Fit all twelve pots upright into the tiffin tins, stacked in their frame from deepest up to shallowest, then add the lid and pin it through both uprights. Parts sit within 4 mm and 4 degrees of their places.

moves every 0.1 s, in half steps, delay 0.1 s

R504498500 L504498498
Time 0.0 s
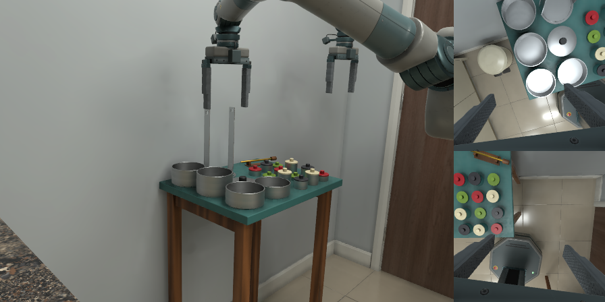C513 R615524624500600500581500558128e695467650 L500532529500600500581500558128e531453449

B500503503
B501510510
L501498497 B502519520
R494498494 B503529529
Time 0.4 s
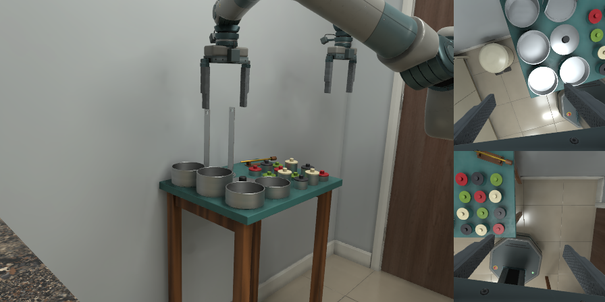C513 R611524622500600500580500560128e692467650 L499531524500600500580500560128e530453447

B503538538
B503546547
B503552554
B503558559
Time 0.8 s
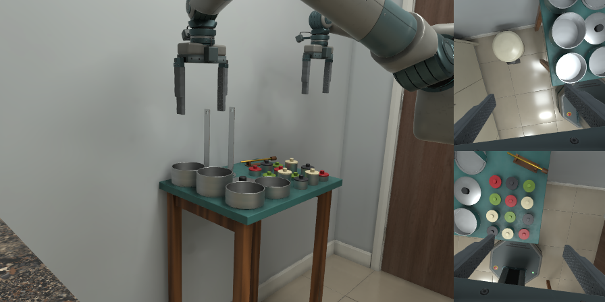C513 R576525598500600500570500571128e651467637 L479532486500600500570500571128e522453412

B503562563
B503564566
L504498498 B503564567
B503564566
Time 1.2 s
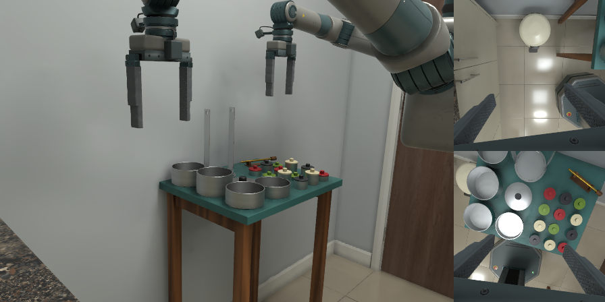C513 R541524565500600500557500582128e614467620 L465532437500600500557500582128e520453378

B503562564
B503559561
B503554556
B503547549
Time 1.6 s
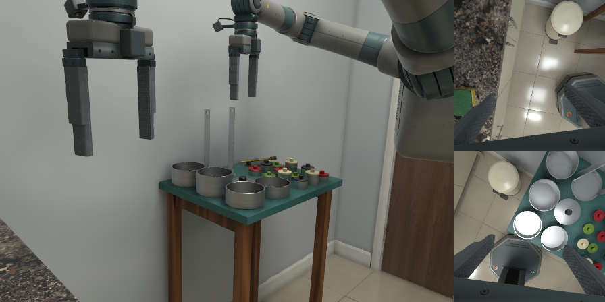C513 R510524521500600500541500591128e571467589 L459532382500600501541499591128e525453333

B503540541
B503532533
B502522524
B501512514
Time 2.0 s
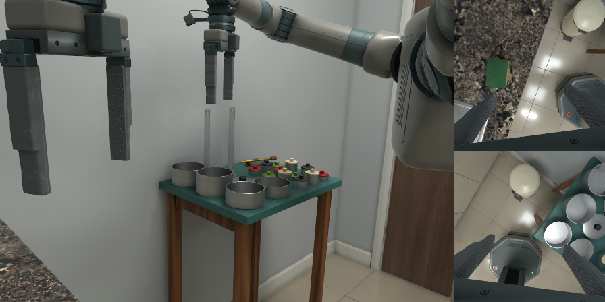C513 R495524492500600500530499595128e545467564 L461532348500600501530499595128e532452305

hold
hold
hold
hold
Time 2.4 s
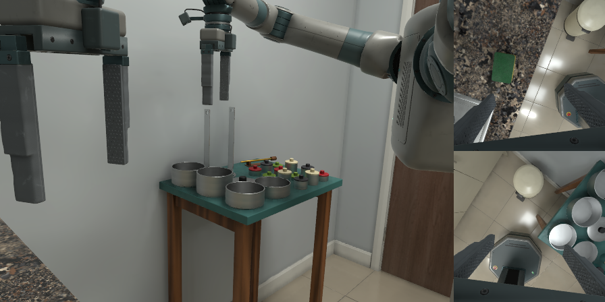C513 R494524490500600500528500596128e541467560 L462532345500600500528500596128e534452300

hold
hold
hold
hold
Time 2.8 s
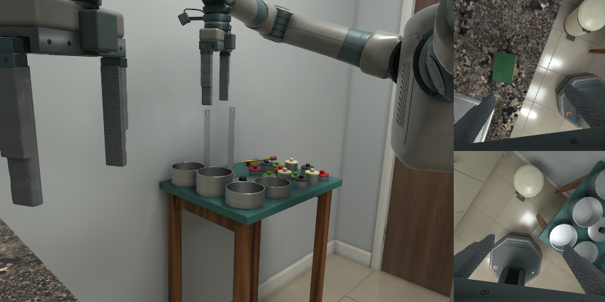C513 R493524488500600500528500596128e540467559 L462532343500600500528499596128e534453300

hold
hold
hold
hold
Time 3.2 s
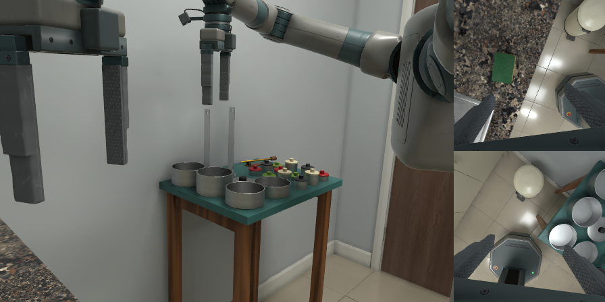C513 R494524489500600500528500596128e541467559 L462532344500600500528500596128e534453300

R512508514500504500460
R524518532500510500460
R542534561500518500460
R558548582500524500460
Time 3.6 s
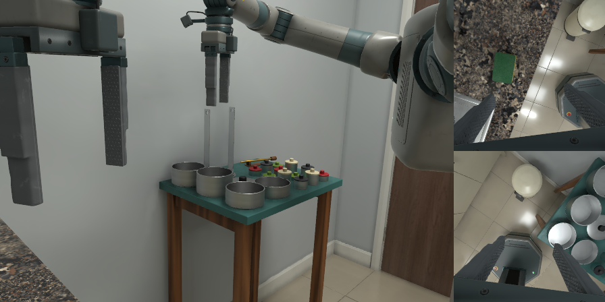C513 R495526491500600500531500595087e542468561 L462532344500600500528500596128e534453300

R570556599500530500460
R575560605500532500485e584540591
R578562606500534500500e595536592
R578564606500534500500
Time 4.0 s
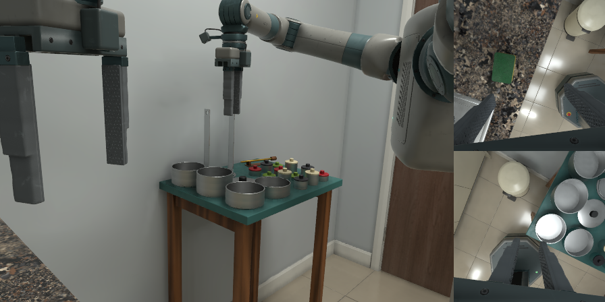C513 R506535507500600500546500589036e553474575 L462532344500600500528500596128e534453300

R578564606500534500500
R577566604500534500500
R575568605500534500500
R575572605500534500500
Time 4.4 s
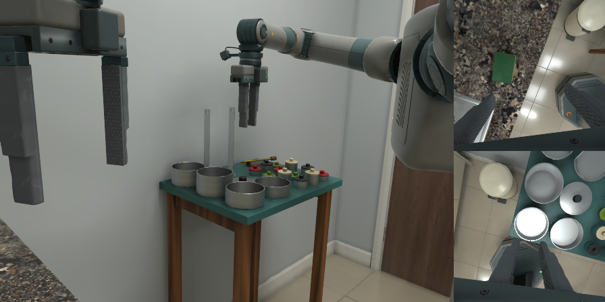C513 R518546524499600500562500578036e570480588 L462532344500600500528500596128e534453300

R574572603500534500500e618546554
R574574603502534499500e619542547
R573576601502534499500e619536538
R572576600500534500500
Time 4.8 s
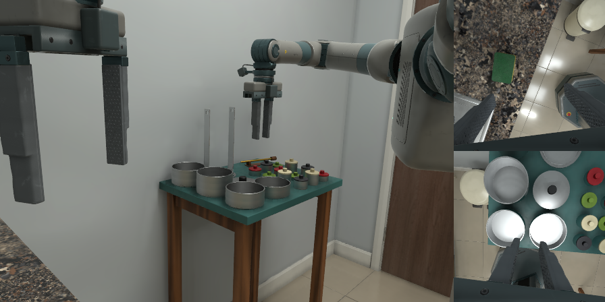C513 R531560543499600500578500563036e595490600 L462532344500600500528500596128e534453300

R572578600500534500500
R572578600500534500500
R572580600502534499500
R571580598502532499500
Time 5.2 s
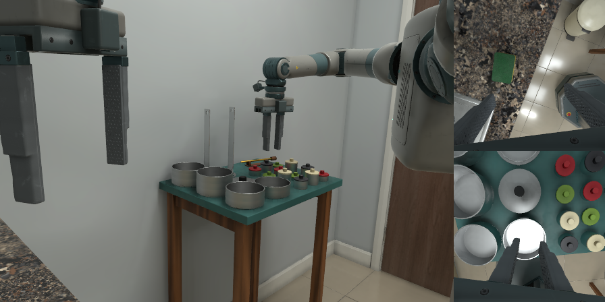C513 R543573559500600500589500547036e615496603 L462532344500600500528500596128e534453300

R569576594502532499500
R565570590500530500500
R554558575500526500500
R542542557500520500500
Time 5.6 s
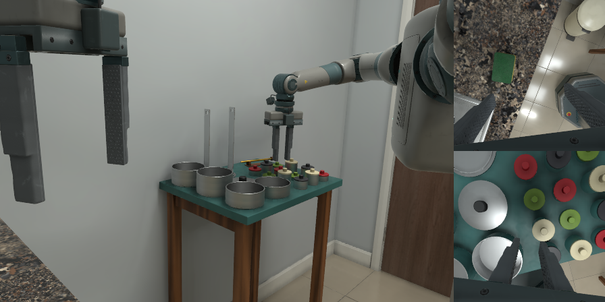C513 R552584572500600500595500532036e628499603 L462532344500600500528500596128e534453300

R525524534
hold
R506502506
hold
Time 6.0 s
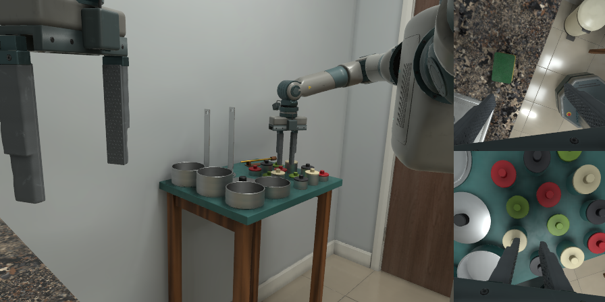C513 R556588578500600500597500526036e635500603 L462532344500600500528500596128e534453300

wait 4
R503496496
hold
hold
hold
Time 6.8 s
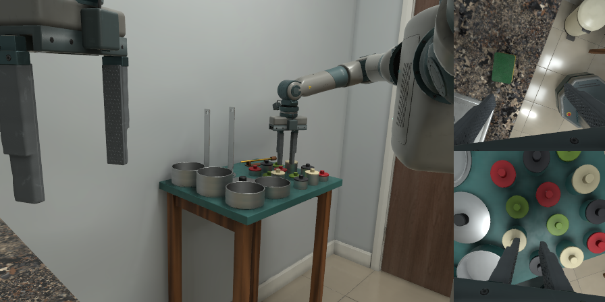C513 R556588578500600500597500526036e635500603 L462532344500600500528500596128e534453300

hold
R502492499500504500500
R499486498501510502500
R489482492501518502500
R478486489500524500500
R471498484500530500500e456498503
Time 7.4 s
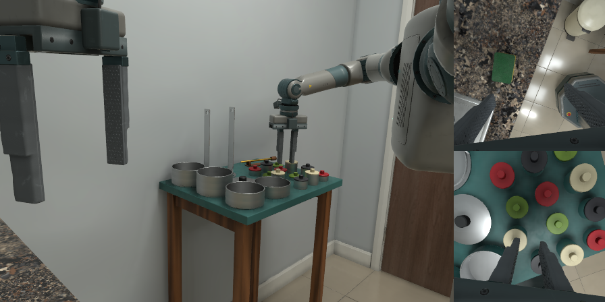C513 R555586577500600500598500520036e634500603 L462532344500600500528500596128e534453300

R468510483500532500500e452498503
R474516485500526500500
R481514490500520500500
R490508494
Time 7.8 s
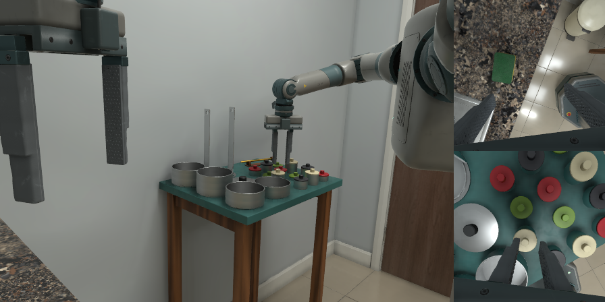C513 R551587575500600500600500505036e629500603 L462532344500600500528500596128e534452300

hold
hold
hold
R502512499
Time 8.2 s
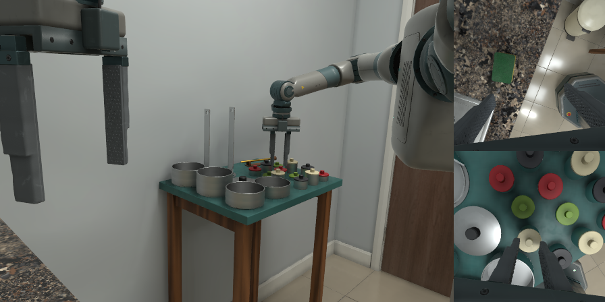C513 R549588574500600500600500500036e626500603 L462532344500600500528500596128e534452300

R502526499
R502534499
R500530500
R502520499
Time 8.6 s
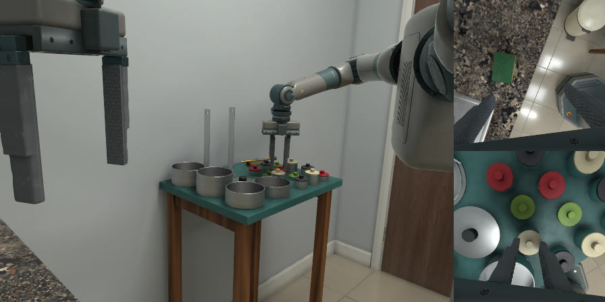C513 R549592574500600500600500500036e626501603 L462532344500600500528500596128e534452300

R502510499
hold
R502500499500500500464
hold
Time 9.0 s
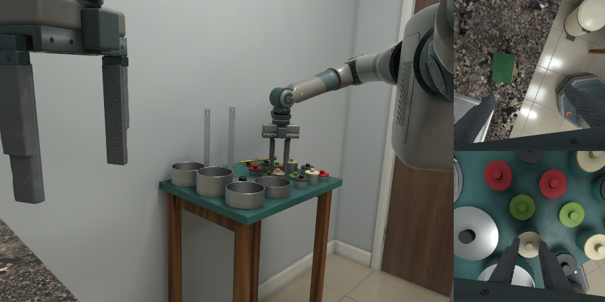C513 R549594574500600500600500500028e625501603 L462532344500600500528500596128e534452300

hold
hold
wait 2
R498480501
R491458500
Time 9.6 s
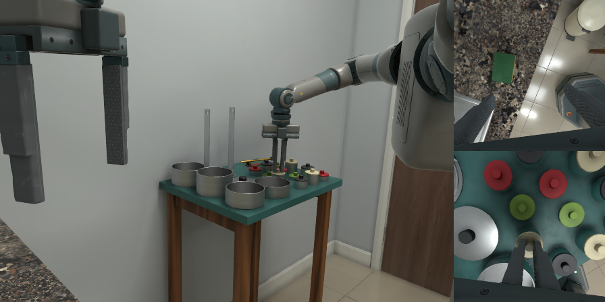C513 R549594574500600500600500500015e625501603 L462532344500600500528500596128e534452300

R468432495
R442416486
R414414472e415478498
R397420461e390476494
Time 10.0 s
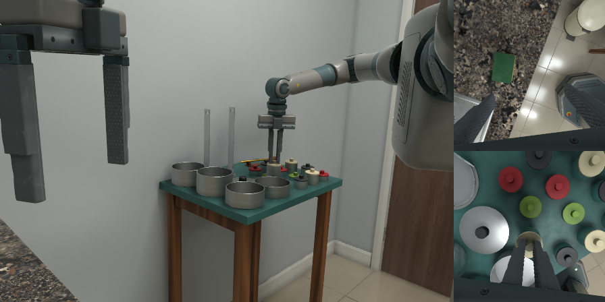C513 R543584573500600500600500500015e622500603 L462532344500600500528500596128e534452300

R386432446e376476485
R386444437e368478479
R386454425e367482472
R388464420e364484463
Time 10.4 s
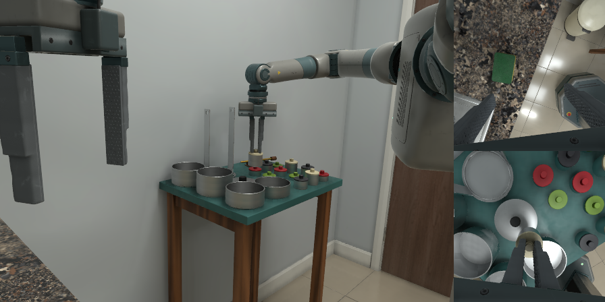C513 R522573563501600500600499500015e598495601 L462532344500600500528500596128e534452300

R388476415e364490455
R387486413e370492450
R390498414499500503500
R397508419
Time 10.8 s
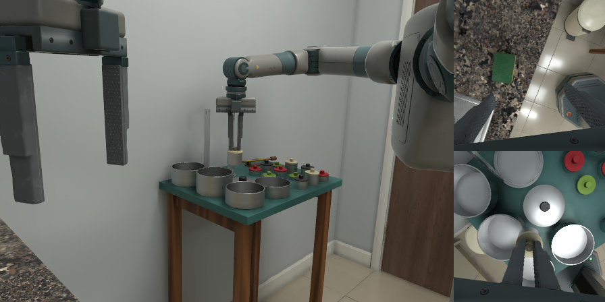C513 R506570551501600500600499500015e582494595 L462532344500600500528500596128e534453300

R417514436
R439516456
R466510475
hold
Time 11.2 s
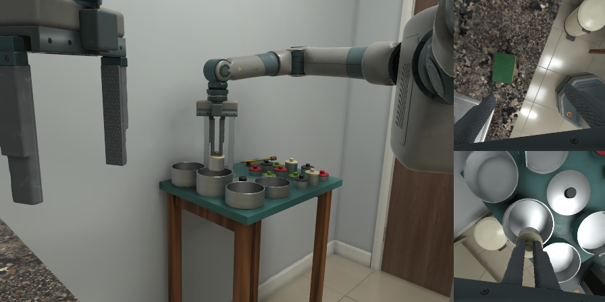C513 R492573541500600500600500500015e564495586 L462532344500600500528500596128e534453300

R496500497
hold
hold
hold
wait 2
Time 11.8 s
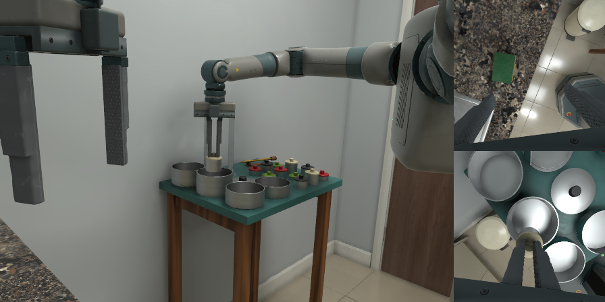C513 R491573540500600500600500500015e563495586 L462532344500600500528500596128e534453300

R504498503
hold
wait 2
R503508501
R503518501
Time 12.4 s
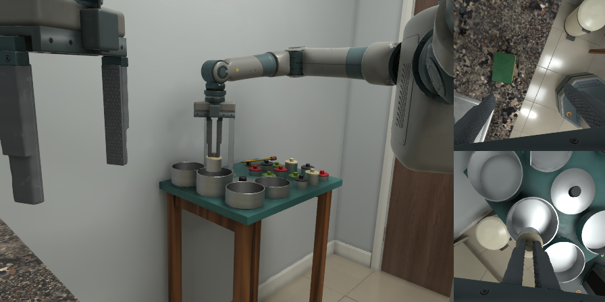C513 R491573541500600500600500500015e563496586 L462532344500600500528500596128e534453300

R503536501
R503548501
R503560501
R503564501
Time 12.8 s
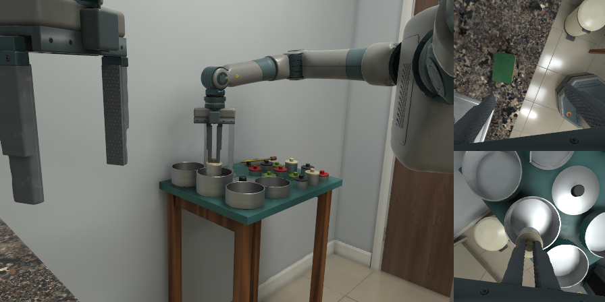C513 R491579541500600500600500500015e563498586 L462532344500600500528500596128e534453300

R503564501
R503558501
R503546501e494520494
R503532501
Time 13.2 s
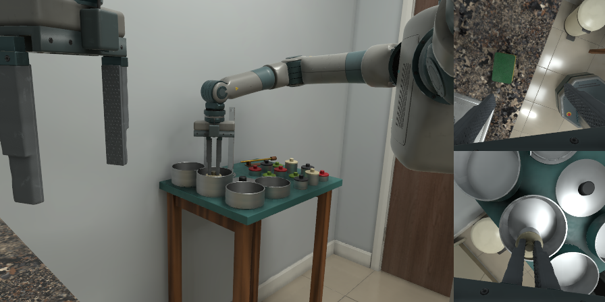C513 R491589541500600500600500500015e562503585 L462532344500600500528500596128e534453300

hold
R502508499
hold
hold
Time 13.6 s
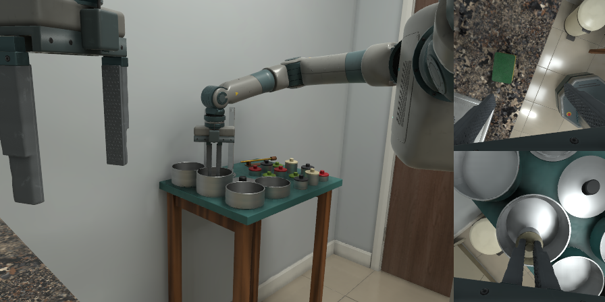C513 R491593541500600500600500500015e562505584 L462532344500600500528500596128e534452300

R503500501500500500510
R503500501500500500508
R503496501
R503478501
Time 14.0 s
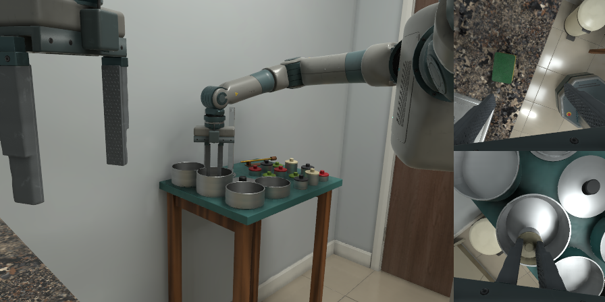C513 R491593541500600500600500500023e562505584 L462532344500600500528500596128e534452300

R504458503
R507438505
R517430507500500500513
R546438518500502500500
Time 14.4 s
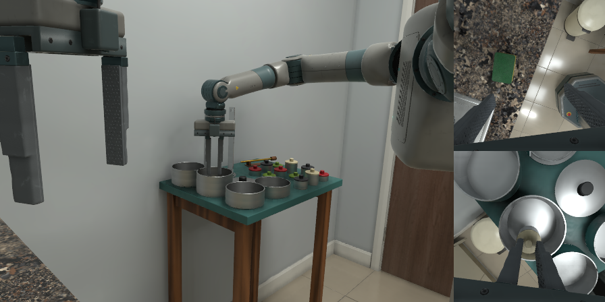C513 R492585541500600500600500500027e563501586 L462532344500600500528500596128e534452300

R579452532
R609468546500504500500
R624480553
R634490557e623492554
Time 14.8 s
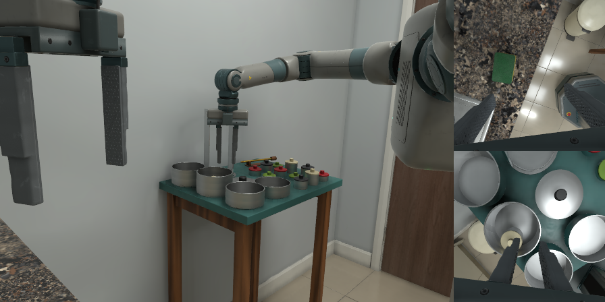C513 R504579546500600501600500499036e572499591 L462532344500600500528500596128e534452300

R637498555499504498500e632492551
R638504557499504498500
R637508555499504498500
R638510557499504498500
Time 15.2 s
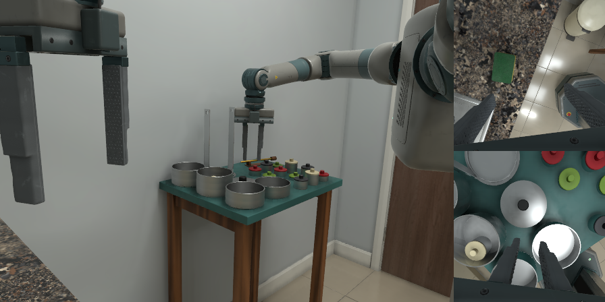C513 R526579555499600500600501497036e594497600 L462532344500600500528500596128e534453300

R639514554499504498500
R637518555
R637520555500504500500
R637522555
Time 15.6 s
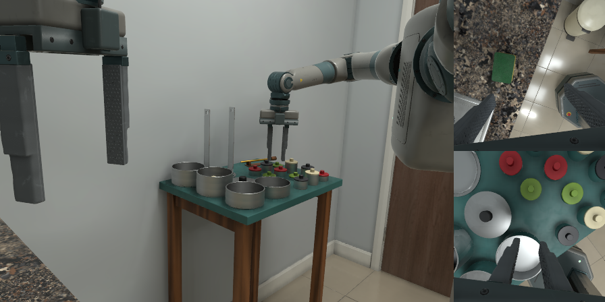C513 R551582565499600500600501495036e626499603 L462532344500600500528500596128e534453300

R635524556502504499500
R632526554501504497500
R623528550
R602524540
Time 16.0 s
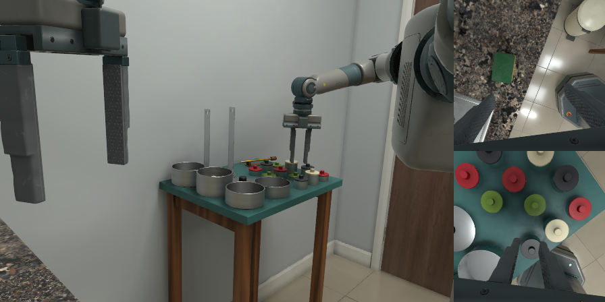C513 R569585573500600500600500493036e645499601 L462532344500600500528500596128e534453300

R575520530500502500500
R546512518
hold
hold
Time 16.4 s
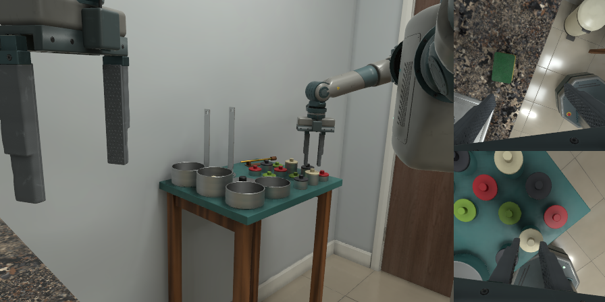C513 R581589578499600500600500492036e661497596 L462532344500600500528500596128e534453300

hold
hold
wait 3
R499498498
hold
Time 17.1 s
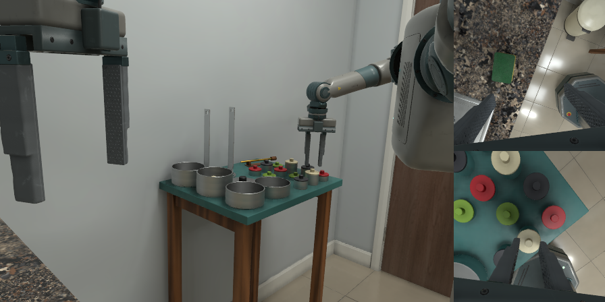C513 R582589578500600500600500492036e662497596 L462532344500600500528500596128e534453300

hold
hold
R501512497
R501524497
R502532499
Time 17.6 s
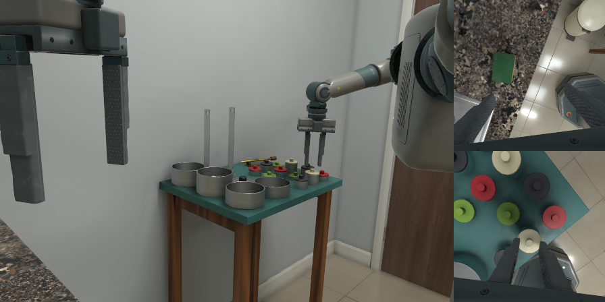C513 R581589578500600500600500492036e661497596 L462532344500600500528500596128e534453300

R502530499
R502520499
hold
hold
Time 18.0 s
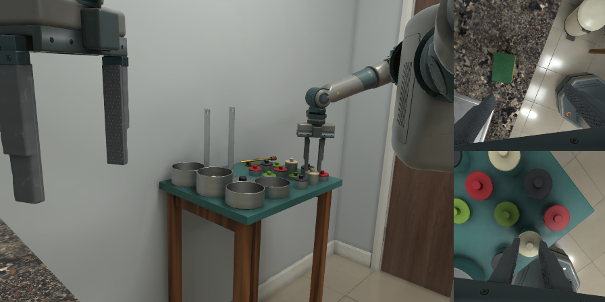C513 R581594578500600500600500492036e659498597 L462532344500600500528500596128e534453300

R502498499500500500464
hold
hold
hold
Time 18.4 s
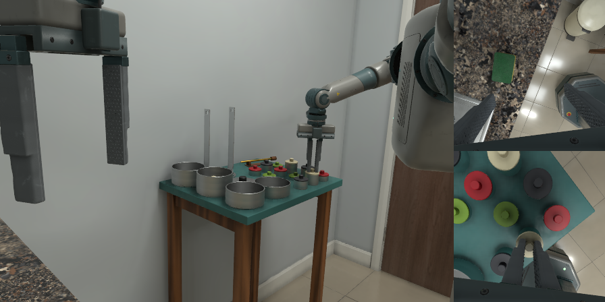C513 R581595578500600500600500492015e659498597 L462532344500600500528500596128e534453300

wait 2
R500480500
R495460503e507504496
R475436504
R453422505
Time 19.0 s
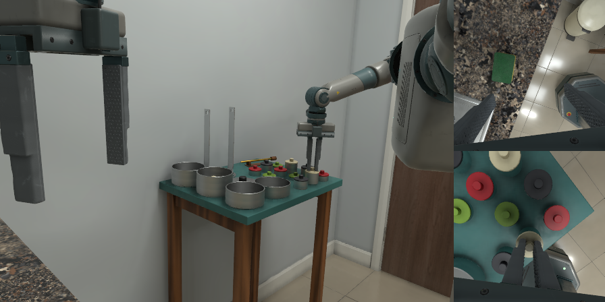C513 R581591578500600500600500492015e660498597 L462532344500600500528500596128e534453300

R419422498
R395432491
R379444479e370498532
R371454472e358494527
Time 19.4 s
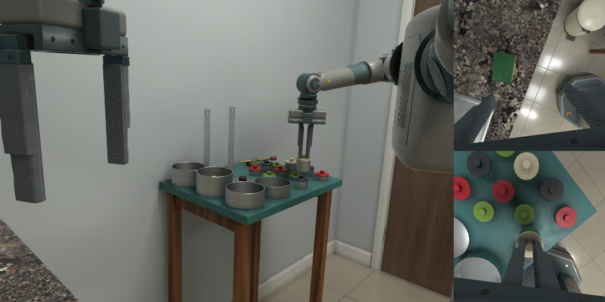C513 R568579578500600500600500492015e646498601 L462532344500600500528500596128e534453300

R368462467e351488519
R368468462e349486511 Le496496502
R369472460
R368476458
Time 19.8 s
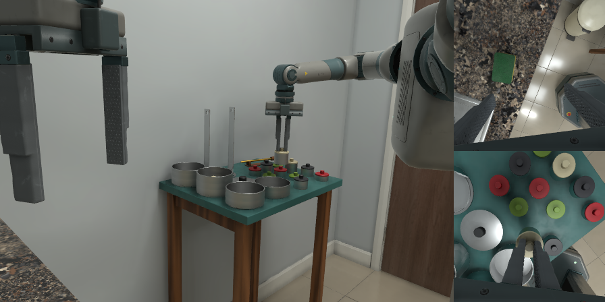C513 R546574573501600500600499492015e622497603 L462532344500600500528500596128e534452300

R369480455
R368484453
R367488452e358492468
R369490451e358488461
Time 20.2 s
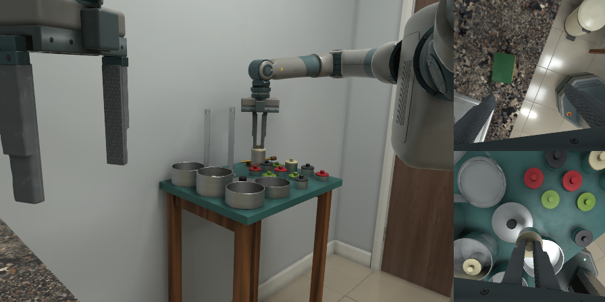C513 R527571567501600500600499492015e604496602 L462532344500600500528500596128e534452300

R368494453
R370498453
R372504453
R381510457
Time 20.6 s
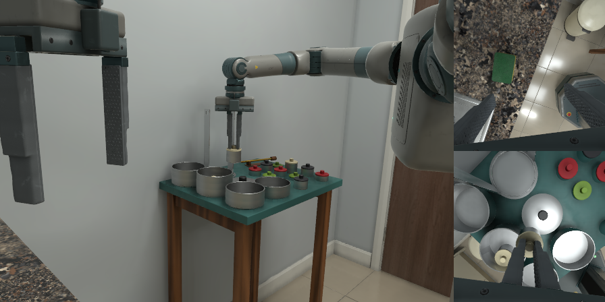C513 R505570559501600500600499492015e582494595 L462532344500600500528500596128e534453300

R404514466
R432516475
R461512487
hold
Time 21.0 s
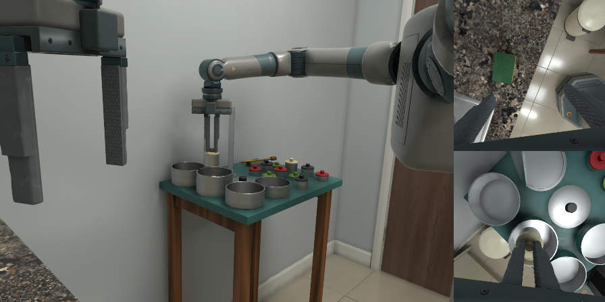C513 R488572553501600500600499492015e566496587 L461532344500600500528500596128e534453300

hold
hold
hold
hold
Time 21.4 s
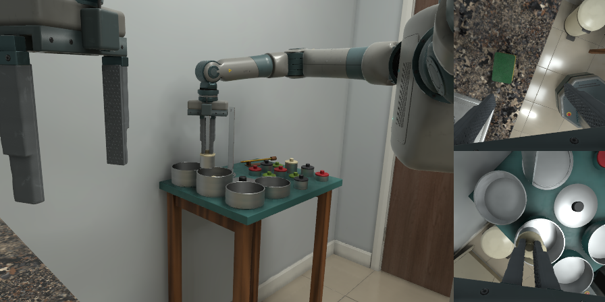C513 R485573553500600500600500492015e564497586 L462532344500600500528500596128e534453300

R503506501
R503518501
R503534501
R503550501
R503560501
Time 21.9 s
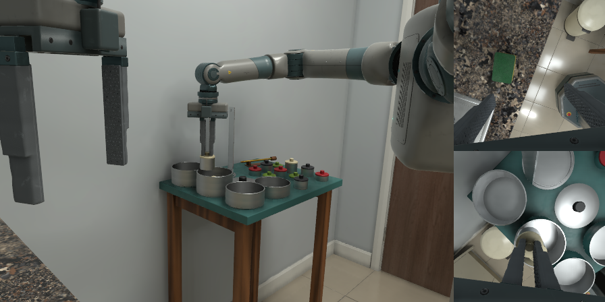C513 R485577553500600500600500492015e563499586 L462532344500600500528500596128e534453300

R503564501
R503562501
R503558501
R503546501
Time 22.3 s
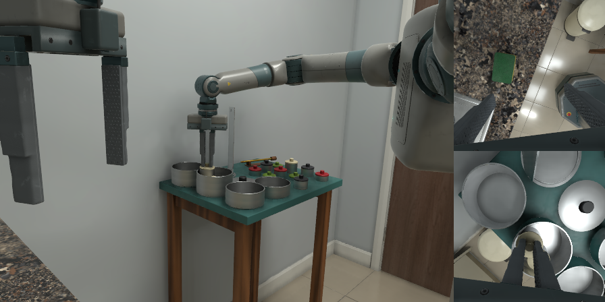C513 R485587553500600500600500492015e563504585 L462532344500600500528500596128e534453300

R503532501
hold
R503506501
hold
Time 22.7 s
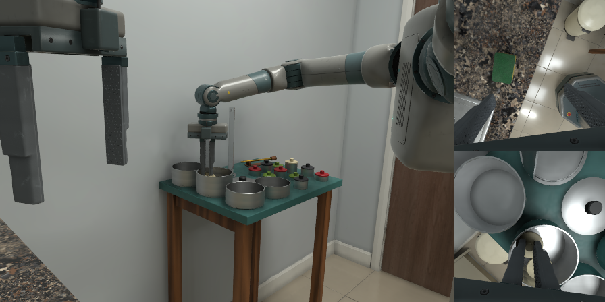C513 R485593553500600500600500492015e562506585 L462532344500600500528500596128e534453300

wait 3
R504500503
hold
hold
R503500501500500500510
R503500501500500500508
hold
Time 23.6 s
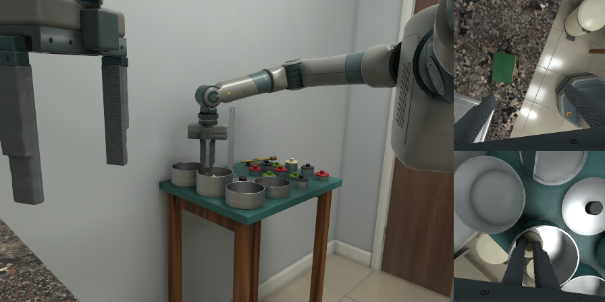C513 R485593553500600500600500492024e563507585 L462532344500600500528500596128e534453300

hold
R503488501e494490497
R503470501
R504452503
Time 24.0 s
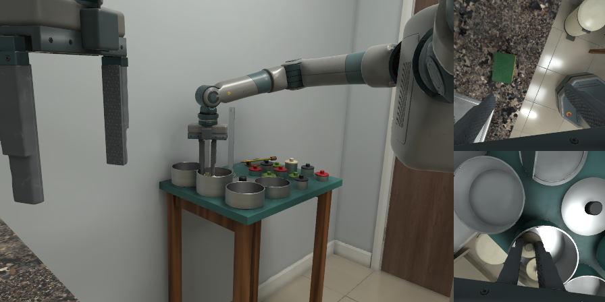C513 R486592553500600500600500492023e563506585 L462532344500600500528500596128e534453300

R510440506
R528442519
R554450541
R581464561500500500513
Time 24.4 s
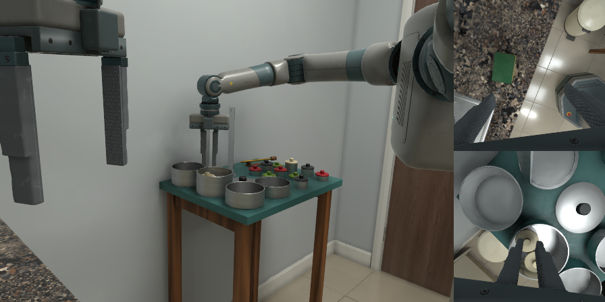C513 R488584554500600500600500492023e565502586 L462532344500600500528500596128e534452300

R598474576
R608484582
R612492585
R614496584
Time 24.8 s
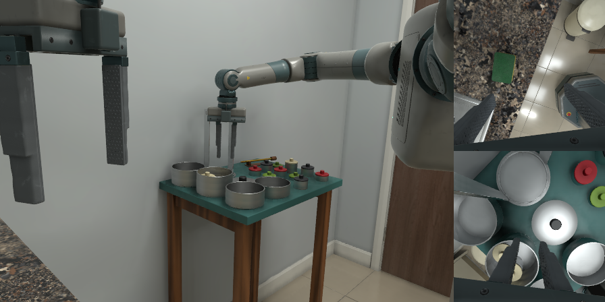C513 R505580568499600500600501492036e585499597 L462532344500600500528500596128e534452300

R614500584
R614502584e616492530
R614506584
R614508584
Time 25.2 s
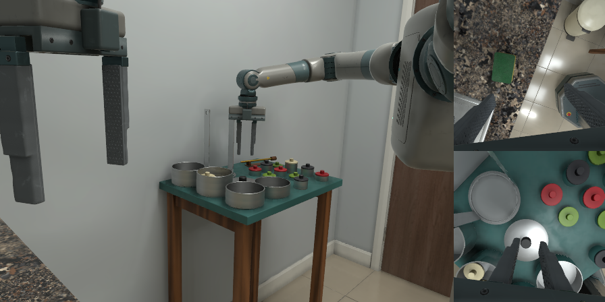C513 R523580582499600500600501492036e606498602 L462532344500600500528500596128e534453300

R614510584
R612514585
R612516585
R611518583
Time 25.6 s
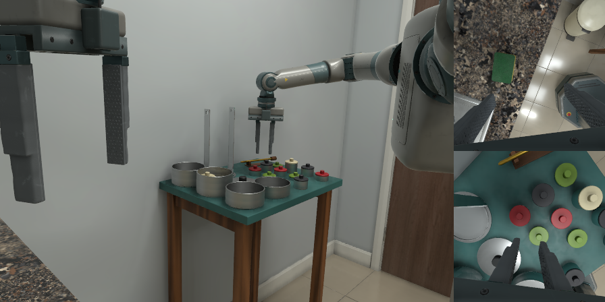C513 R542582595499600500600501492036e625499603 L462532344500600500528500596128e534453300

R611520583
R610522581
R606524579
R592522568
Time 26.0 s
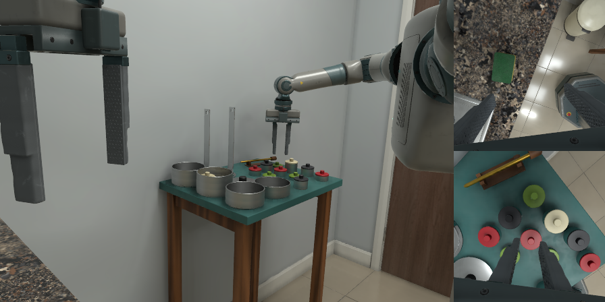C513 R559586609499600500600501492036e642499602 L462532344500600500528500596128e534453300

R573518554
R549512535
hold
hold
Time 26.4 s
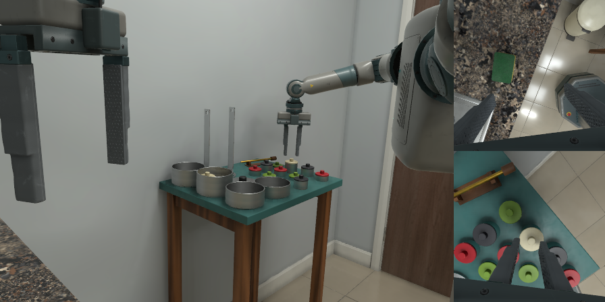C513 R569589616500600500600500492036e650499600 L462532344500600500528500596128e534453300

hold
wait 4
R501496497
hold
hold
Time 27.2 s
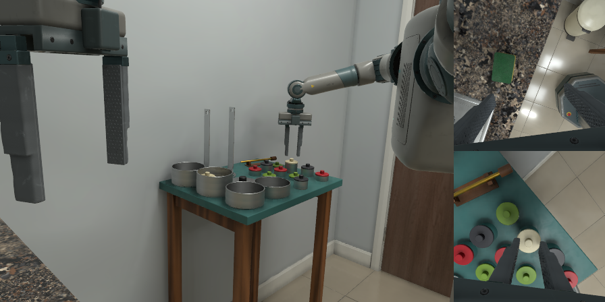C513 R569589616500600500600500492036e650499600 L462532344500600500528500596128e534453300

hold
R501512497
R500526500
R500532500
R500530500
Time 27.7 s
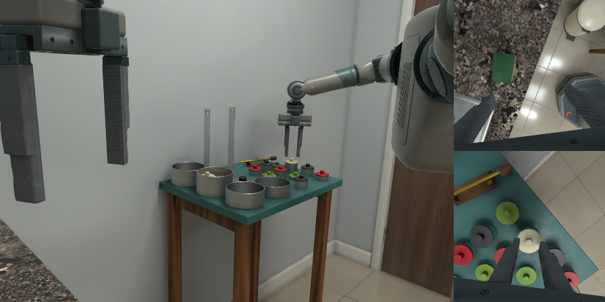C513 R569591616500600500600500492036e649499600 L462532344500600500528500596128e534453300

hold
R502510499
R502502499
R502500499500500500464
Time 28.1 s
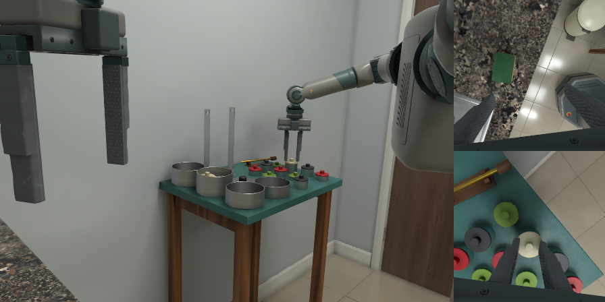C513 R569594616500600500600500492036e648499600 L462532344500600500528500596128e534453300

hold
hold
hold
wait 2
R499478498
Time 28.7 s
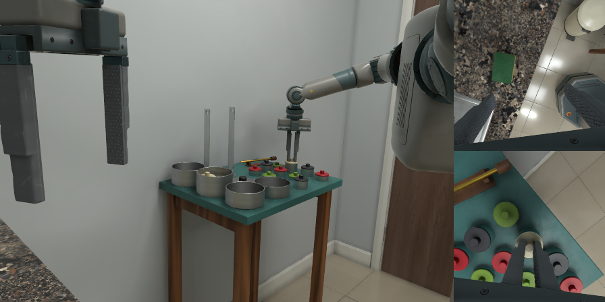C513 R569595616500600500600500492015e648499600 L462532344500600500528500596128e534453300

R494454494
R479422477
R459402458
R439400438
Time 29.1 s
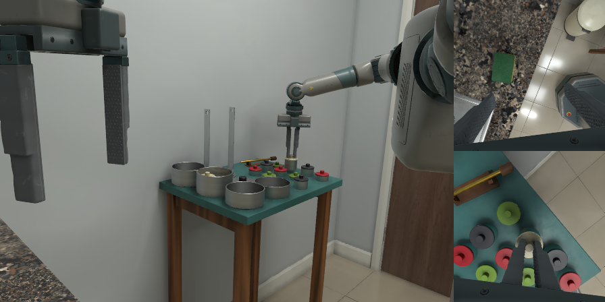C513 R568589615500600500600500492015e649499600 L462532344500600500528500596128e534453300

R420410423
R408428411e416490516
R400442404e398486514 Le496496502
R397456399
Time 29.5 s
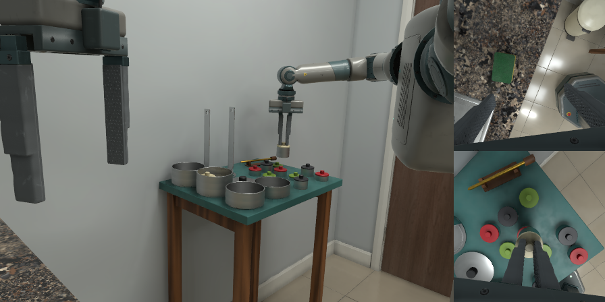C513 R556574604500600500600500492015e640498602 L462532344500600500528500596128e534453300

R395466398
R394476396
R391486395
R391494395
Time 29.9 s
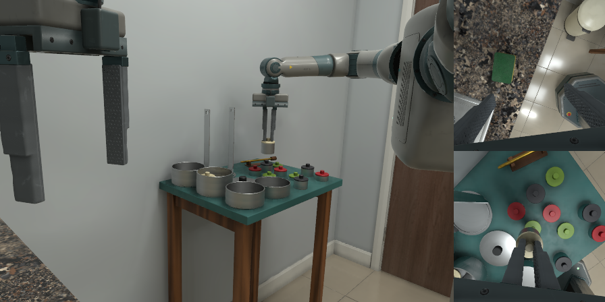C513 R538568588500600500600500492015e622496603 L462532344500600500528500596128e534452300

R391500395e361492478
R391506395
R392510397
R395518398
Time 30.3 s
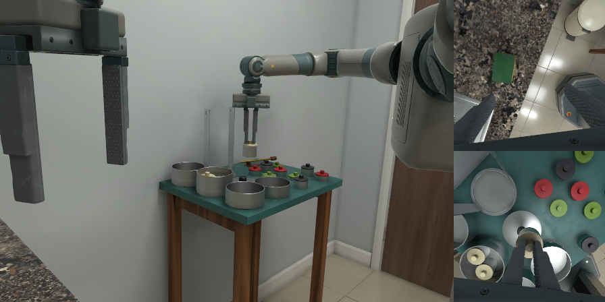C513 R518569569501600500600499492015e594495600 L462532344500600500528500596128e534452300

R403522405
R420522420
R441516441
R466510466
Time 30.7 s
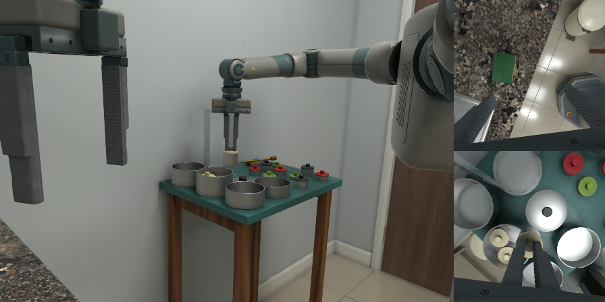C513 R503572556501600500600499492015e579497594 L462532344500600500528500596128e534452300

hold
hold
hold
hold
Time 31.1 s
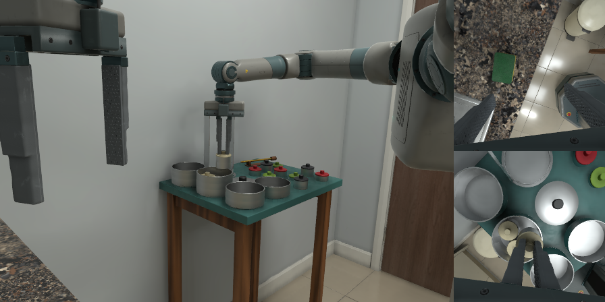C513 R499573552500600500600500492015e574498592 L462532344500600500528500596128e534452300

R502498499
R502502499
R502512499
R503526501
R503542501
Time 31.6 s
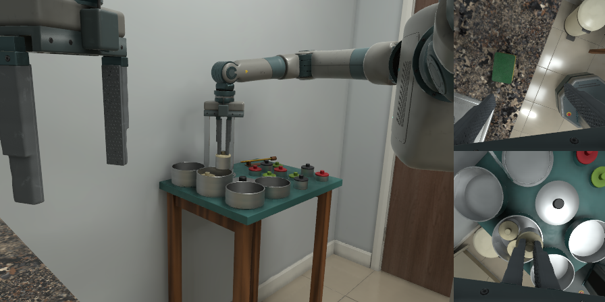C513 R499574551500600500600500492015e574498592 L462532344500600500528500596128e534452300

R503554501
R503562501e493526495
R503562501e493522495
R503562501
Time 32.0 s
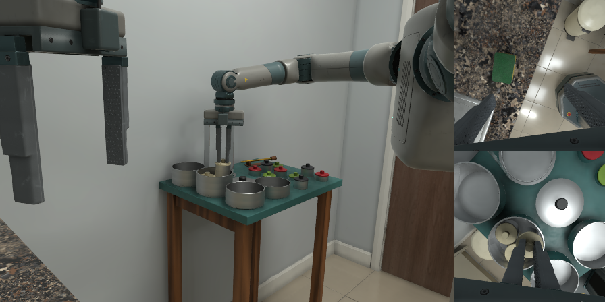C513 R499583552500600500600500492015e573502591 L462532344500600500528500596128e534452300

R502552499
R502540499
R503524501
R503510501
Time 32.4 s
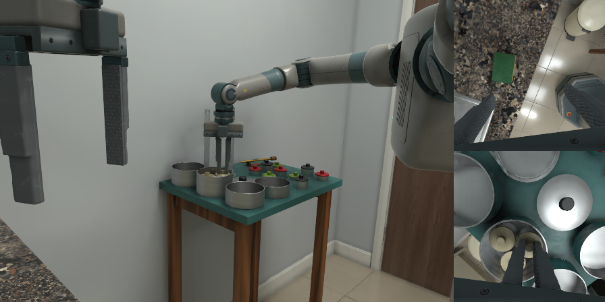C513 R499592551500600500600500492015e572506591 L462532344500600500528500596128e534452300

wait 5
R503498501
hold
hold
R503500501500500500510
R503500501500500500508
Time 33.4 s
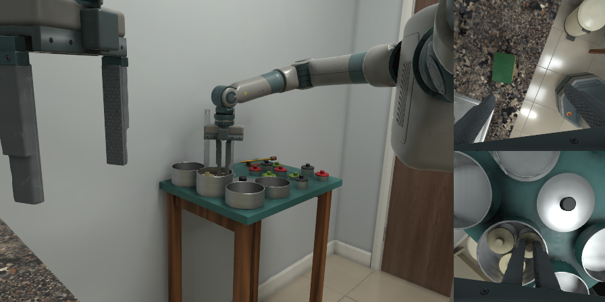C513 R499593552500600500600500492015e572506591 L462532344500600500528500596128e534452300

hold
hold
R503490501
R503478501
R500460500
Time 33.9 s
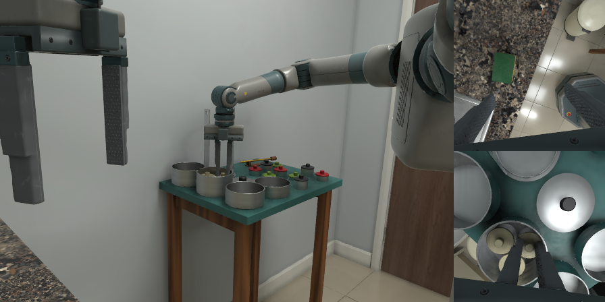C513 R499592552500600500600500492023e573506591 L462532344500600500528500596128e534452300

R500448500
R491448496
R477464487500502500500
R464482483500502500540
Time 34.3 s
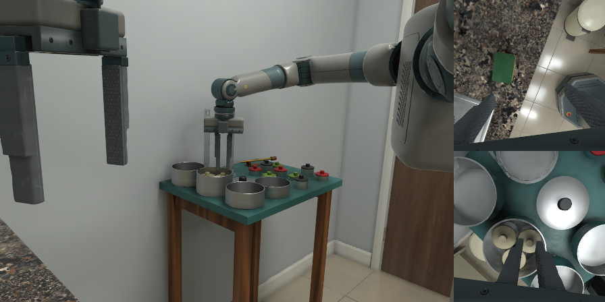C513 R498585551500600500600500492023e572502591 L462532344500600500528500596128e534452300

R463500482500502500540
R472508486500502500540
R486508492500500500540
R495502498501500502540
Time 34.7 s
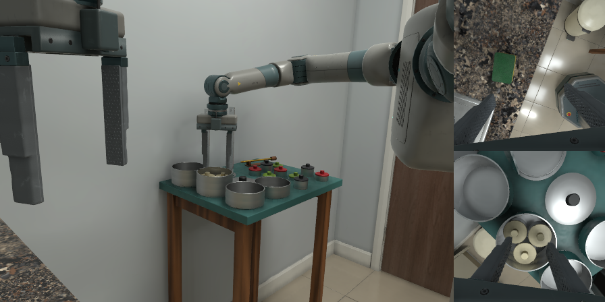C513 R492585549500600500600500491079e567503588 L462532344500600500528500596128e534452300

R500498500501500502534
hold
hold
hold
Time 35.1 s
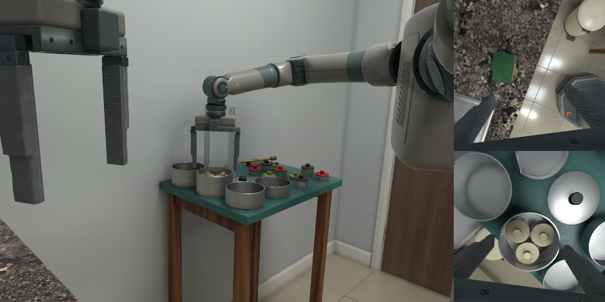C513 R492585548500600500600500491128e567503587 L462532344500600500528500596128e534452300

hold
R503506501
R503516501
R503528501
R503534501
R502534499
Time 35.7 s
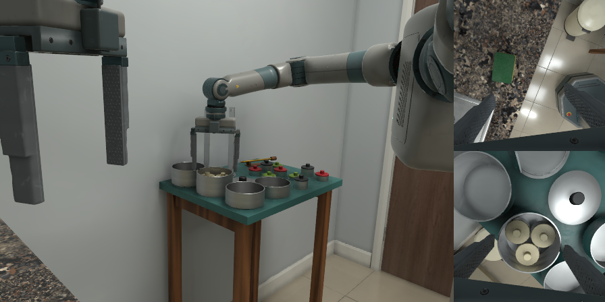C513 R492587548500600500600500491128e566504587 L462532344500600500528500596128e534452300

R502530499
R503518501
hold
hold
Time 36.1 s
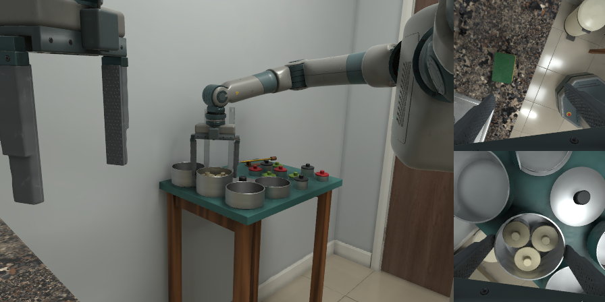C513 R492592548500600500600500491128e566507587 L462532344500600500528500596128e534452300

R503500501500500500460
R503500501500500500460
R503500501500500500460
R503500501500500500490
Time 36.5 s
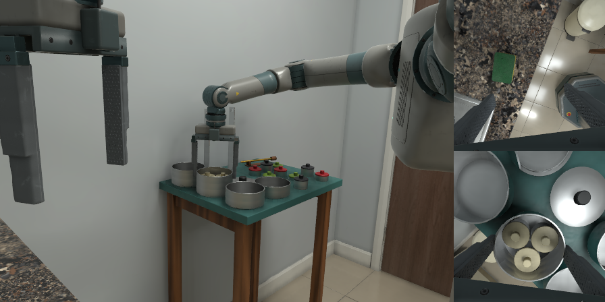C513 R492593548500600501600500491122e566507587 L462532344500600500528500596128e534452300

R503500501500500500490
R503500501500500500490
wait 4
R504484503
R507466508500502500500
R520444523500506500500
R538430541500510500500
R560430561498512501500e567464539
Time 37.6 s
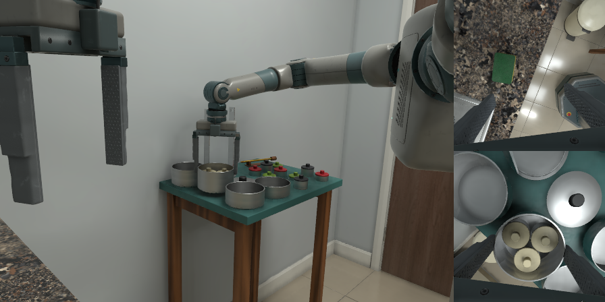C513 R494586551500600501599500488122e570504589 L461532344500600500528500596128e534452300

R574444578498512501500e583468544
R580464593500512500500
R577482599500512500500
R562496605500512500500
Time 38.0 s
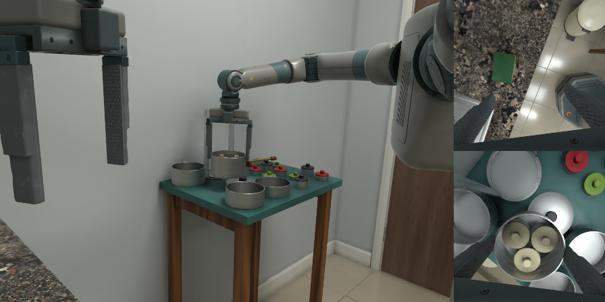C513 R505580563500600500598500482122e581500595 L462532344500600500528500596128e534452300

R544506601500512500500
R524512587500510500500
R509512563502508499500
R502506538
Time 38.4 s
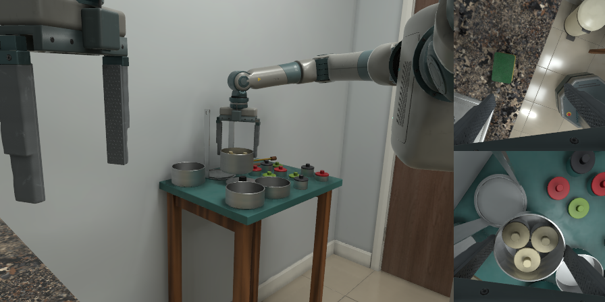C513 R511582580500600500597500476122e594501599 L462532344500600500528500596128e534452300

hold
hold
hold
hold
R491496512
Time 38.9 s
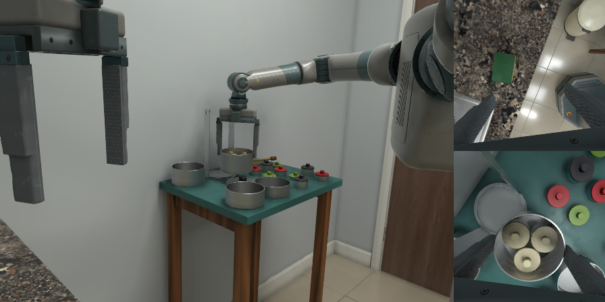C513 R511582582500600500597500474122e594501599 L462532344500600500528500596128e534452300

R478500526
R465510537
R460520540
R457524542
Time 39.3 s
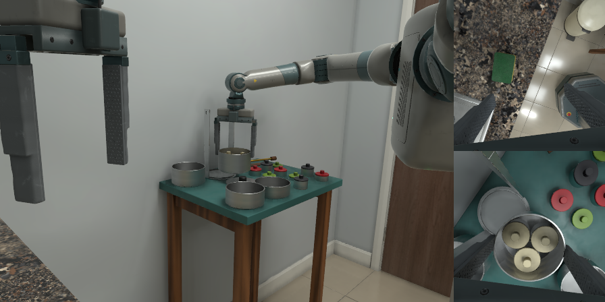C513 R508584586500600500597500474122e590502598 L462532344500600500528500596128e534452300

R458520544
R458516544e454506482
R459510543
R463506536
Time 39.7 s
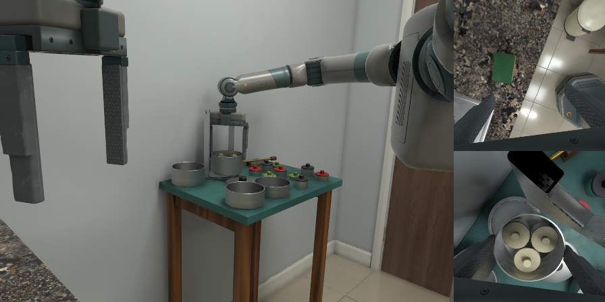C513 R500588593500600500597500475122e583503596 L462532344500600500528500596128e534452300

R471502530
R479502520
R486502517
R493504508
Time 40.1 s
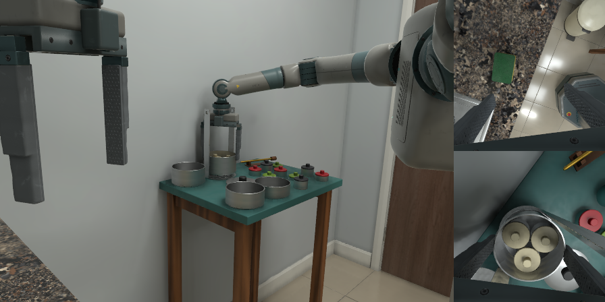C513 R496589598500600500597500474122e579504594 L462532344500600500528500596128e534452300

R497506504
R500508500
R502508499
R502506499
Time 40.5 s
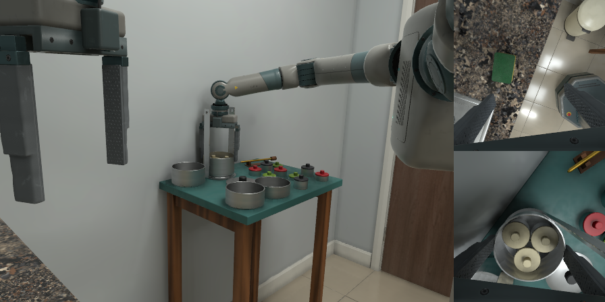C513 R494591599500600500597500475122e578505593 L462532344500600500528500596128e534452300

hold
hold
hold
R504498500500500500510
hold
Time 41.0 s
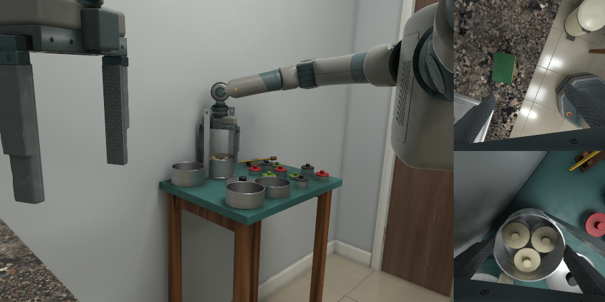C513 R494592599500600500597500475122e578506593 L462532344500600500528500596128e534452300

hold
hold
R502490499
R502474499
R503446496
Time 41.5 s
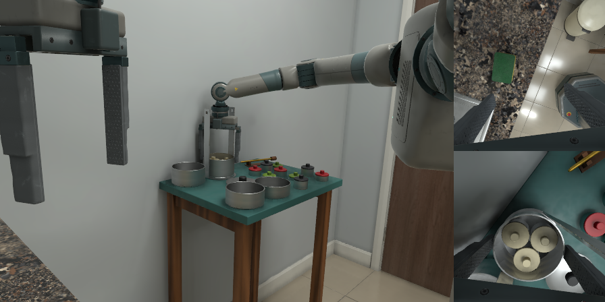C513 R495592599500600501597500475128e578505593 L462532344500600500528500596128e534452300

R507416492
R523404483
R544410472
R571434468498500501460
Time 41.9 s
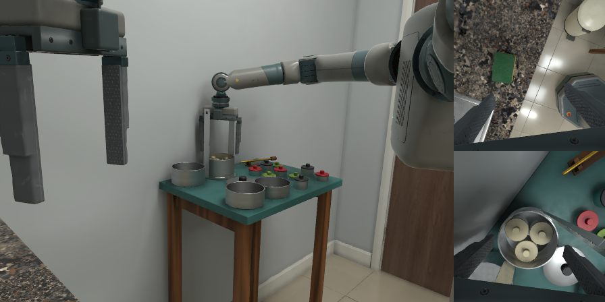C513 R496579597500600501597500475128e582499596 L462532344500600500528500596128e534452300

R598462472498500501460
R619494481499500498460
R629518494499500498460e614500529
R630536509499500498460
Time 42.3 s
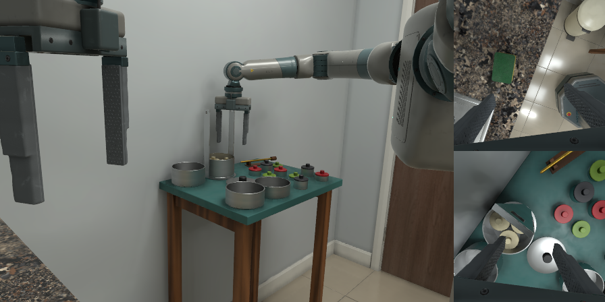C513 R509573593499600501597501474078e594498600 L462532344500600500528500596128e534452300

R625548525497500499487
R616554542
R606558561
R589556577
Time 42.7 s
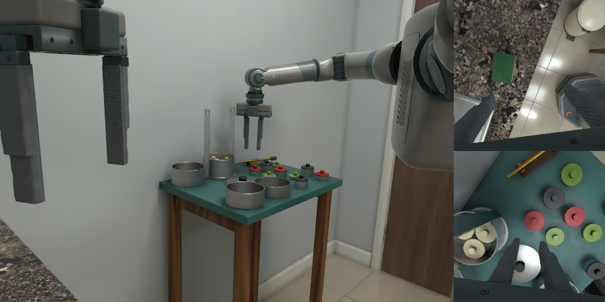C513 R531581598499600500597501475036e617499603 L462532344500600500528500596128e534452300

R571552589
R549542587
R531530574
R517518552
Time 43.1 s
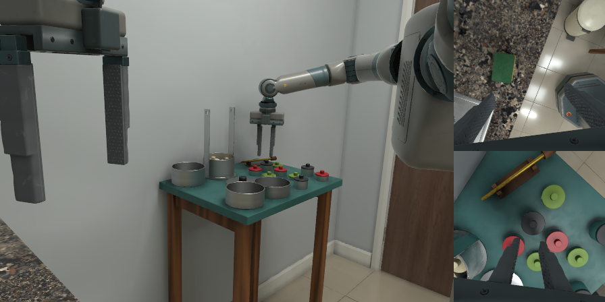C513 R541589609500600499597500475036e624501603 L462532344500600500528500596128e534452300

hold
hold
hold
R502498499
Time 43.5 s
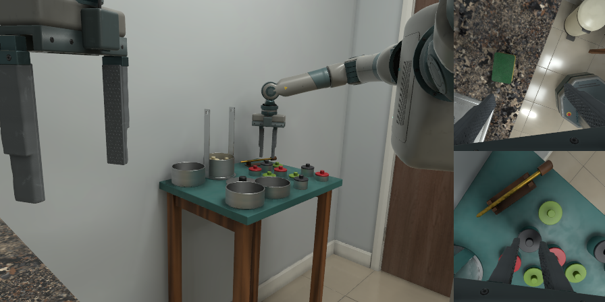C513 R543591616500600499597500475036e625501603 L462532344500600500528500596128e534452300

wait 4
R501498497
hold
hold
R501512497
R502526499
R502532499
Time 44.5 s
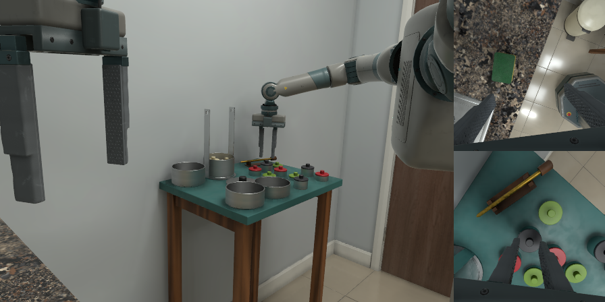C513 R543592616500600500597500475036e624502603 L462532344500600500528500596128e534452300

R502530499
R502518499
hold
hold
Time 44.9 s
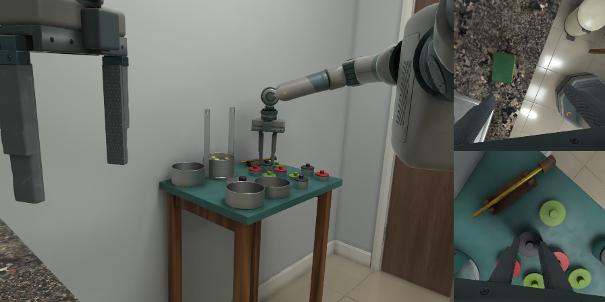C513 R543597616500600500597500475036e624503603 L462532344500600500528500596128e534452300

R504500498502500499464
hold
R502498499
hold
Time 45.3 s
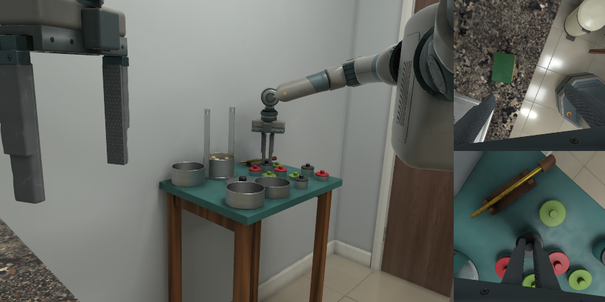C513 R543597616500600500597500475015e623503603 L462532344500600500528500596128e534452300

hold
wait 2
R501480497
R500458491
R490428473
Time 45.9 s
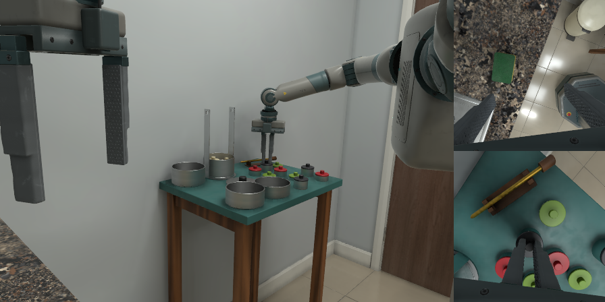C513 R543597616500600500597500475015e623503603 L462532344500600500528500596128e534452300

R477408453
R457404433e471476502
R438412420e445478500
R421424413e426482497
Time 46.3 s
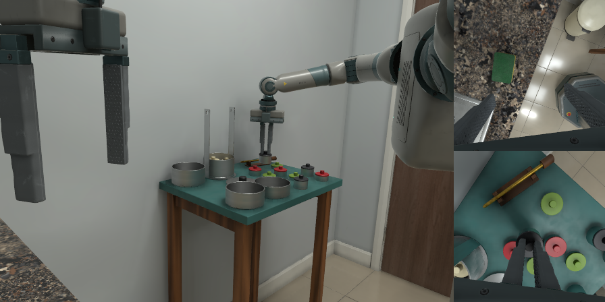C513 R539582608500600501597500475015e621499603 L462532344500600500528500596128e534452300

R410436410e409484495
R401448410e396486488
R396458413e388488483
R391466416e380490476
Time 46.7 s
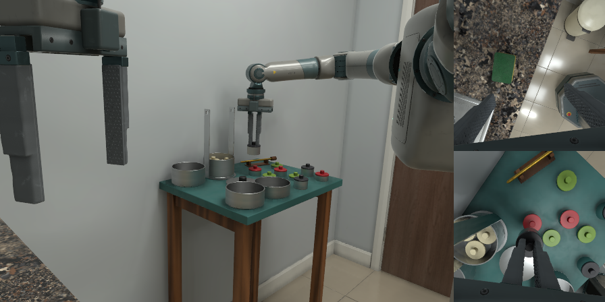C513 R526573596500600501597500475015e610497603 L462532344500600500528500596128e534452300

R385474419e376488469
R382482421499500503500e371496463
R379490424e370498454
R378502430e372506449
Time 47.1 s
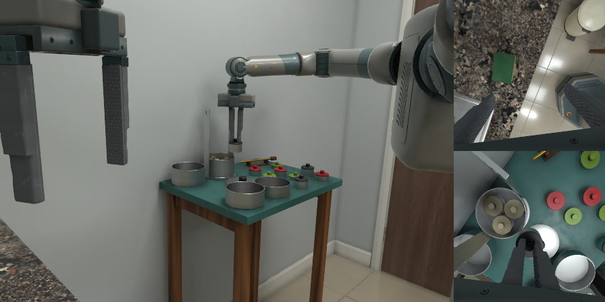C513 R505569581500600500597500475015e585495597 L462532344500600500528500596128e534452300

R377514437e370508441
R381528449
R389540460
R413544474501500502500
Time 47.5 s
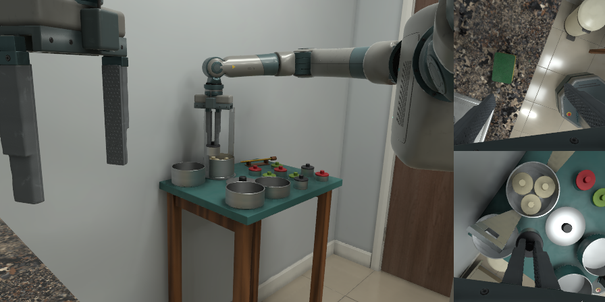C513 R484571572500600500597500474015e566497587 L462532344500600500528500596128e534452300

R439542488
R467528498
hold
hold
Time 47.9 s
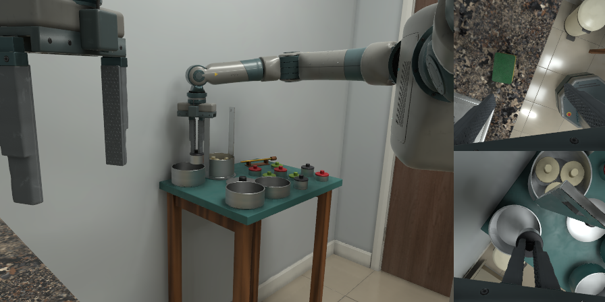C513 R474578569500600500597500474015e558500582 L462532344500600500528500596128e534452300

hold
R503498501
hold
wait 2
R504498503
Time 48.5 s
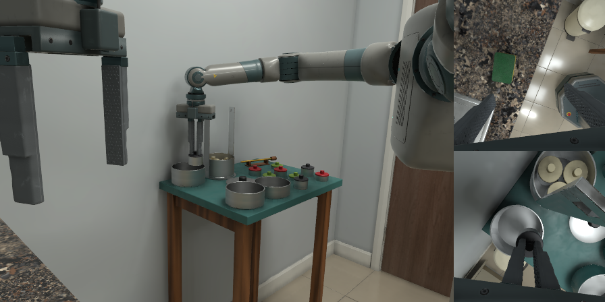C513 R474578569500600500597500474015e558500582 L462532344500600500528500596128e534452300

hold
R504498503
hold
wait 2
R503508501
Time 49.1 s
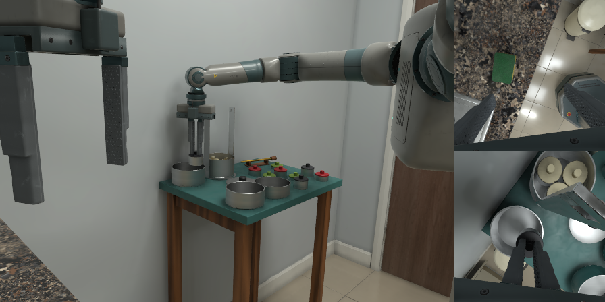C513 R474578570500600500597500474015e558500582 L462532344500600500528500596128e534452300

R503522501
R503542501
R503558501
R503568501
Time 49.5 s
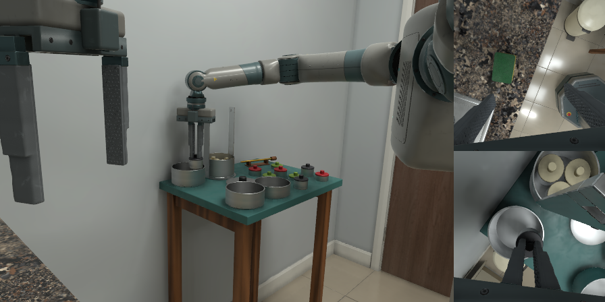C513 R474583570500600500597500474015e558502582 L462532344500600500528500596128e534452300

R503568501
R503556501
R503540501
hold
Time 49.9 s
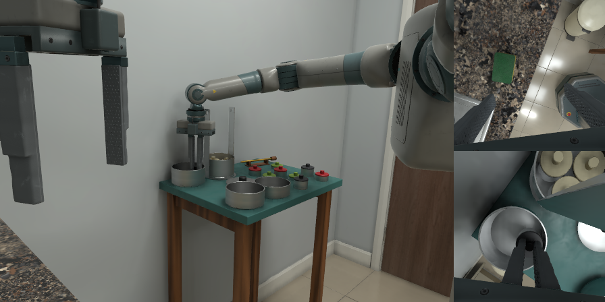C513 R474593570500600500597500475015e557508581 L462532344500600500528500596128e534452300

hold
R502500499
hold
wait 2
R503498501500500500510
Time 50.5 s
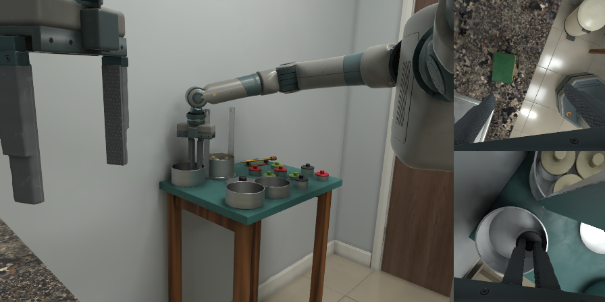C513 R474595570500600500597500474015e557509580 L462532344500600500528500596128e534452300

R503498501500500500508
R503496501
R503480501
R504462500
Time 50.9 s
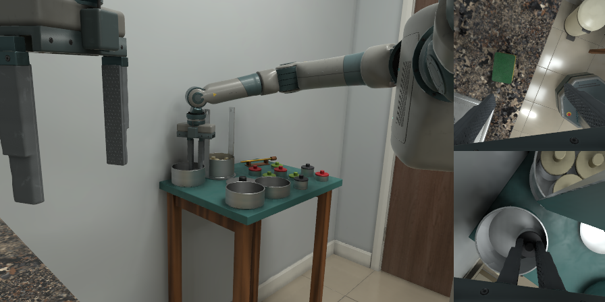C513 R474595570500600500597500474023e557509580 L462532344500600500528500596128e534452300

R510444497
R521438493
R550444484500498500500
R583456477500498500513
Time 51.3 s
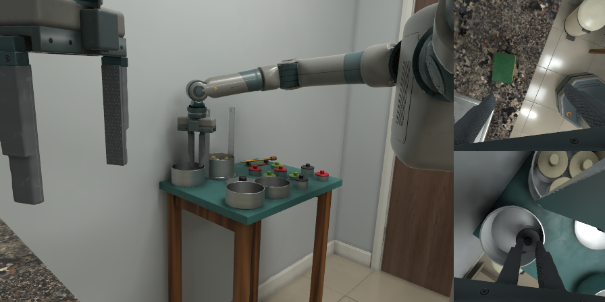C513 R476587569500600500597500474023e560504583 L462532344500600500528500596128e534452300

R615470476499496498500e581478554
R632480479e594482556
R641490483499496498500e602488554
R645498487e613494553
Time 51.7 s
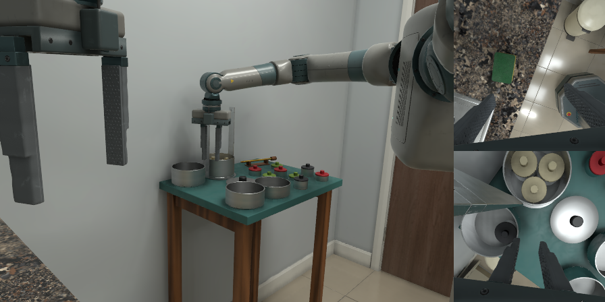C513 R493582565499600501597501476036e576501593 L462532344500600500528500596128e534452300

R647502493499496498500e617498548
R647506498e615500540
R646508500499496498500
R645512503499496498500
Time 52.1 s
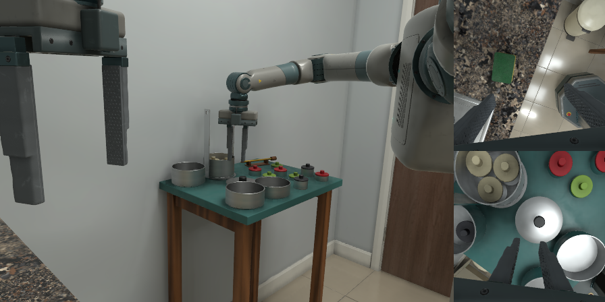C513 R513582564499600501598501478036e590501598 L462532344500600500528500596128e534453300

R646516505
R644516506499496498500
R643520507
R642522505499496498500
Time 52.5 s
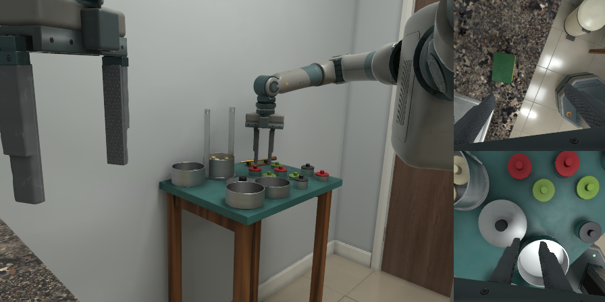C513 R539585565499600501598501480036e617501603 L462532344500600500528500596128e534452300

R637526505
R629526503499496498500
R605524500
R577518499
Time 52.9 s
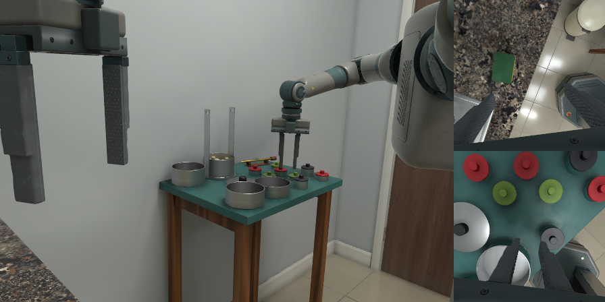C513 R559589565500600501598500482036e632501603 L462532344500600500528500596128e534452300

R545510498
R522504499
hold
hold
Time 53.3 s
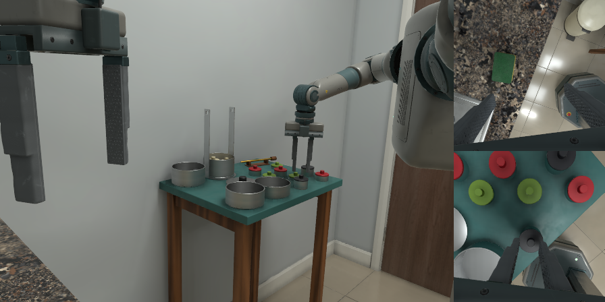C513 R568591565500600500598500483036e641500602 L462532344500600500528500596128e534452300

hold
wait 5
R502514499
R502526499
R502534499
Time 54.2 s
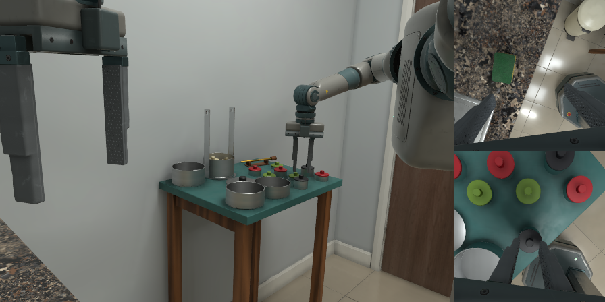C513 R569592565500600500598500483036e641500602 L462532344500600500528500596128e534452300

R502530499
hold
R502508499
hold
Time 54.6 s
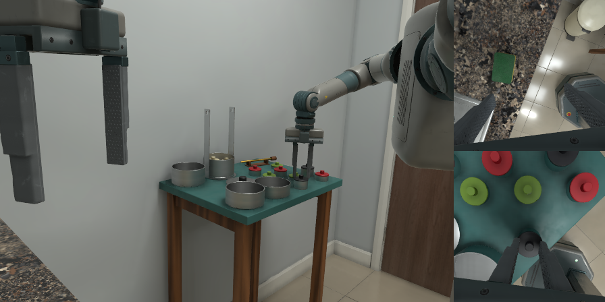C513 R569597565500600500598500483036e640501602 L462532344500600500528500596128e534452300

R502500499500500500464
hold
hold
hold
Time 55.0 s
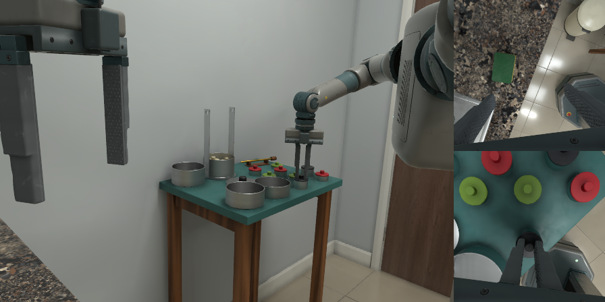C513 R569597565500600500598500483015e640501602 L462532344500600500528500596128e534452300

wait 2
R498482501500498500500
R491462505500494500500
R467438511499484503500
R440424515500474500500
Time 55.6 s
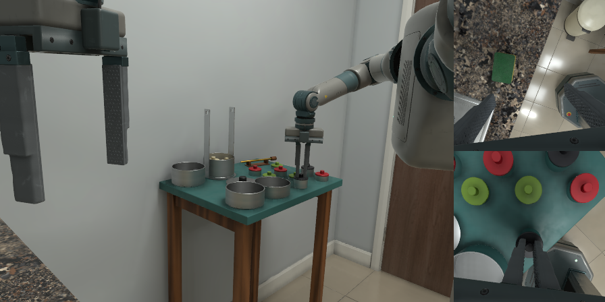C513 R568594566500600500599500484015e640500602 L462532344500600500528500596128e534452300

R408426511500466500500
R386436503500462500500e389494510
R372448490500460500500
R365456482501458502500
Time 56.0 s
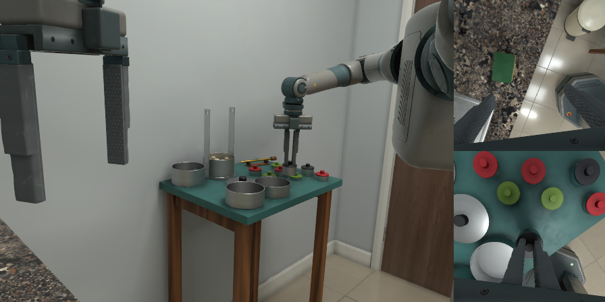C513 R553583567500600500600500503015e626500603 L462532344500600500528500596128e534452300

R366464475501458502500
R366470471501458502500
R364476467501458502500
R363478465501458502500e358494468
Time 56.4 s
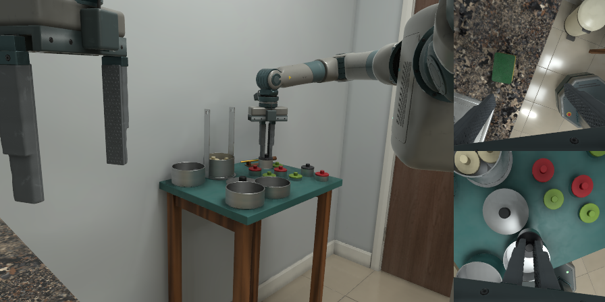C513 R534578564500600500597500524015e609499603 L462532344500600500528500596128e534452300

R363482465501458502500e364492463
R363486465501458502500e366492454
R364488467501458502500e369494448
R363490470501458502500
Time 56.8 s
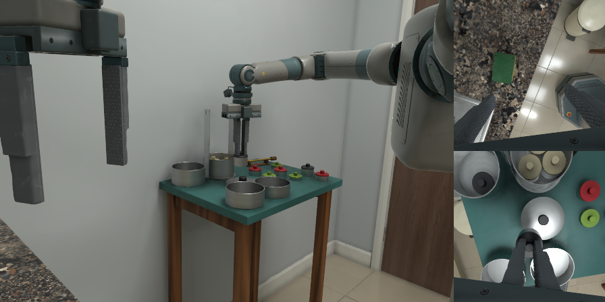C513 R508575558501600500587499549015e581498595 L462532344500600500528500596128e534452300

R362494477501460502500
R360496485501460502500
R362500502501460502500
R370504521499458503500
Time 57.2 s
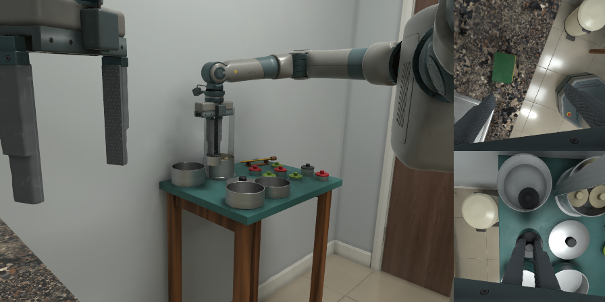C513 R488574555501600500576499565015e566498587 L462532344500600500528500596128e534453300

R390508553499460503500
R415512583501460502500
R450516609502462504500
R481518620502464504500
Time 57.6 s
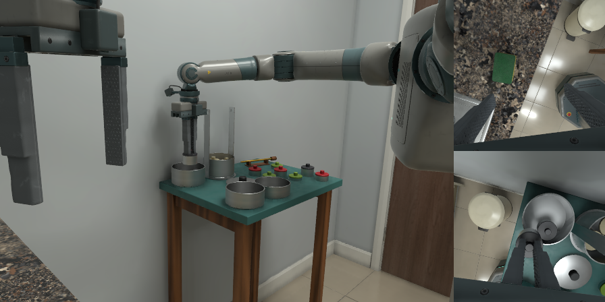C513 R467576563501600499556500583015e550500575 L462532344500600500528500596128e534453300

R501514606502472504500
R511510583501480502500
R509504550
hold
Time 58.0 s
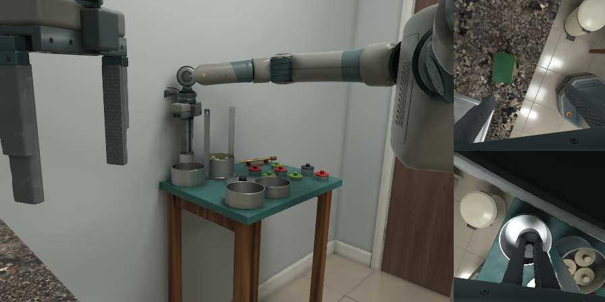C513 R466578579500600499543501590015e551502576 L462532344500600500528500596128e534453300

hold
R504498503
hold
hold
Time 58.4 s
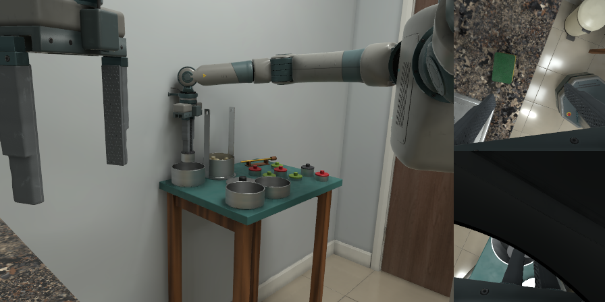C513 R466578581500600500542500591015e551502576 L462532344500600500528500596128e534453300

hold
R504510503
R504524503
R504544503
R503560501
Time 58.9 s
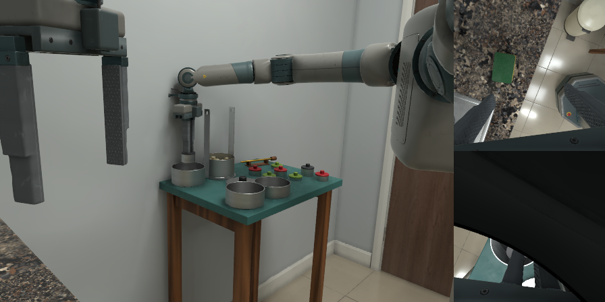C513 R466581581500600500542500591015e551504576 L462532344500600500528500596128e534453300

R503568501
R504568498
R504554498
R503538501
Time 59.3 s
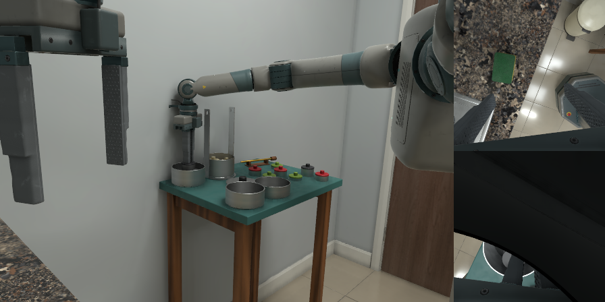C513 R466592581500600500542500591015e550509575 L462532344500600500528500596128e534453300

R503520501
hold
hold
hold
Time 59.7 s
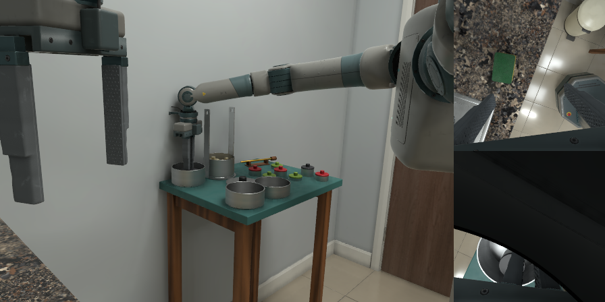C513 R466595581500600500542500591015e550511574 L462532344500600500528500596128e534453300

R503500501500500500510
R503500501500500500508
R503496501
R503478501
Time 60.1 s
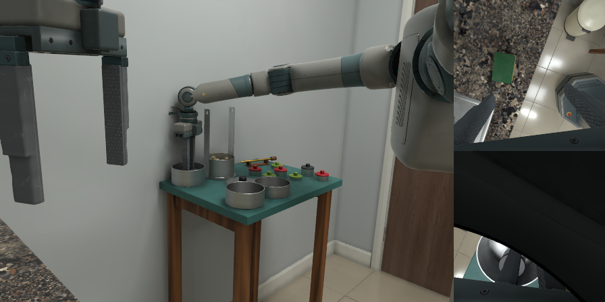C513 R466596581500600500542500591023e550511574 L462532344500600500528500596128e534453300

R502454499
R500416496
R499386489500500500513
R502364483e498428505
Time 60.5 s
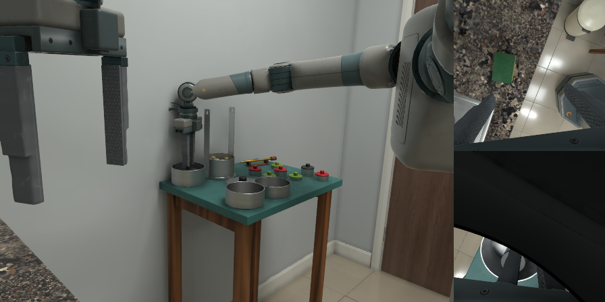C513 R466590581500600500542500591023e551508575 L462532344500600500528500596128e534453300

R511358474e508426511
R533364468e526424522
R559380466e545440537
R592410468e573456554
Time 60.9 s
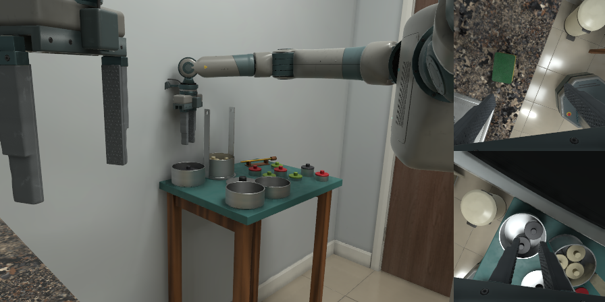C513 R467568577500600500542500591036e553496578 L462532344500600500528500596128e534452300

R618440475e594474565
R638476482499502498500e611492570
R647504491499506498500e618502566
R648524499497516499500
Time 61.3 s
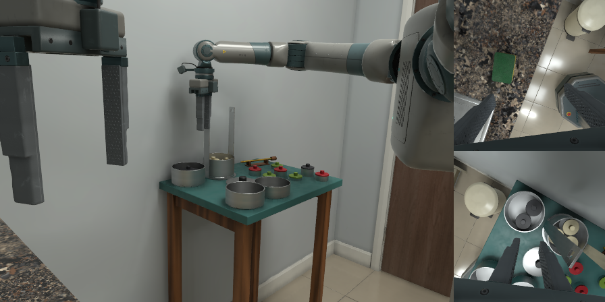C513 R486556572499600501542499591036e573490591 L462532344500600500528500596128e534452300

R647538507497524499500
R646546514497530499500
R645550519499532498500
R643554525499534498500
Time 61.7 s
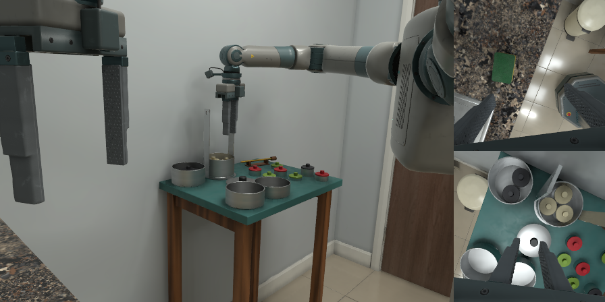C513 R509562573499600501554500584036e594493600 L462532344500600500528500596128e534453300

R641556528499534498500
R639556534497534499500e631518520
R636558537497532499500
R633556544499532498500
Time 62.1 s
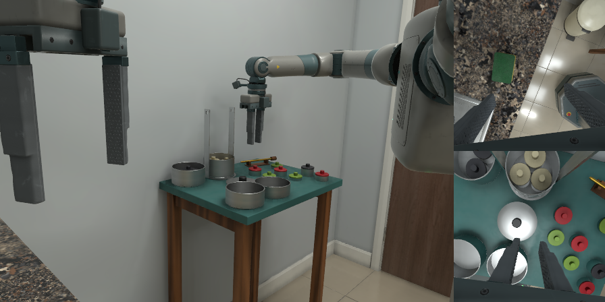C513 R529570577499600501567500574036e611497603 L462532344500600500528500596128e534453300

R632556547499532498500
R629554553500532500500
R630552559500534500500
R627548566500534500500
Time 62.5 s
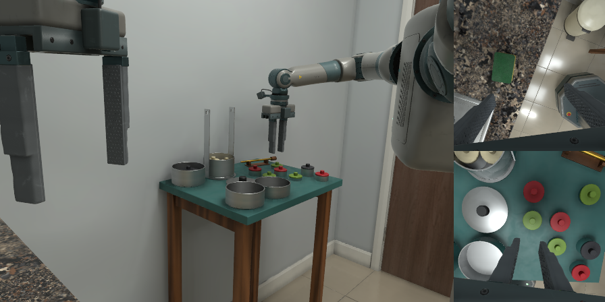C513 R550579585500600500579500561036e633499603 L462532344500600500528500596128e534453300

R625544571500534500500
R618540575500532500500
R611536574500530500500
R590526565500524500500
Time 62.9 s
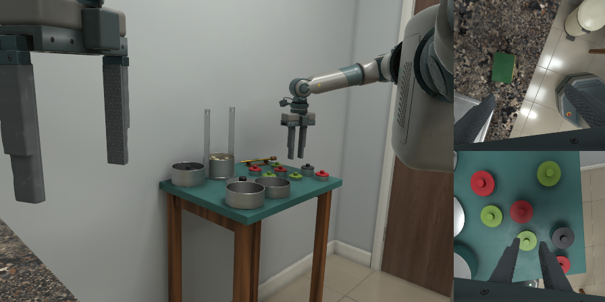C513 R573588597499600500590501543036e657498598 L462532344500600500528500596128e534453300

R568518550
R540508531502508499500
hold
R507500505
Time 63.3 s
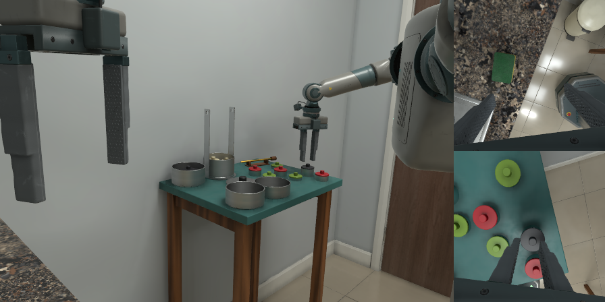C513 R583591605499600500594501535036e664496595 L462532344500600500528500596128e534452300

hold
hold
hold
R500512500
R500524500
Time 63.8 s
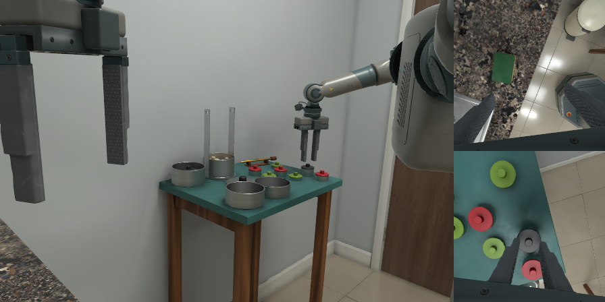C513 R584592606500600500594500534036e664496595 L462532344500600500528500596128e534452300

R500532500
R502528499
R502520499
hold
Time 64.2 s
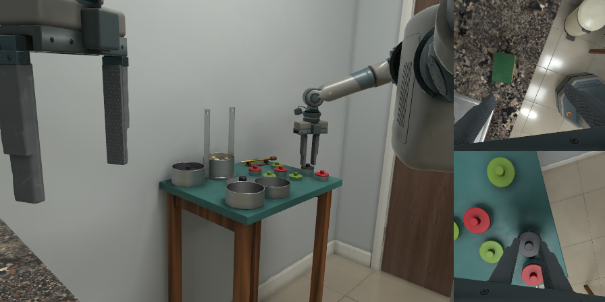C513 R584597606500600500594500534036e662497596 L462532344500600500528500596128e534452300

R502502499
R502498499500500500464
hold
hold
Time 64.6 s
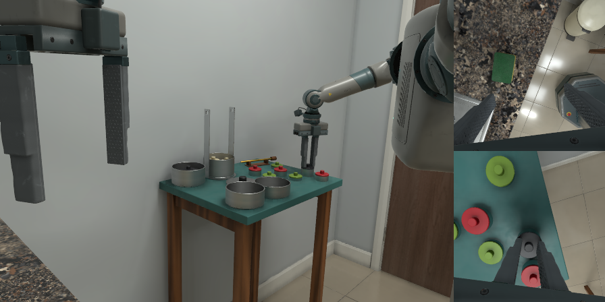C513 R584597606500600500594500534016e662497596 L462532344500600500528500596128e534452300

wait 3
R496482497e502508499 Le495500503
R487464493
R459444483
R428434473
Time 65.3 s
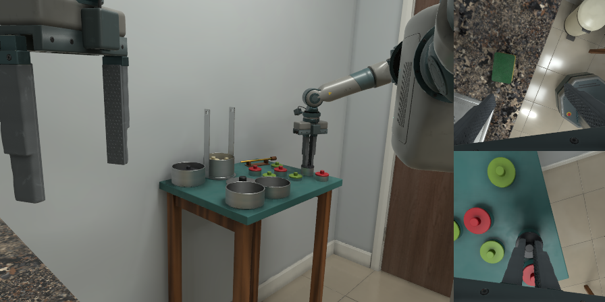C513 R582594605500600500594500534015e662498596 L462532344500600500528500596128e534453300

R401434460
R386440453
R378450448
R376454444
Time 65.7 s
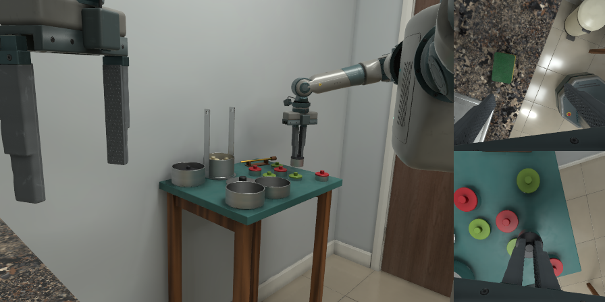C513 R569585600500600500594500534015e652498599 L462532344500600500528500596128e534453300

R375460442
R374466441
R372470440e361496507
R371474438e360492501
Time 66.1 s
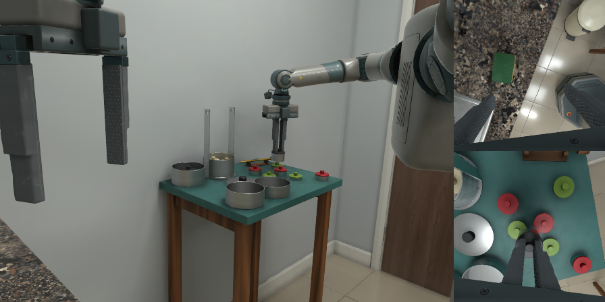C513 R548579592500600500594500534015e632499603 L462532344500600500528500596128e534453300

R371478438e357488493
R372482440e357492484
R371484443
R369488444
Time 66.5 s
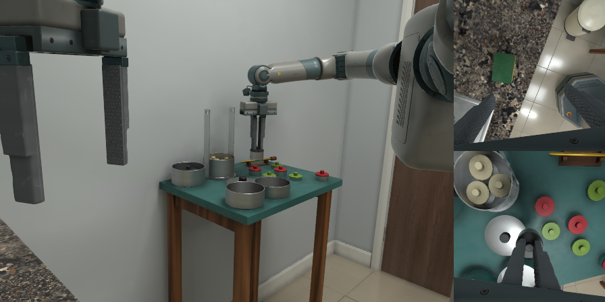C513 R527575582501600500594499534015e609497603 L462532344500600500528500596128e534453300

R367492447
R364498451
R363502458
R363506465
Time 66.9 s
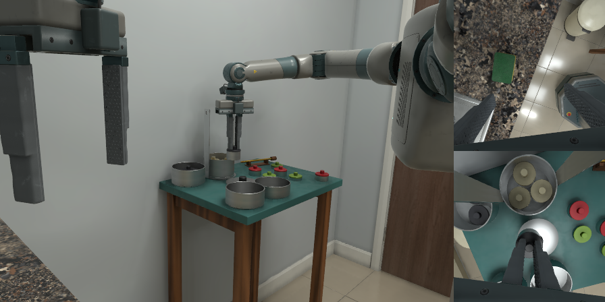C513 R505574574501600500594499534015e586497597 L462532344500600500528500596128e534453300

R362508472
R361510480
R364512488
R372514495
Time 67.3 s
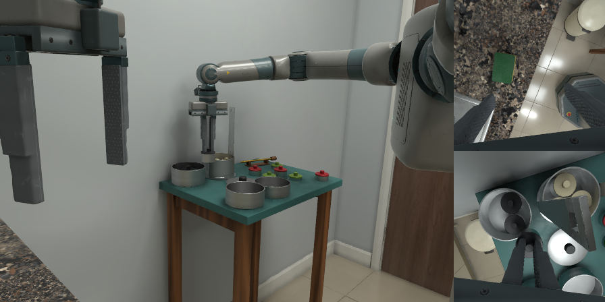C513 R482575569501600500594499534015e565499587 L462532344500600500528500596128e534453300

R396514502
R425510504
R457504505
hold
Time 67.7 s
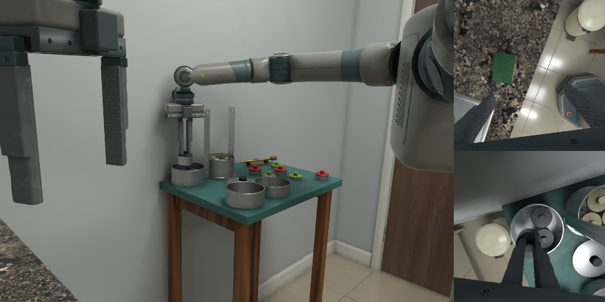C513 R462578568501600500594499534015e547502572 L461532344500600500528500596128e534453300

R496498505
hold
hold
hold
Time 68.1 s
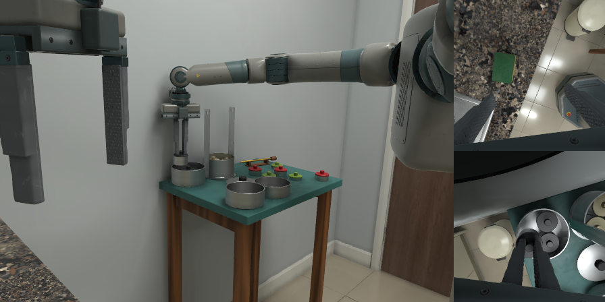C513 R461578568500600500594500534015e546502571 L462532344500600500528500596128e534453299

R503510501
R504524503
R504544503
R503560501
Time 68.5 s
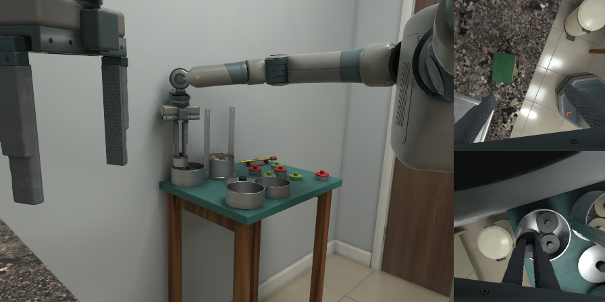C513 R461580569500600500594500534015e546503571 L462532344500600500528500596128e534453300

R503568501
R503568501
R503556501
R503538501
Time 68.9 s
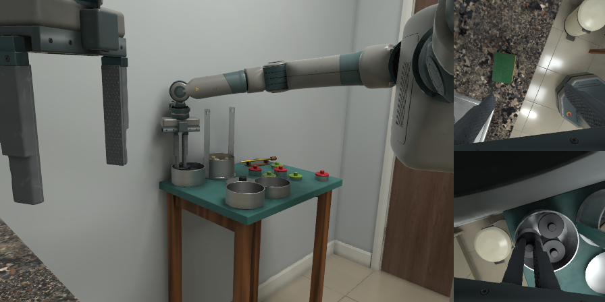C513 R461591569500600500594500534015e545508570 L462532344500600500528500596128e534453300

R503520501
hold
hold
hold
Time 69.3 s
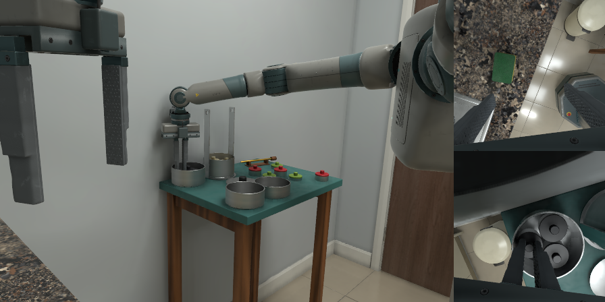C513 R461595569500600500594500534015e545511569 L462532344500600500528500596128e534453300

R503500501500500500510
R503500501500500500508
hold
R503498501
R503494501
R503478501
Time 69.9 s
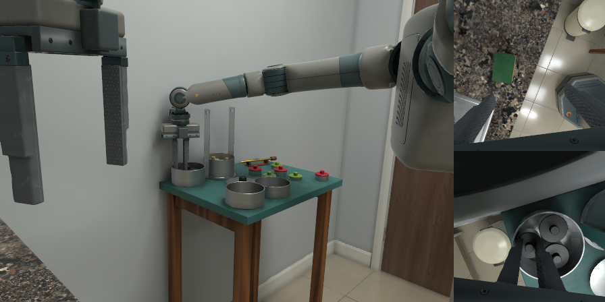C513 R460596569500600500594500534023e545511569 L462532344500600500528500596128e534453300

R503460501500502500500e495476498
R506444503500512500500e500466504
R514440508498524501500
R525458516498532501500
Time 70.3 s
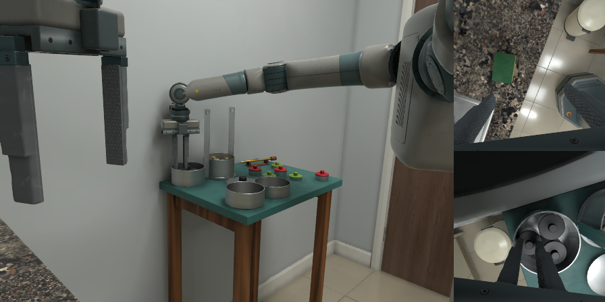C513 R461589569500600501595500531023e546506570 L462532344500600500528500596128e534452300

R536480524498534501540
R536502524500530500540
R529512520500524500540
R520510512500514500540
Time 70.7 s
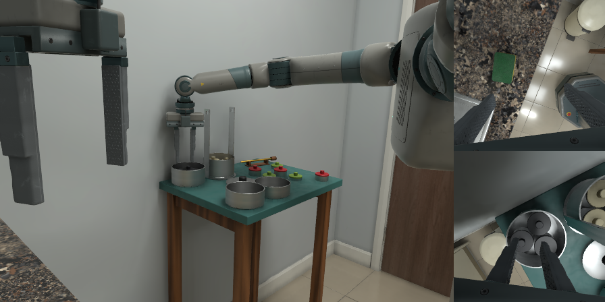C513 R465586572500600500599500514065e551505575 L462532344500600500528500596128e534452299

R512506505500506500540
R505500502500502500535
hold
R503498501
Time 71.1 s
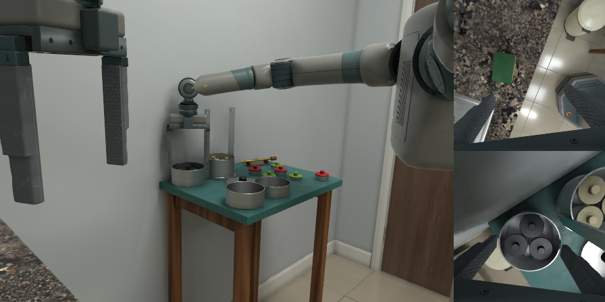C513 R467588573500600500600500510128e552506576 L462532344500600500528500596128e534452300

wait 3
R503506501
R503516501
R503528501
R503534501
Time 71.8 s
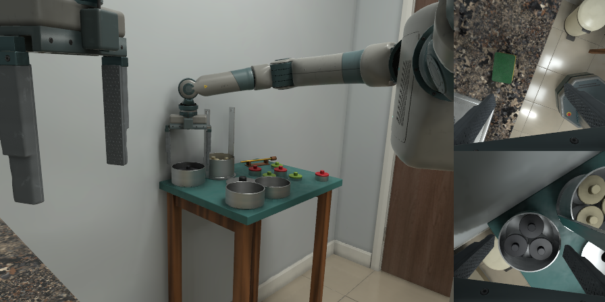C513 R467589573500600500600500509128e551506576 L462532344500600500528500596128e534452300

R502532499
R504528500
R503518501
hold
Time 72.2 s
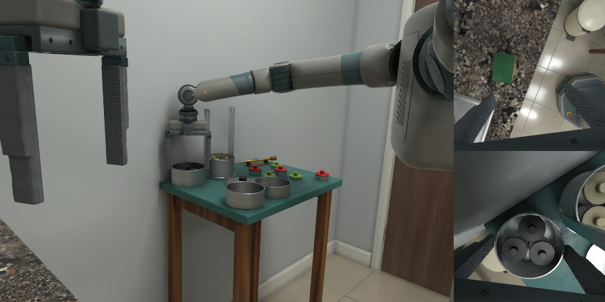C513 R467594573500600500600500509128e551509575 L462532344500600500528500596128e534452300

hold
R503500501500500500460
R503498501500500500460
R503498501500500500460
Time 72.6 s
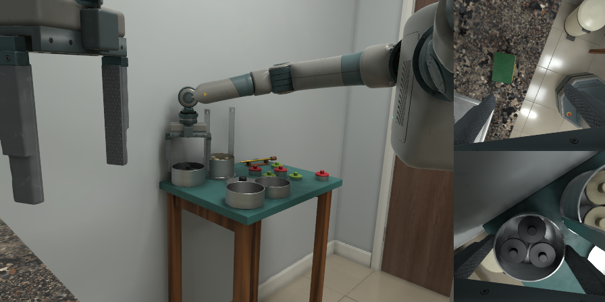C513 R467595573500600500600500509122e551510575 L462532344500600500528500596128e534452300

R503498501500500500490
R503498501500500500490
R503498501500500500490
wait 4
R504486500500504500500
R504470498500510500500
R509448491500522500500
R515432481500532500500
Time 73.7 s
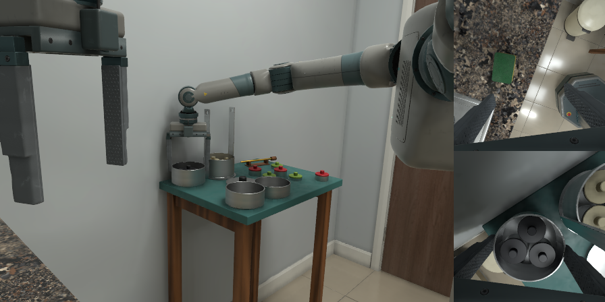C513 R467594573500600500600500507122e551509575 L462532344500600500528500596128e534452300

R527424470500540500500
R535424463498544501500
R543430461498546501500
R548436458498546501500
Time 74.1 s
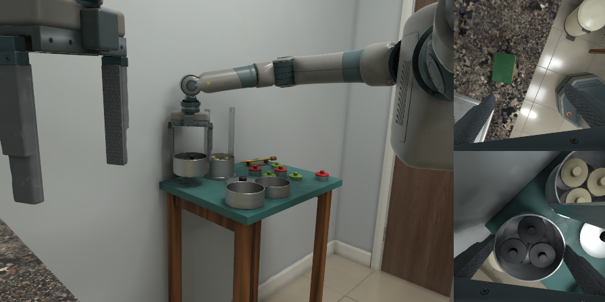C513 R471582568500600501599500484122e556502580 L462532344500600500528500596128e534452299

R555442459500548500500
R562446459499548498500
R569452465499548498500e541472530
R576458472499546498500e546476530
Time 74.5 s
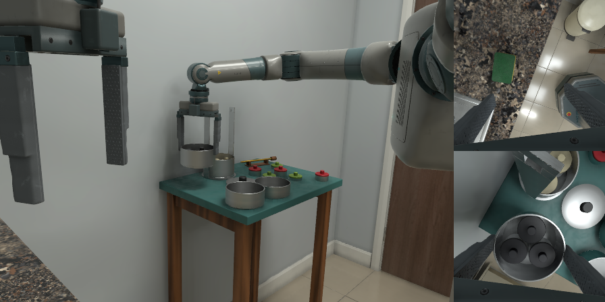C513 R478574562499600501592501461122e561498584 L462532344500600500528500596128e534452299

R581464486498546501500e552480533
R585470497498546501500e560484536
R584480516498548501500
R582488530499548498500
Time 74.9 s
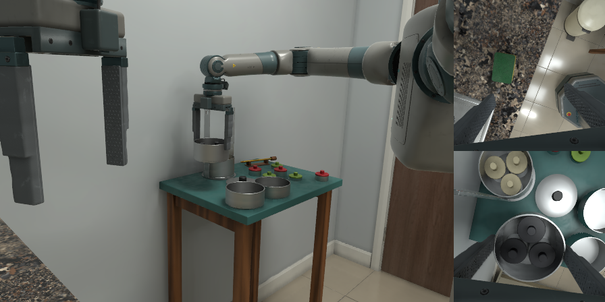C513 R490568559499600501579501439122e570495590 L462532344500600500528500596128e534453300

R575498546499548498500
R566504555499546498500
R558510564500546500500
R552512570500546500500
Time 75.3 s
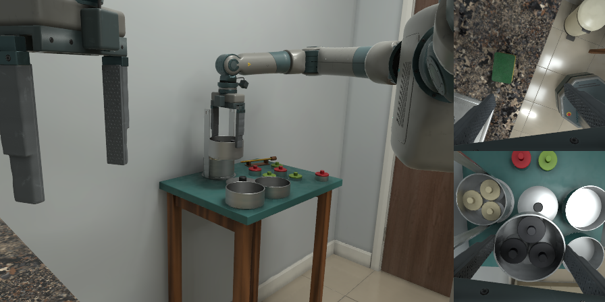C513 R503568566500600500557500418122e585495597 L462532344500600500528500596128e534453300

R542514573500546500500
R534516570500542500500
R525514559500534500500
R517508543500524500500
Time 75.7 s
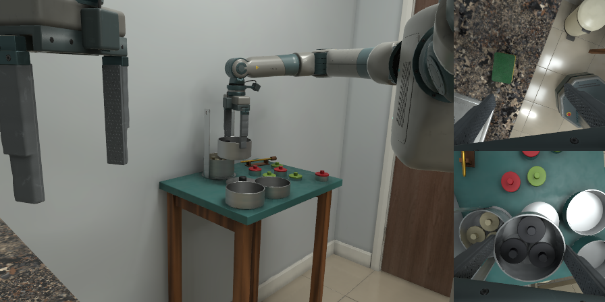C513 R509571577500600500537500407122e592496599 L462532344500600500528500596128e534453300

R512502526500514500500
hold
hold
hold
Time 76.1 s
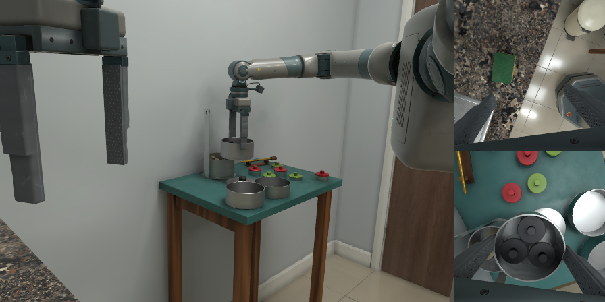C513 R512572582500600500527500404122e595497600 L462532344500600500528500596128e534453300

R502496499
hold
R494498506
R481502519
R465504535
R452504546501502502500
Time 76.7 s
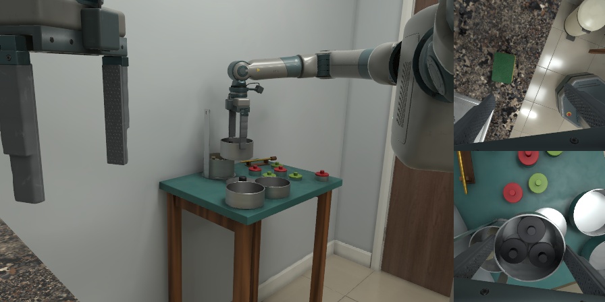C513 R511572583500600500527500404122e594497600 L462532344500600500528500596128e534453300

R447504554e451496486
R445502555e447496481
R451500552
R458498544
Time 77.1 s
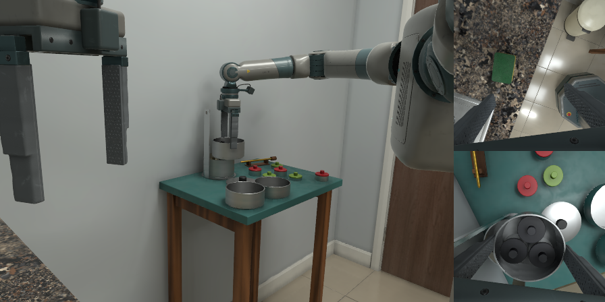C513 R502574592500600499526499403122e587497598 L462532344500600500528500596128e534453300

R466500534
R475500525
R485504515
R493506508
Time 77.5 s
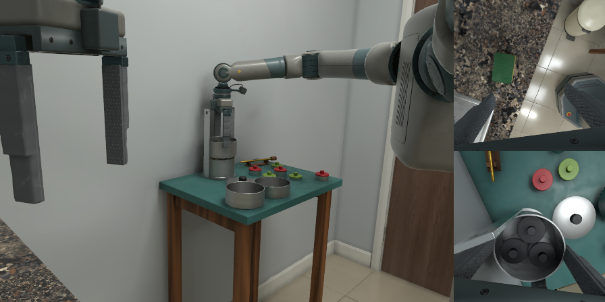C513 R496575598500600500526500403122e581497595 L462532344500600500528500596128e534453300

R499510503
R501510502
R502508499
hold
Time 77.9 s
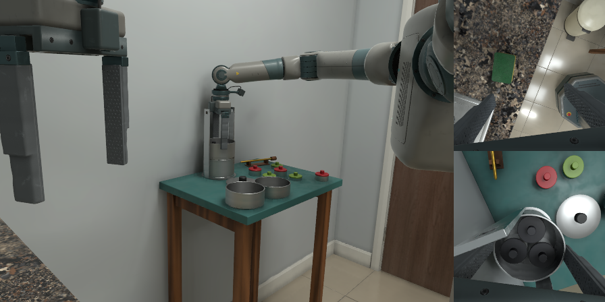C513 R495577599499600500526500403122e580498595 L462532344500600500528500596128e534453300

hold
R504498498500500500500
hold
hold
R503500501500500500510
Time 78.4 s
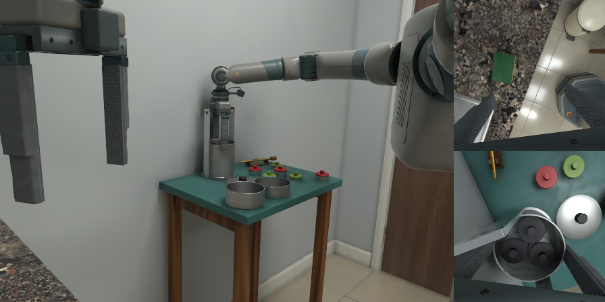C513 R495577599500600500526500403122e580499595 L462532344500600500528500596128e534453300

hold
hold
hold
R502496499
R502480499
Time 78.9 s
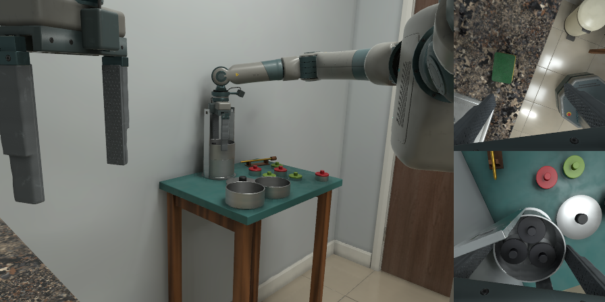C513 R495578599500600500526500403128e580499594 L462532344500600500528500596128e534453300

R502460499
R503442496
R506434490
R521442468
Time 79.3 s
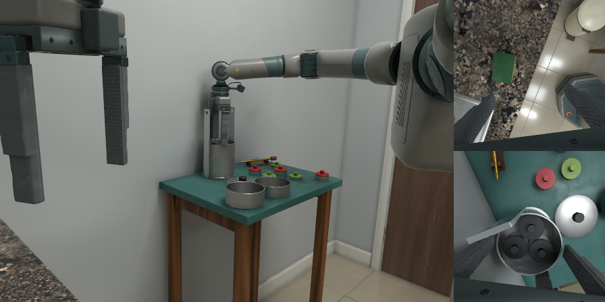C513 R495572599500600500526500403128e580497595 L462532344500600500528500596128e534453300

R538456445500500500460
R565472426500500500460
R584486420500500500460
R598502438500500500460
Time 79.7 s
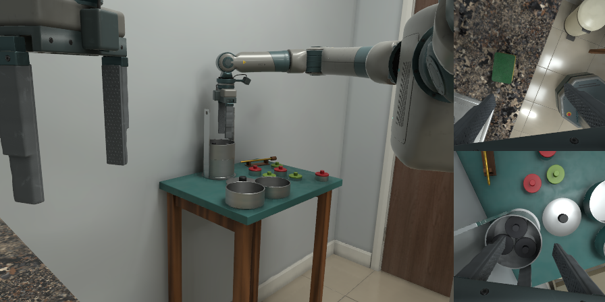C513 R501565590500600501526501403077e585494597 L462532344500600500528500596128e534453300

R604520466497500499460
R601542506497500499487
R594562540e584518520
R580580564
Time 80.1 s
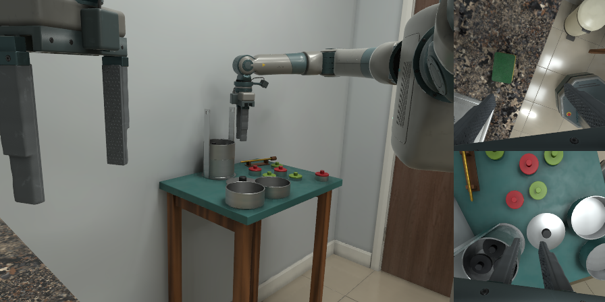C513 R517569586499600501526501403036e599495601 L462532344500600500528500596128e534453300

R568590575
R552596574
R542596568
R531582554
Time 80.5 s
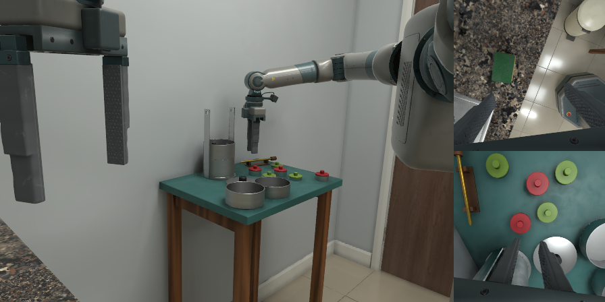C513 R527583597500600500526500403036e610499603 L462532344500600500528500596128e534453300

R520562537
R511536521
hold
hold
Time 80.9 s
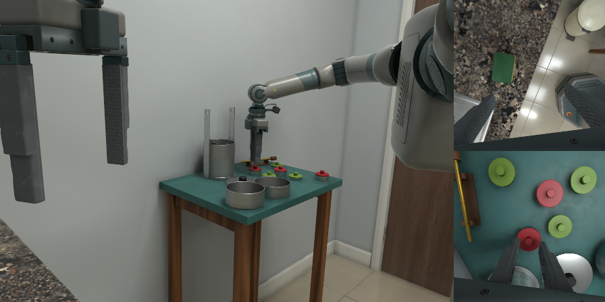C513 R530593603500600500526500403036e613503603 L462532344500600500528500596128e534453300

hold
hold
R502512499
R502524499
R502532499
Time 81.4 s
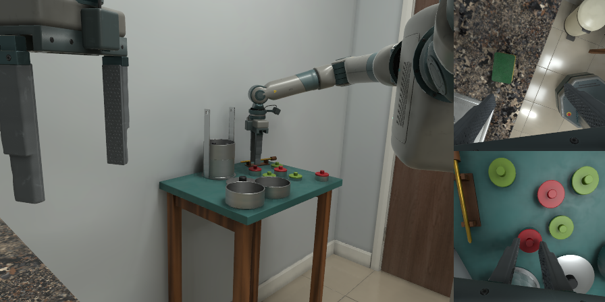C513 R531595603500600500526500403036e612503603 L462532344500600500528500596128e534453300

R502528499
R502518499
hold
hold
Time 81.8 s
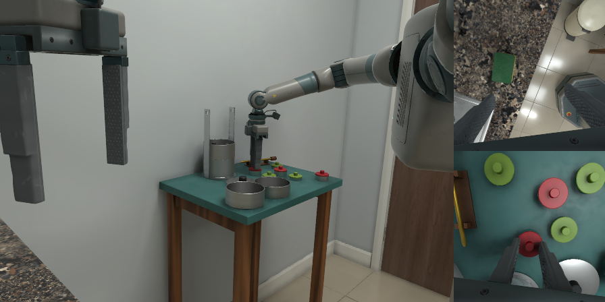C513 R531599603500600500526500403036e612505603 L462532344500600500528500596128e534453300

R502500499500500500464
hold
hold
hold
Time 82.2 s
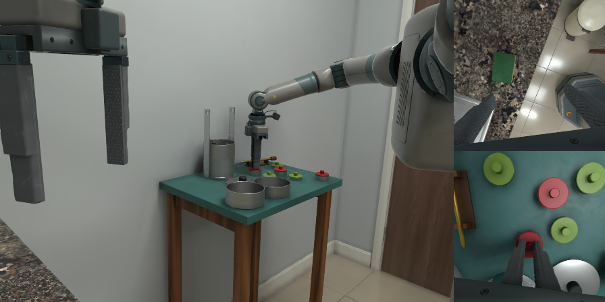C513 R531600603500600500526500403015e612505603 L462532344500600500528500596128e534453300

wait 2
R501482497
R501462490
R495438466
R491426437e494474501
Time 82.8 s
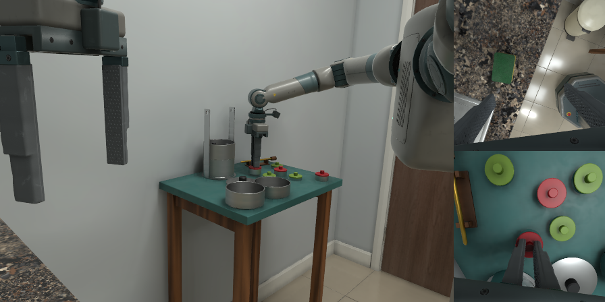C513 R530595602500600500526500403015e613503603 L462532344500600500528500596128e534453300

R485426406
R482434387
R480448375
R479458370
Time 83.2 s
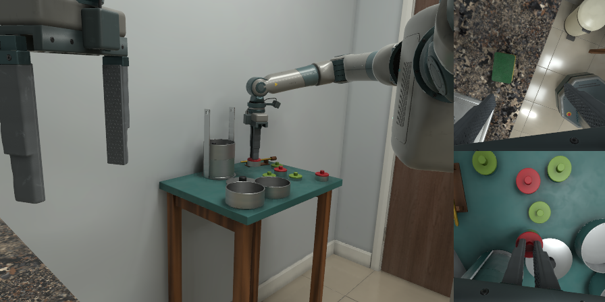C513 R527584585500600500526500403015e609500603 L462532344500600500528500596128e534453300

R480466367
R479472366e429494486
R478480364e417492481
R478486364
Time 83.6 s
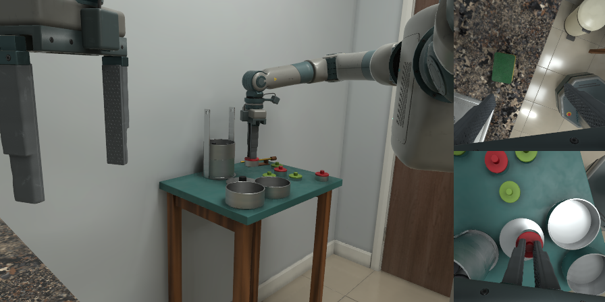C513 R523580564500600500526500403015e599499601 L462532344500600500528500596128e534453300

R478492364
R478498364
R478504364
R480508363e389508451
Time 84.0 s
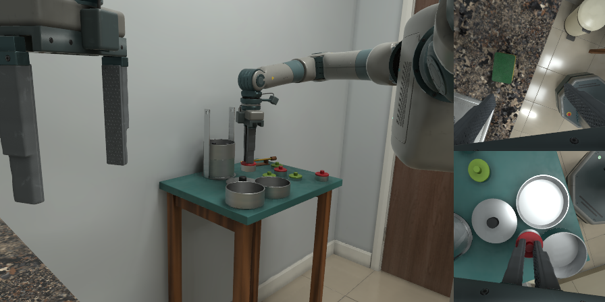C513 R520579544500600500526500403015e588499598 L462532344500600500528500596128e534453300

R480514367
R482516378
R485518401
R490514428
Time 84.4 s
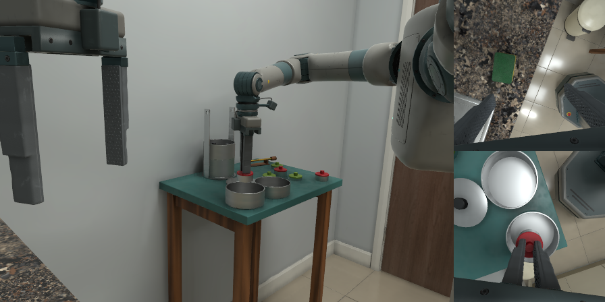C513 R515582521500600500526500403015e567502588 L462532344500600500528500596128e534453300

R496510459
hold
R502500495
hold
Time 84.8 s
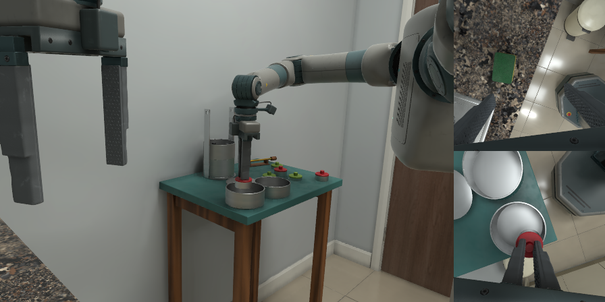C513 R515583516500600500526500403015e563503585 L462532344500600500528500596128e534453300

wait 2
R501508502
R501520502
R503538501
R503550501
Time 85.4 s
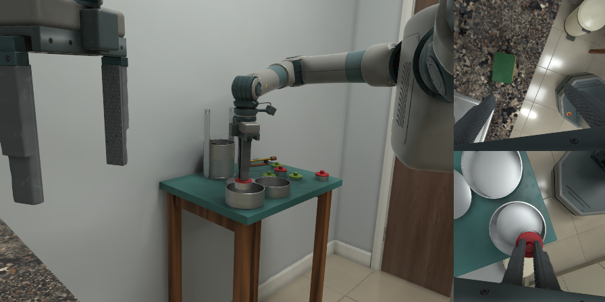C513 R514585516500600500526500403015e563505585 L462532344500600500528500596128e534453300

R503558501
R501560502e497528495
R503548501
R503534501
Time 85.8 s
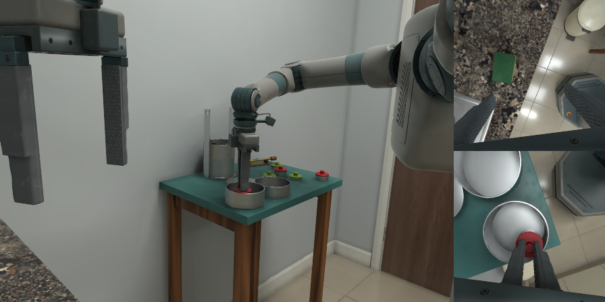C513 R514593516500600500526500403015e562509584 L462532344500600500528500596128e534453300

hold
hold
hold
hold
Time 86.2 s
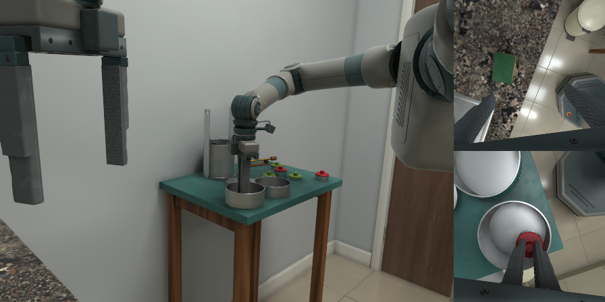C513 R514598516500600500526500403015e562511584 L462532344500600500528500596128e534453300

R503500501500500500510
R503500501500500500508
hold
hold
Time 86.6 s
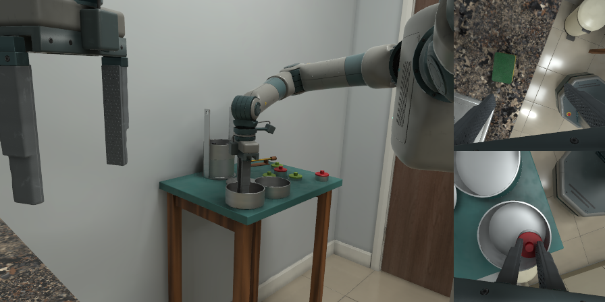C513 R514598516500600500526500403023e562511584 L462532344500600500528500596128e534453300

R503496501
R503480501
R501460502
R505444509
R511438519
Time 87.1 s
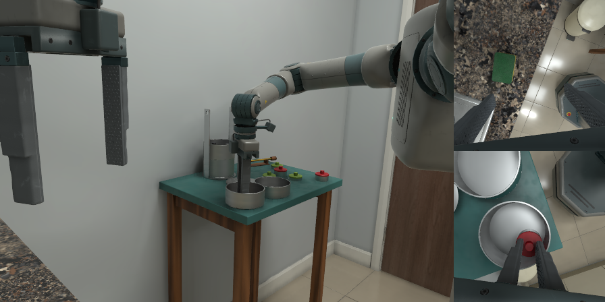C513 R514595516500600500526500403023e563508584 L462532344500600500528500596128e534453300

R525444550
R539456581500500500513
R554470607
R559482621e619476560
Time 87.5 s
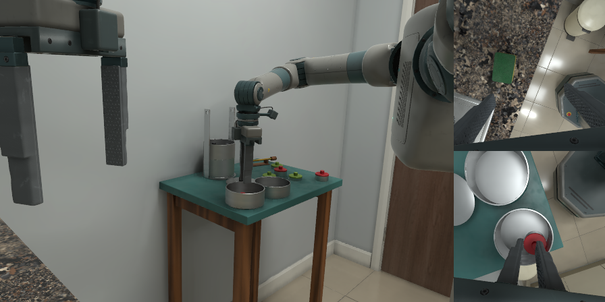C513 R518586524500600500526500404036e574504591 L462532344500600500528500596128e534453300

R563490628
R563496629
R563502629
R563506629
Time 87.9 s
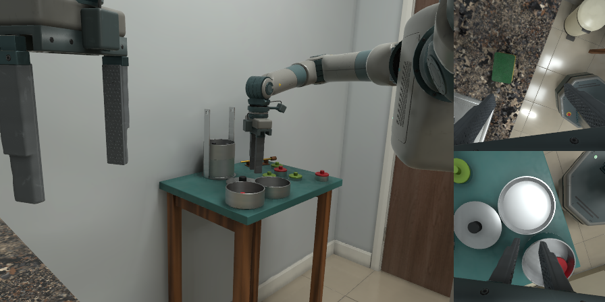C513 R528584545500600500526500404036e595501600 L462532344500600500528500596128e534453300

R563508629
R564510631
R563512632
R562516630
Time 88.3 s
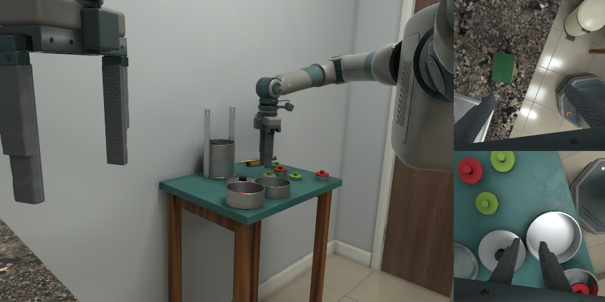C513 R538586566500600499526499404036e616501603 L462532344500600500528500596128e534453300

R563520628
R562522626
R561524624
R557526617
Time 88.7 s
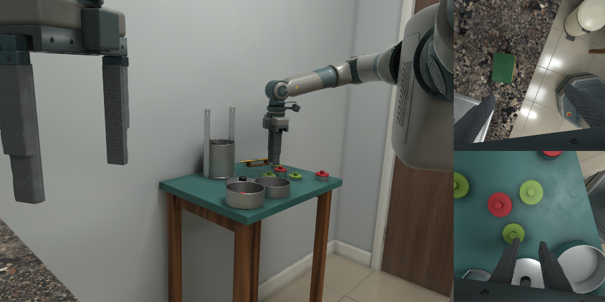C513 R548589587500600499526499404036e631501603 L462532344500600500528500596128e534453300

R547522595
R535518569
R522510540
R511504519
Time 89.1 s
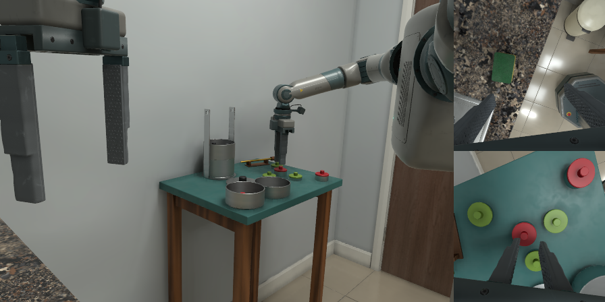C513 R555593601500600499526499404036e636500602 L462532344500600500528500596128e534453300

hold
hold
hold
R502512499
R503526501
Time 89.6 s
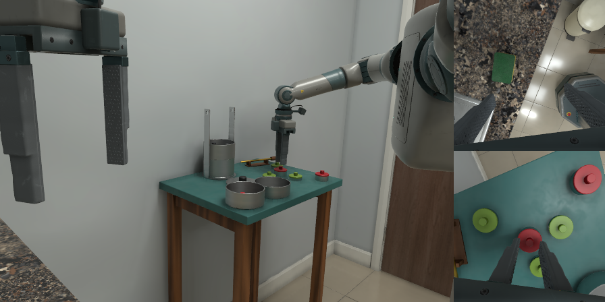C513 R556594603500600500526500403036e637500602 L462532344500600500528500596128e534453300

R503532501
R503528501
R502518499
hold
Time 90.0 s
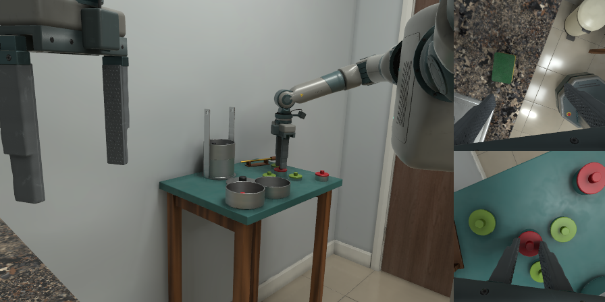C513 R556599604500600500526500403036e636501602 L462532344500600500528500596128e534453300

hold
R502500499500500500464
hold
hold
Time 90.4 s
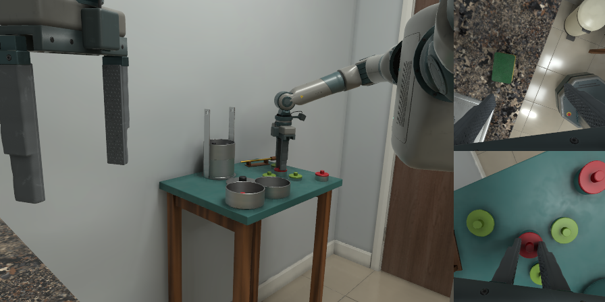C513 R556600603500600500526500403016e636502602 L462532344500600500528500596128e534453300

R502498499
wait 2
R500478496
R495458487
R479434461
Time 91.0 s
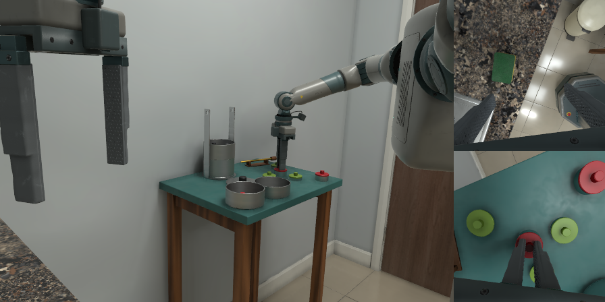C513 R556598603500600500526500403015e636501602 L462532344500600500528500596128e534453300

R462422434e472486504 Le497498504
R445422407
R435432389
R431448378
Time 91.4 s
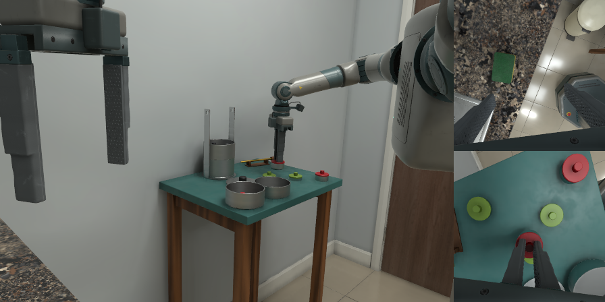C513 R549587593500600500526500403015e630499603 L462532344500600500528500596128e534452300

R429460373
R428470371
R425476370e377494492
R425484370e368496483
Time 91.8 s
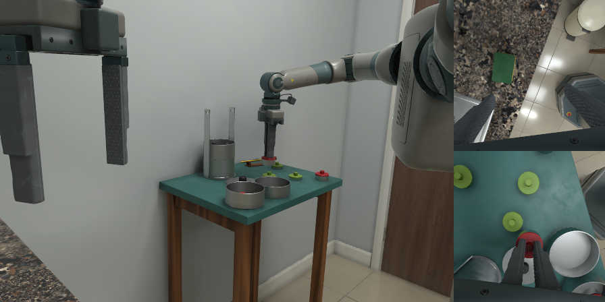C513 R539581575500600500526500403015e618499603 L462532344500600500528500596128e534452300

R424490368e361496475
R426498367e359500467
R427504369
R429512373
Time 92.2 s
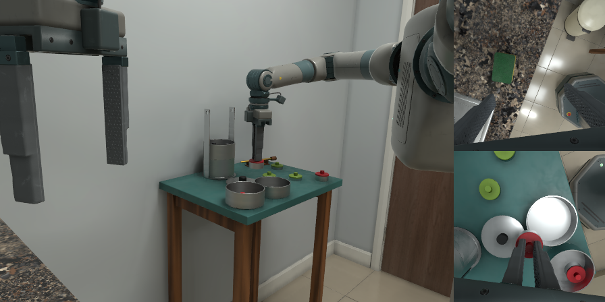C513 R524579551500600500526500403015e590499599 L462532344500600500528500596128e534453300

R431518381
R444520401
R458516427
R478510455
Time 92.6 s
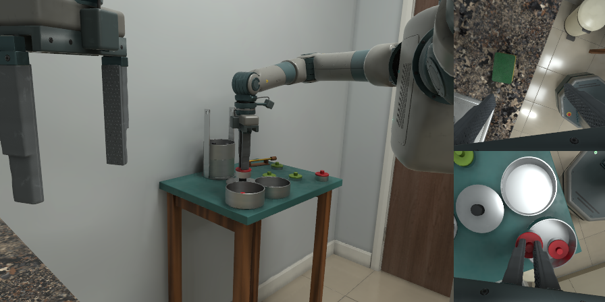C513 R513582533501600500526500403015e572501591 L462532344500600500528500596128e534453300

hold
hold
hold
hold
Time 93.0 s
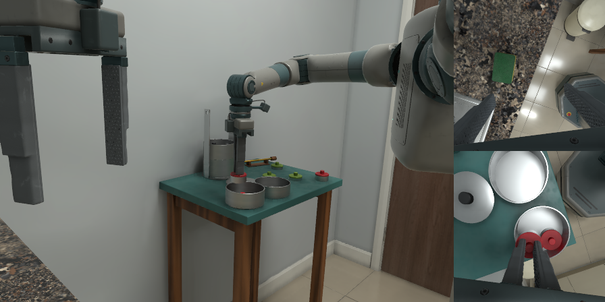C513 R511583529500600500526500403015e570502589 L462532344500600500528500596128e534453300

hold
R502508504
R505520504
R505538504
R504552503
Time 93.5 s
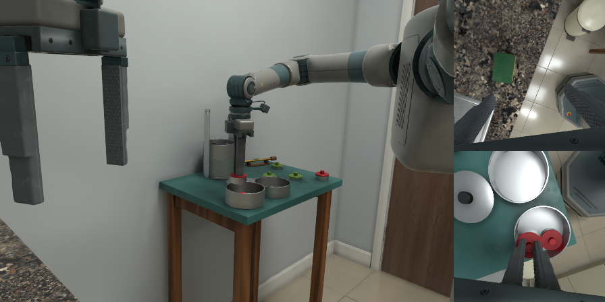C513 R511584529500600500526500403015e570503589 L462532344500600500528500596128e534453300

R503560501
R501558502e494524494
R503548501
R503532501
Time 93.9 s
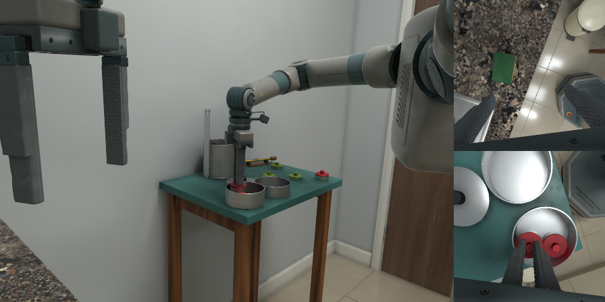C513 R511594529500600500526500403015e569508589 L462532344500600500528500596128e534453300

R503518501
hold
hold
R503500501
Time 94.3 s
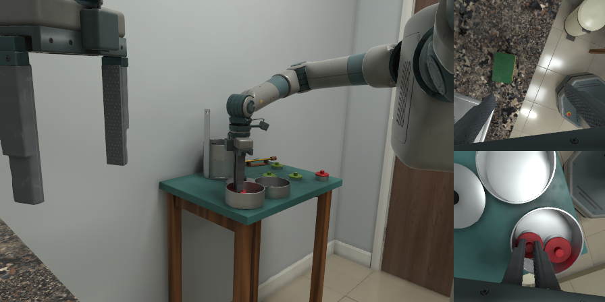C513 R511598529500600500526500403015e569509588 L462532344500600500528500596128e534452300

hold
hold
R503500501500500500510
R503500501500500500508
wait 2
R502488499
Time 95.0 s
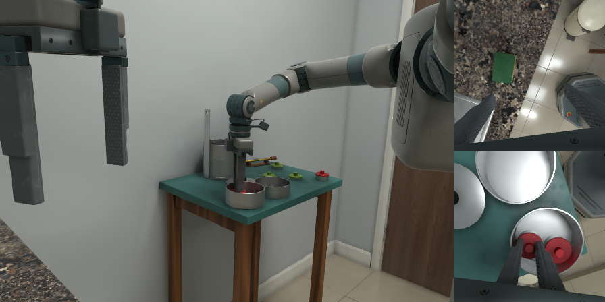C513 R511598529500600500526500403023e569509588 L462532344500600500528500596128e534452300

R500468500
R505448504
R515438510
R537440526500500500513
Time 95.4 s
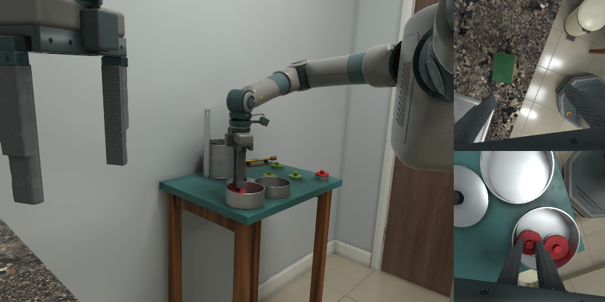C513 R511593530500600500526500403023e569507589 L462532344500600500528500596128e534452300

R567450548
R593466570
R611478583
R619488590 L504496503
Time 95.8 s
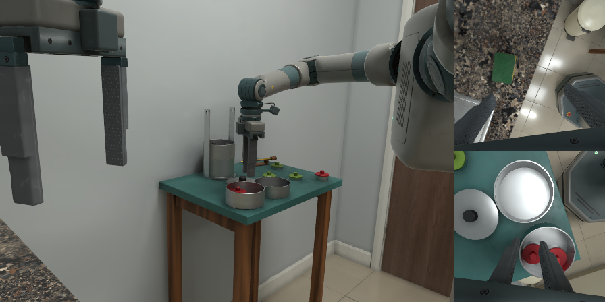C513 R524585539500600500526500403036e585503597 L462532344500600500528500596128e534452300

R622494591e650486541
R624500590e660488534
R623502588e664486525
R623506588
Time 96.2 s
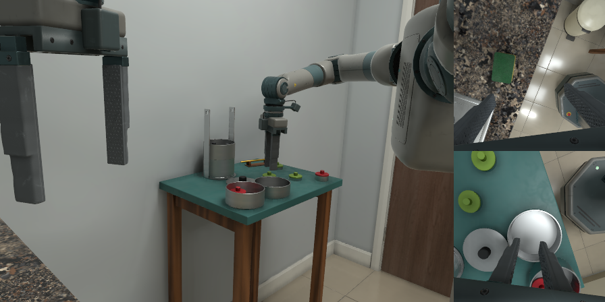C513 R541585552500600500526500404036e605501602 L462532344500600500528500596128e534453300

R623510588
R624514590
R624514590
R621516589
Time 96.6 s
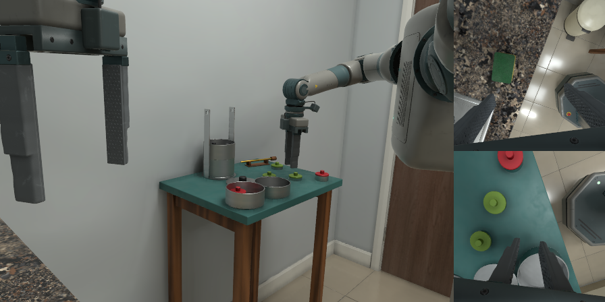C513 R564587568500600500526500404036e639499602 L462532344500600500528500596128e534452300

R621520589
R620524587
R617526585e626486456
R602524574e603492460
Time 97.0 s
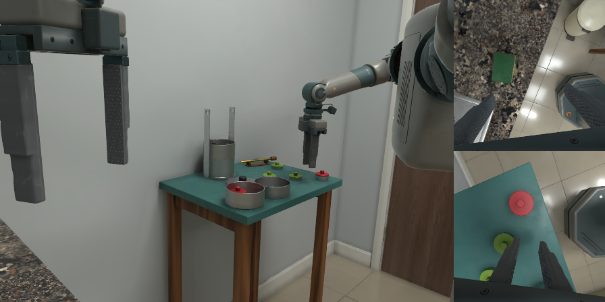C513 R581590581500600500526500404036e658497597 L462532344500600500528500596128e534452300

R582520558
R555514538
R529508520
hold
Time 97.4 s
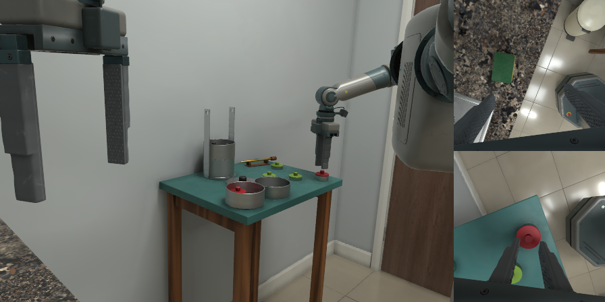C513 R593593590500600500526500404036e672496591 L462532344500600500528500596128e534452300

hold
hold
hold
R504512498
R504526500
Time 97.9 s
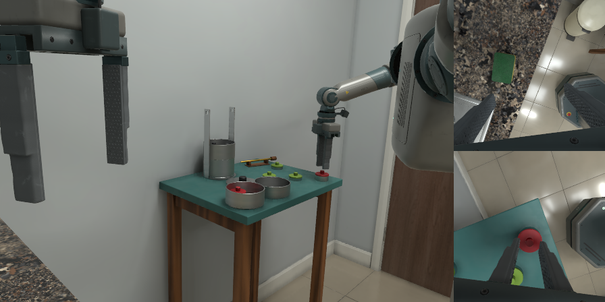C513 R594594591500600500526500403036e673496591 L462532344500600500528500596128e534452300

R503532501
R502530499
R502520499
hold
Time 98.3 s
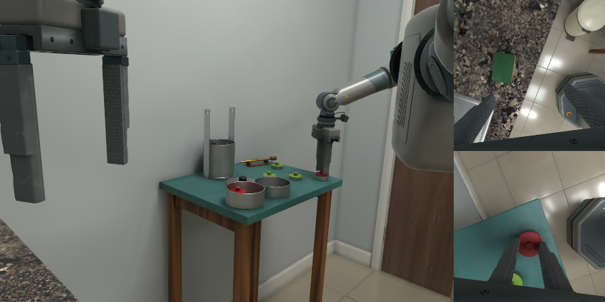C513 R594599591500600500526500404036e671496592 L462532344500600500528500596128e534452300

hold
R502498499500500500464
hold
hold
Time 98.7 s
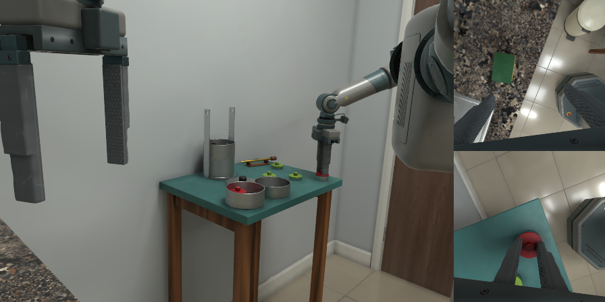C513 R594600591500600500526500403016e671496592 L462532344500600500528500596128e534452300

hold
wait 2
R498480496
R493460490
R473438471
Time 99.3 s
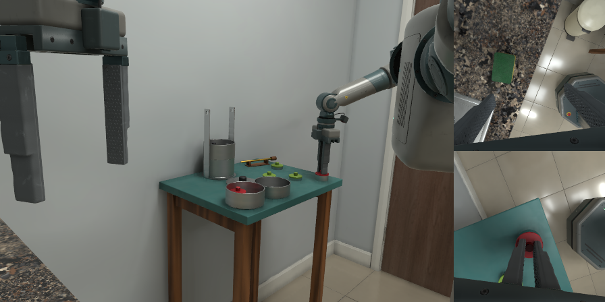C513 R594597590500600500526500404015e672496592 L462532344500600500528500596128e534452300

R449426448
R424428427
R410436414500500500500
R404450407
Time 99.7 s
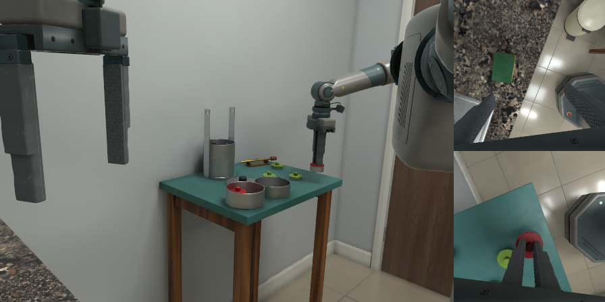C513 R585587582500600500526500403015e668496593 L462532344500600500528500596128e534452300

R400460404
R398468401
R397474399e341510534
R396480397e333506524
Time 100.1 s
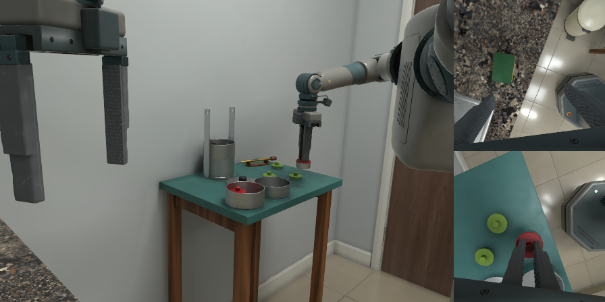C513 R569581567500600500526500403015e648498600 L462532344500600500528500596128e534452300

R395486398e325500513
R395492400
R395496400
R396502397
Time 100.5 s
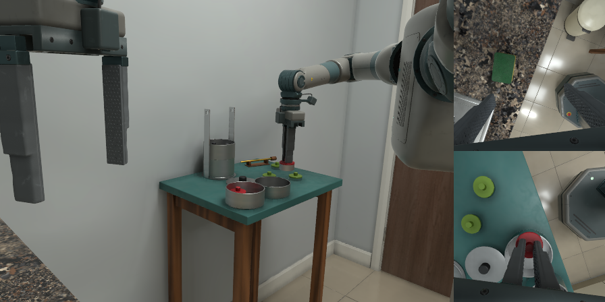C513 R551579551501600500526500403015e620499603 L462532344500600500528500596128e534452300

R396508397
R398514401
R405518408e355514451
R423518426
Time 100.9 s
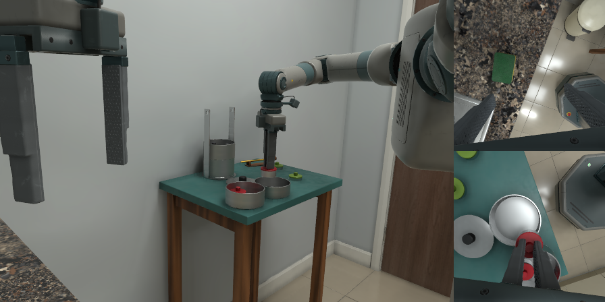C513 R534581535501600500526500403015e592501599 L462532344500600500528500596128e534452300

R444514444
R468510467
R487504484
hold
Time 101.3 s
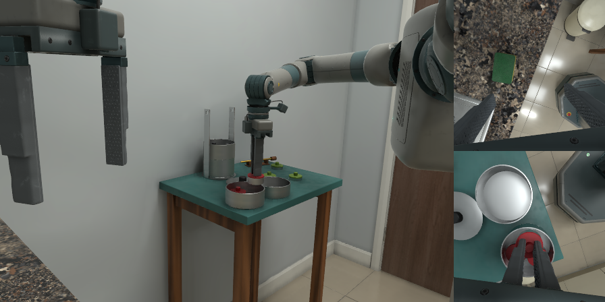C513 R524583526500600500526500403015e575503592 L462532344500600500528500596128e534452300

hold
hold
hold
R503508501
R503520501
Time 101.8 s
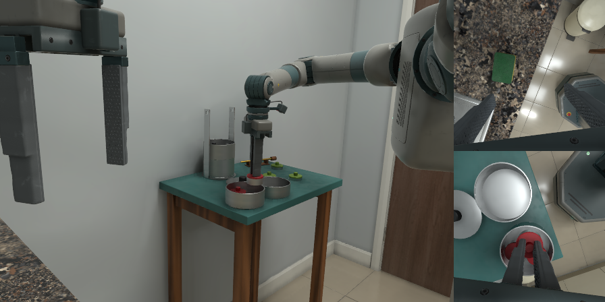C513 R524584525500600500526500403015e575503592 L462532344500600500528500596128e534452300

R503538501
R500550500
R500558500
R500558500
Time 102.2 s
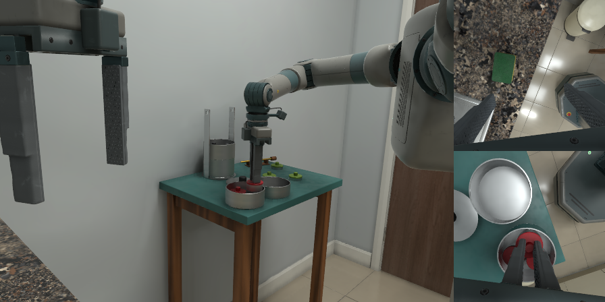C513 R524590525501600500526500403015e575506592 L462532344500600500528500596128e534452300

R503548501
R503534501
R503518501
hold
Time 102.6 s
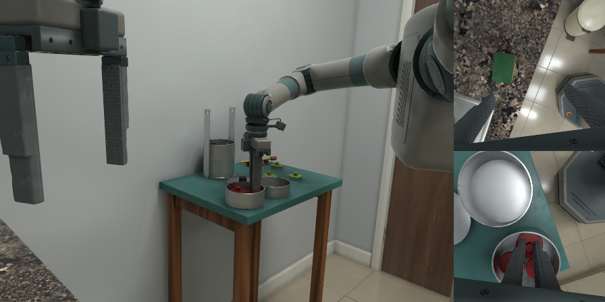C513 R524598525500600500526500403015e575511591 L462532344500600500528500596128e534452300

hold
hold
R503500501500500500510
R503500501500500500508
hold
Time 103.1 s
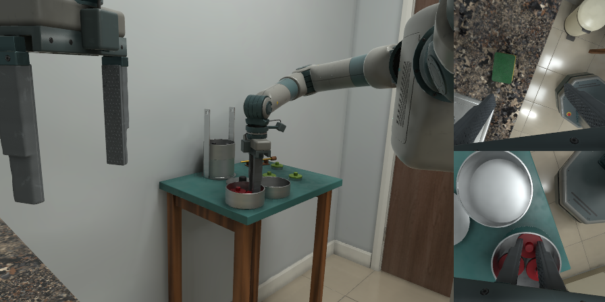C513 R524598525500600500526500403024e575512591 L462532344500600500528500596128e534452300

hold
R503492501
R500478500e496482502
R500462500
R500448500
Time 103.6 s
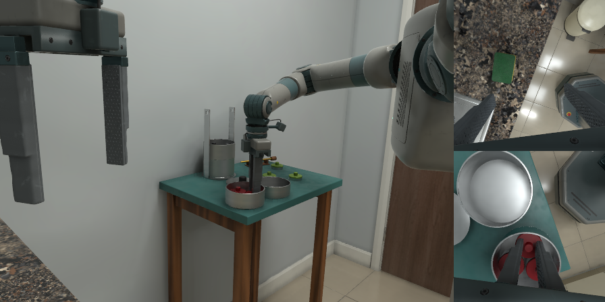C513 R524596525500600500526500403023e574510591 L462532344500600500528500596128e534452300

R492450498500502500500
R474464494
R463484491500504500540
R460500490500502500540
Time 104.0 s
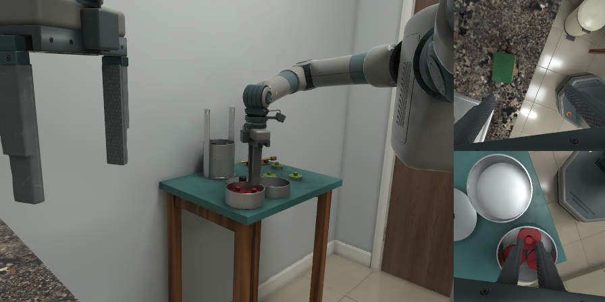C513 R522589525500600500525500403023e572507590 L462532344500600500528500596128e534452300

R471506493500502500540
R484506495500502500540
R495502498501502502540
R500500500499500503535
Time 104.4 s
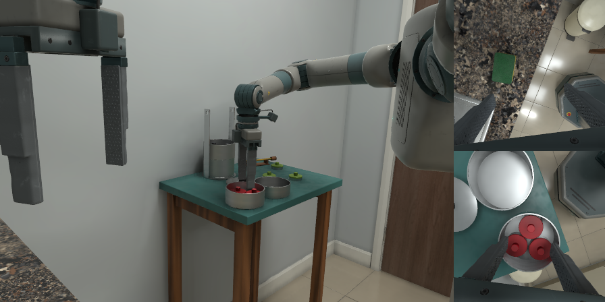C513 R517590523501600500524500403104e569507588 L462532344500600500528500596128e534452300

hold
hold
R501498502500500500500
hold
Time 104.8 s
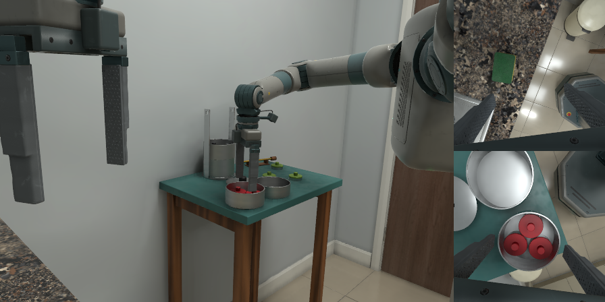C513 R517590523500600500524500403128e569507589 L462532344500600500528500596128e534452300

hold
hold
R503508501
R504518503
R504528503
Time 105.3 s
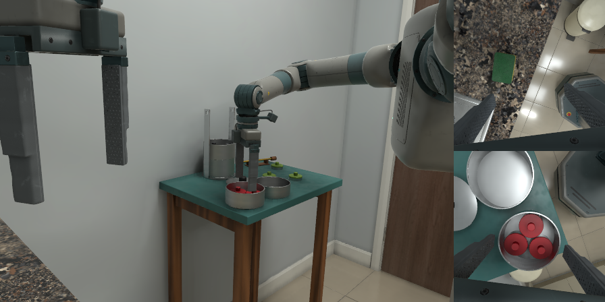C513 R516590524500600500524500403128e569507589 L462532344500600500528500596128e534452300

R503534501
R503532501
R503528501
R503518501
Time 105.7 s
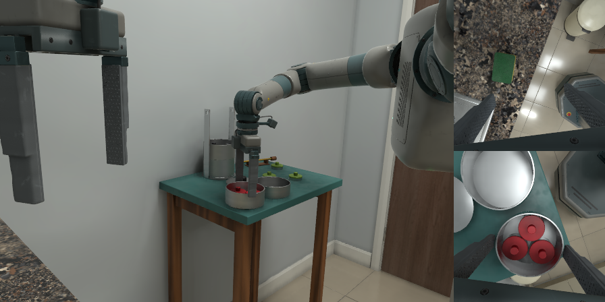C513 R517596524500600500524500403128e569511588 L462532344500600500528500596128e534452300

hold
hold
R503500501500500500460
R503500501500500500460
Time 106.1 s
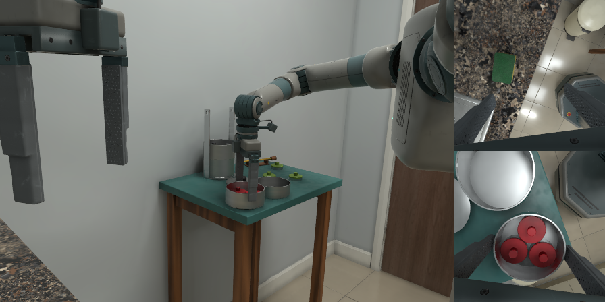C513 R517598524500600500524500403128e569512588 L462532344500600500528500596128e534452300

R503500501500500500460
R503500501500500500490
R503500501500500500490
R503500501500500500490
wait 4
R500482500
R497460504e496474502
R486426517e502454508
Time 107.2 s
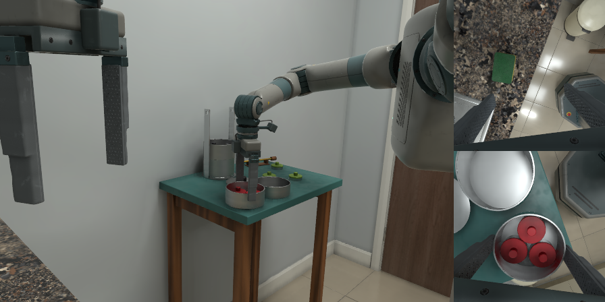C513 R517598524500600500524500403123e569512588 L462532344500600500528500596128e534452300

R477402533e508444511
R473392560e524440519
R474396582500498500500e535444522
R481406604e553448530
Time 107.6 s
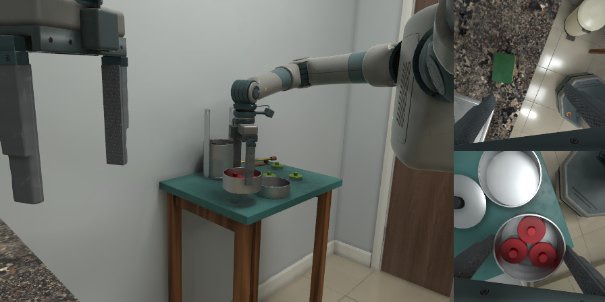C513 R514585528500600500524500403123e571504590 L462532344500600500528500596128e534452300

R487416614
R493424622
R498432626
R503438631
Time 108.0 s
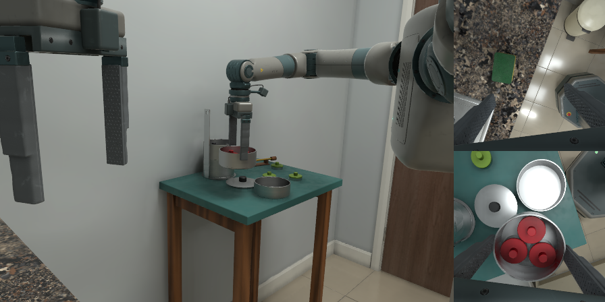C513 R511571546500600500525500403123e580496595 L462532344500600500528500596128e534453300

R505446631
R505456631501498502500
R507466626
R506480604e530494509
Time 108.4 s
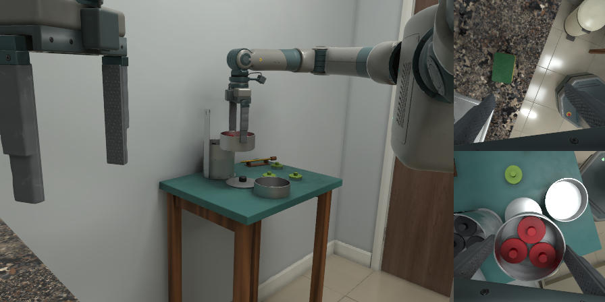C513 R511562567500600500525500403123e590494598 L462532344500600500528500596128e534453300

R505492577e514494504
R503498544502500499500
R502498520
hold
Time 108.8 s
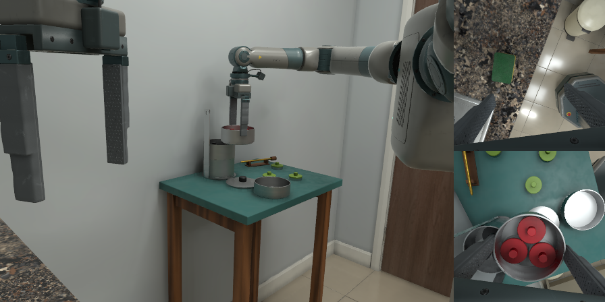C513 R512560582500600500526500403123e595493600 L462532344500600500528500596128e534452300

hold
hold
R489500513
R474504528
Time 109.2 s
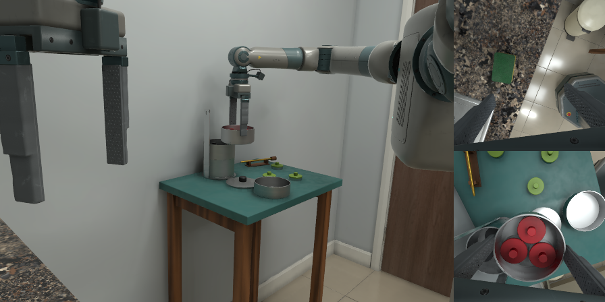C513 R511560582500600500526500403123e595493600 L462532344500600500528500596128e534452300

R458506544
R448506551
R445504555
R447502554
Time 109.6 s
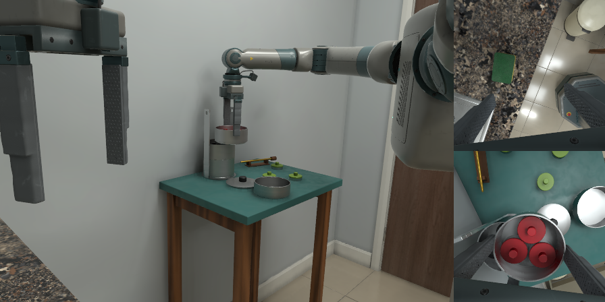C513 R503562590501600500526499403123e588493598 L462532344500600500528500596128e534452300

R453500548
R463500541
R472500529
R482502521
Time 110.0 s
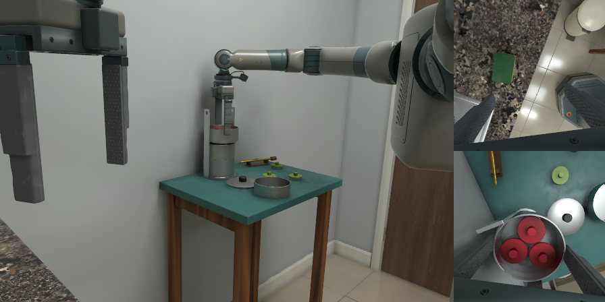C513 R497563597501600500526500403123e583494596 L462532344500600500528500596128e534452300

R489504513
R497508506
R501510502
R502512499
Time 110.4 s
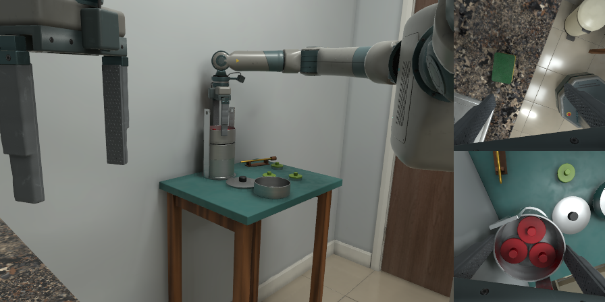C513 R495564599500600500526500403123e580494595 L462532344500600500528500596128e534452300

hold
hold
hold
R503500501500500500510
hold
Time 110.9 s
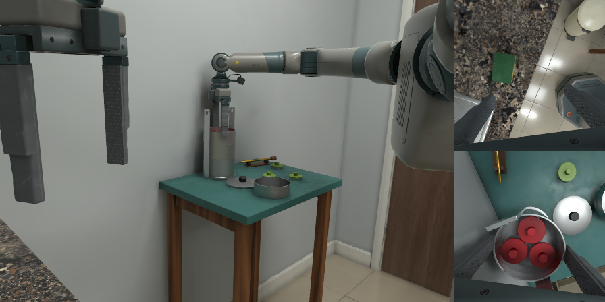C513 R495565599500600500526500403123e580495595 L462532344500600500528500596128e534452300

hold
hold
R502496499
R502480499
R502460499
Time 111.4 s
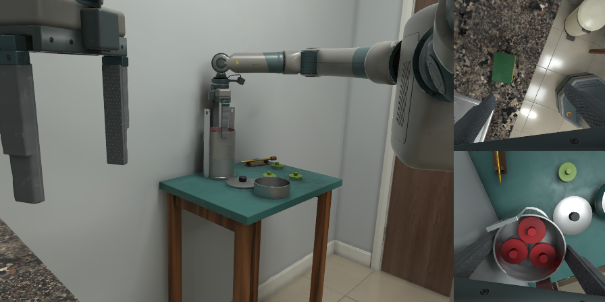C513 R495566599500600500526500403128e580495595 L462532344500600500528500596128e534452300

R503440496
R508432489
R523438467
R542452443500500500460e533476511
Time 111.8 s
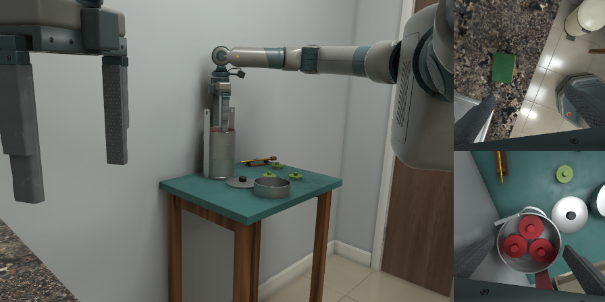C513 R495558599500600500526500403128e580492595 L462532344500600500528500596128e534452300

R566470425500500500460
R589486420500500500460
R606508436500500500460
R615532460497500499465
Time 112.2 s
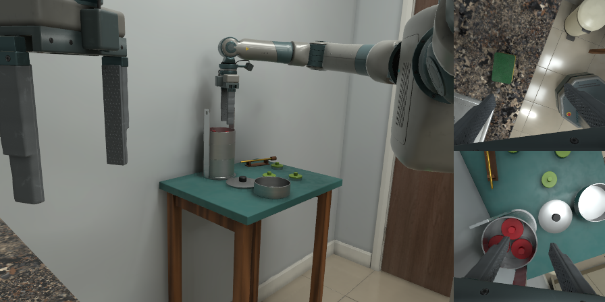C513 R503552588500600501526501403071e588489598 L462532344500600500528500596128e534453300

R615558490
R607580512
R597594527
R588604532
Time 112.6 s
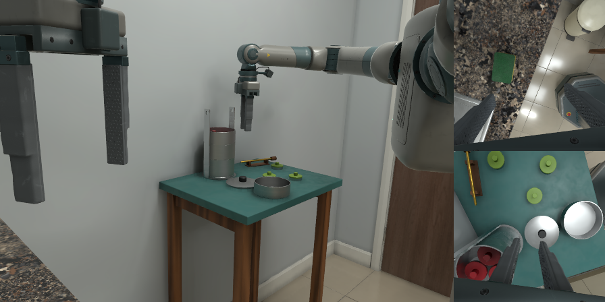C513 R523562585499600500526501403036e609495603 L462532344500600500528500596128e534453300

R580612530e570526507
R573616526
R565616519
R559612511
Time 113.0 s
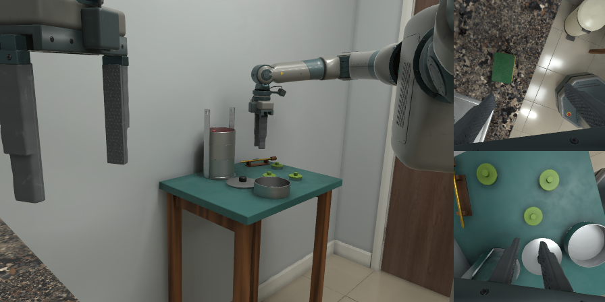C513 R534578589500600500526500403036e617498603 L462532344500600500528500596128e534452300

R546592505
R534568500
R520540498
hold
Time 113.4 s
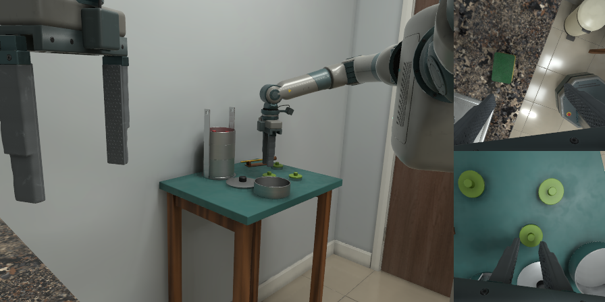C513 R542595591500600500526500403036e623502603 L462532344500600500528500596128e534452300

hold
hold
hold
R504512500
R504524500
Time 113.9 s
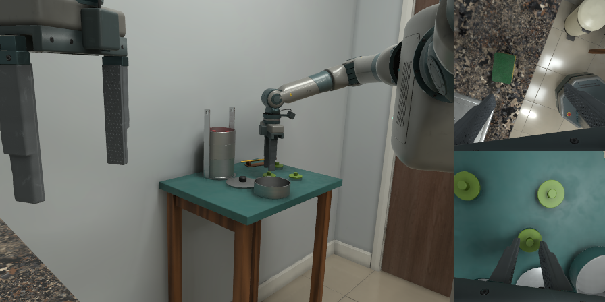C513 R543596591500600500526500403036e623503603 L462532344500600500528500596128e534452300

R504532500
R502530499
hold
R502510499
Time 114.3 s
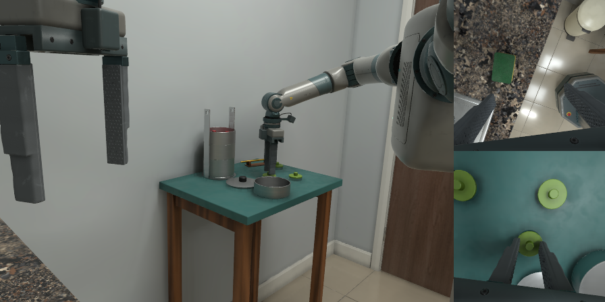C513 R543601591500600500526500403036e623504603 L462532344500600500528500596128e534452300

hold
R502500499500500500464
R502498499
hold
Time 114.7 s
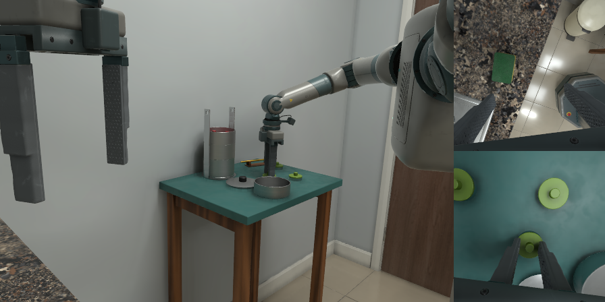C513 R543602591500600500526500403019e622504603 L462532344500600500528500596128e534452300

hold
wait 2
R502484499
R501468493
R497446474
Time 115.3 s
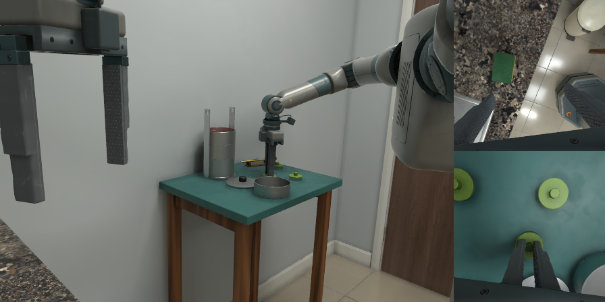C513 R543602591500600500526500403015e622504603 L462532344500600500528500596128e534452300

R491432450
R486430424e475486500
R481440403e459486500
R477456387
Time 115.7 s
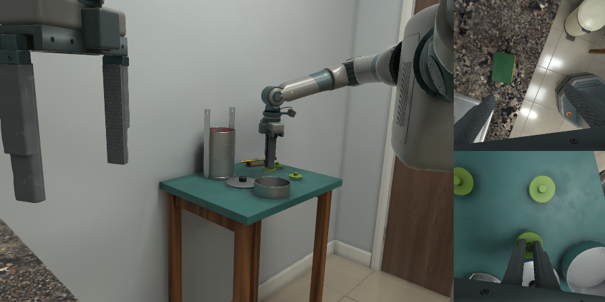C513 R542593584500600500526500403015e622502603 L462532344500600500528500596128e534452300

R476470381
R478486384
R480498392
R487506414
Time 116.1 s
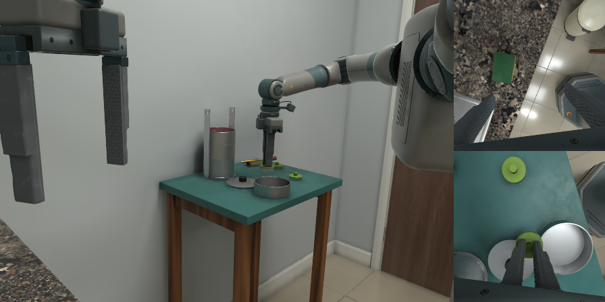C513 R538587566500600500526500403015e613501603 L462532344500600500528500596128e534452300

R491510437
R496508463
R498504483
R501500493
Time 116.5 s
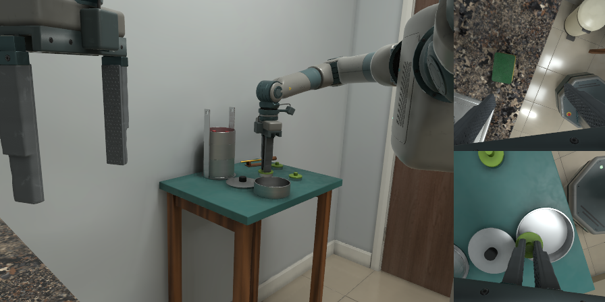C513 R536588554500600500526500403015e604503602 L462532344500600500528500596128e534452300

hold
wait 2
R503506501
R503516501e492502498
R503532501e489506497
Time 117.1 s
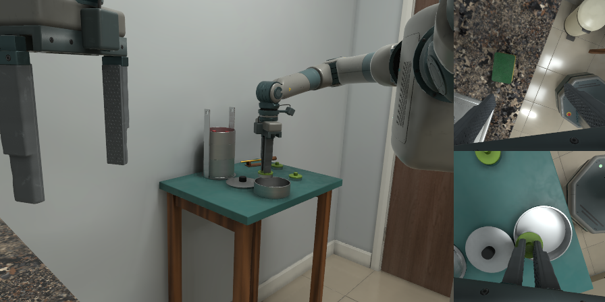C513 R535589553500600500526500403015e604504602 L462532344500600500528500596128e534452300

R502542499
R502548499
R502548499
R502538499
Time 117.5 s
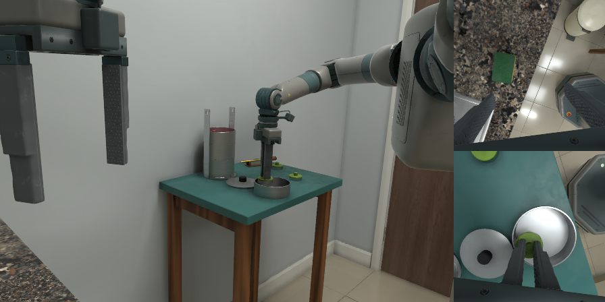C513 R535596553500600500526500403015e602506601 L462532344500600500528500596128e534452300

R503528501
hold
hold
hold
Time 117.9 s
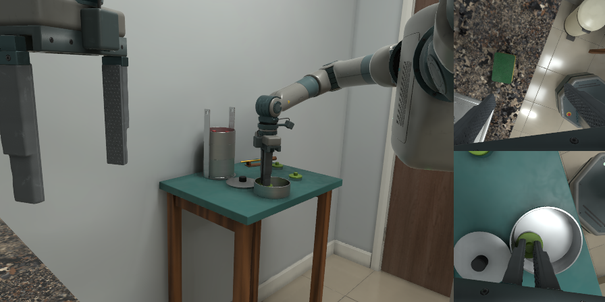C513 R536600553500600500526500403015e602507601 L462532344500600500528500596128e534452300

hold
R502500499500500500510
R502500499500500500508
hold
hold
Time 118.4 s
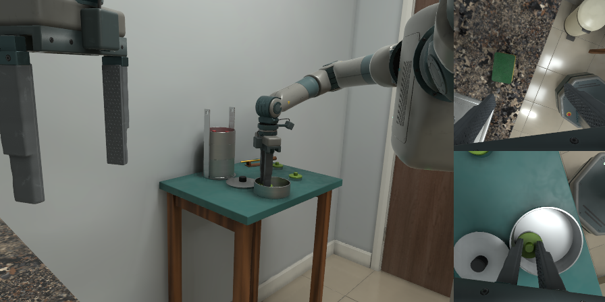C513 R536601553500600500526500403023e602508601 L462532344500600500528500596128e534452300

R503488501
R503470501
R505452504
R509442509
R526444527
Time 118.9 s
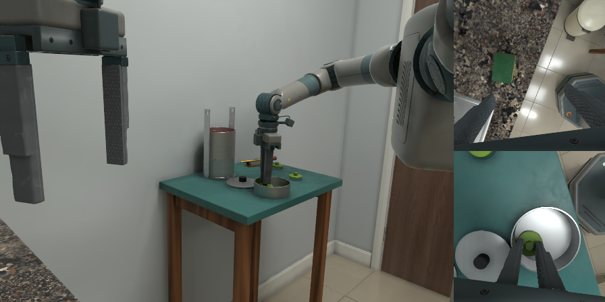C513 R536597553500600500526500403023e602506601 L462532344500600500528500596128e534452300

R547456554
R572472579500500500513
R587486596
R593498604
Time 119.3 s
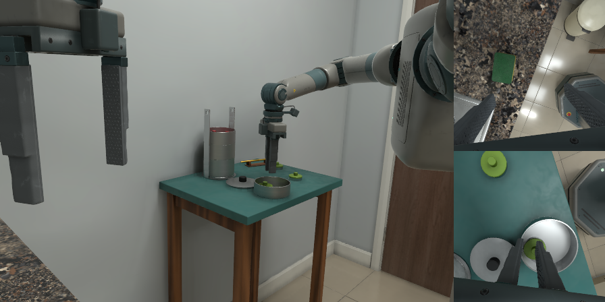C513 R542590560500600500526500403027e613503603 L462532344500600500528500596128e534452300

R597510607
R593520604
R591528601502500499500
R579532587
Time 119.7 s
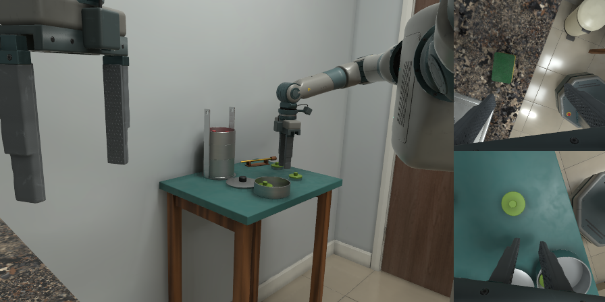C513 R557591577500600499526499403036e635501603 L462532344500600500528500596128e534452300

R562530569
R540522544
R522512524
hold
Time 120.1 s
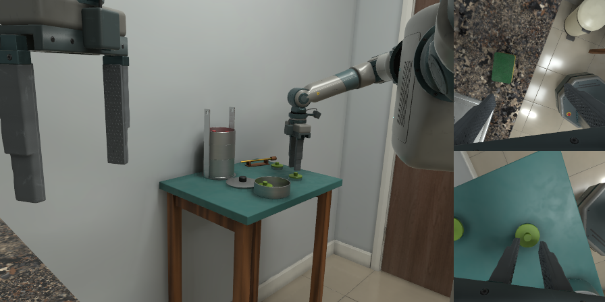C513 R568596589500600500526500403036e647499601 L462532344500600500528500596128e534452300

hold
hold
hold
R504512498
R504524498
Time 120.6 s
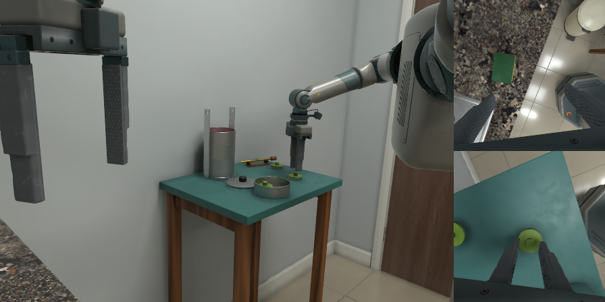C513 R569596591500600500526500403036e648499600 L462532344500600500528500596128e534452300

R504532498
R502530499
R502520499
hold
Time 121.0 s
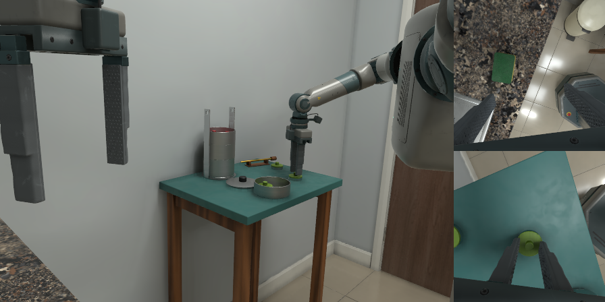C513 R569601591500600500526500403036e646500601 L462532344500600500528500596128e534452300

hold
R502500499500500500464
hold
hold
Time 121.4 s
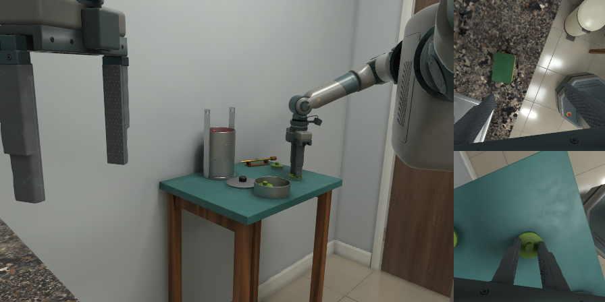C513 R569602591500600500526500403016e646500601 L462532344500600500528500596128e534452300

hold
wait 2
R501480497
R497458490
R483430468
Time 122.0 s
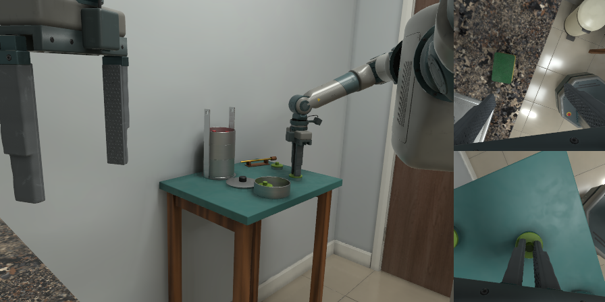C513 R569601590500600500526500403015e646500601 L462532344500600500528500596128e534452300

R469414444
R452418417
R441432396
R433452381e398506517
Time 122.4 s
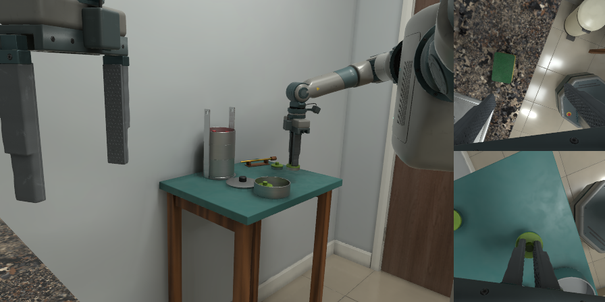C513 R562587579500600500526500403015e641499602 L462532344500600500528500596128e534452300

R430468376e380506513
R430482374e365506507
R430496374e354508500
R430510376e349516491
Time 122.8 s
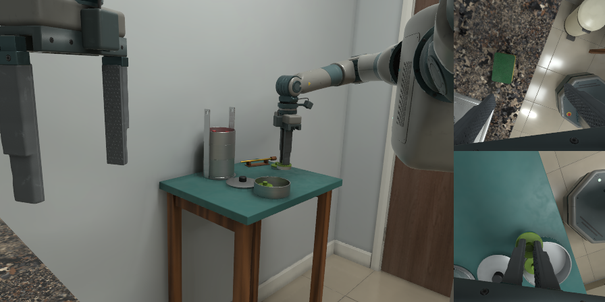C513 R551584561500600501526500403015e626500603 L462532344500600500528500596128e534452300

R434520383e354520483
R448526405e380518481
R464524429e414518483
R480514459
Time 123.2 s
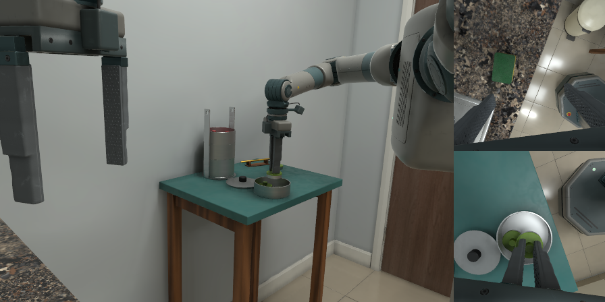C513 R540587543501600501526500403015e600503601 L461532344500600500528500596128e534452300

hold
hold
R502500499
hold
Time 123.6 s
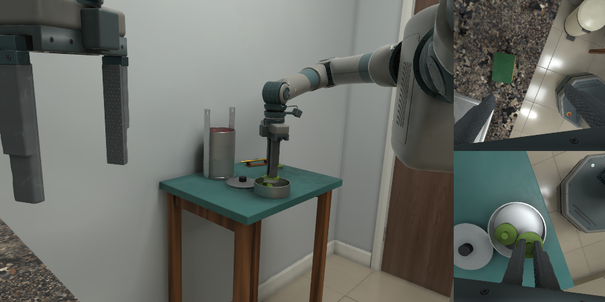C513 R539588540500600500526500403015e597504600 L462532344500600500528500596128e534452300

hold
R503508501
R503516501
R504530503
R503542501
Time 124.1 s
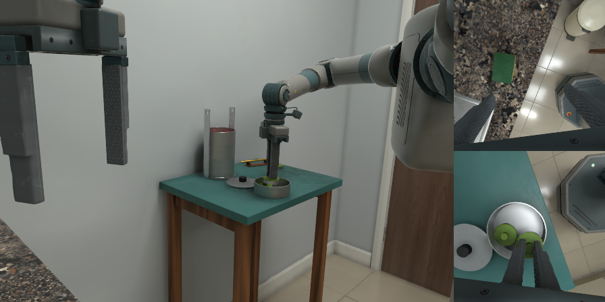C513 R539591540501600500526500403015e597506600 L462532344500600500528500596128e534452300

R503548501
R502548499
R500538500
R502528499
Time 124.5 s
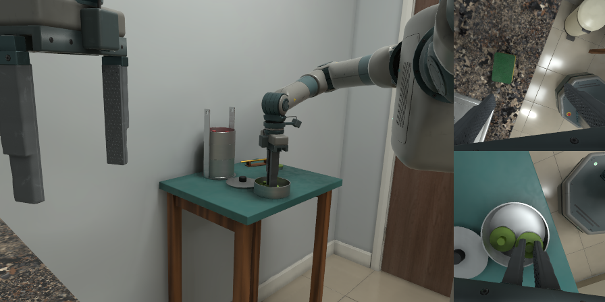C513 R539598540501600500526500403015e596508599 L462532344500600500528500596128e534452300

hold
R503506501
hold
hold
R503500501500500500510
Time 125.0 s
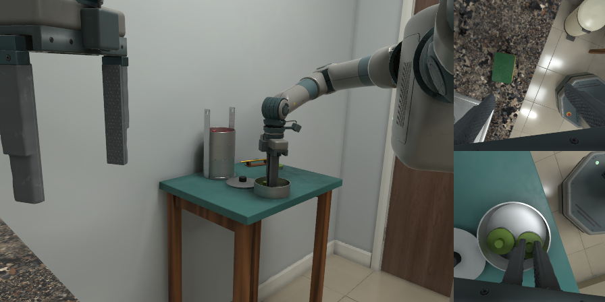C513 R539600540500600500526500403015e596510599 L462532344500600500528500596128e534452300

R503500501500500500508
hold
hold
R502488499
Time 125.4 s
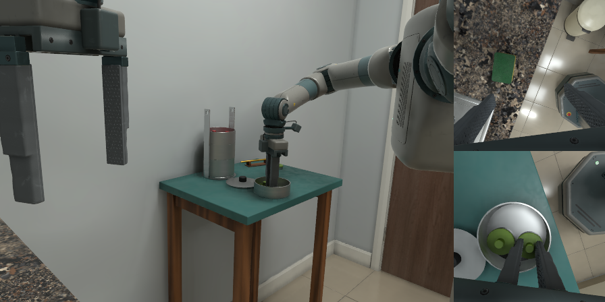C513 R539601540500600500526500403023e596510599 L462532344500600500528500596128e534452300

R502468499
R503448505
R504438516e518468508
R507440542501500502513e539460513
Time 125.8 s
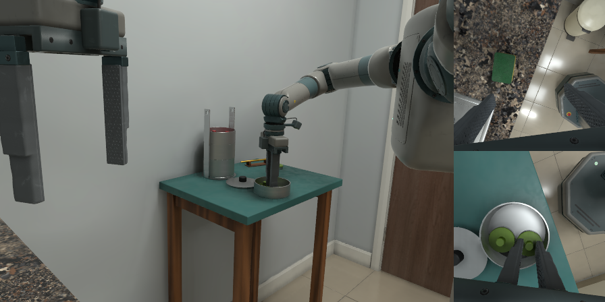C513 R539597540500600500526500403023e596509600 L462532344500600500528500596128e534452300

R515450578
R524466612500500500500
R528478635
R530488643
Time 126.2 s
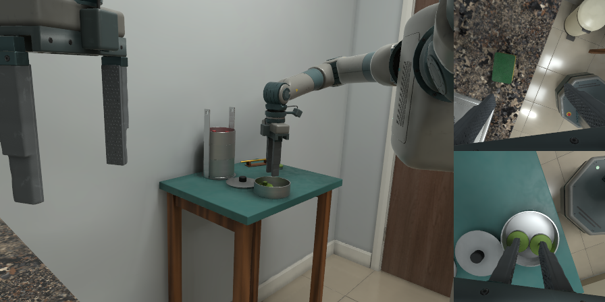C513 R542588553500600500526500403036e611502603 L462532344500600500528500596128e534452300

R530496648
R530502648
R528506648
R530510648
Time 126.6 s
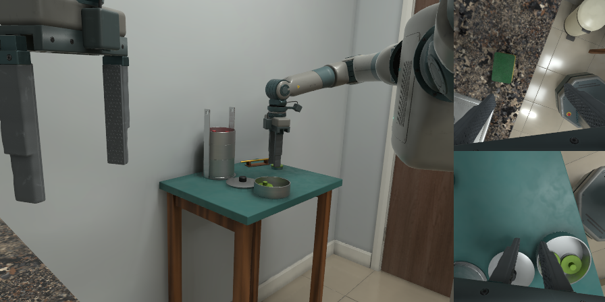C513 R546587577500600500526500403036e626501603 L462532344500600500528500596128e534452300

R530514648
R530518648
R530520648
R528524644
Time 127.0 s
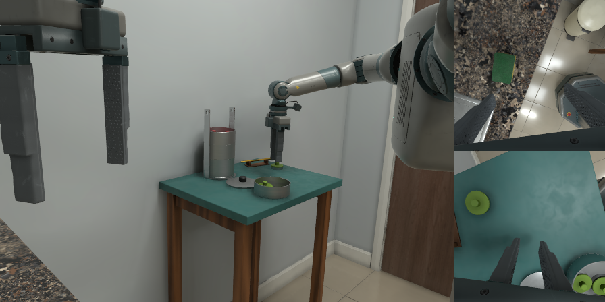C513 R550590598500600499526499403036e632500603 L462532344500600500528500596128e534452300

R528526640
R526526623
R520522596
R514516563
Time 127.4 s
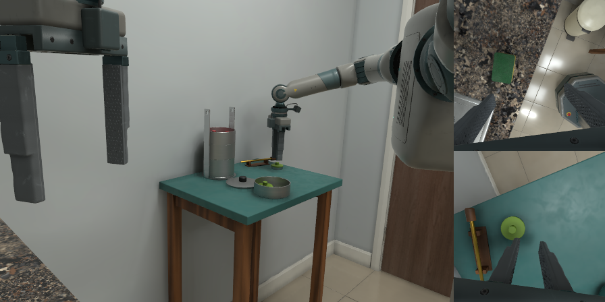C513 R555595623500600499526499403036e633501603 L462532344500600500528500596128e534452300

R506508533
hold
hold
hold
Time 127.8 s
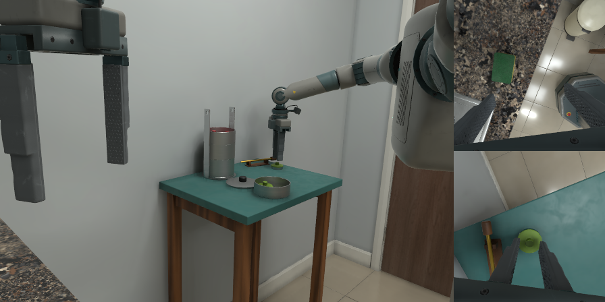C513 R556596629500600500526500403036e633502603 L462532344500600500528500596128e534452300

R502498499
hold
R502506499
R501518497e488500502
R501528497e485500501
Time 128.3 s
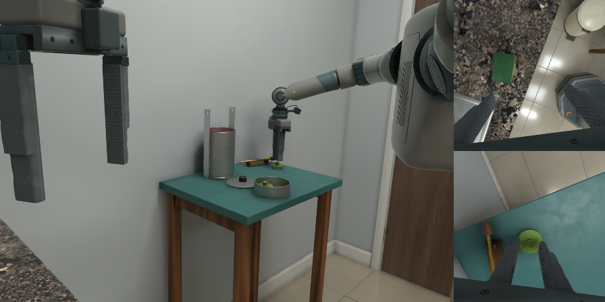C513 R556597629500600500526500403036e632502603 L462532344500600500528500596128e534452300

R501530497
R501524497
hold
hold
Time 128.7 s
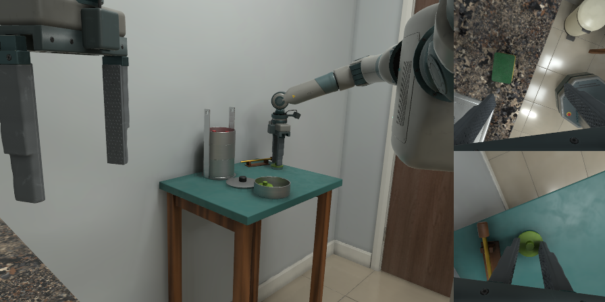C513 R556602629500600500526500403036e631502603 L462532344500600500528500596128e534452300

hold
R502498499500500500464
hold
R502498499
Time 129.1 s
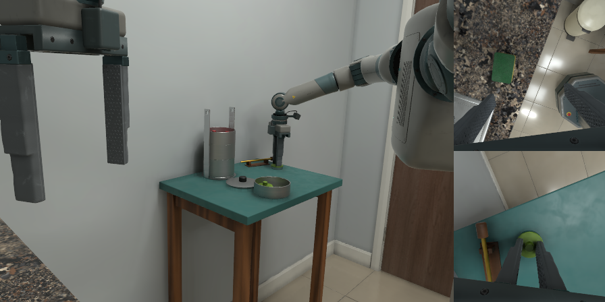C513 R556602629500600500526500403015e631502603 L462532344500600500528500596128e534452300

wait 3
R503480496
R500460488
R497436465
R494424435
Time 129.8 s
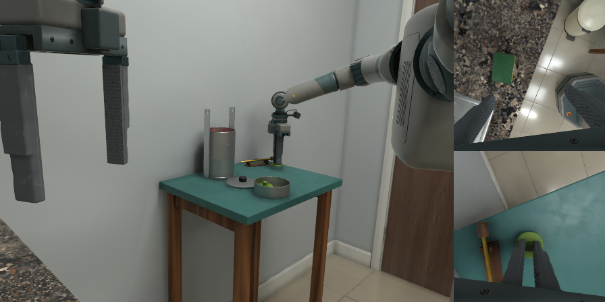C513 R556599628500600500526500403015e633501603 L462532344500600500528500596128e534452300

R491424405
R493436383
R490450369
R491462362
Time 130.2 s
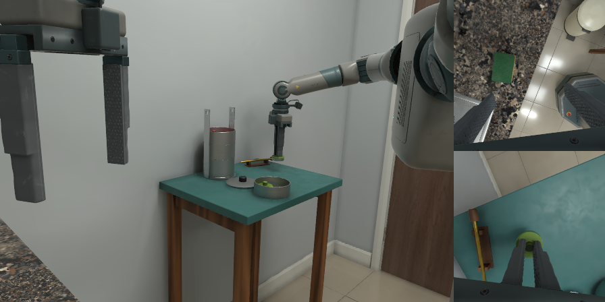C513 R554588613500600501526501403015e637499602 L462532344500600500528500596128e534452300

R490474360
R489482358
R491490357
R490496355e451502506
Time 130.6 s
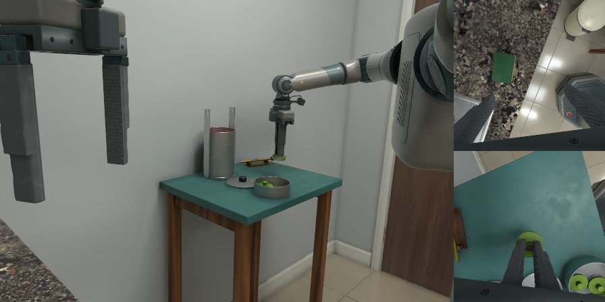C513 R552583590500600501526501403015e634500603 L462532344500600500528500596128e534452300

R491504357e438504504
R489510358e427506503
R490518364e419512501
R492522372e412514498
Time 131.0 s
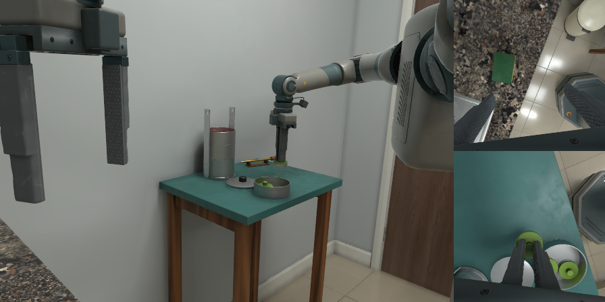C513 R550584567500600501526501403015e623500603 L462532344500600500528500596128e534452300

R494522396
R495518423
R498510455
hold
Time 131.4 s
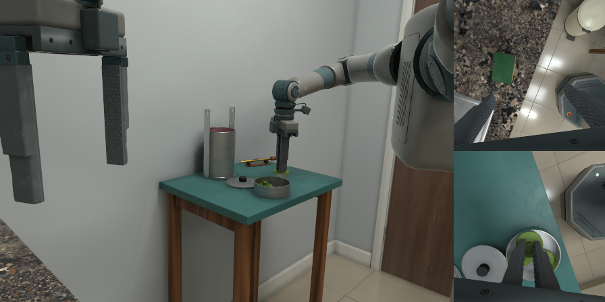C513 R549588552500600501526501403015e614502603 L462532344500600500528500596128e534452300

hold
hold
hold
hold
R500508500
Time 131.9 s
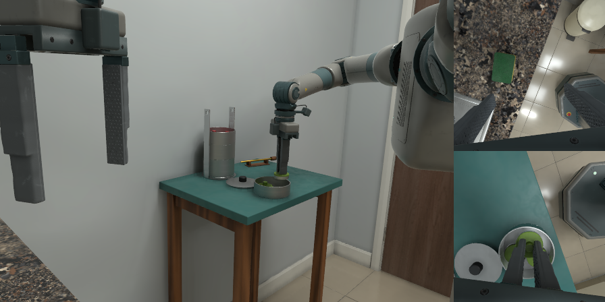C513 R548588550500600500526500403015e612503603 L462532344500600500528500596128e534452300

R500518500
R502532499
R502540499
R502546499
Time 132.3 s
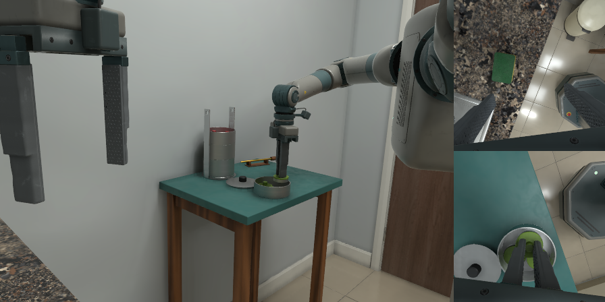C513 R548593549500600500526500403015e611505603 L462532344500600500528500596128e534452300

R502548499
R503540501
R503528501
hold
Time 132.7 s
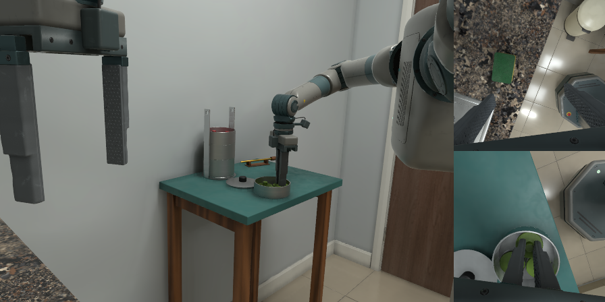C513 R548599549500600500526500403015e610507602 L462532344500600500528500596128e534452300

R502506499
hold
hold
R502500499500500500510
R502500499500500500508
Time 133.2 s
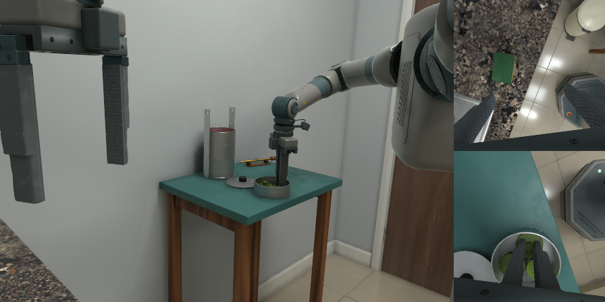C513 R548600549500600500526500403019e610508602 L462532344500600500528500596128e534452300

R502498499
R502486499
R500470500
R500454500
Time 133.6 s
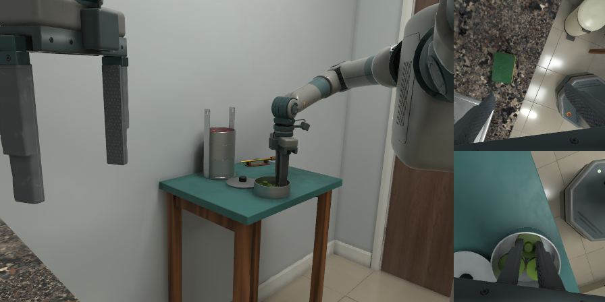C513 R548600549500600500526500403023e610508602 L462532344500600500528500596128e534452300

R497446499
R484456495
R468472492500500500540e467488498
R460492490500500500540e453496494
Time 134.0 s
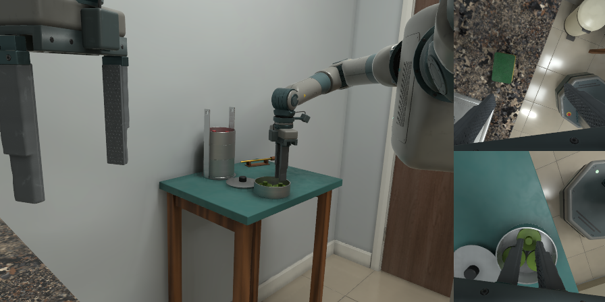C513 R547592549500600500526500403023e609505602 L462532344500600500528500596128e534452300

R463504491500500500540e455502493
R477508495500500500540e469506494
R489506497500500500540e483500498
R497502499501500502535e496502500
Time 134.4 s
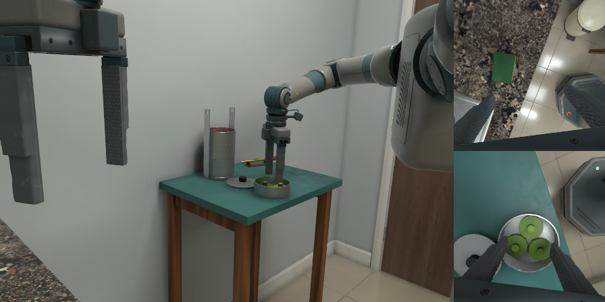C513 R541592548500600500526500403093e604505601 L462532344500600500528500596128e534452300

Re498500501
hold
hold
hold
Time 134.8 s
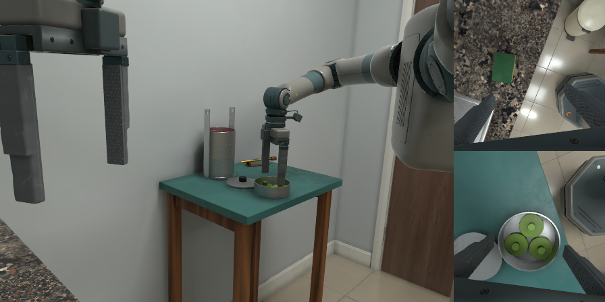C513 R541593548500600501526501403128e603505601 L462532344500600500528500596128e534453300

R503498501
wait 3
R503506501
R503516501
R503528501
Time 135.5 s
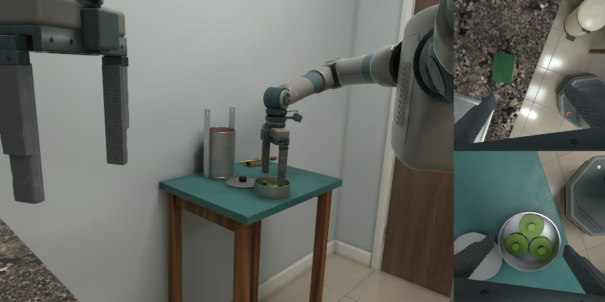C513 R541593548500600501526501403128e603505601 L462532344500600500528500596128e534453300

R503534501
R503534501
R502528499
R502518499
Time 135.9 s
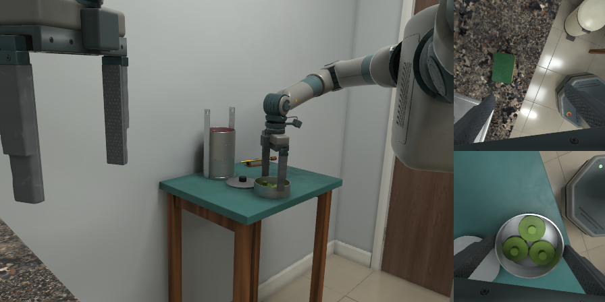C513 R541599548500600501526501403128e603507601 L462532344500600500528500596128e534453300

hold
hold
R502500499500500500460
R502498499500500500460
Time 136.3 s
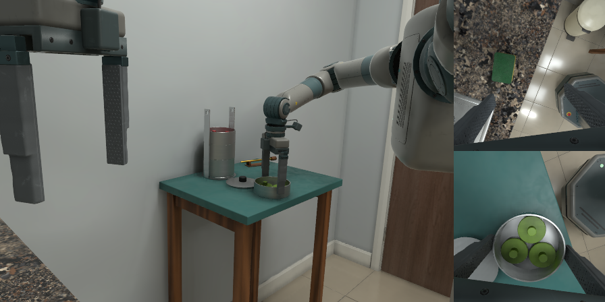C513 R541600548500600501526501403122e603508601 L462532344500600500528500596128e534453300

R502498499500500500460
R500498500500500500490
R500498500500500500490
R500498500500500500490
hold
hold
R503498501
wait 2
R502482499
R498462501
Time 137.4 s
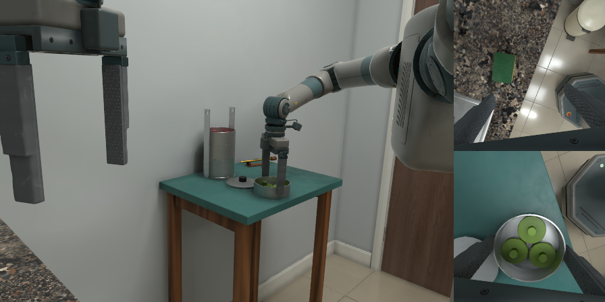C513 R541600548500600501526501403123e603508601 L462532344500600500528500596128e534453300

R493428508
R486400517
R477382529e510450506
R468376538e507448505
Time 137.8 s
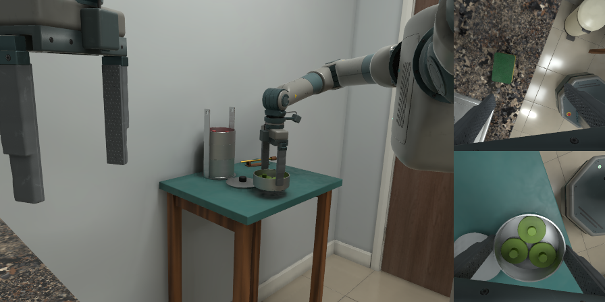C513 R539589549500600501526501403123e604503602 L462532344500600500528500596128e534452300

R459380550e502450504
R451384556
R446392564500500500500
R441396568
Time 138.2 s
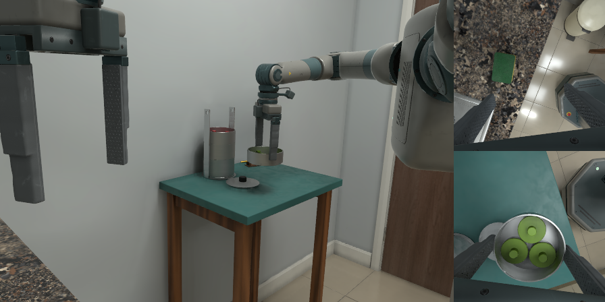C513 R533572556500600500526500403123e605497602 L462532344500600500528500596128e534452300

R435404574
R431412578
R429430582
R431448583
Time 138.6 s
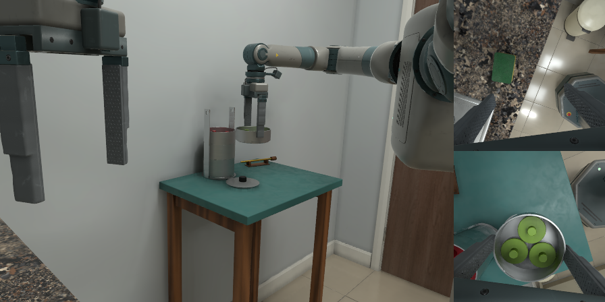C513 R522555570500600500526500403123e600491601 L462532344500600500528500596128e534452300

R442470570e460486490
R456486553e467488490
R474496532
hold
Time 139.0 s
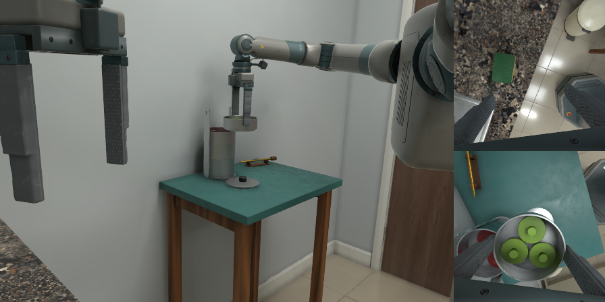C513 R512551581501600500526500403123e595489600 L462532344500600500528500596128e534453300

hold
hold
hold
R490500515
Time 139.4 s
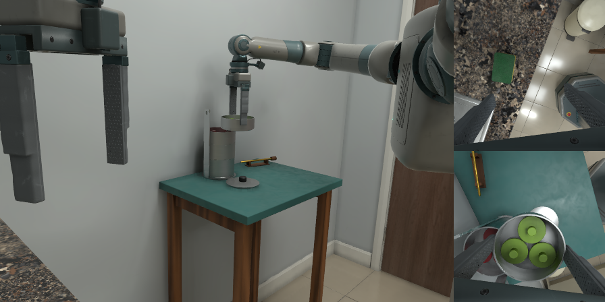C513 R511551582500600500526500403123e595489599 L462532344500600500528500596128e534453300

R475504529
R460506544
R451506552
R447504554
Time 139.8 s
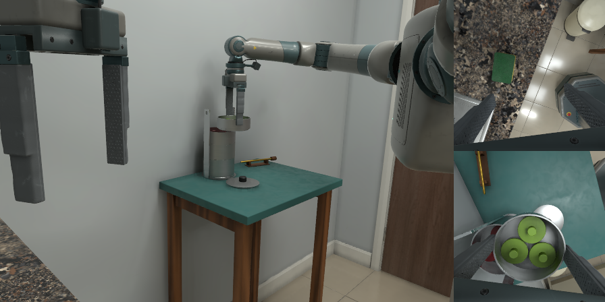C513 R507552587500600500526500403123e592490599 L462532344500600500528500596128e534453300

R447502554
R453502548
R463500541
R472502529
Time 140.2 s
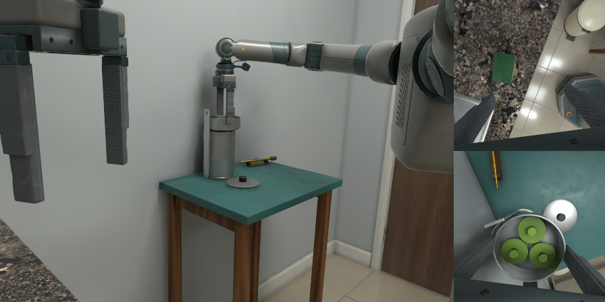C513 R498553595500600500526500403123e584490596 L462532344500600500528500596128e534453300

R482502521
R491506512
R497508506
R501512502
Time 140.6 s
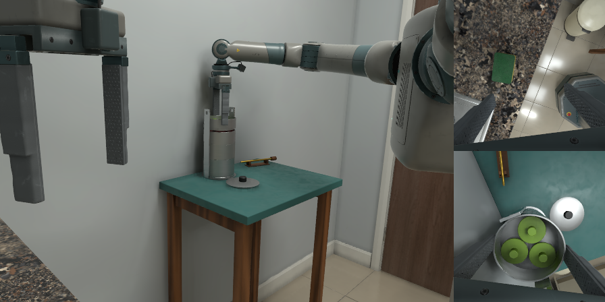C513 R495554599500600500526500403123e580490595 L462532344500600500528500596128e534453300

R502512499
R502508499
hold
hold
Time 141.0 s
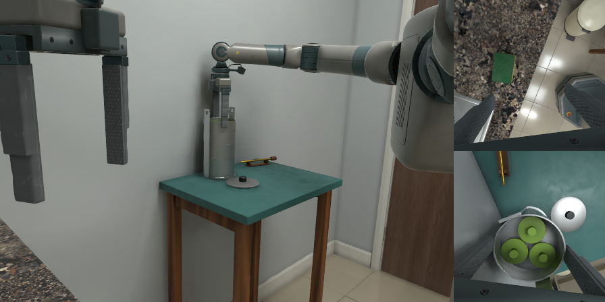C513 R495556599500600501526501403123e580491595 L462532344500600500528500596128e534453300

R502500499500500500510
hold
hold
hold
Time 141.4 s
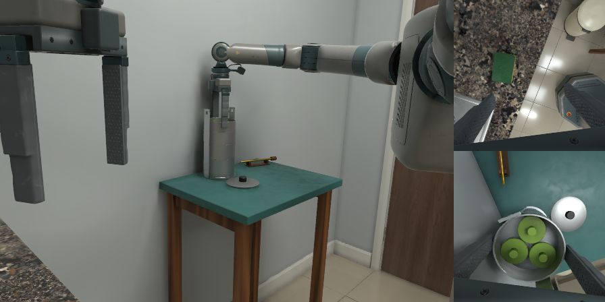C513 R494556599500600501526501403128e580491595 L462532344500600500528500596128e534453300

R503494501
R503480501
R504460498
R506432494
R516412491
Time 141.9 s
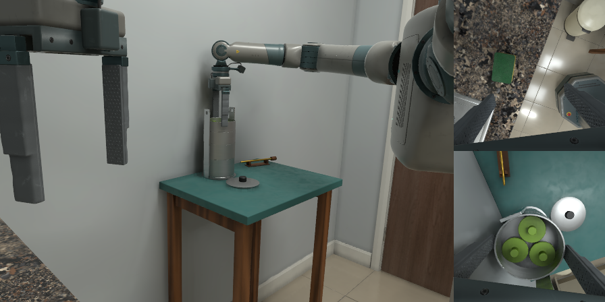C513 R494553599500600501526501403128e580490594 L462532344500600500528500596128e534453300

R542406484
R574414480500500500460e556468520
R603436480500500500460e589478529
R621466484497500499460
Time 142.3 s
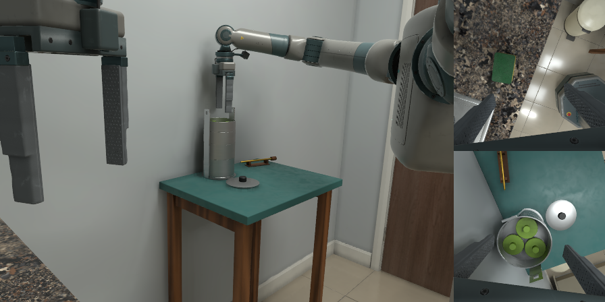C513 R499540597500600501526501403127e585485596 L462532344500600500528500596128e534453300

R621510484497502499460
R611546483497504499463
R587582476499506498500
R562606468499508498500
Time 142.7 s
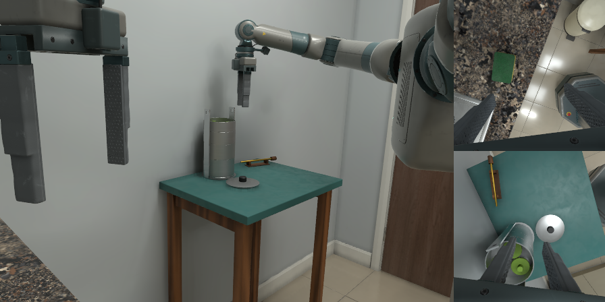C513 R520540594499600501525501403050e606488602 L462532344500600500528500596128e534452300

R535622460499510498500
R516626455499512498500e508532502
R500628450500512500500
R490626448498514501500
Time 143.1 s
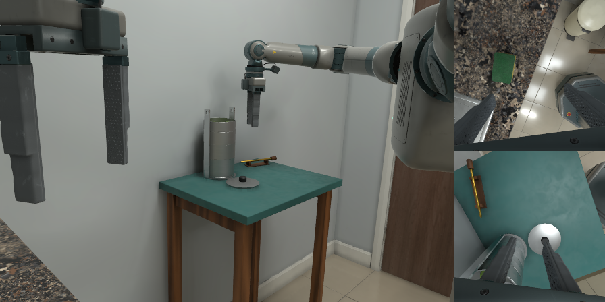C513 R525557589500600501520501402050e609493603 L462532344500600500528500596128e534452300

R482626446498512501500
R475624445498512501500
R470618446500510500500
R470608448500510500500
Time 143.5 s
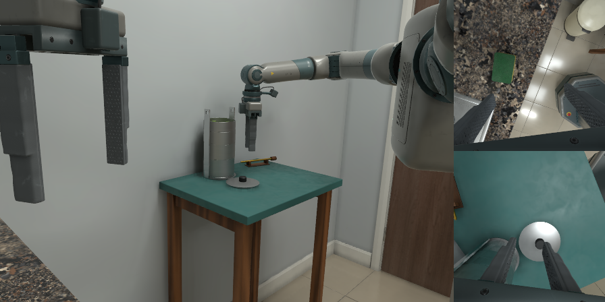C513 R523578580500600500513500401050e604498602 L462532344500600500528500596128e534452300

R474588457
R481564469
R488536482
hold
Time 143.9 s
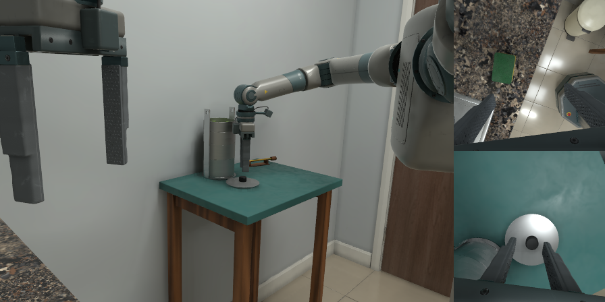C513 R518595573501600500509500400050e595506599 L462532344500600500528500596128e534452300

hold
R502500499
hold
hold
R502514499e492500498
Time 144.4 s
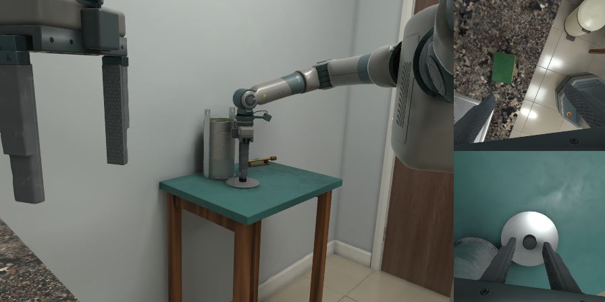C513 R517596572500600500509500400050e594506599 L462532344500600500528500596128e534453300

R502532499
R502540499
R502540499
R500526500
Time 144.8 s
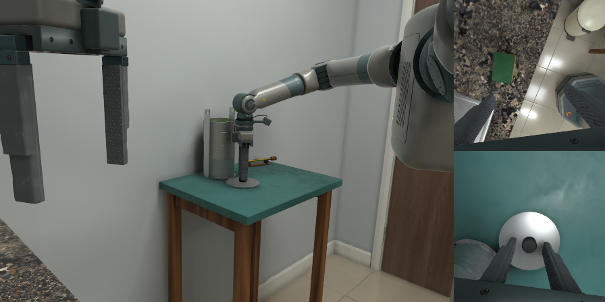C513 R517601572501600500509500400050e593507599 L462532344500600500528500596128e534452300

R502514499
hold
R502500499501500502460
R502500499500500500460
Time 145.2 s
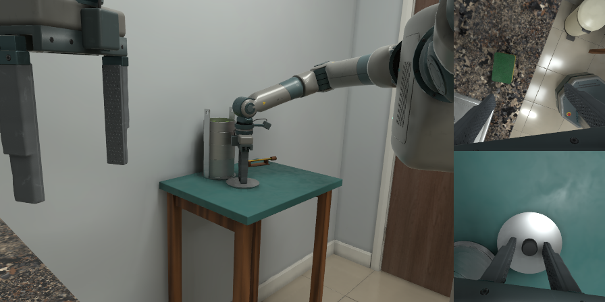C513 R517603572500600500509500400048e593508599 L462532344500600500528500596128e534452300

R502500499500500500460
R503500501500500500490
R503500501500500500490
R503500501500500500490
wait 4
R503482501
R504460500
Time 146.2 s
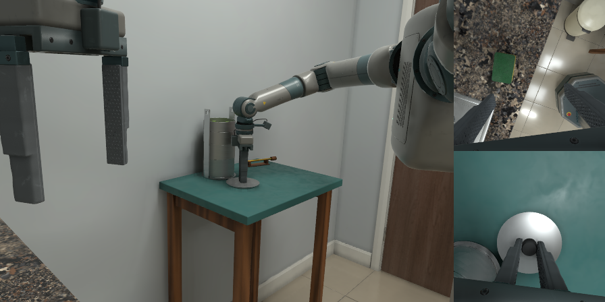C513 R517603572500600500509500400027e593508599 L462532344500600500528500596128e534452300

R508424502
R515394506
R519374510
R522366511e531448511
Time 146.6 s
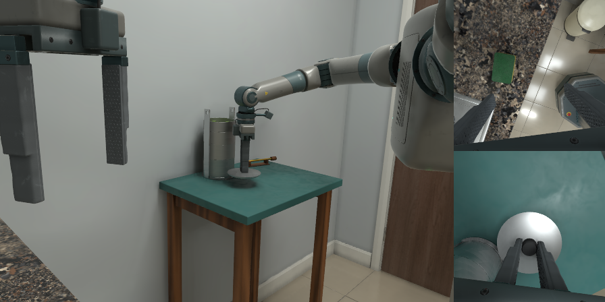C513 R518591572500600500509501400027e596505600 L462532344500600500528500596128e534452300

R523362513e530450509
R521362514e526450506
R518362517e522452504
R514362517
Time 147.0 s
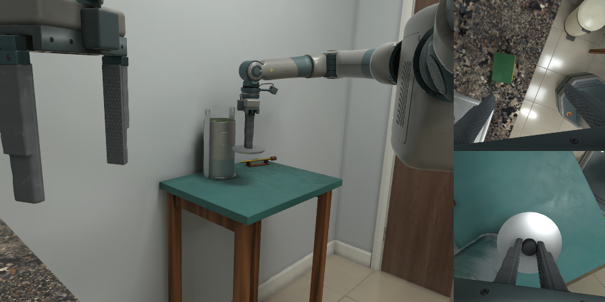C513 R522566575500600500509500400027e603495602 L462532344500600500528500596128e534452300

R503366521
R489374522
R469404526
R453438526
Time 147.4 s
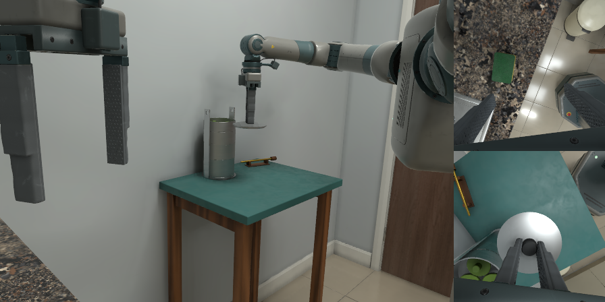C513 R521548578500600500509500400027e603490601 L462532344500600500528500596128e534453300

R446472522
R450494518
R467502511
hold
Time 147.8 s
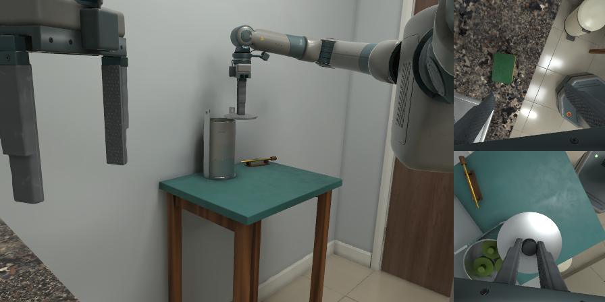C513 R513543582501600500509500400027e596487600 L462532344500600500528500596128e534453300

hold
hold
hold
hold
R488502511
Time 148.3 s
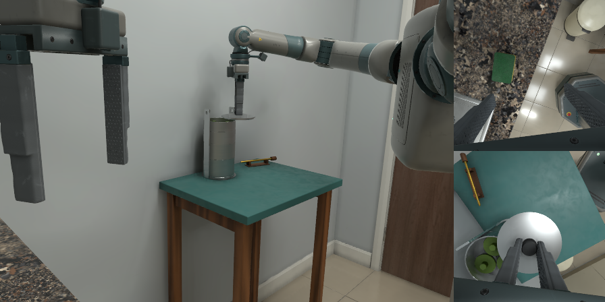C513 R512544582500600500509500400027e594487599 L462532344500600500528500596128e534453300

R477504524
R465506535
R458506544
R453506548e456498485
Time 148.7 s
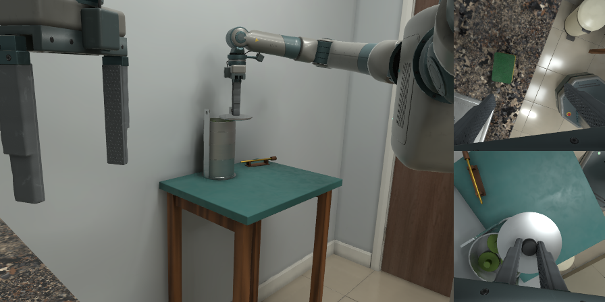C513 R507545586501600500509500400027e590487598 L462532344500600500528500596128e534453300

R452504549e452494483
R455504547
R459502543
R466502534
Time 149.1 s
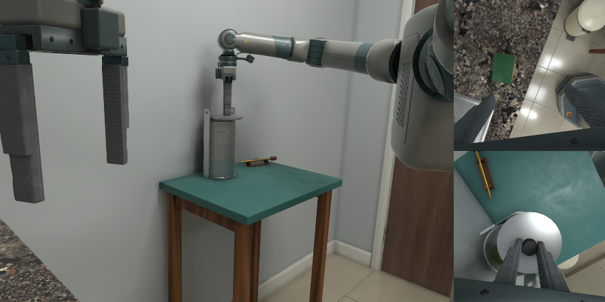C513 R500546593501600500509500400027e585487596 L462532344500600500528500596128e534452300

R474502528
R483504518
R489504513
R497506506
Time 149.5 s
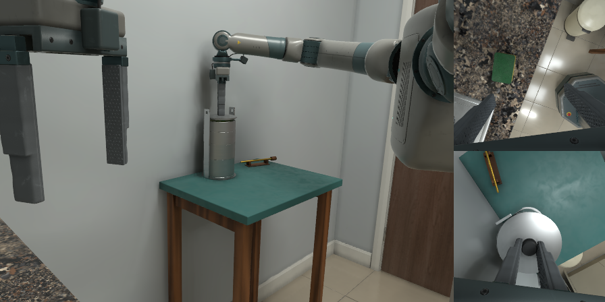C513 R495547598500600500509500400027e580487594 L462532344500600500528500596128e534452300

R499508503
R502510499
R502512499
hold
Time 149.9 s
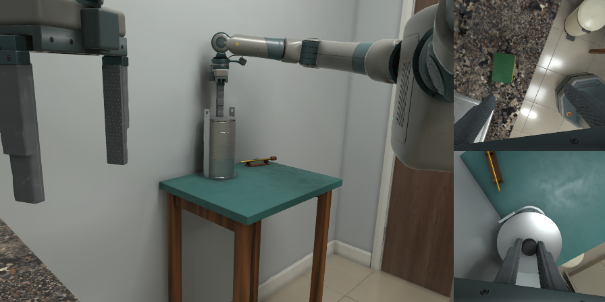C513 R494548599500600500509500400027e579488594 L462532344500600500528500596128e534452300

hold
hold
hold
R503500501500500500513
hold
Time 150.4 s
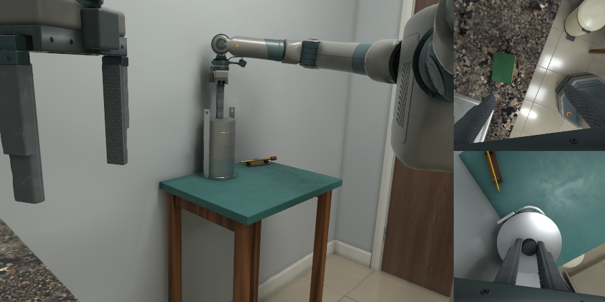C513 R494549599500600500509500400027e580488594 L462532344500600500528500596128e534452300

hold
hold
R502490499
R502472499
R505454497
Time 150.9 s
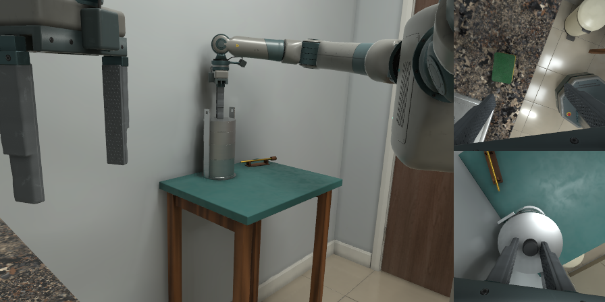C513 R494549599500600500509500400040e579488594 L462532344500600500528500596128e534452300

R511444494
R531452486500498500500
R563474477500494500500
R591502483500490500500
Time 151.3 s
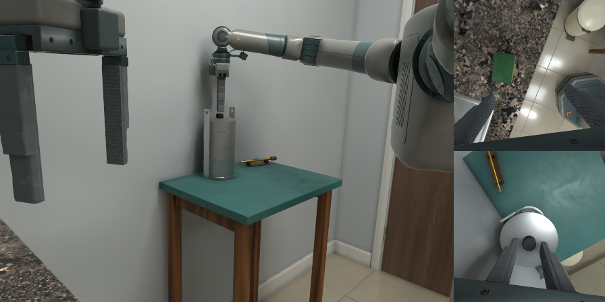C513 R496542598500600500509500400040e580485594 L462532344500600500528500596128e534452300

R611528499498488501500
R616550521498488501500
R612568542497486499500
R600576557499486498500e596530521
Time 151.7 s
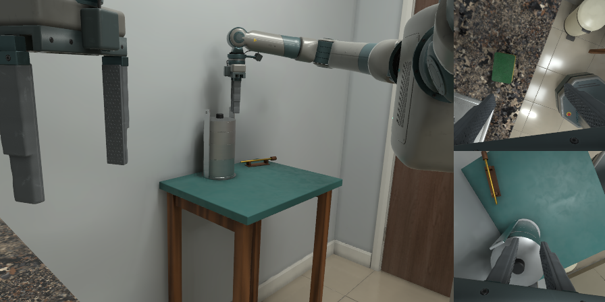C513 R511545597499600501515501401040e596488600 L462532344500600500528500596128e534452300

R588580570499486498500e583524514
R581582579500486500500
R575584584500486500500
R571582589500486500500
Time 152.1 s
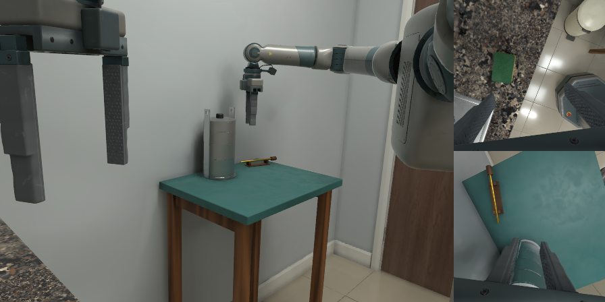C513 R528559609500600500524500403040e614494603 L462532344500600500528500596128e534453300

R566582592500486500500
R563582595500486500500
R561582596502486499500
R561582599503486501500
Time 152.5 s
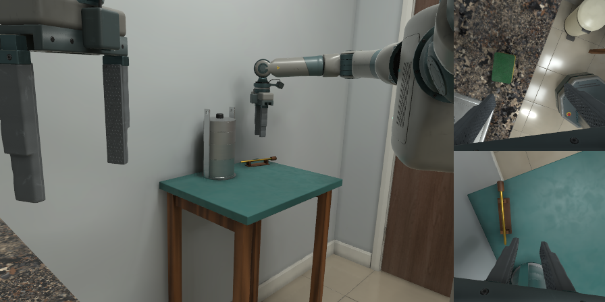C513 R538573624500600499531499405040e621498603 L462532344500600500528500596128e534453300

R559580600503486501500
R558578598501486502500
R558574594500488500500
R553562581502490499500
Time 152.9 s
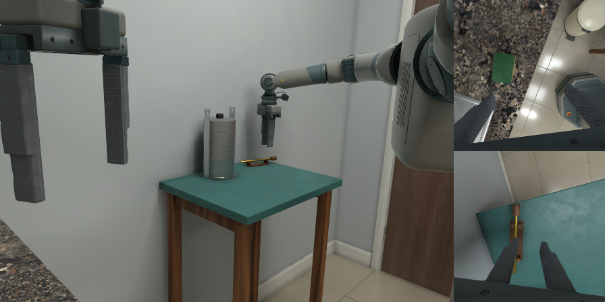C513 R546585638500600499538499408040e622500603 L462532344500600500528500596128e534453300

R544546560503492501500
R533528539503494501500
R520514521
hold
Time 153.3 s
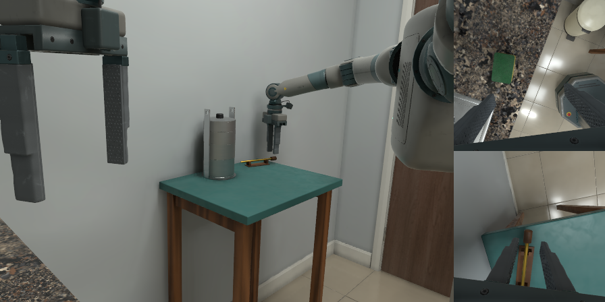C513 R554594650500600500543500410040e622503603 L462532344500600500528500596128e534453300

hold
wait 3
R501498497
R500496496
hold
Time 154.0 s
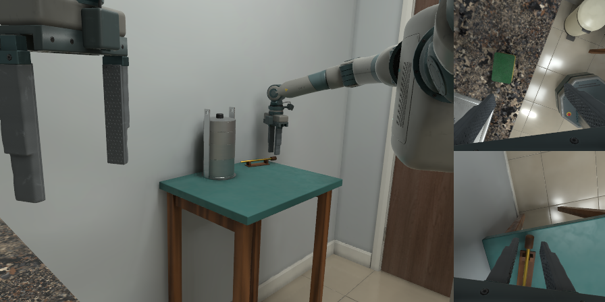C513 R555595651500600500543500410040e622504603 L462532344500600500528500596128e534452300

hold
hold
R502508499500498500500
R503518501500496500500
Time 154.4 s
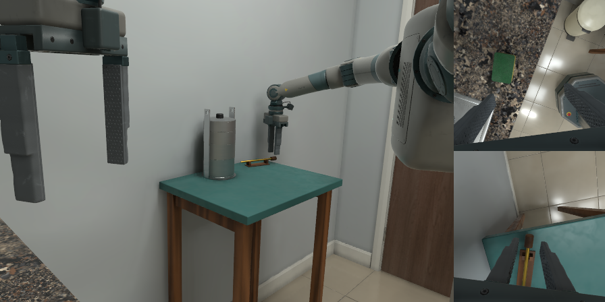C513 R555595651500600500543500410040e622503603 L462532344500600500528500596128e534452300

R500530500
R500536500500496500500e483510498
R502532499e481504499
R502524499e487506498
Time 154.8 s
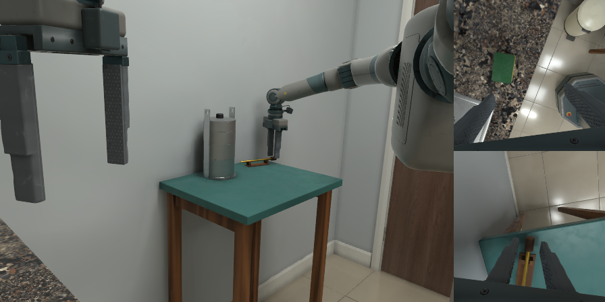C513 R555601651500600500545500411040e619505603 L462532344500600500528500596128e534453300

R502512499e490504499
hold
hold
R502498499500498500460
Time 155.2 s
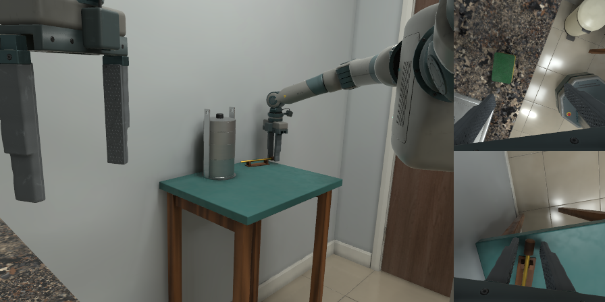C513 R555603651500600500546500411040e619505603 L462532344500600500528500596128e534452300

hold
hold
R501498497
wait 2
R502480499
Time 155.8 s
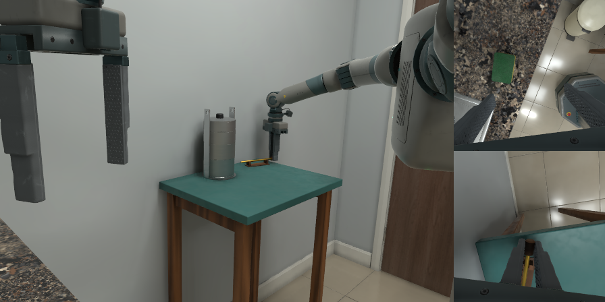C513 R555603651500600500546500411017e619505603 L462532344500600500528500596128e534452300

R502460499501498502500
R500424500501494502500
R498396496500488500500
R494376494500484500500
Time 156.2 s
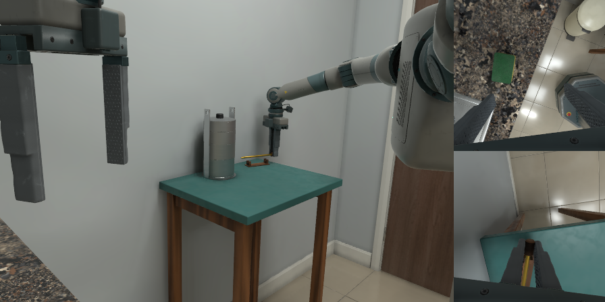C513 R554596651500600500548500412017e621504603 L462532344500600500528500596128e534452300

R488366491500480500500
R480364488500480500500
R474364485500480500500
R464368481500480500500
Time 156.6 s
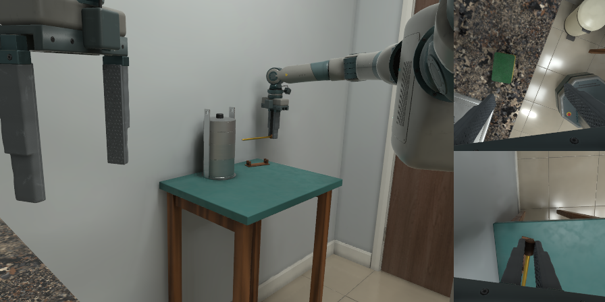C513 R552575650500600500557501418017e624499603 L462532344500600500528500596128e534452300

R460372476499480498500e464464497
R454378475499480498500
R451388472500482500500
R454414475500486500500
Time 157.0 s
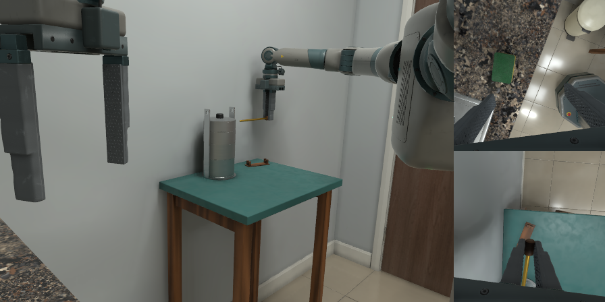C513 R545554646500600500566500425017e620493603 L462532344500600500528500596128e534452300

R463440477500488500500
R476468486
R489484492
hold
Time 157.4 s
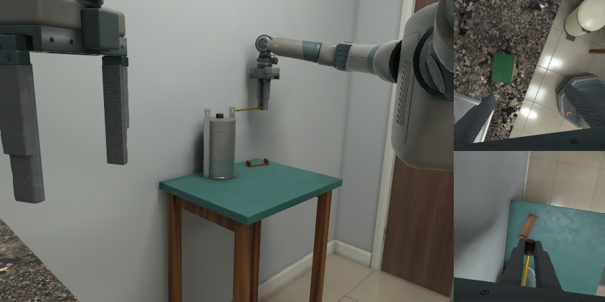C513 R539545643500600500571500429017e614490603 L462532344500600500528500596128e534452300

hold
hold
R495498491
R490498485
R485498481
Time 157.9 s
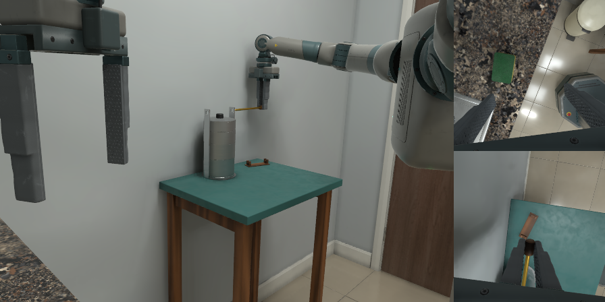C513 R539545643500600500571500429017e613490603 L462532344500600500528500596128e534452300

R484498479
R484498479
R484498479
R488496486
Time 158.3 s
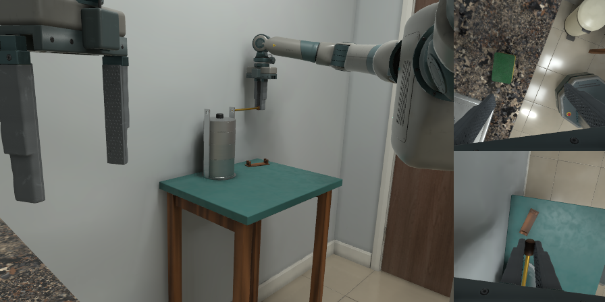C513 R535545639500600500571500429017e611490603 L462532344500600500528500596128e534452300

hold
hold
hold
hold
R489498483
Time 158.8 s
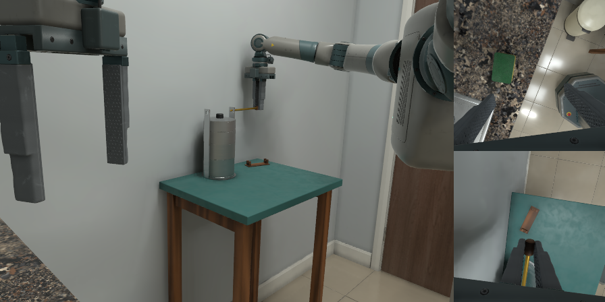C513 R534545639500600500571500429017e611490603 L462532344500600500528500596128e534452300

R474498469
R458498452
R449496444
R444496439
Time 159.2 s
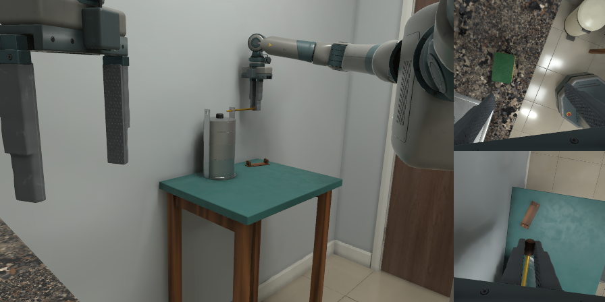C513 R529545633500600500571500429017e607490602 L462532344500600500528500596128e534452300

R442496438e454492491
R444498439e456490490
R449498444
R458498452
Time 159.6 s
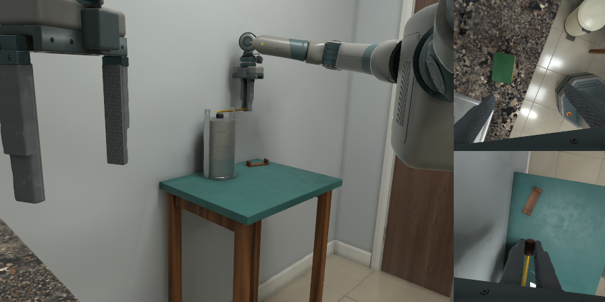C513 R519545623500600500571500429017e601488601 L462532344500600500528500596128e534452300

R466498462
R475498470
R479498475
R481496478
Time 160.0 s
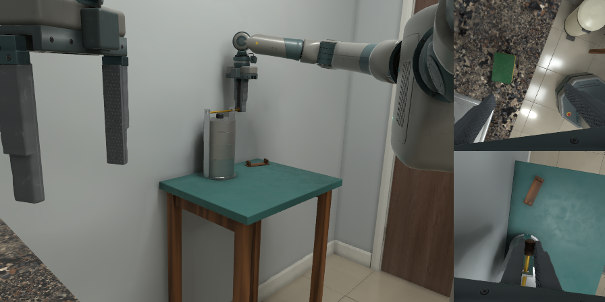C513 R514545618500600500571500429017e597488600 L462532344500600500528500596128e534452300

R481498478
R481498478
R484500479
R490500485
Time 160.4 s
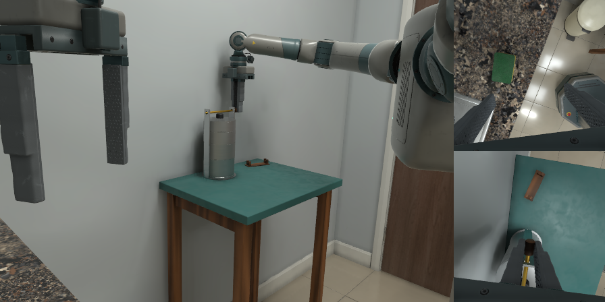C513 R511545615500600500571500429017e595488599 L462532344500600500528500596128e534452300

hold
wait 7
R503498501500502500515
hold
hold
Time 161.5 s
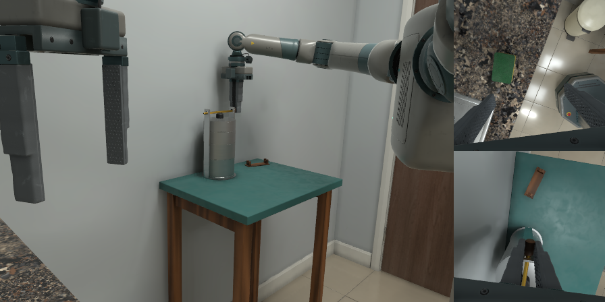C513 R510545614500600500571500429017e593488599 L462532344500600500528500596128e534452300

hold
hold
hold
R502490499
R502474499
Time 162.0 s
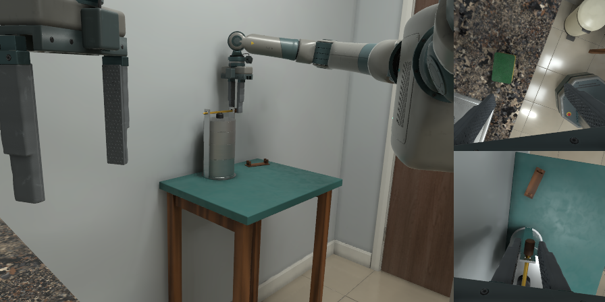C513 R510545614500600500570500429032e593488599 L462532344500600500528500596128e534452300

R504454495
R508438493
R523428483
R543424470
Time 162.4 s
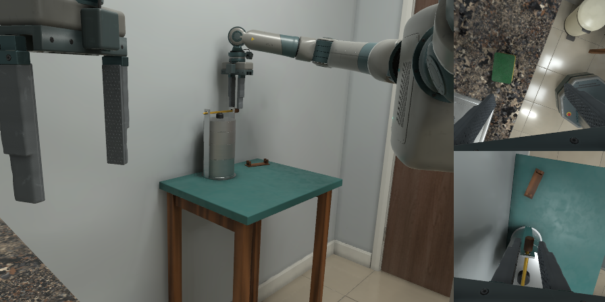C513 R510540614500600500570500429032e593486599 L462532344500600500528500596128e534452300

R567424459500500500540
R585420459500500500540
R594424460500500500540
R601438463500500500540
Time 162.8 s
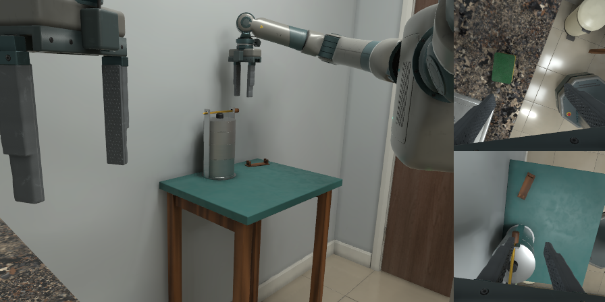C513 R518528608500600501570501429070e601483600 L462532344500600500528500596128e534452300

R592460468499500498540e571496509
R574480473499498498519
R551496481
R530500488
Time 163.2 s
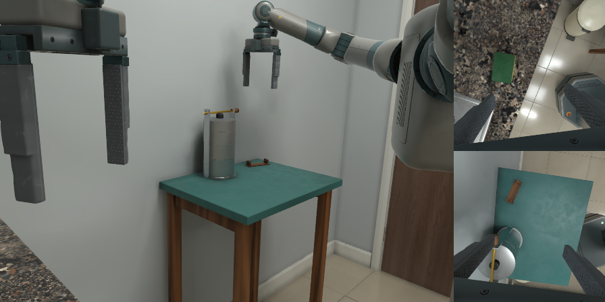C513 R534519602499600501571501429128e615482602 L462532344500600500528500596128e534452300

R514500492497500499500
hold
hold
hold
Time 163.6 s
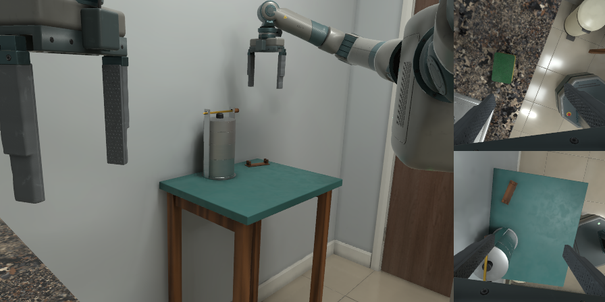C513 R536520601500600500571500429128e616483602 L462532344500600500528500596128e534452300

hold
hold
hold
hold
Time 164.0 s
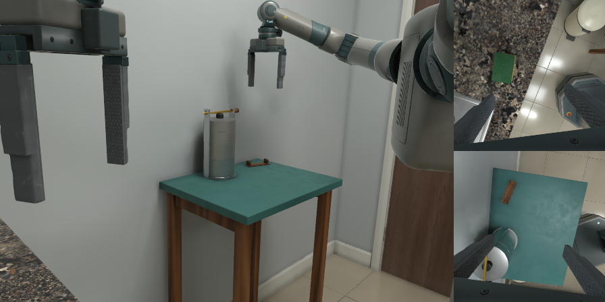C513 R536520601500600500571500429128e616483602 L462532344500600500528500596128e534452300

hold
hold
hold
hold
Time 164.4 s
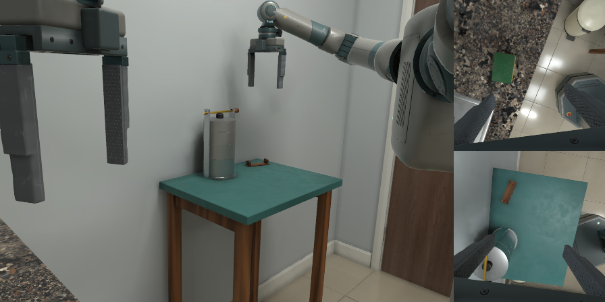C513 R536520601500600500571500429128e616483602 L462532344500600500528500596128e534452300

done
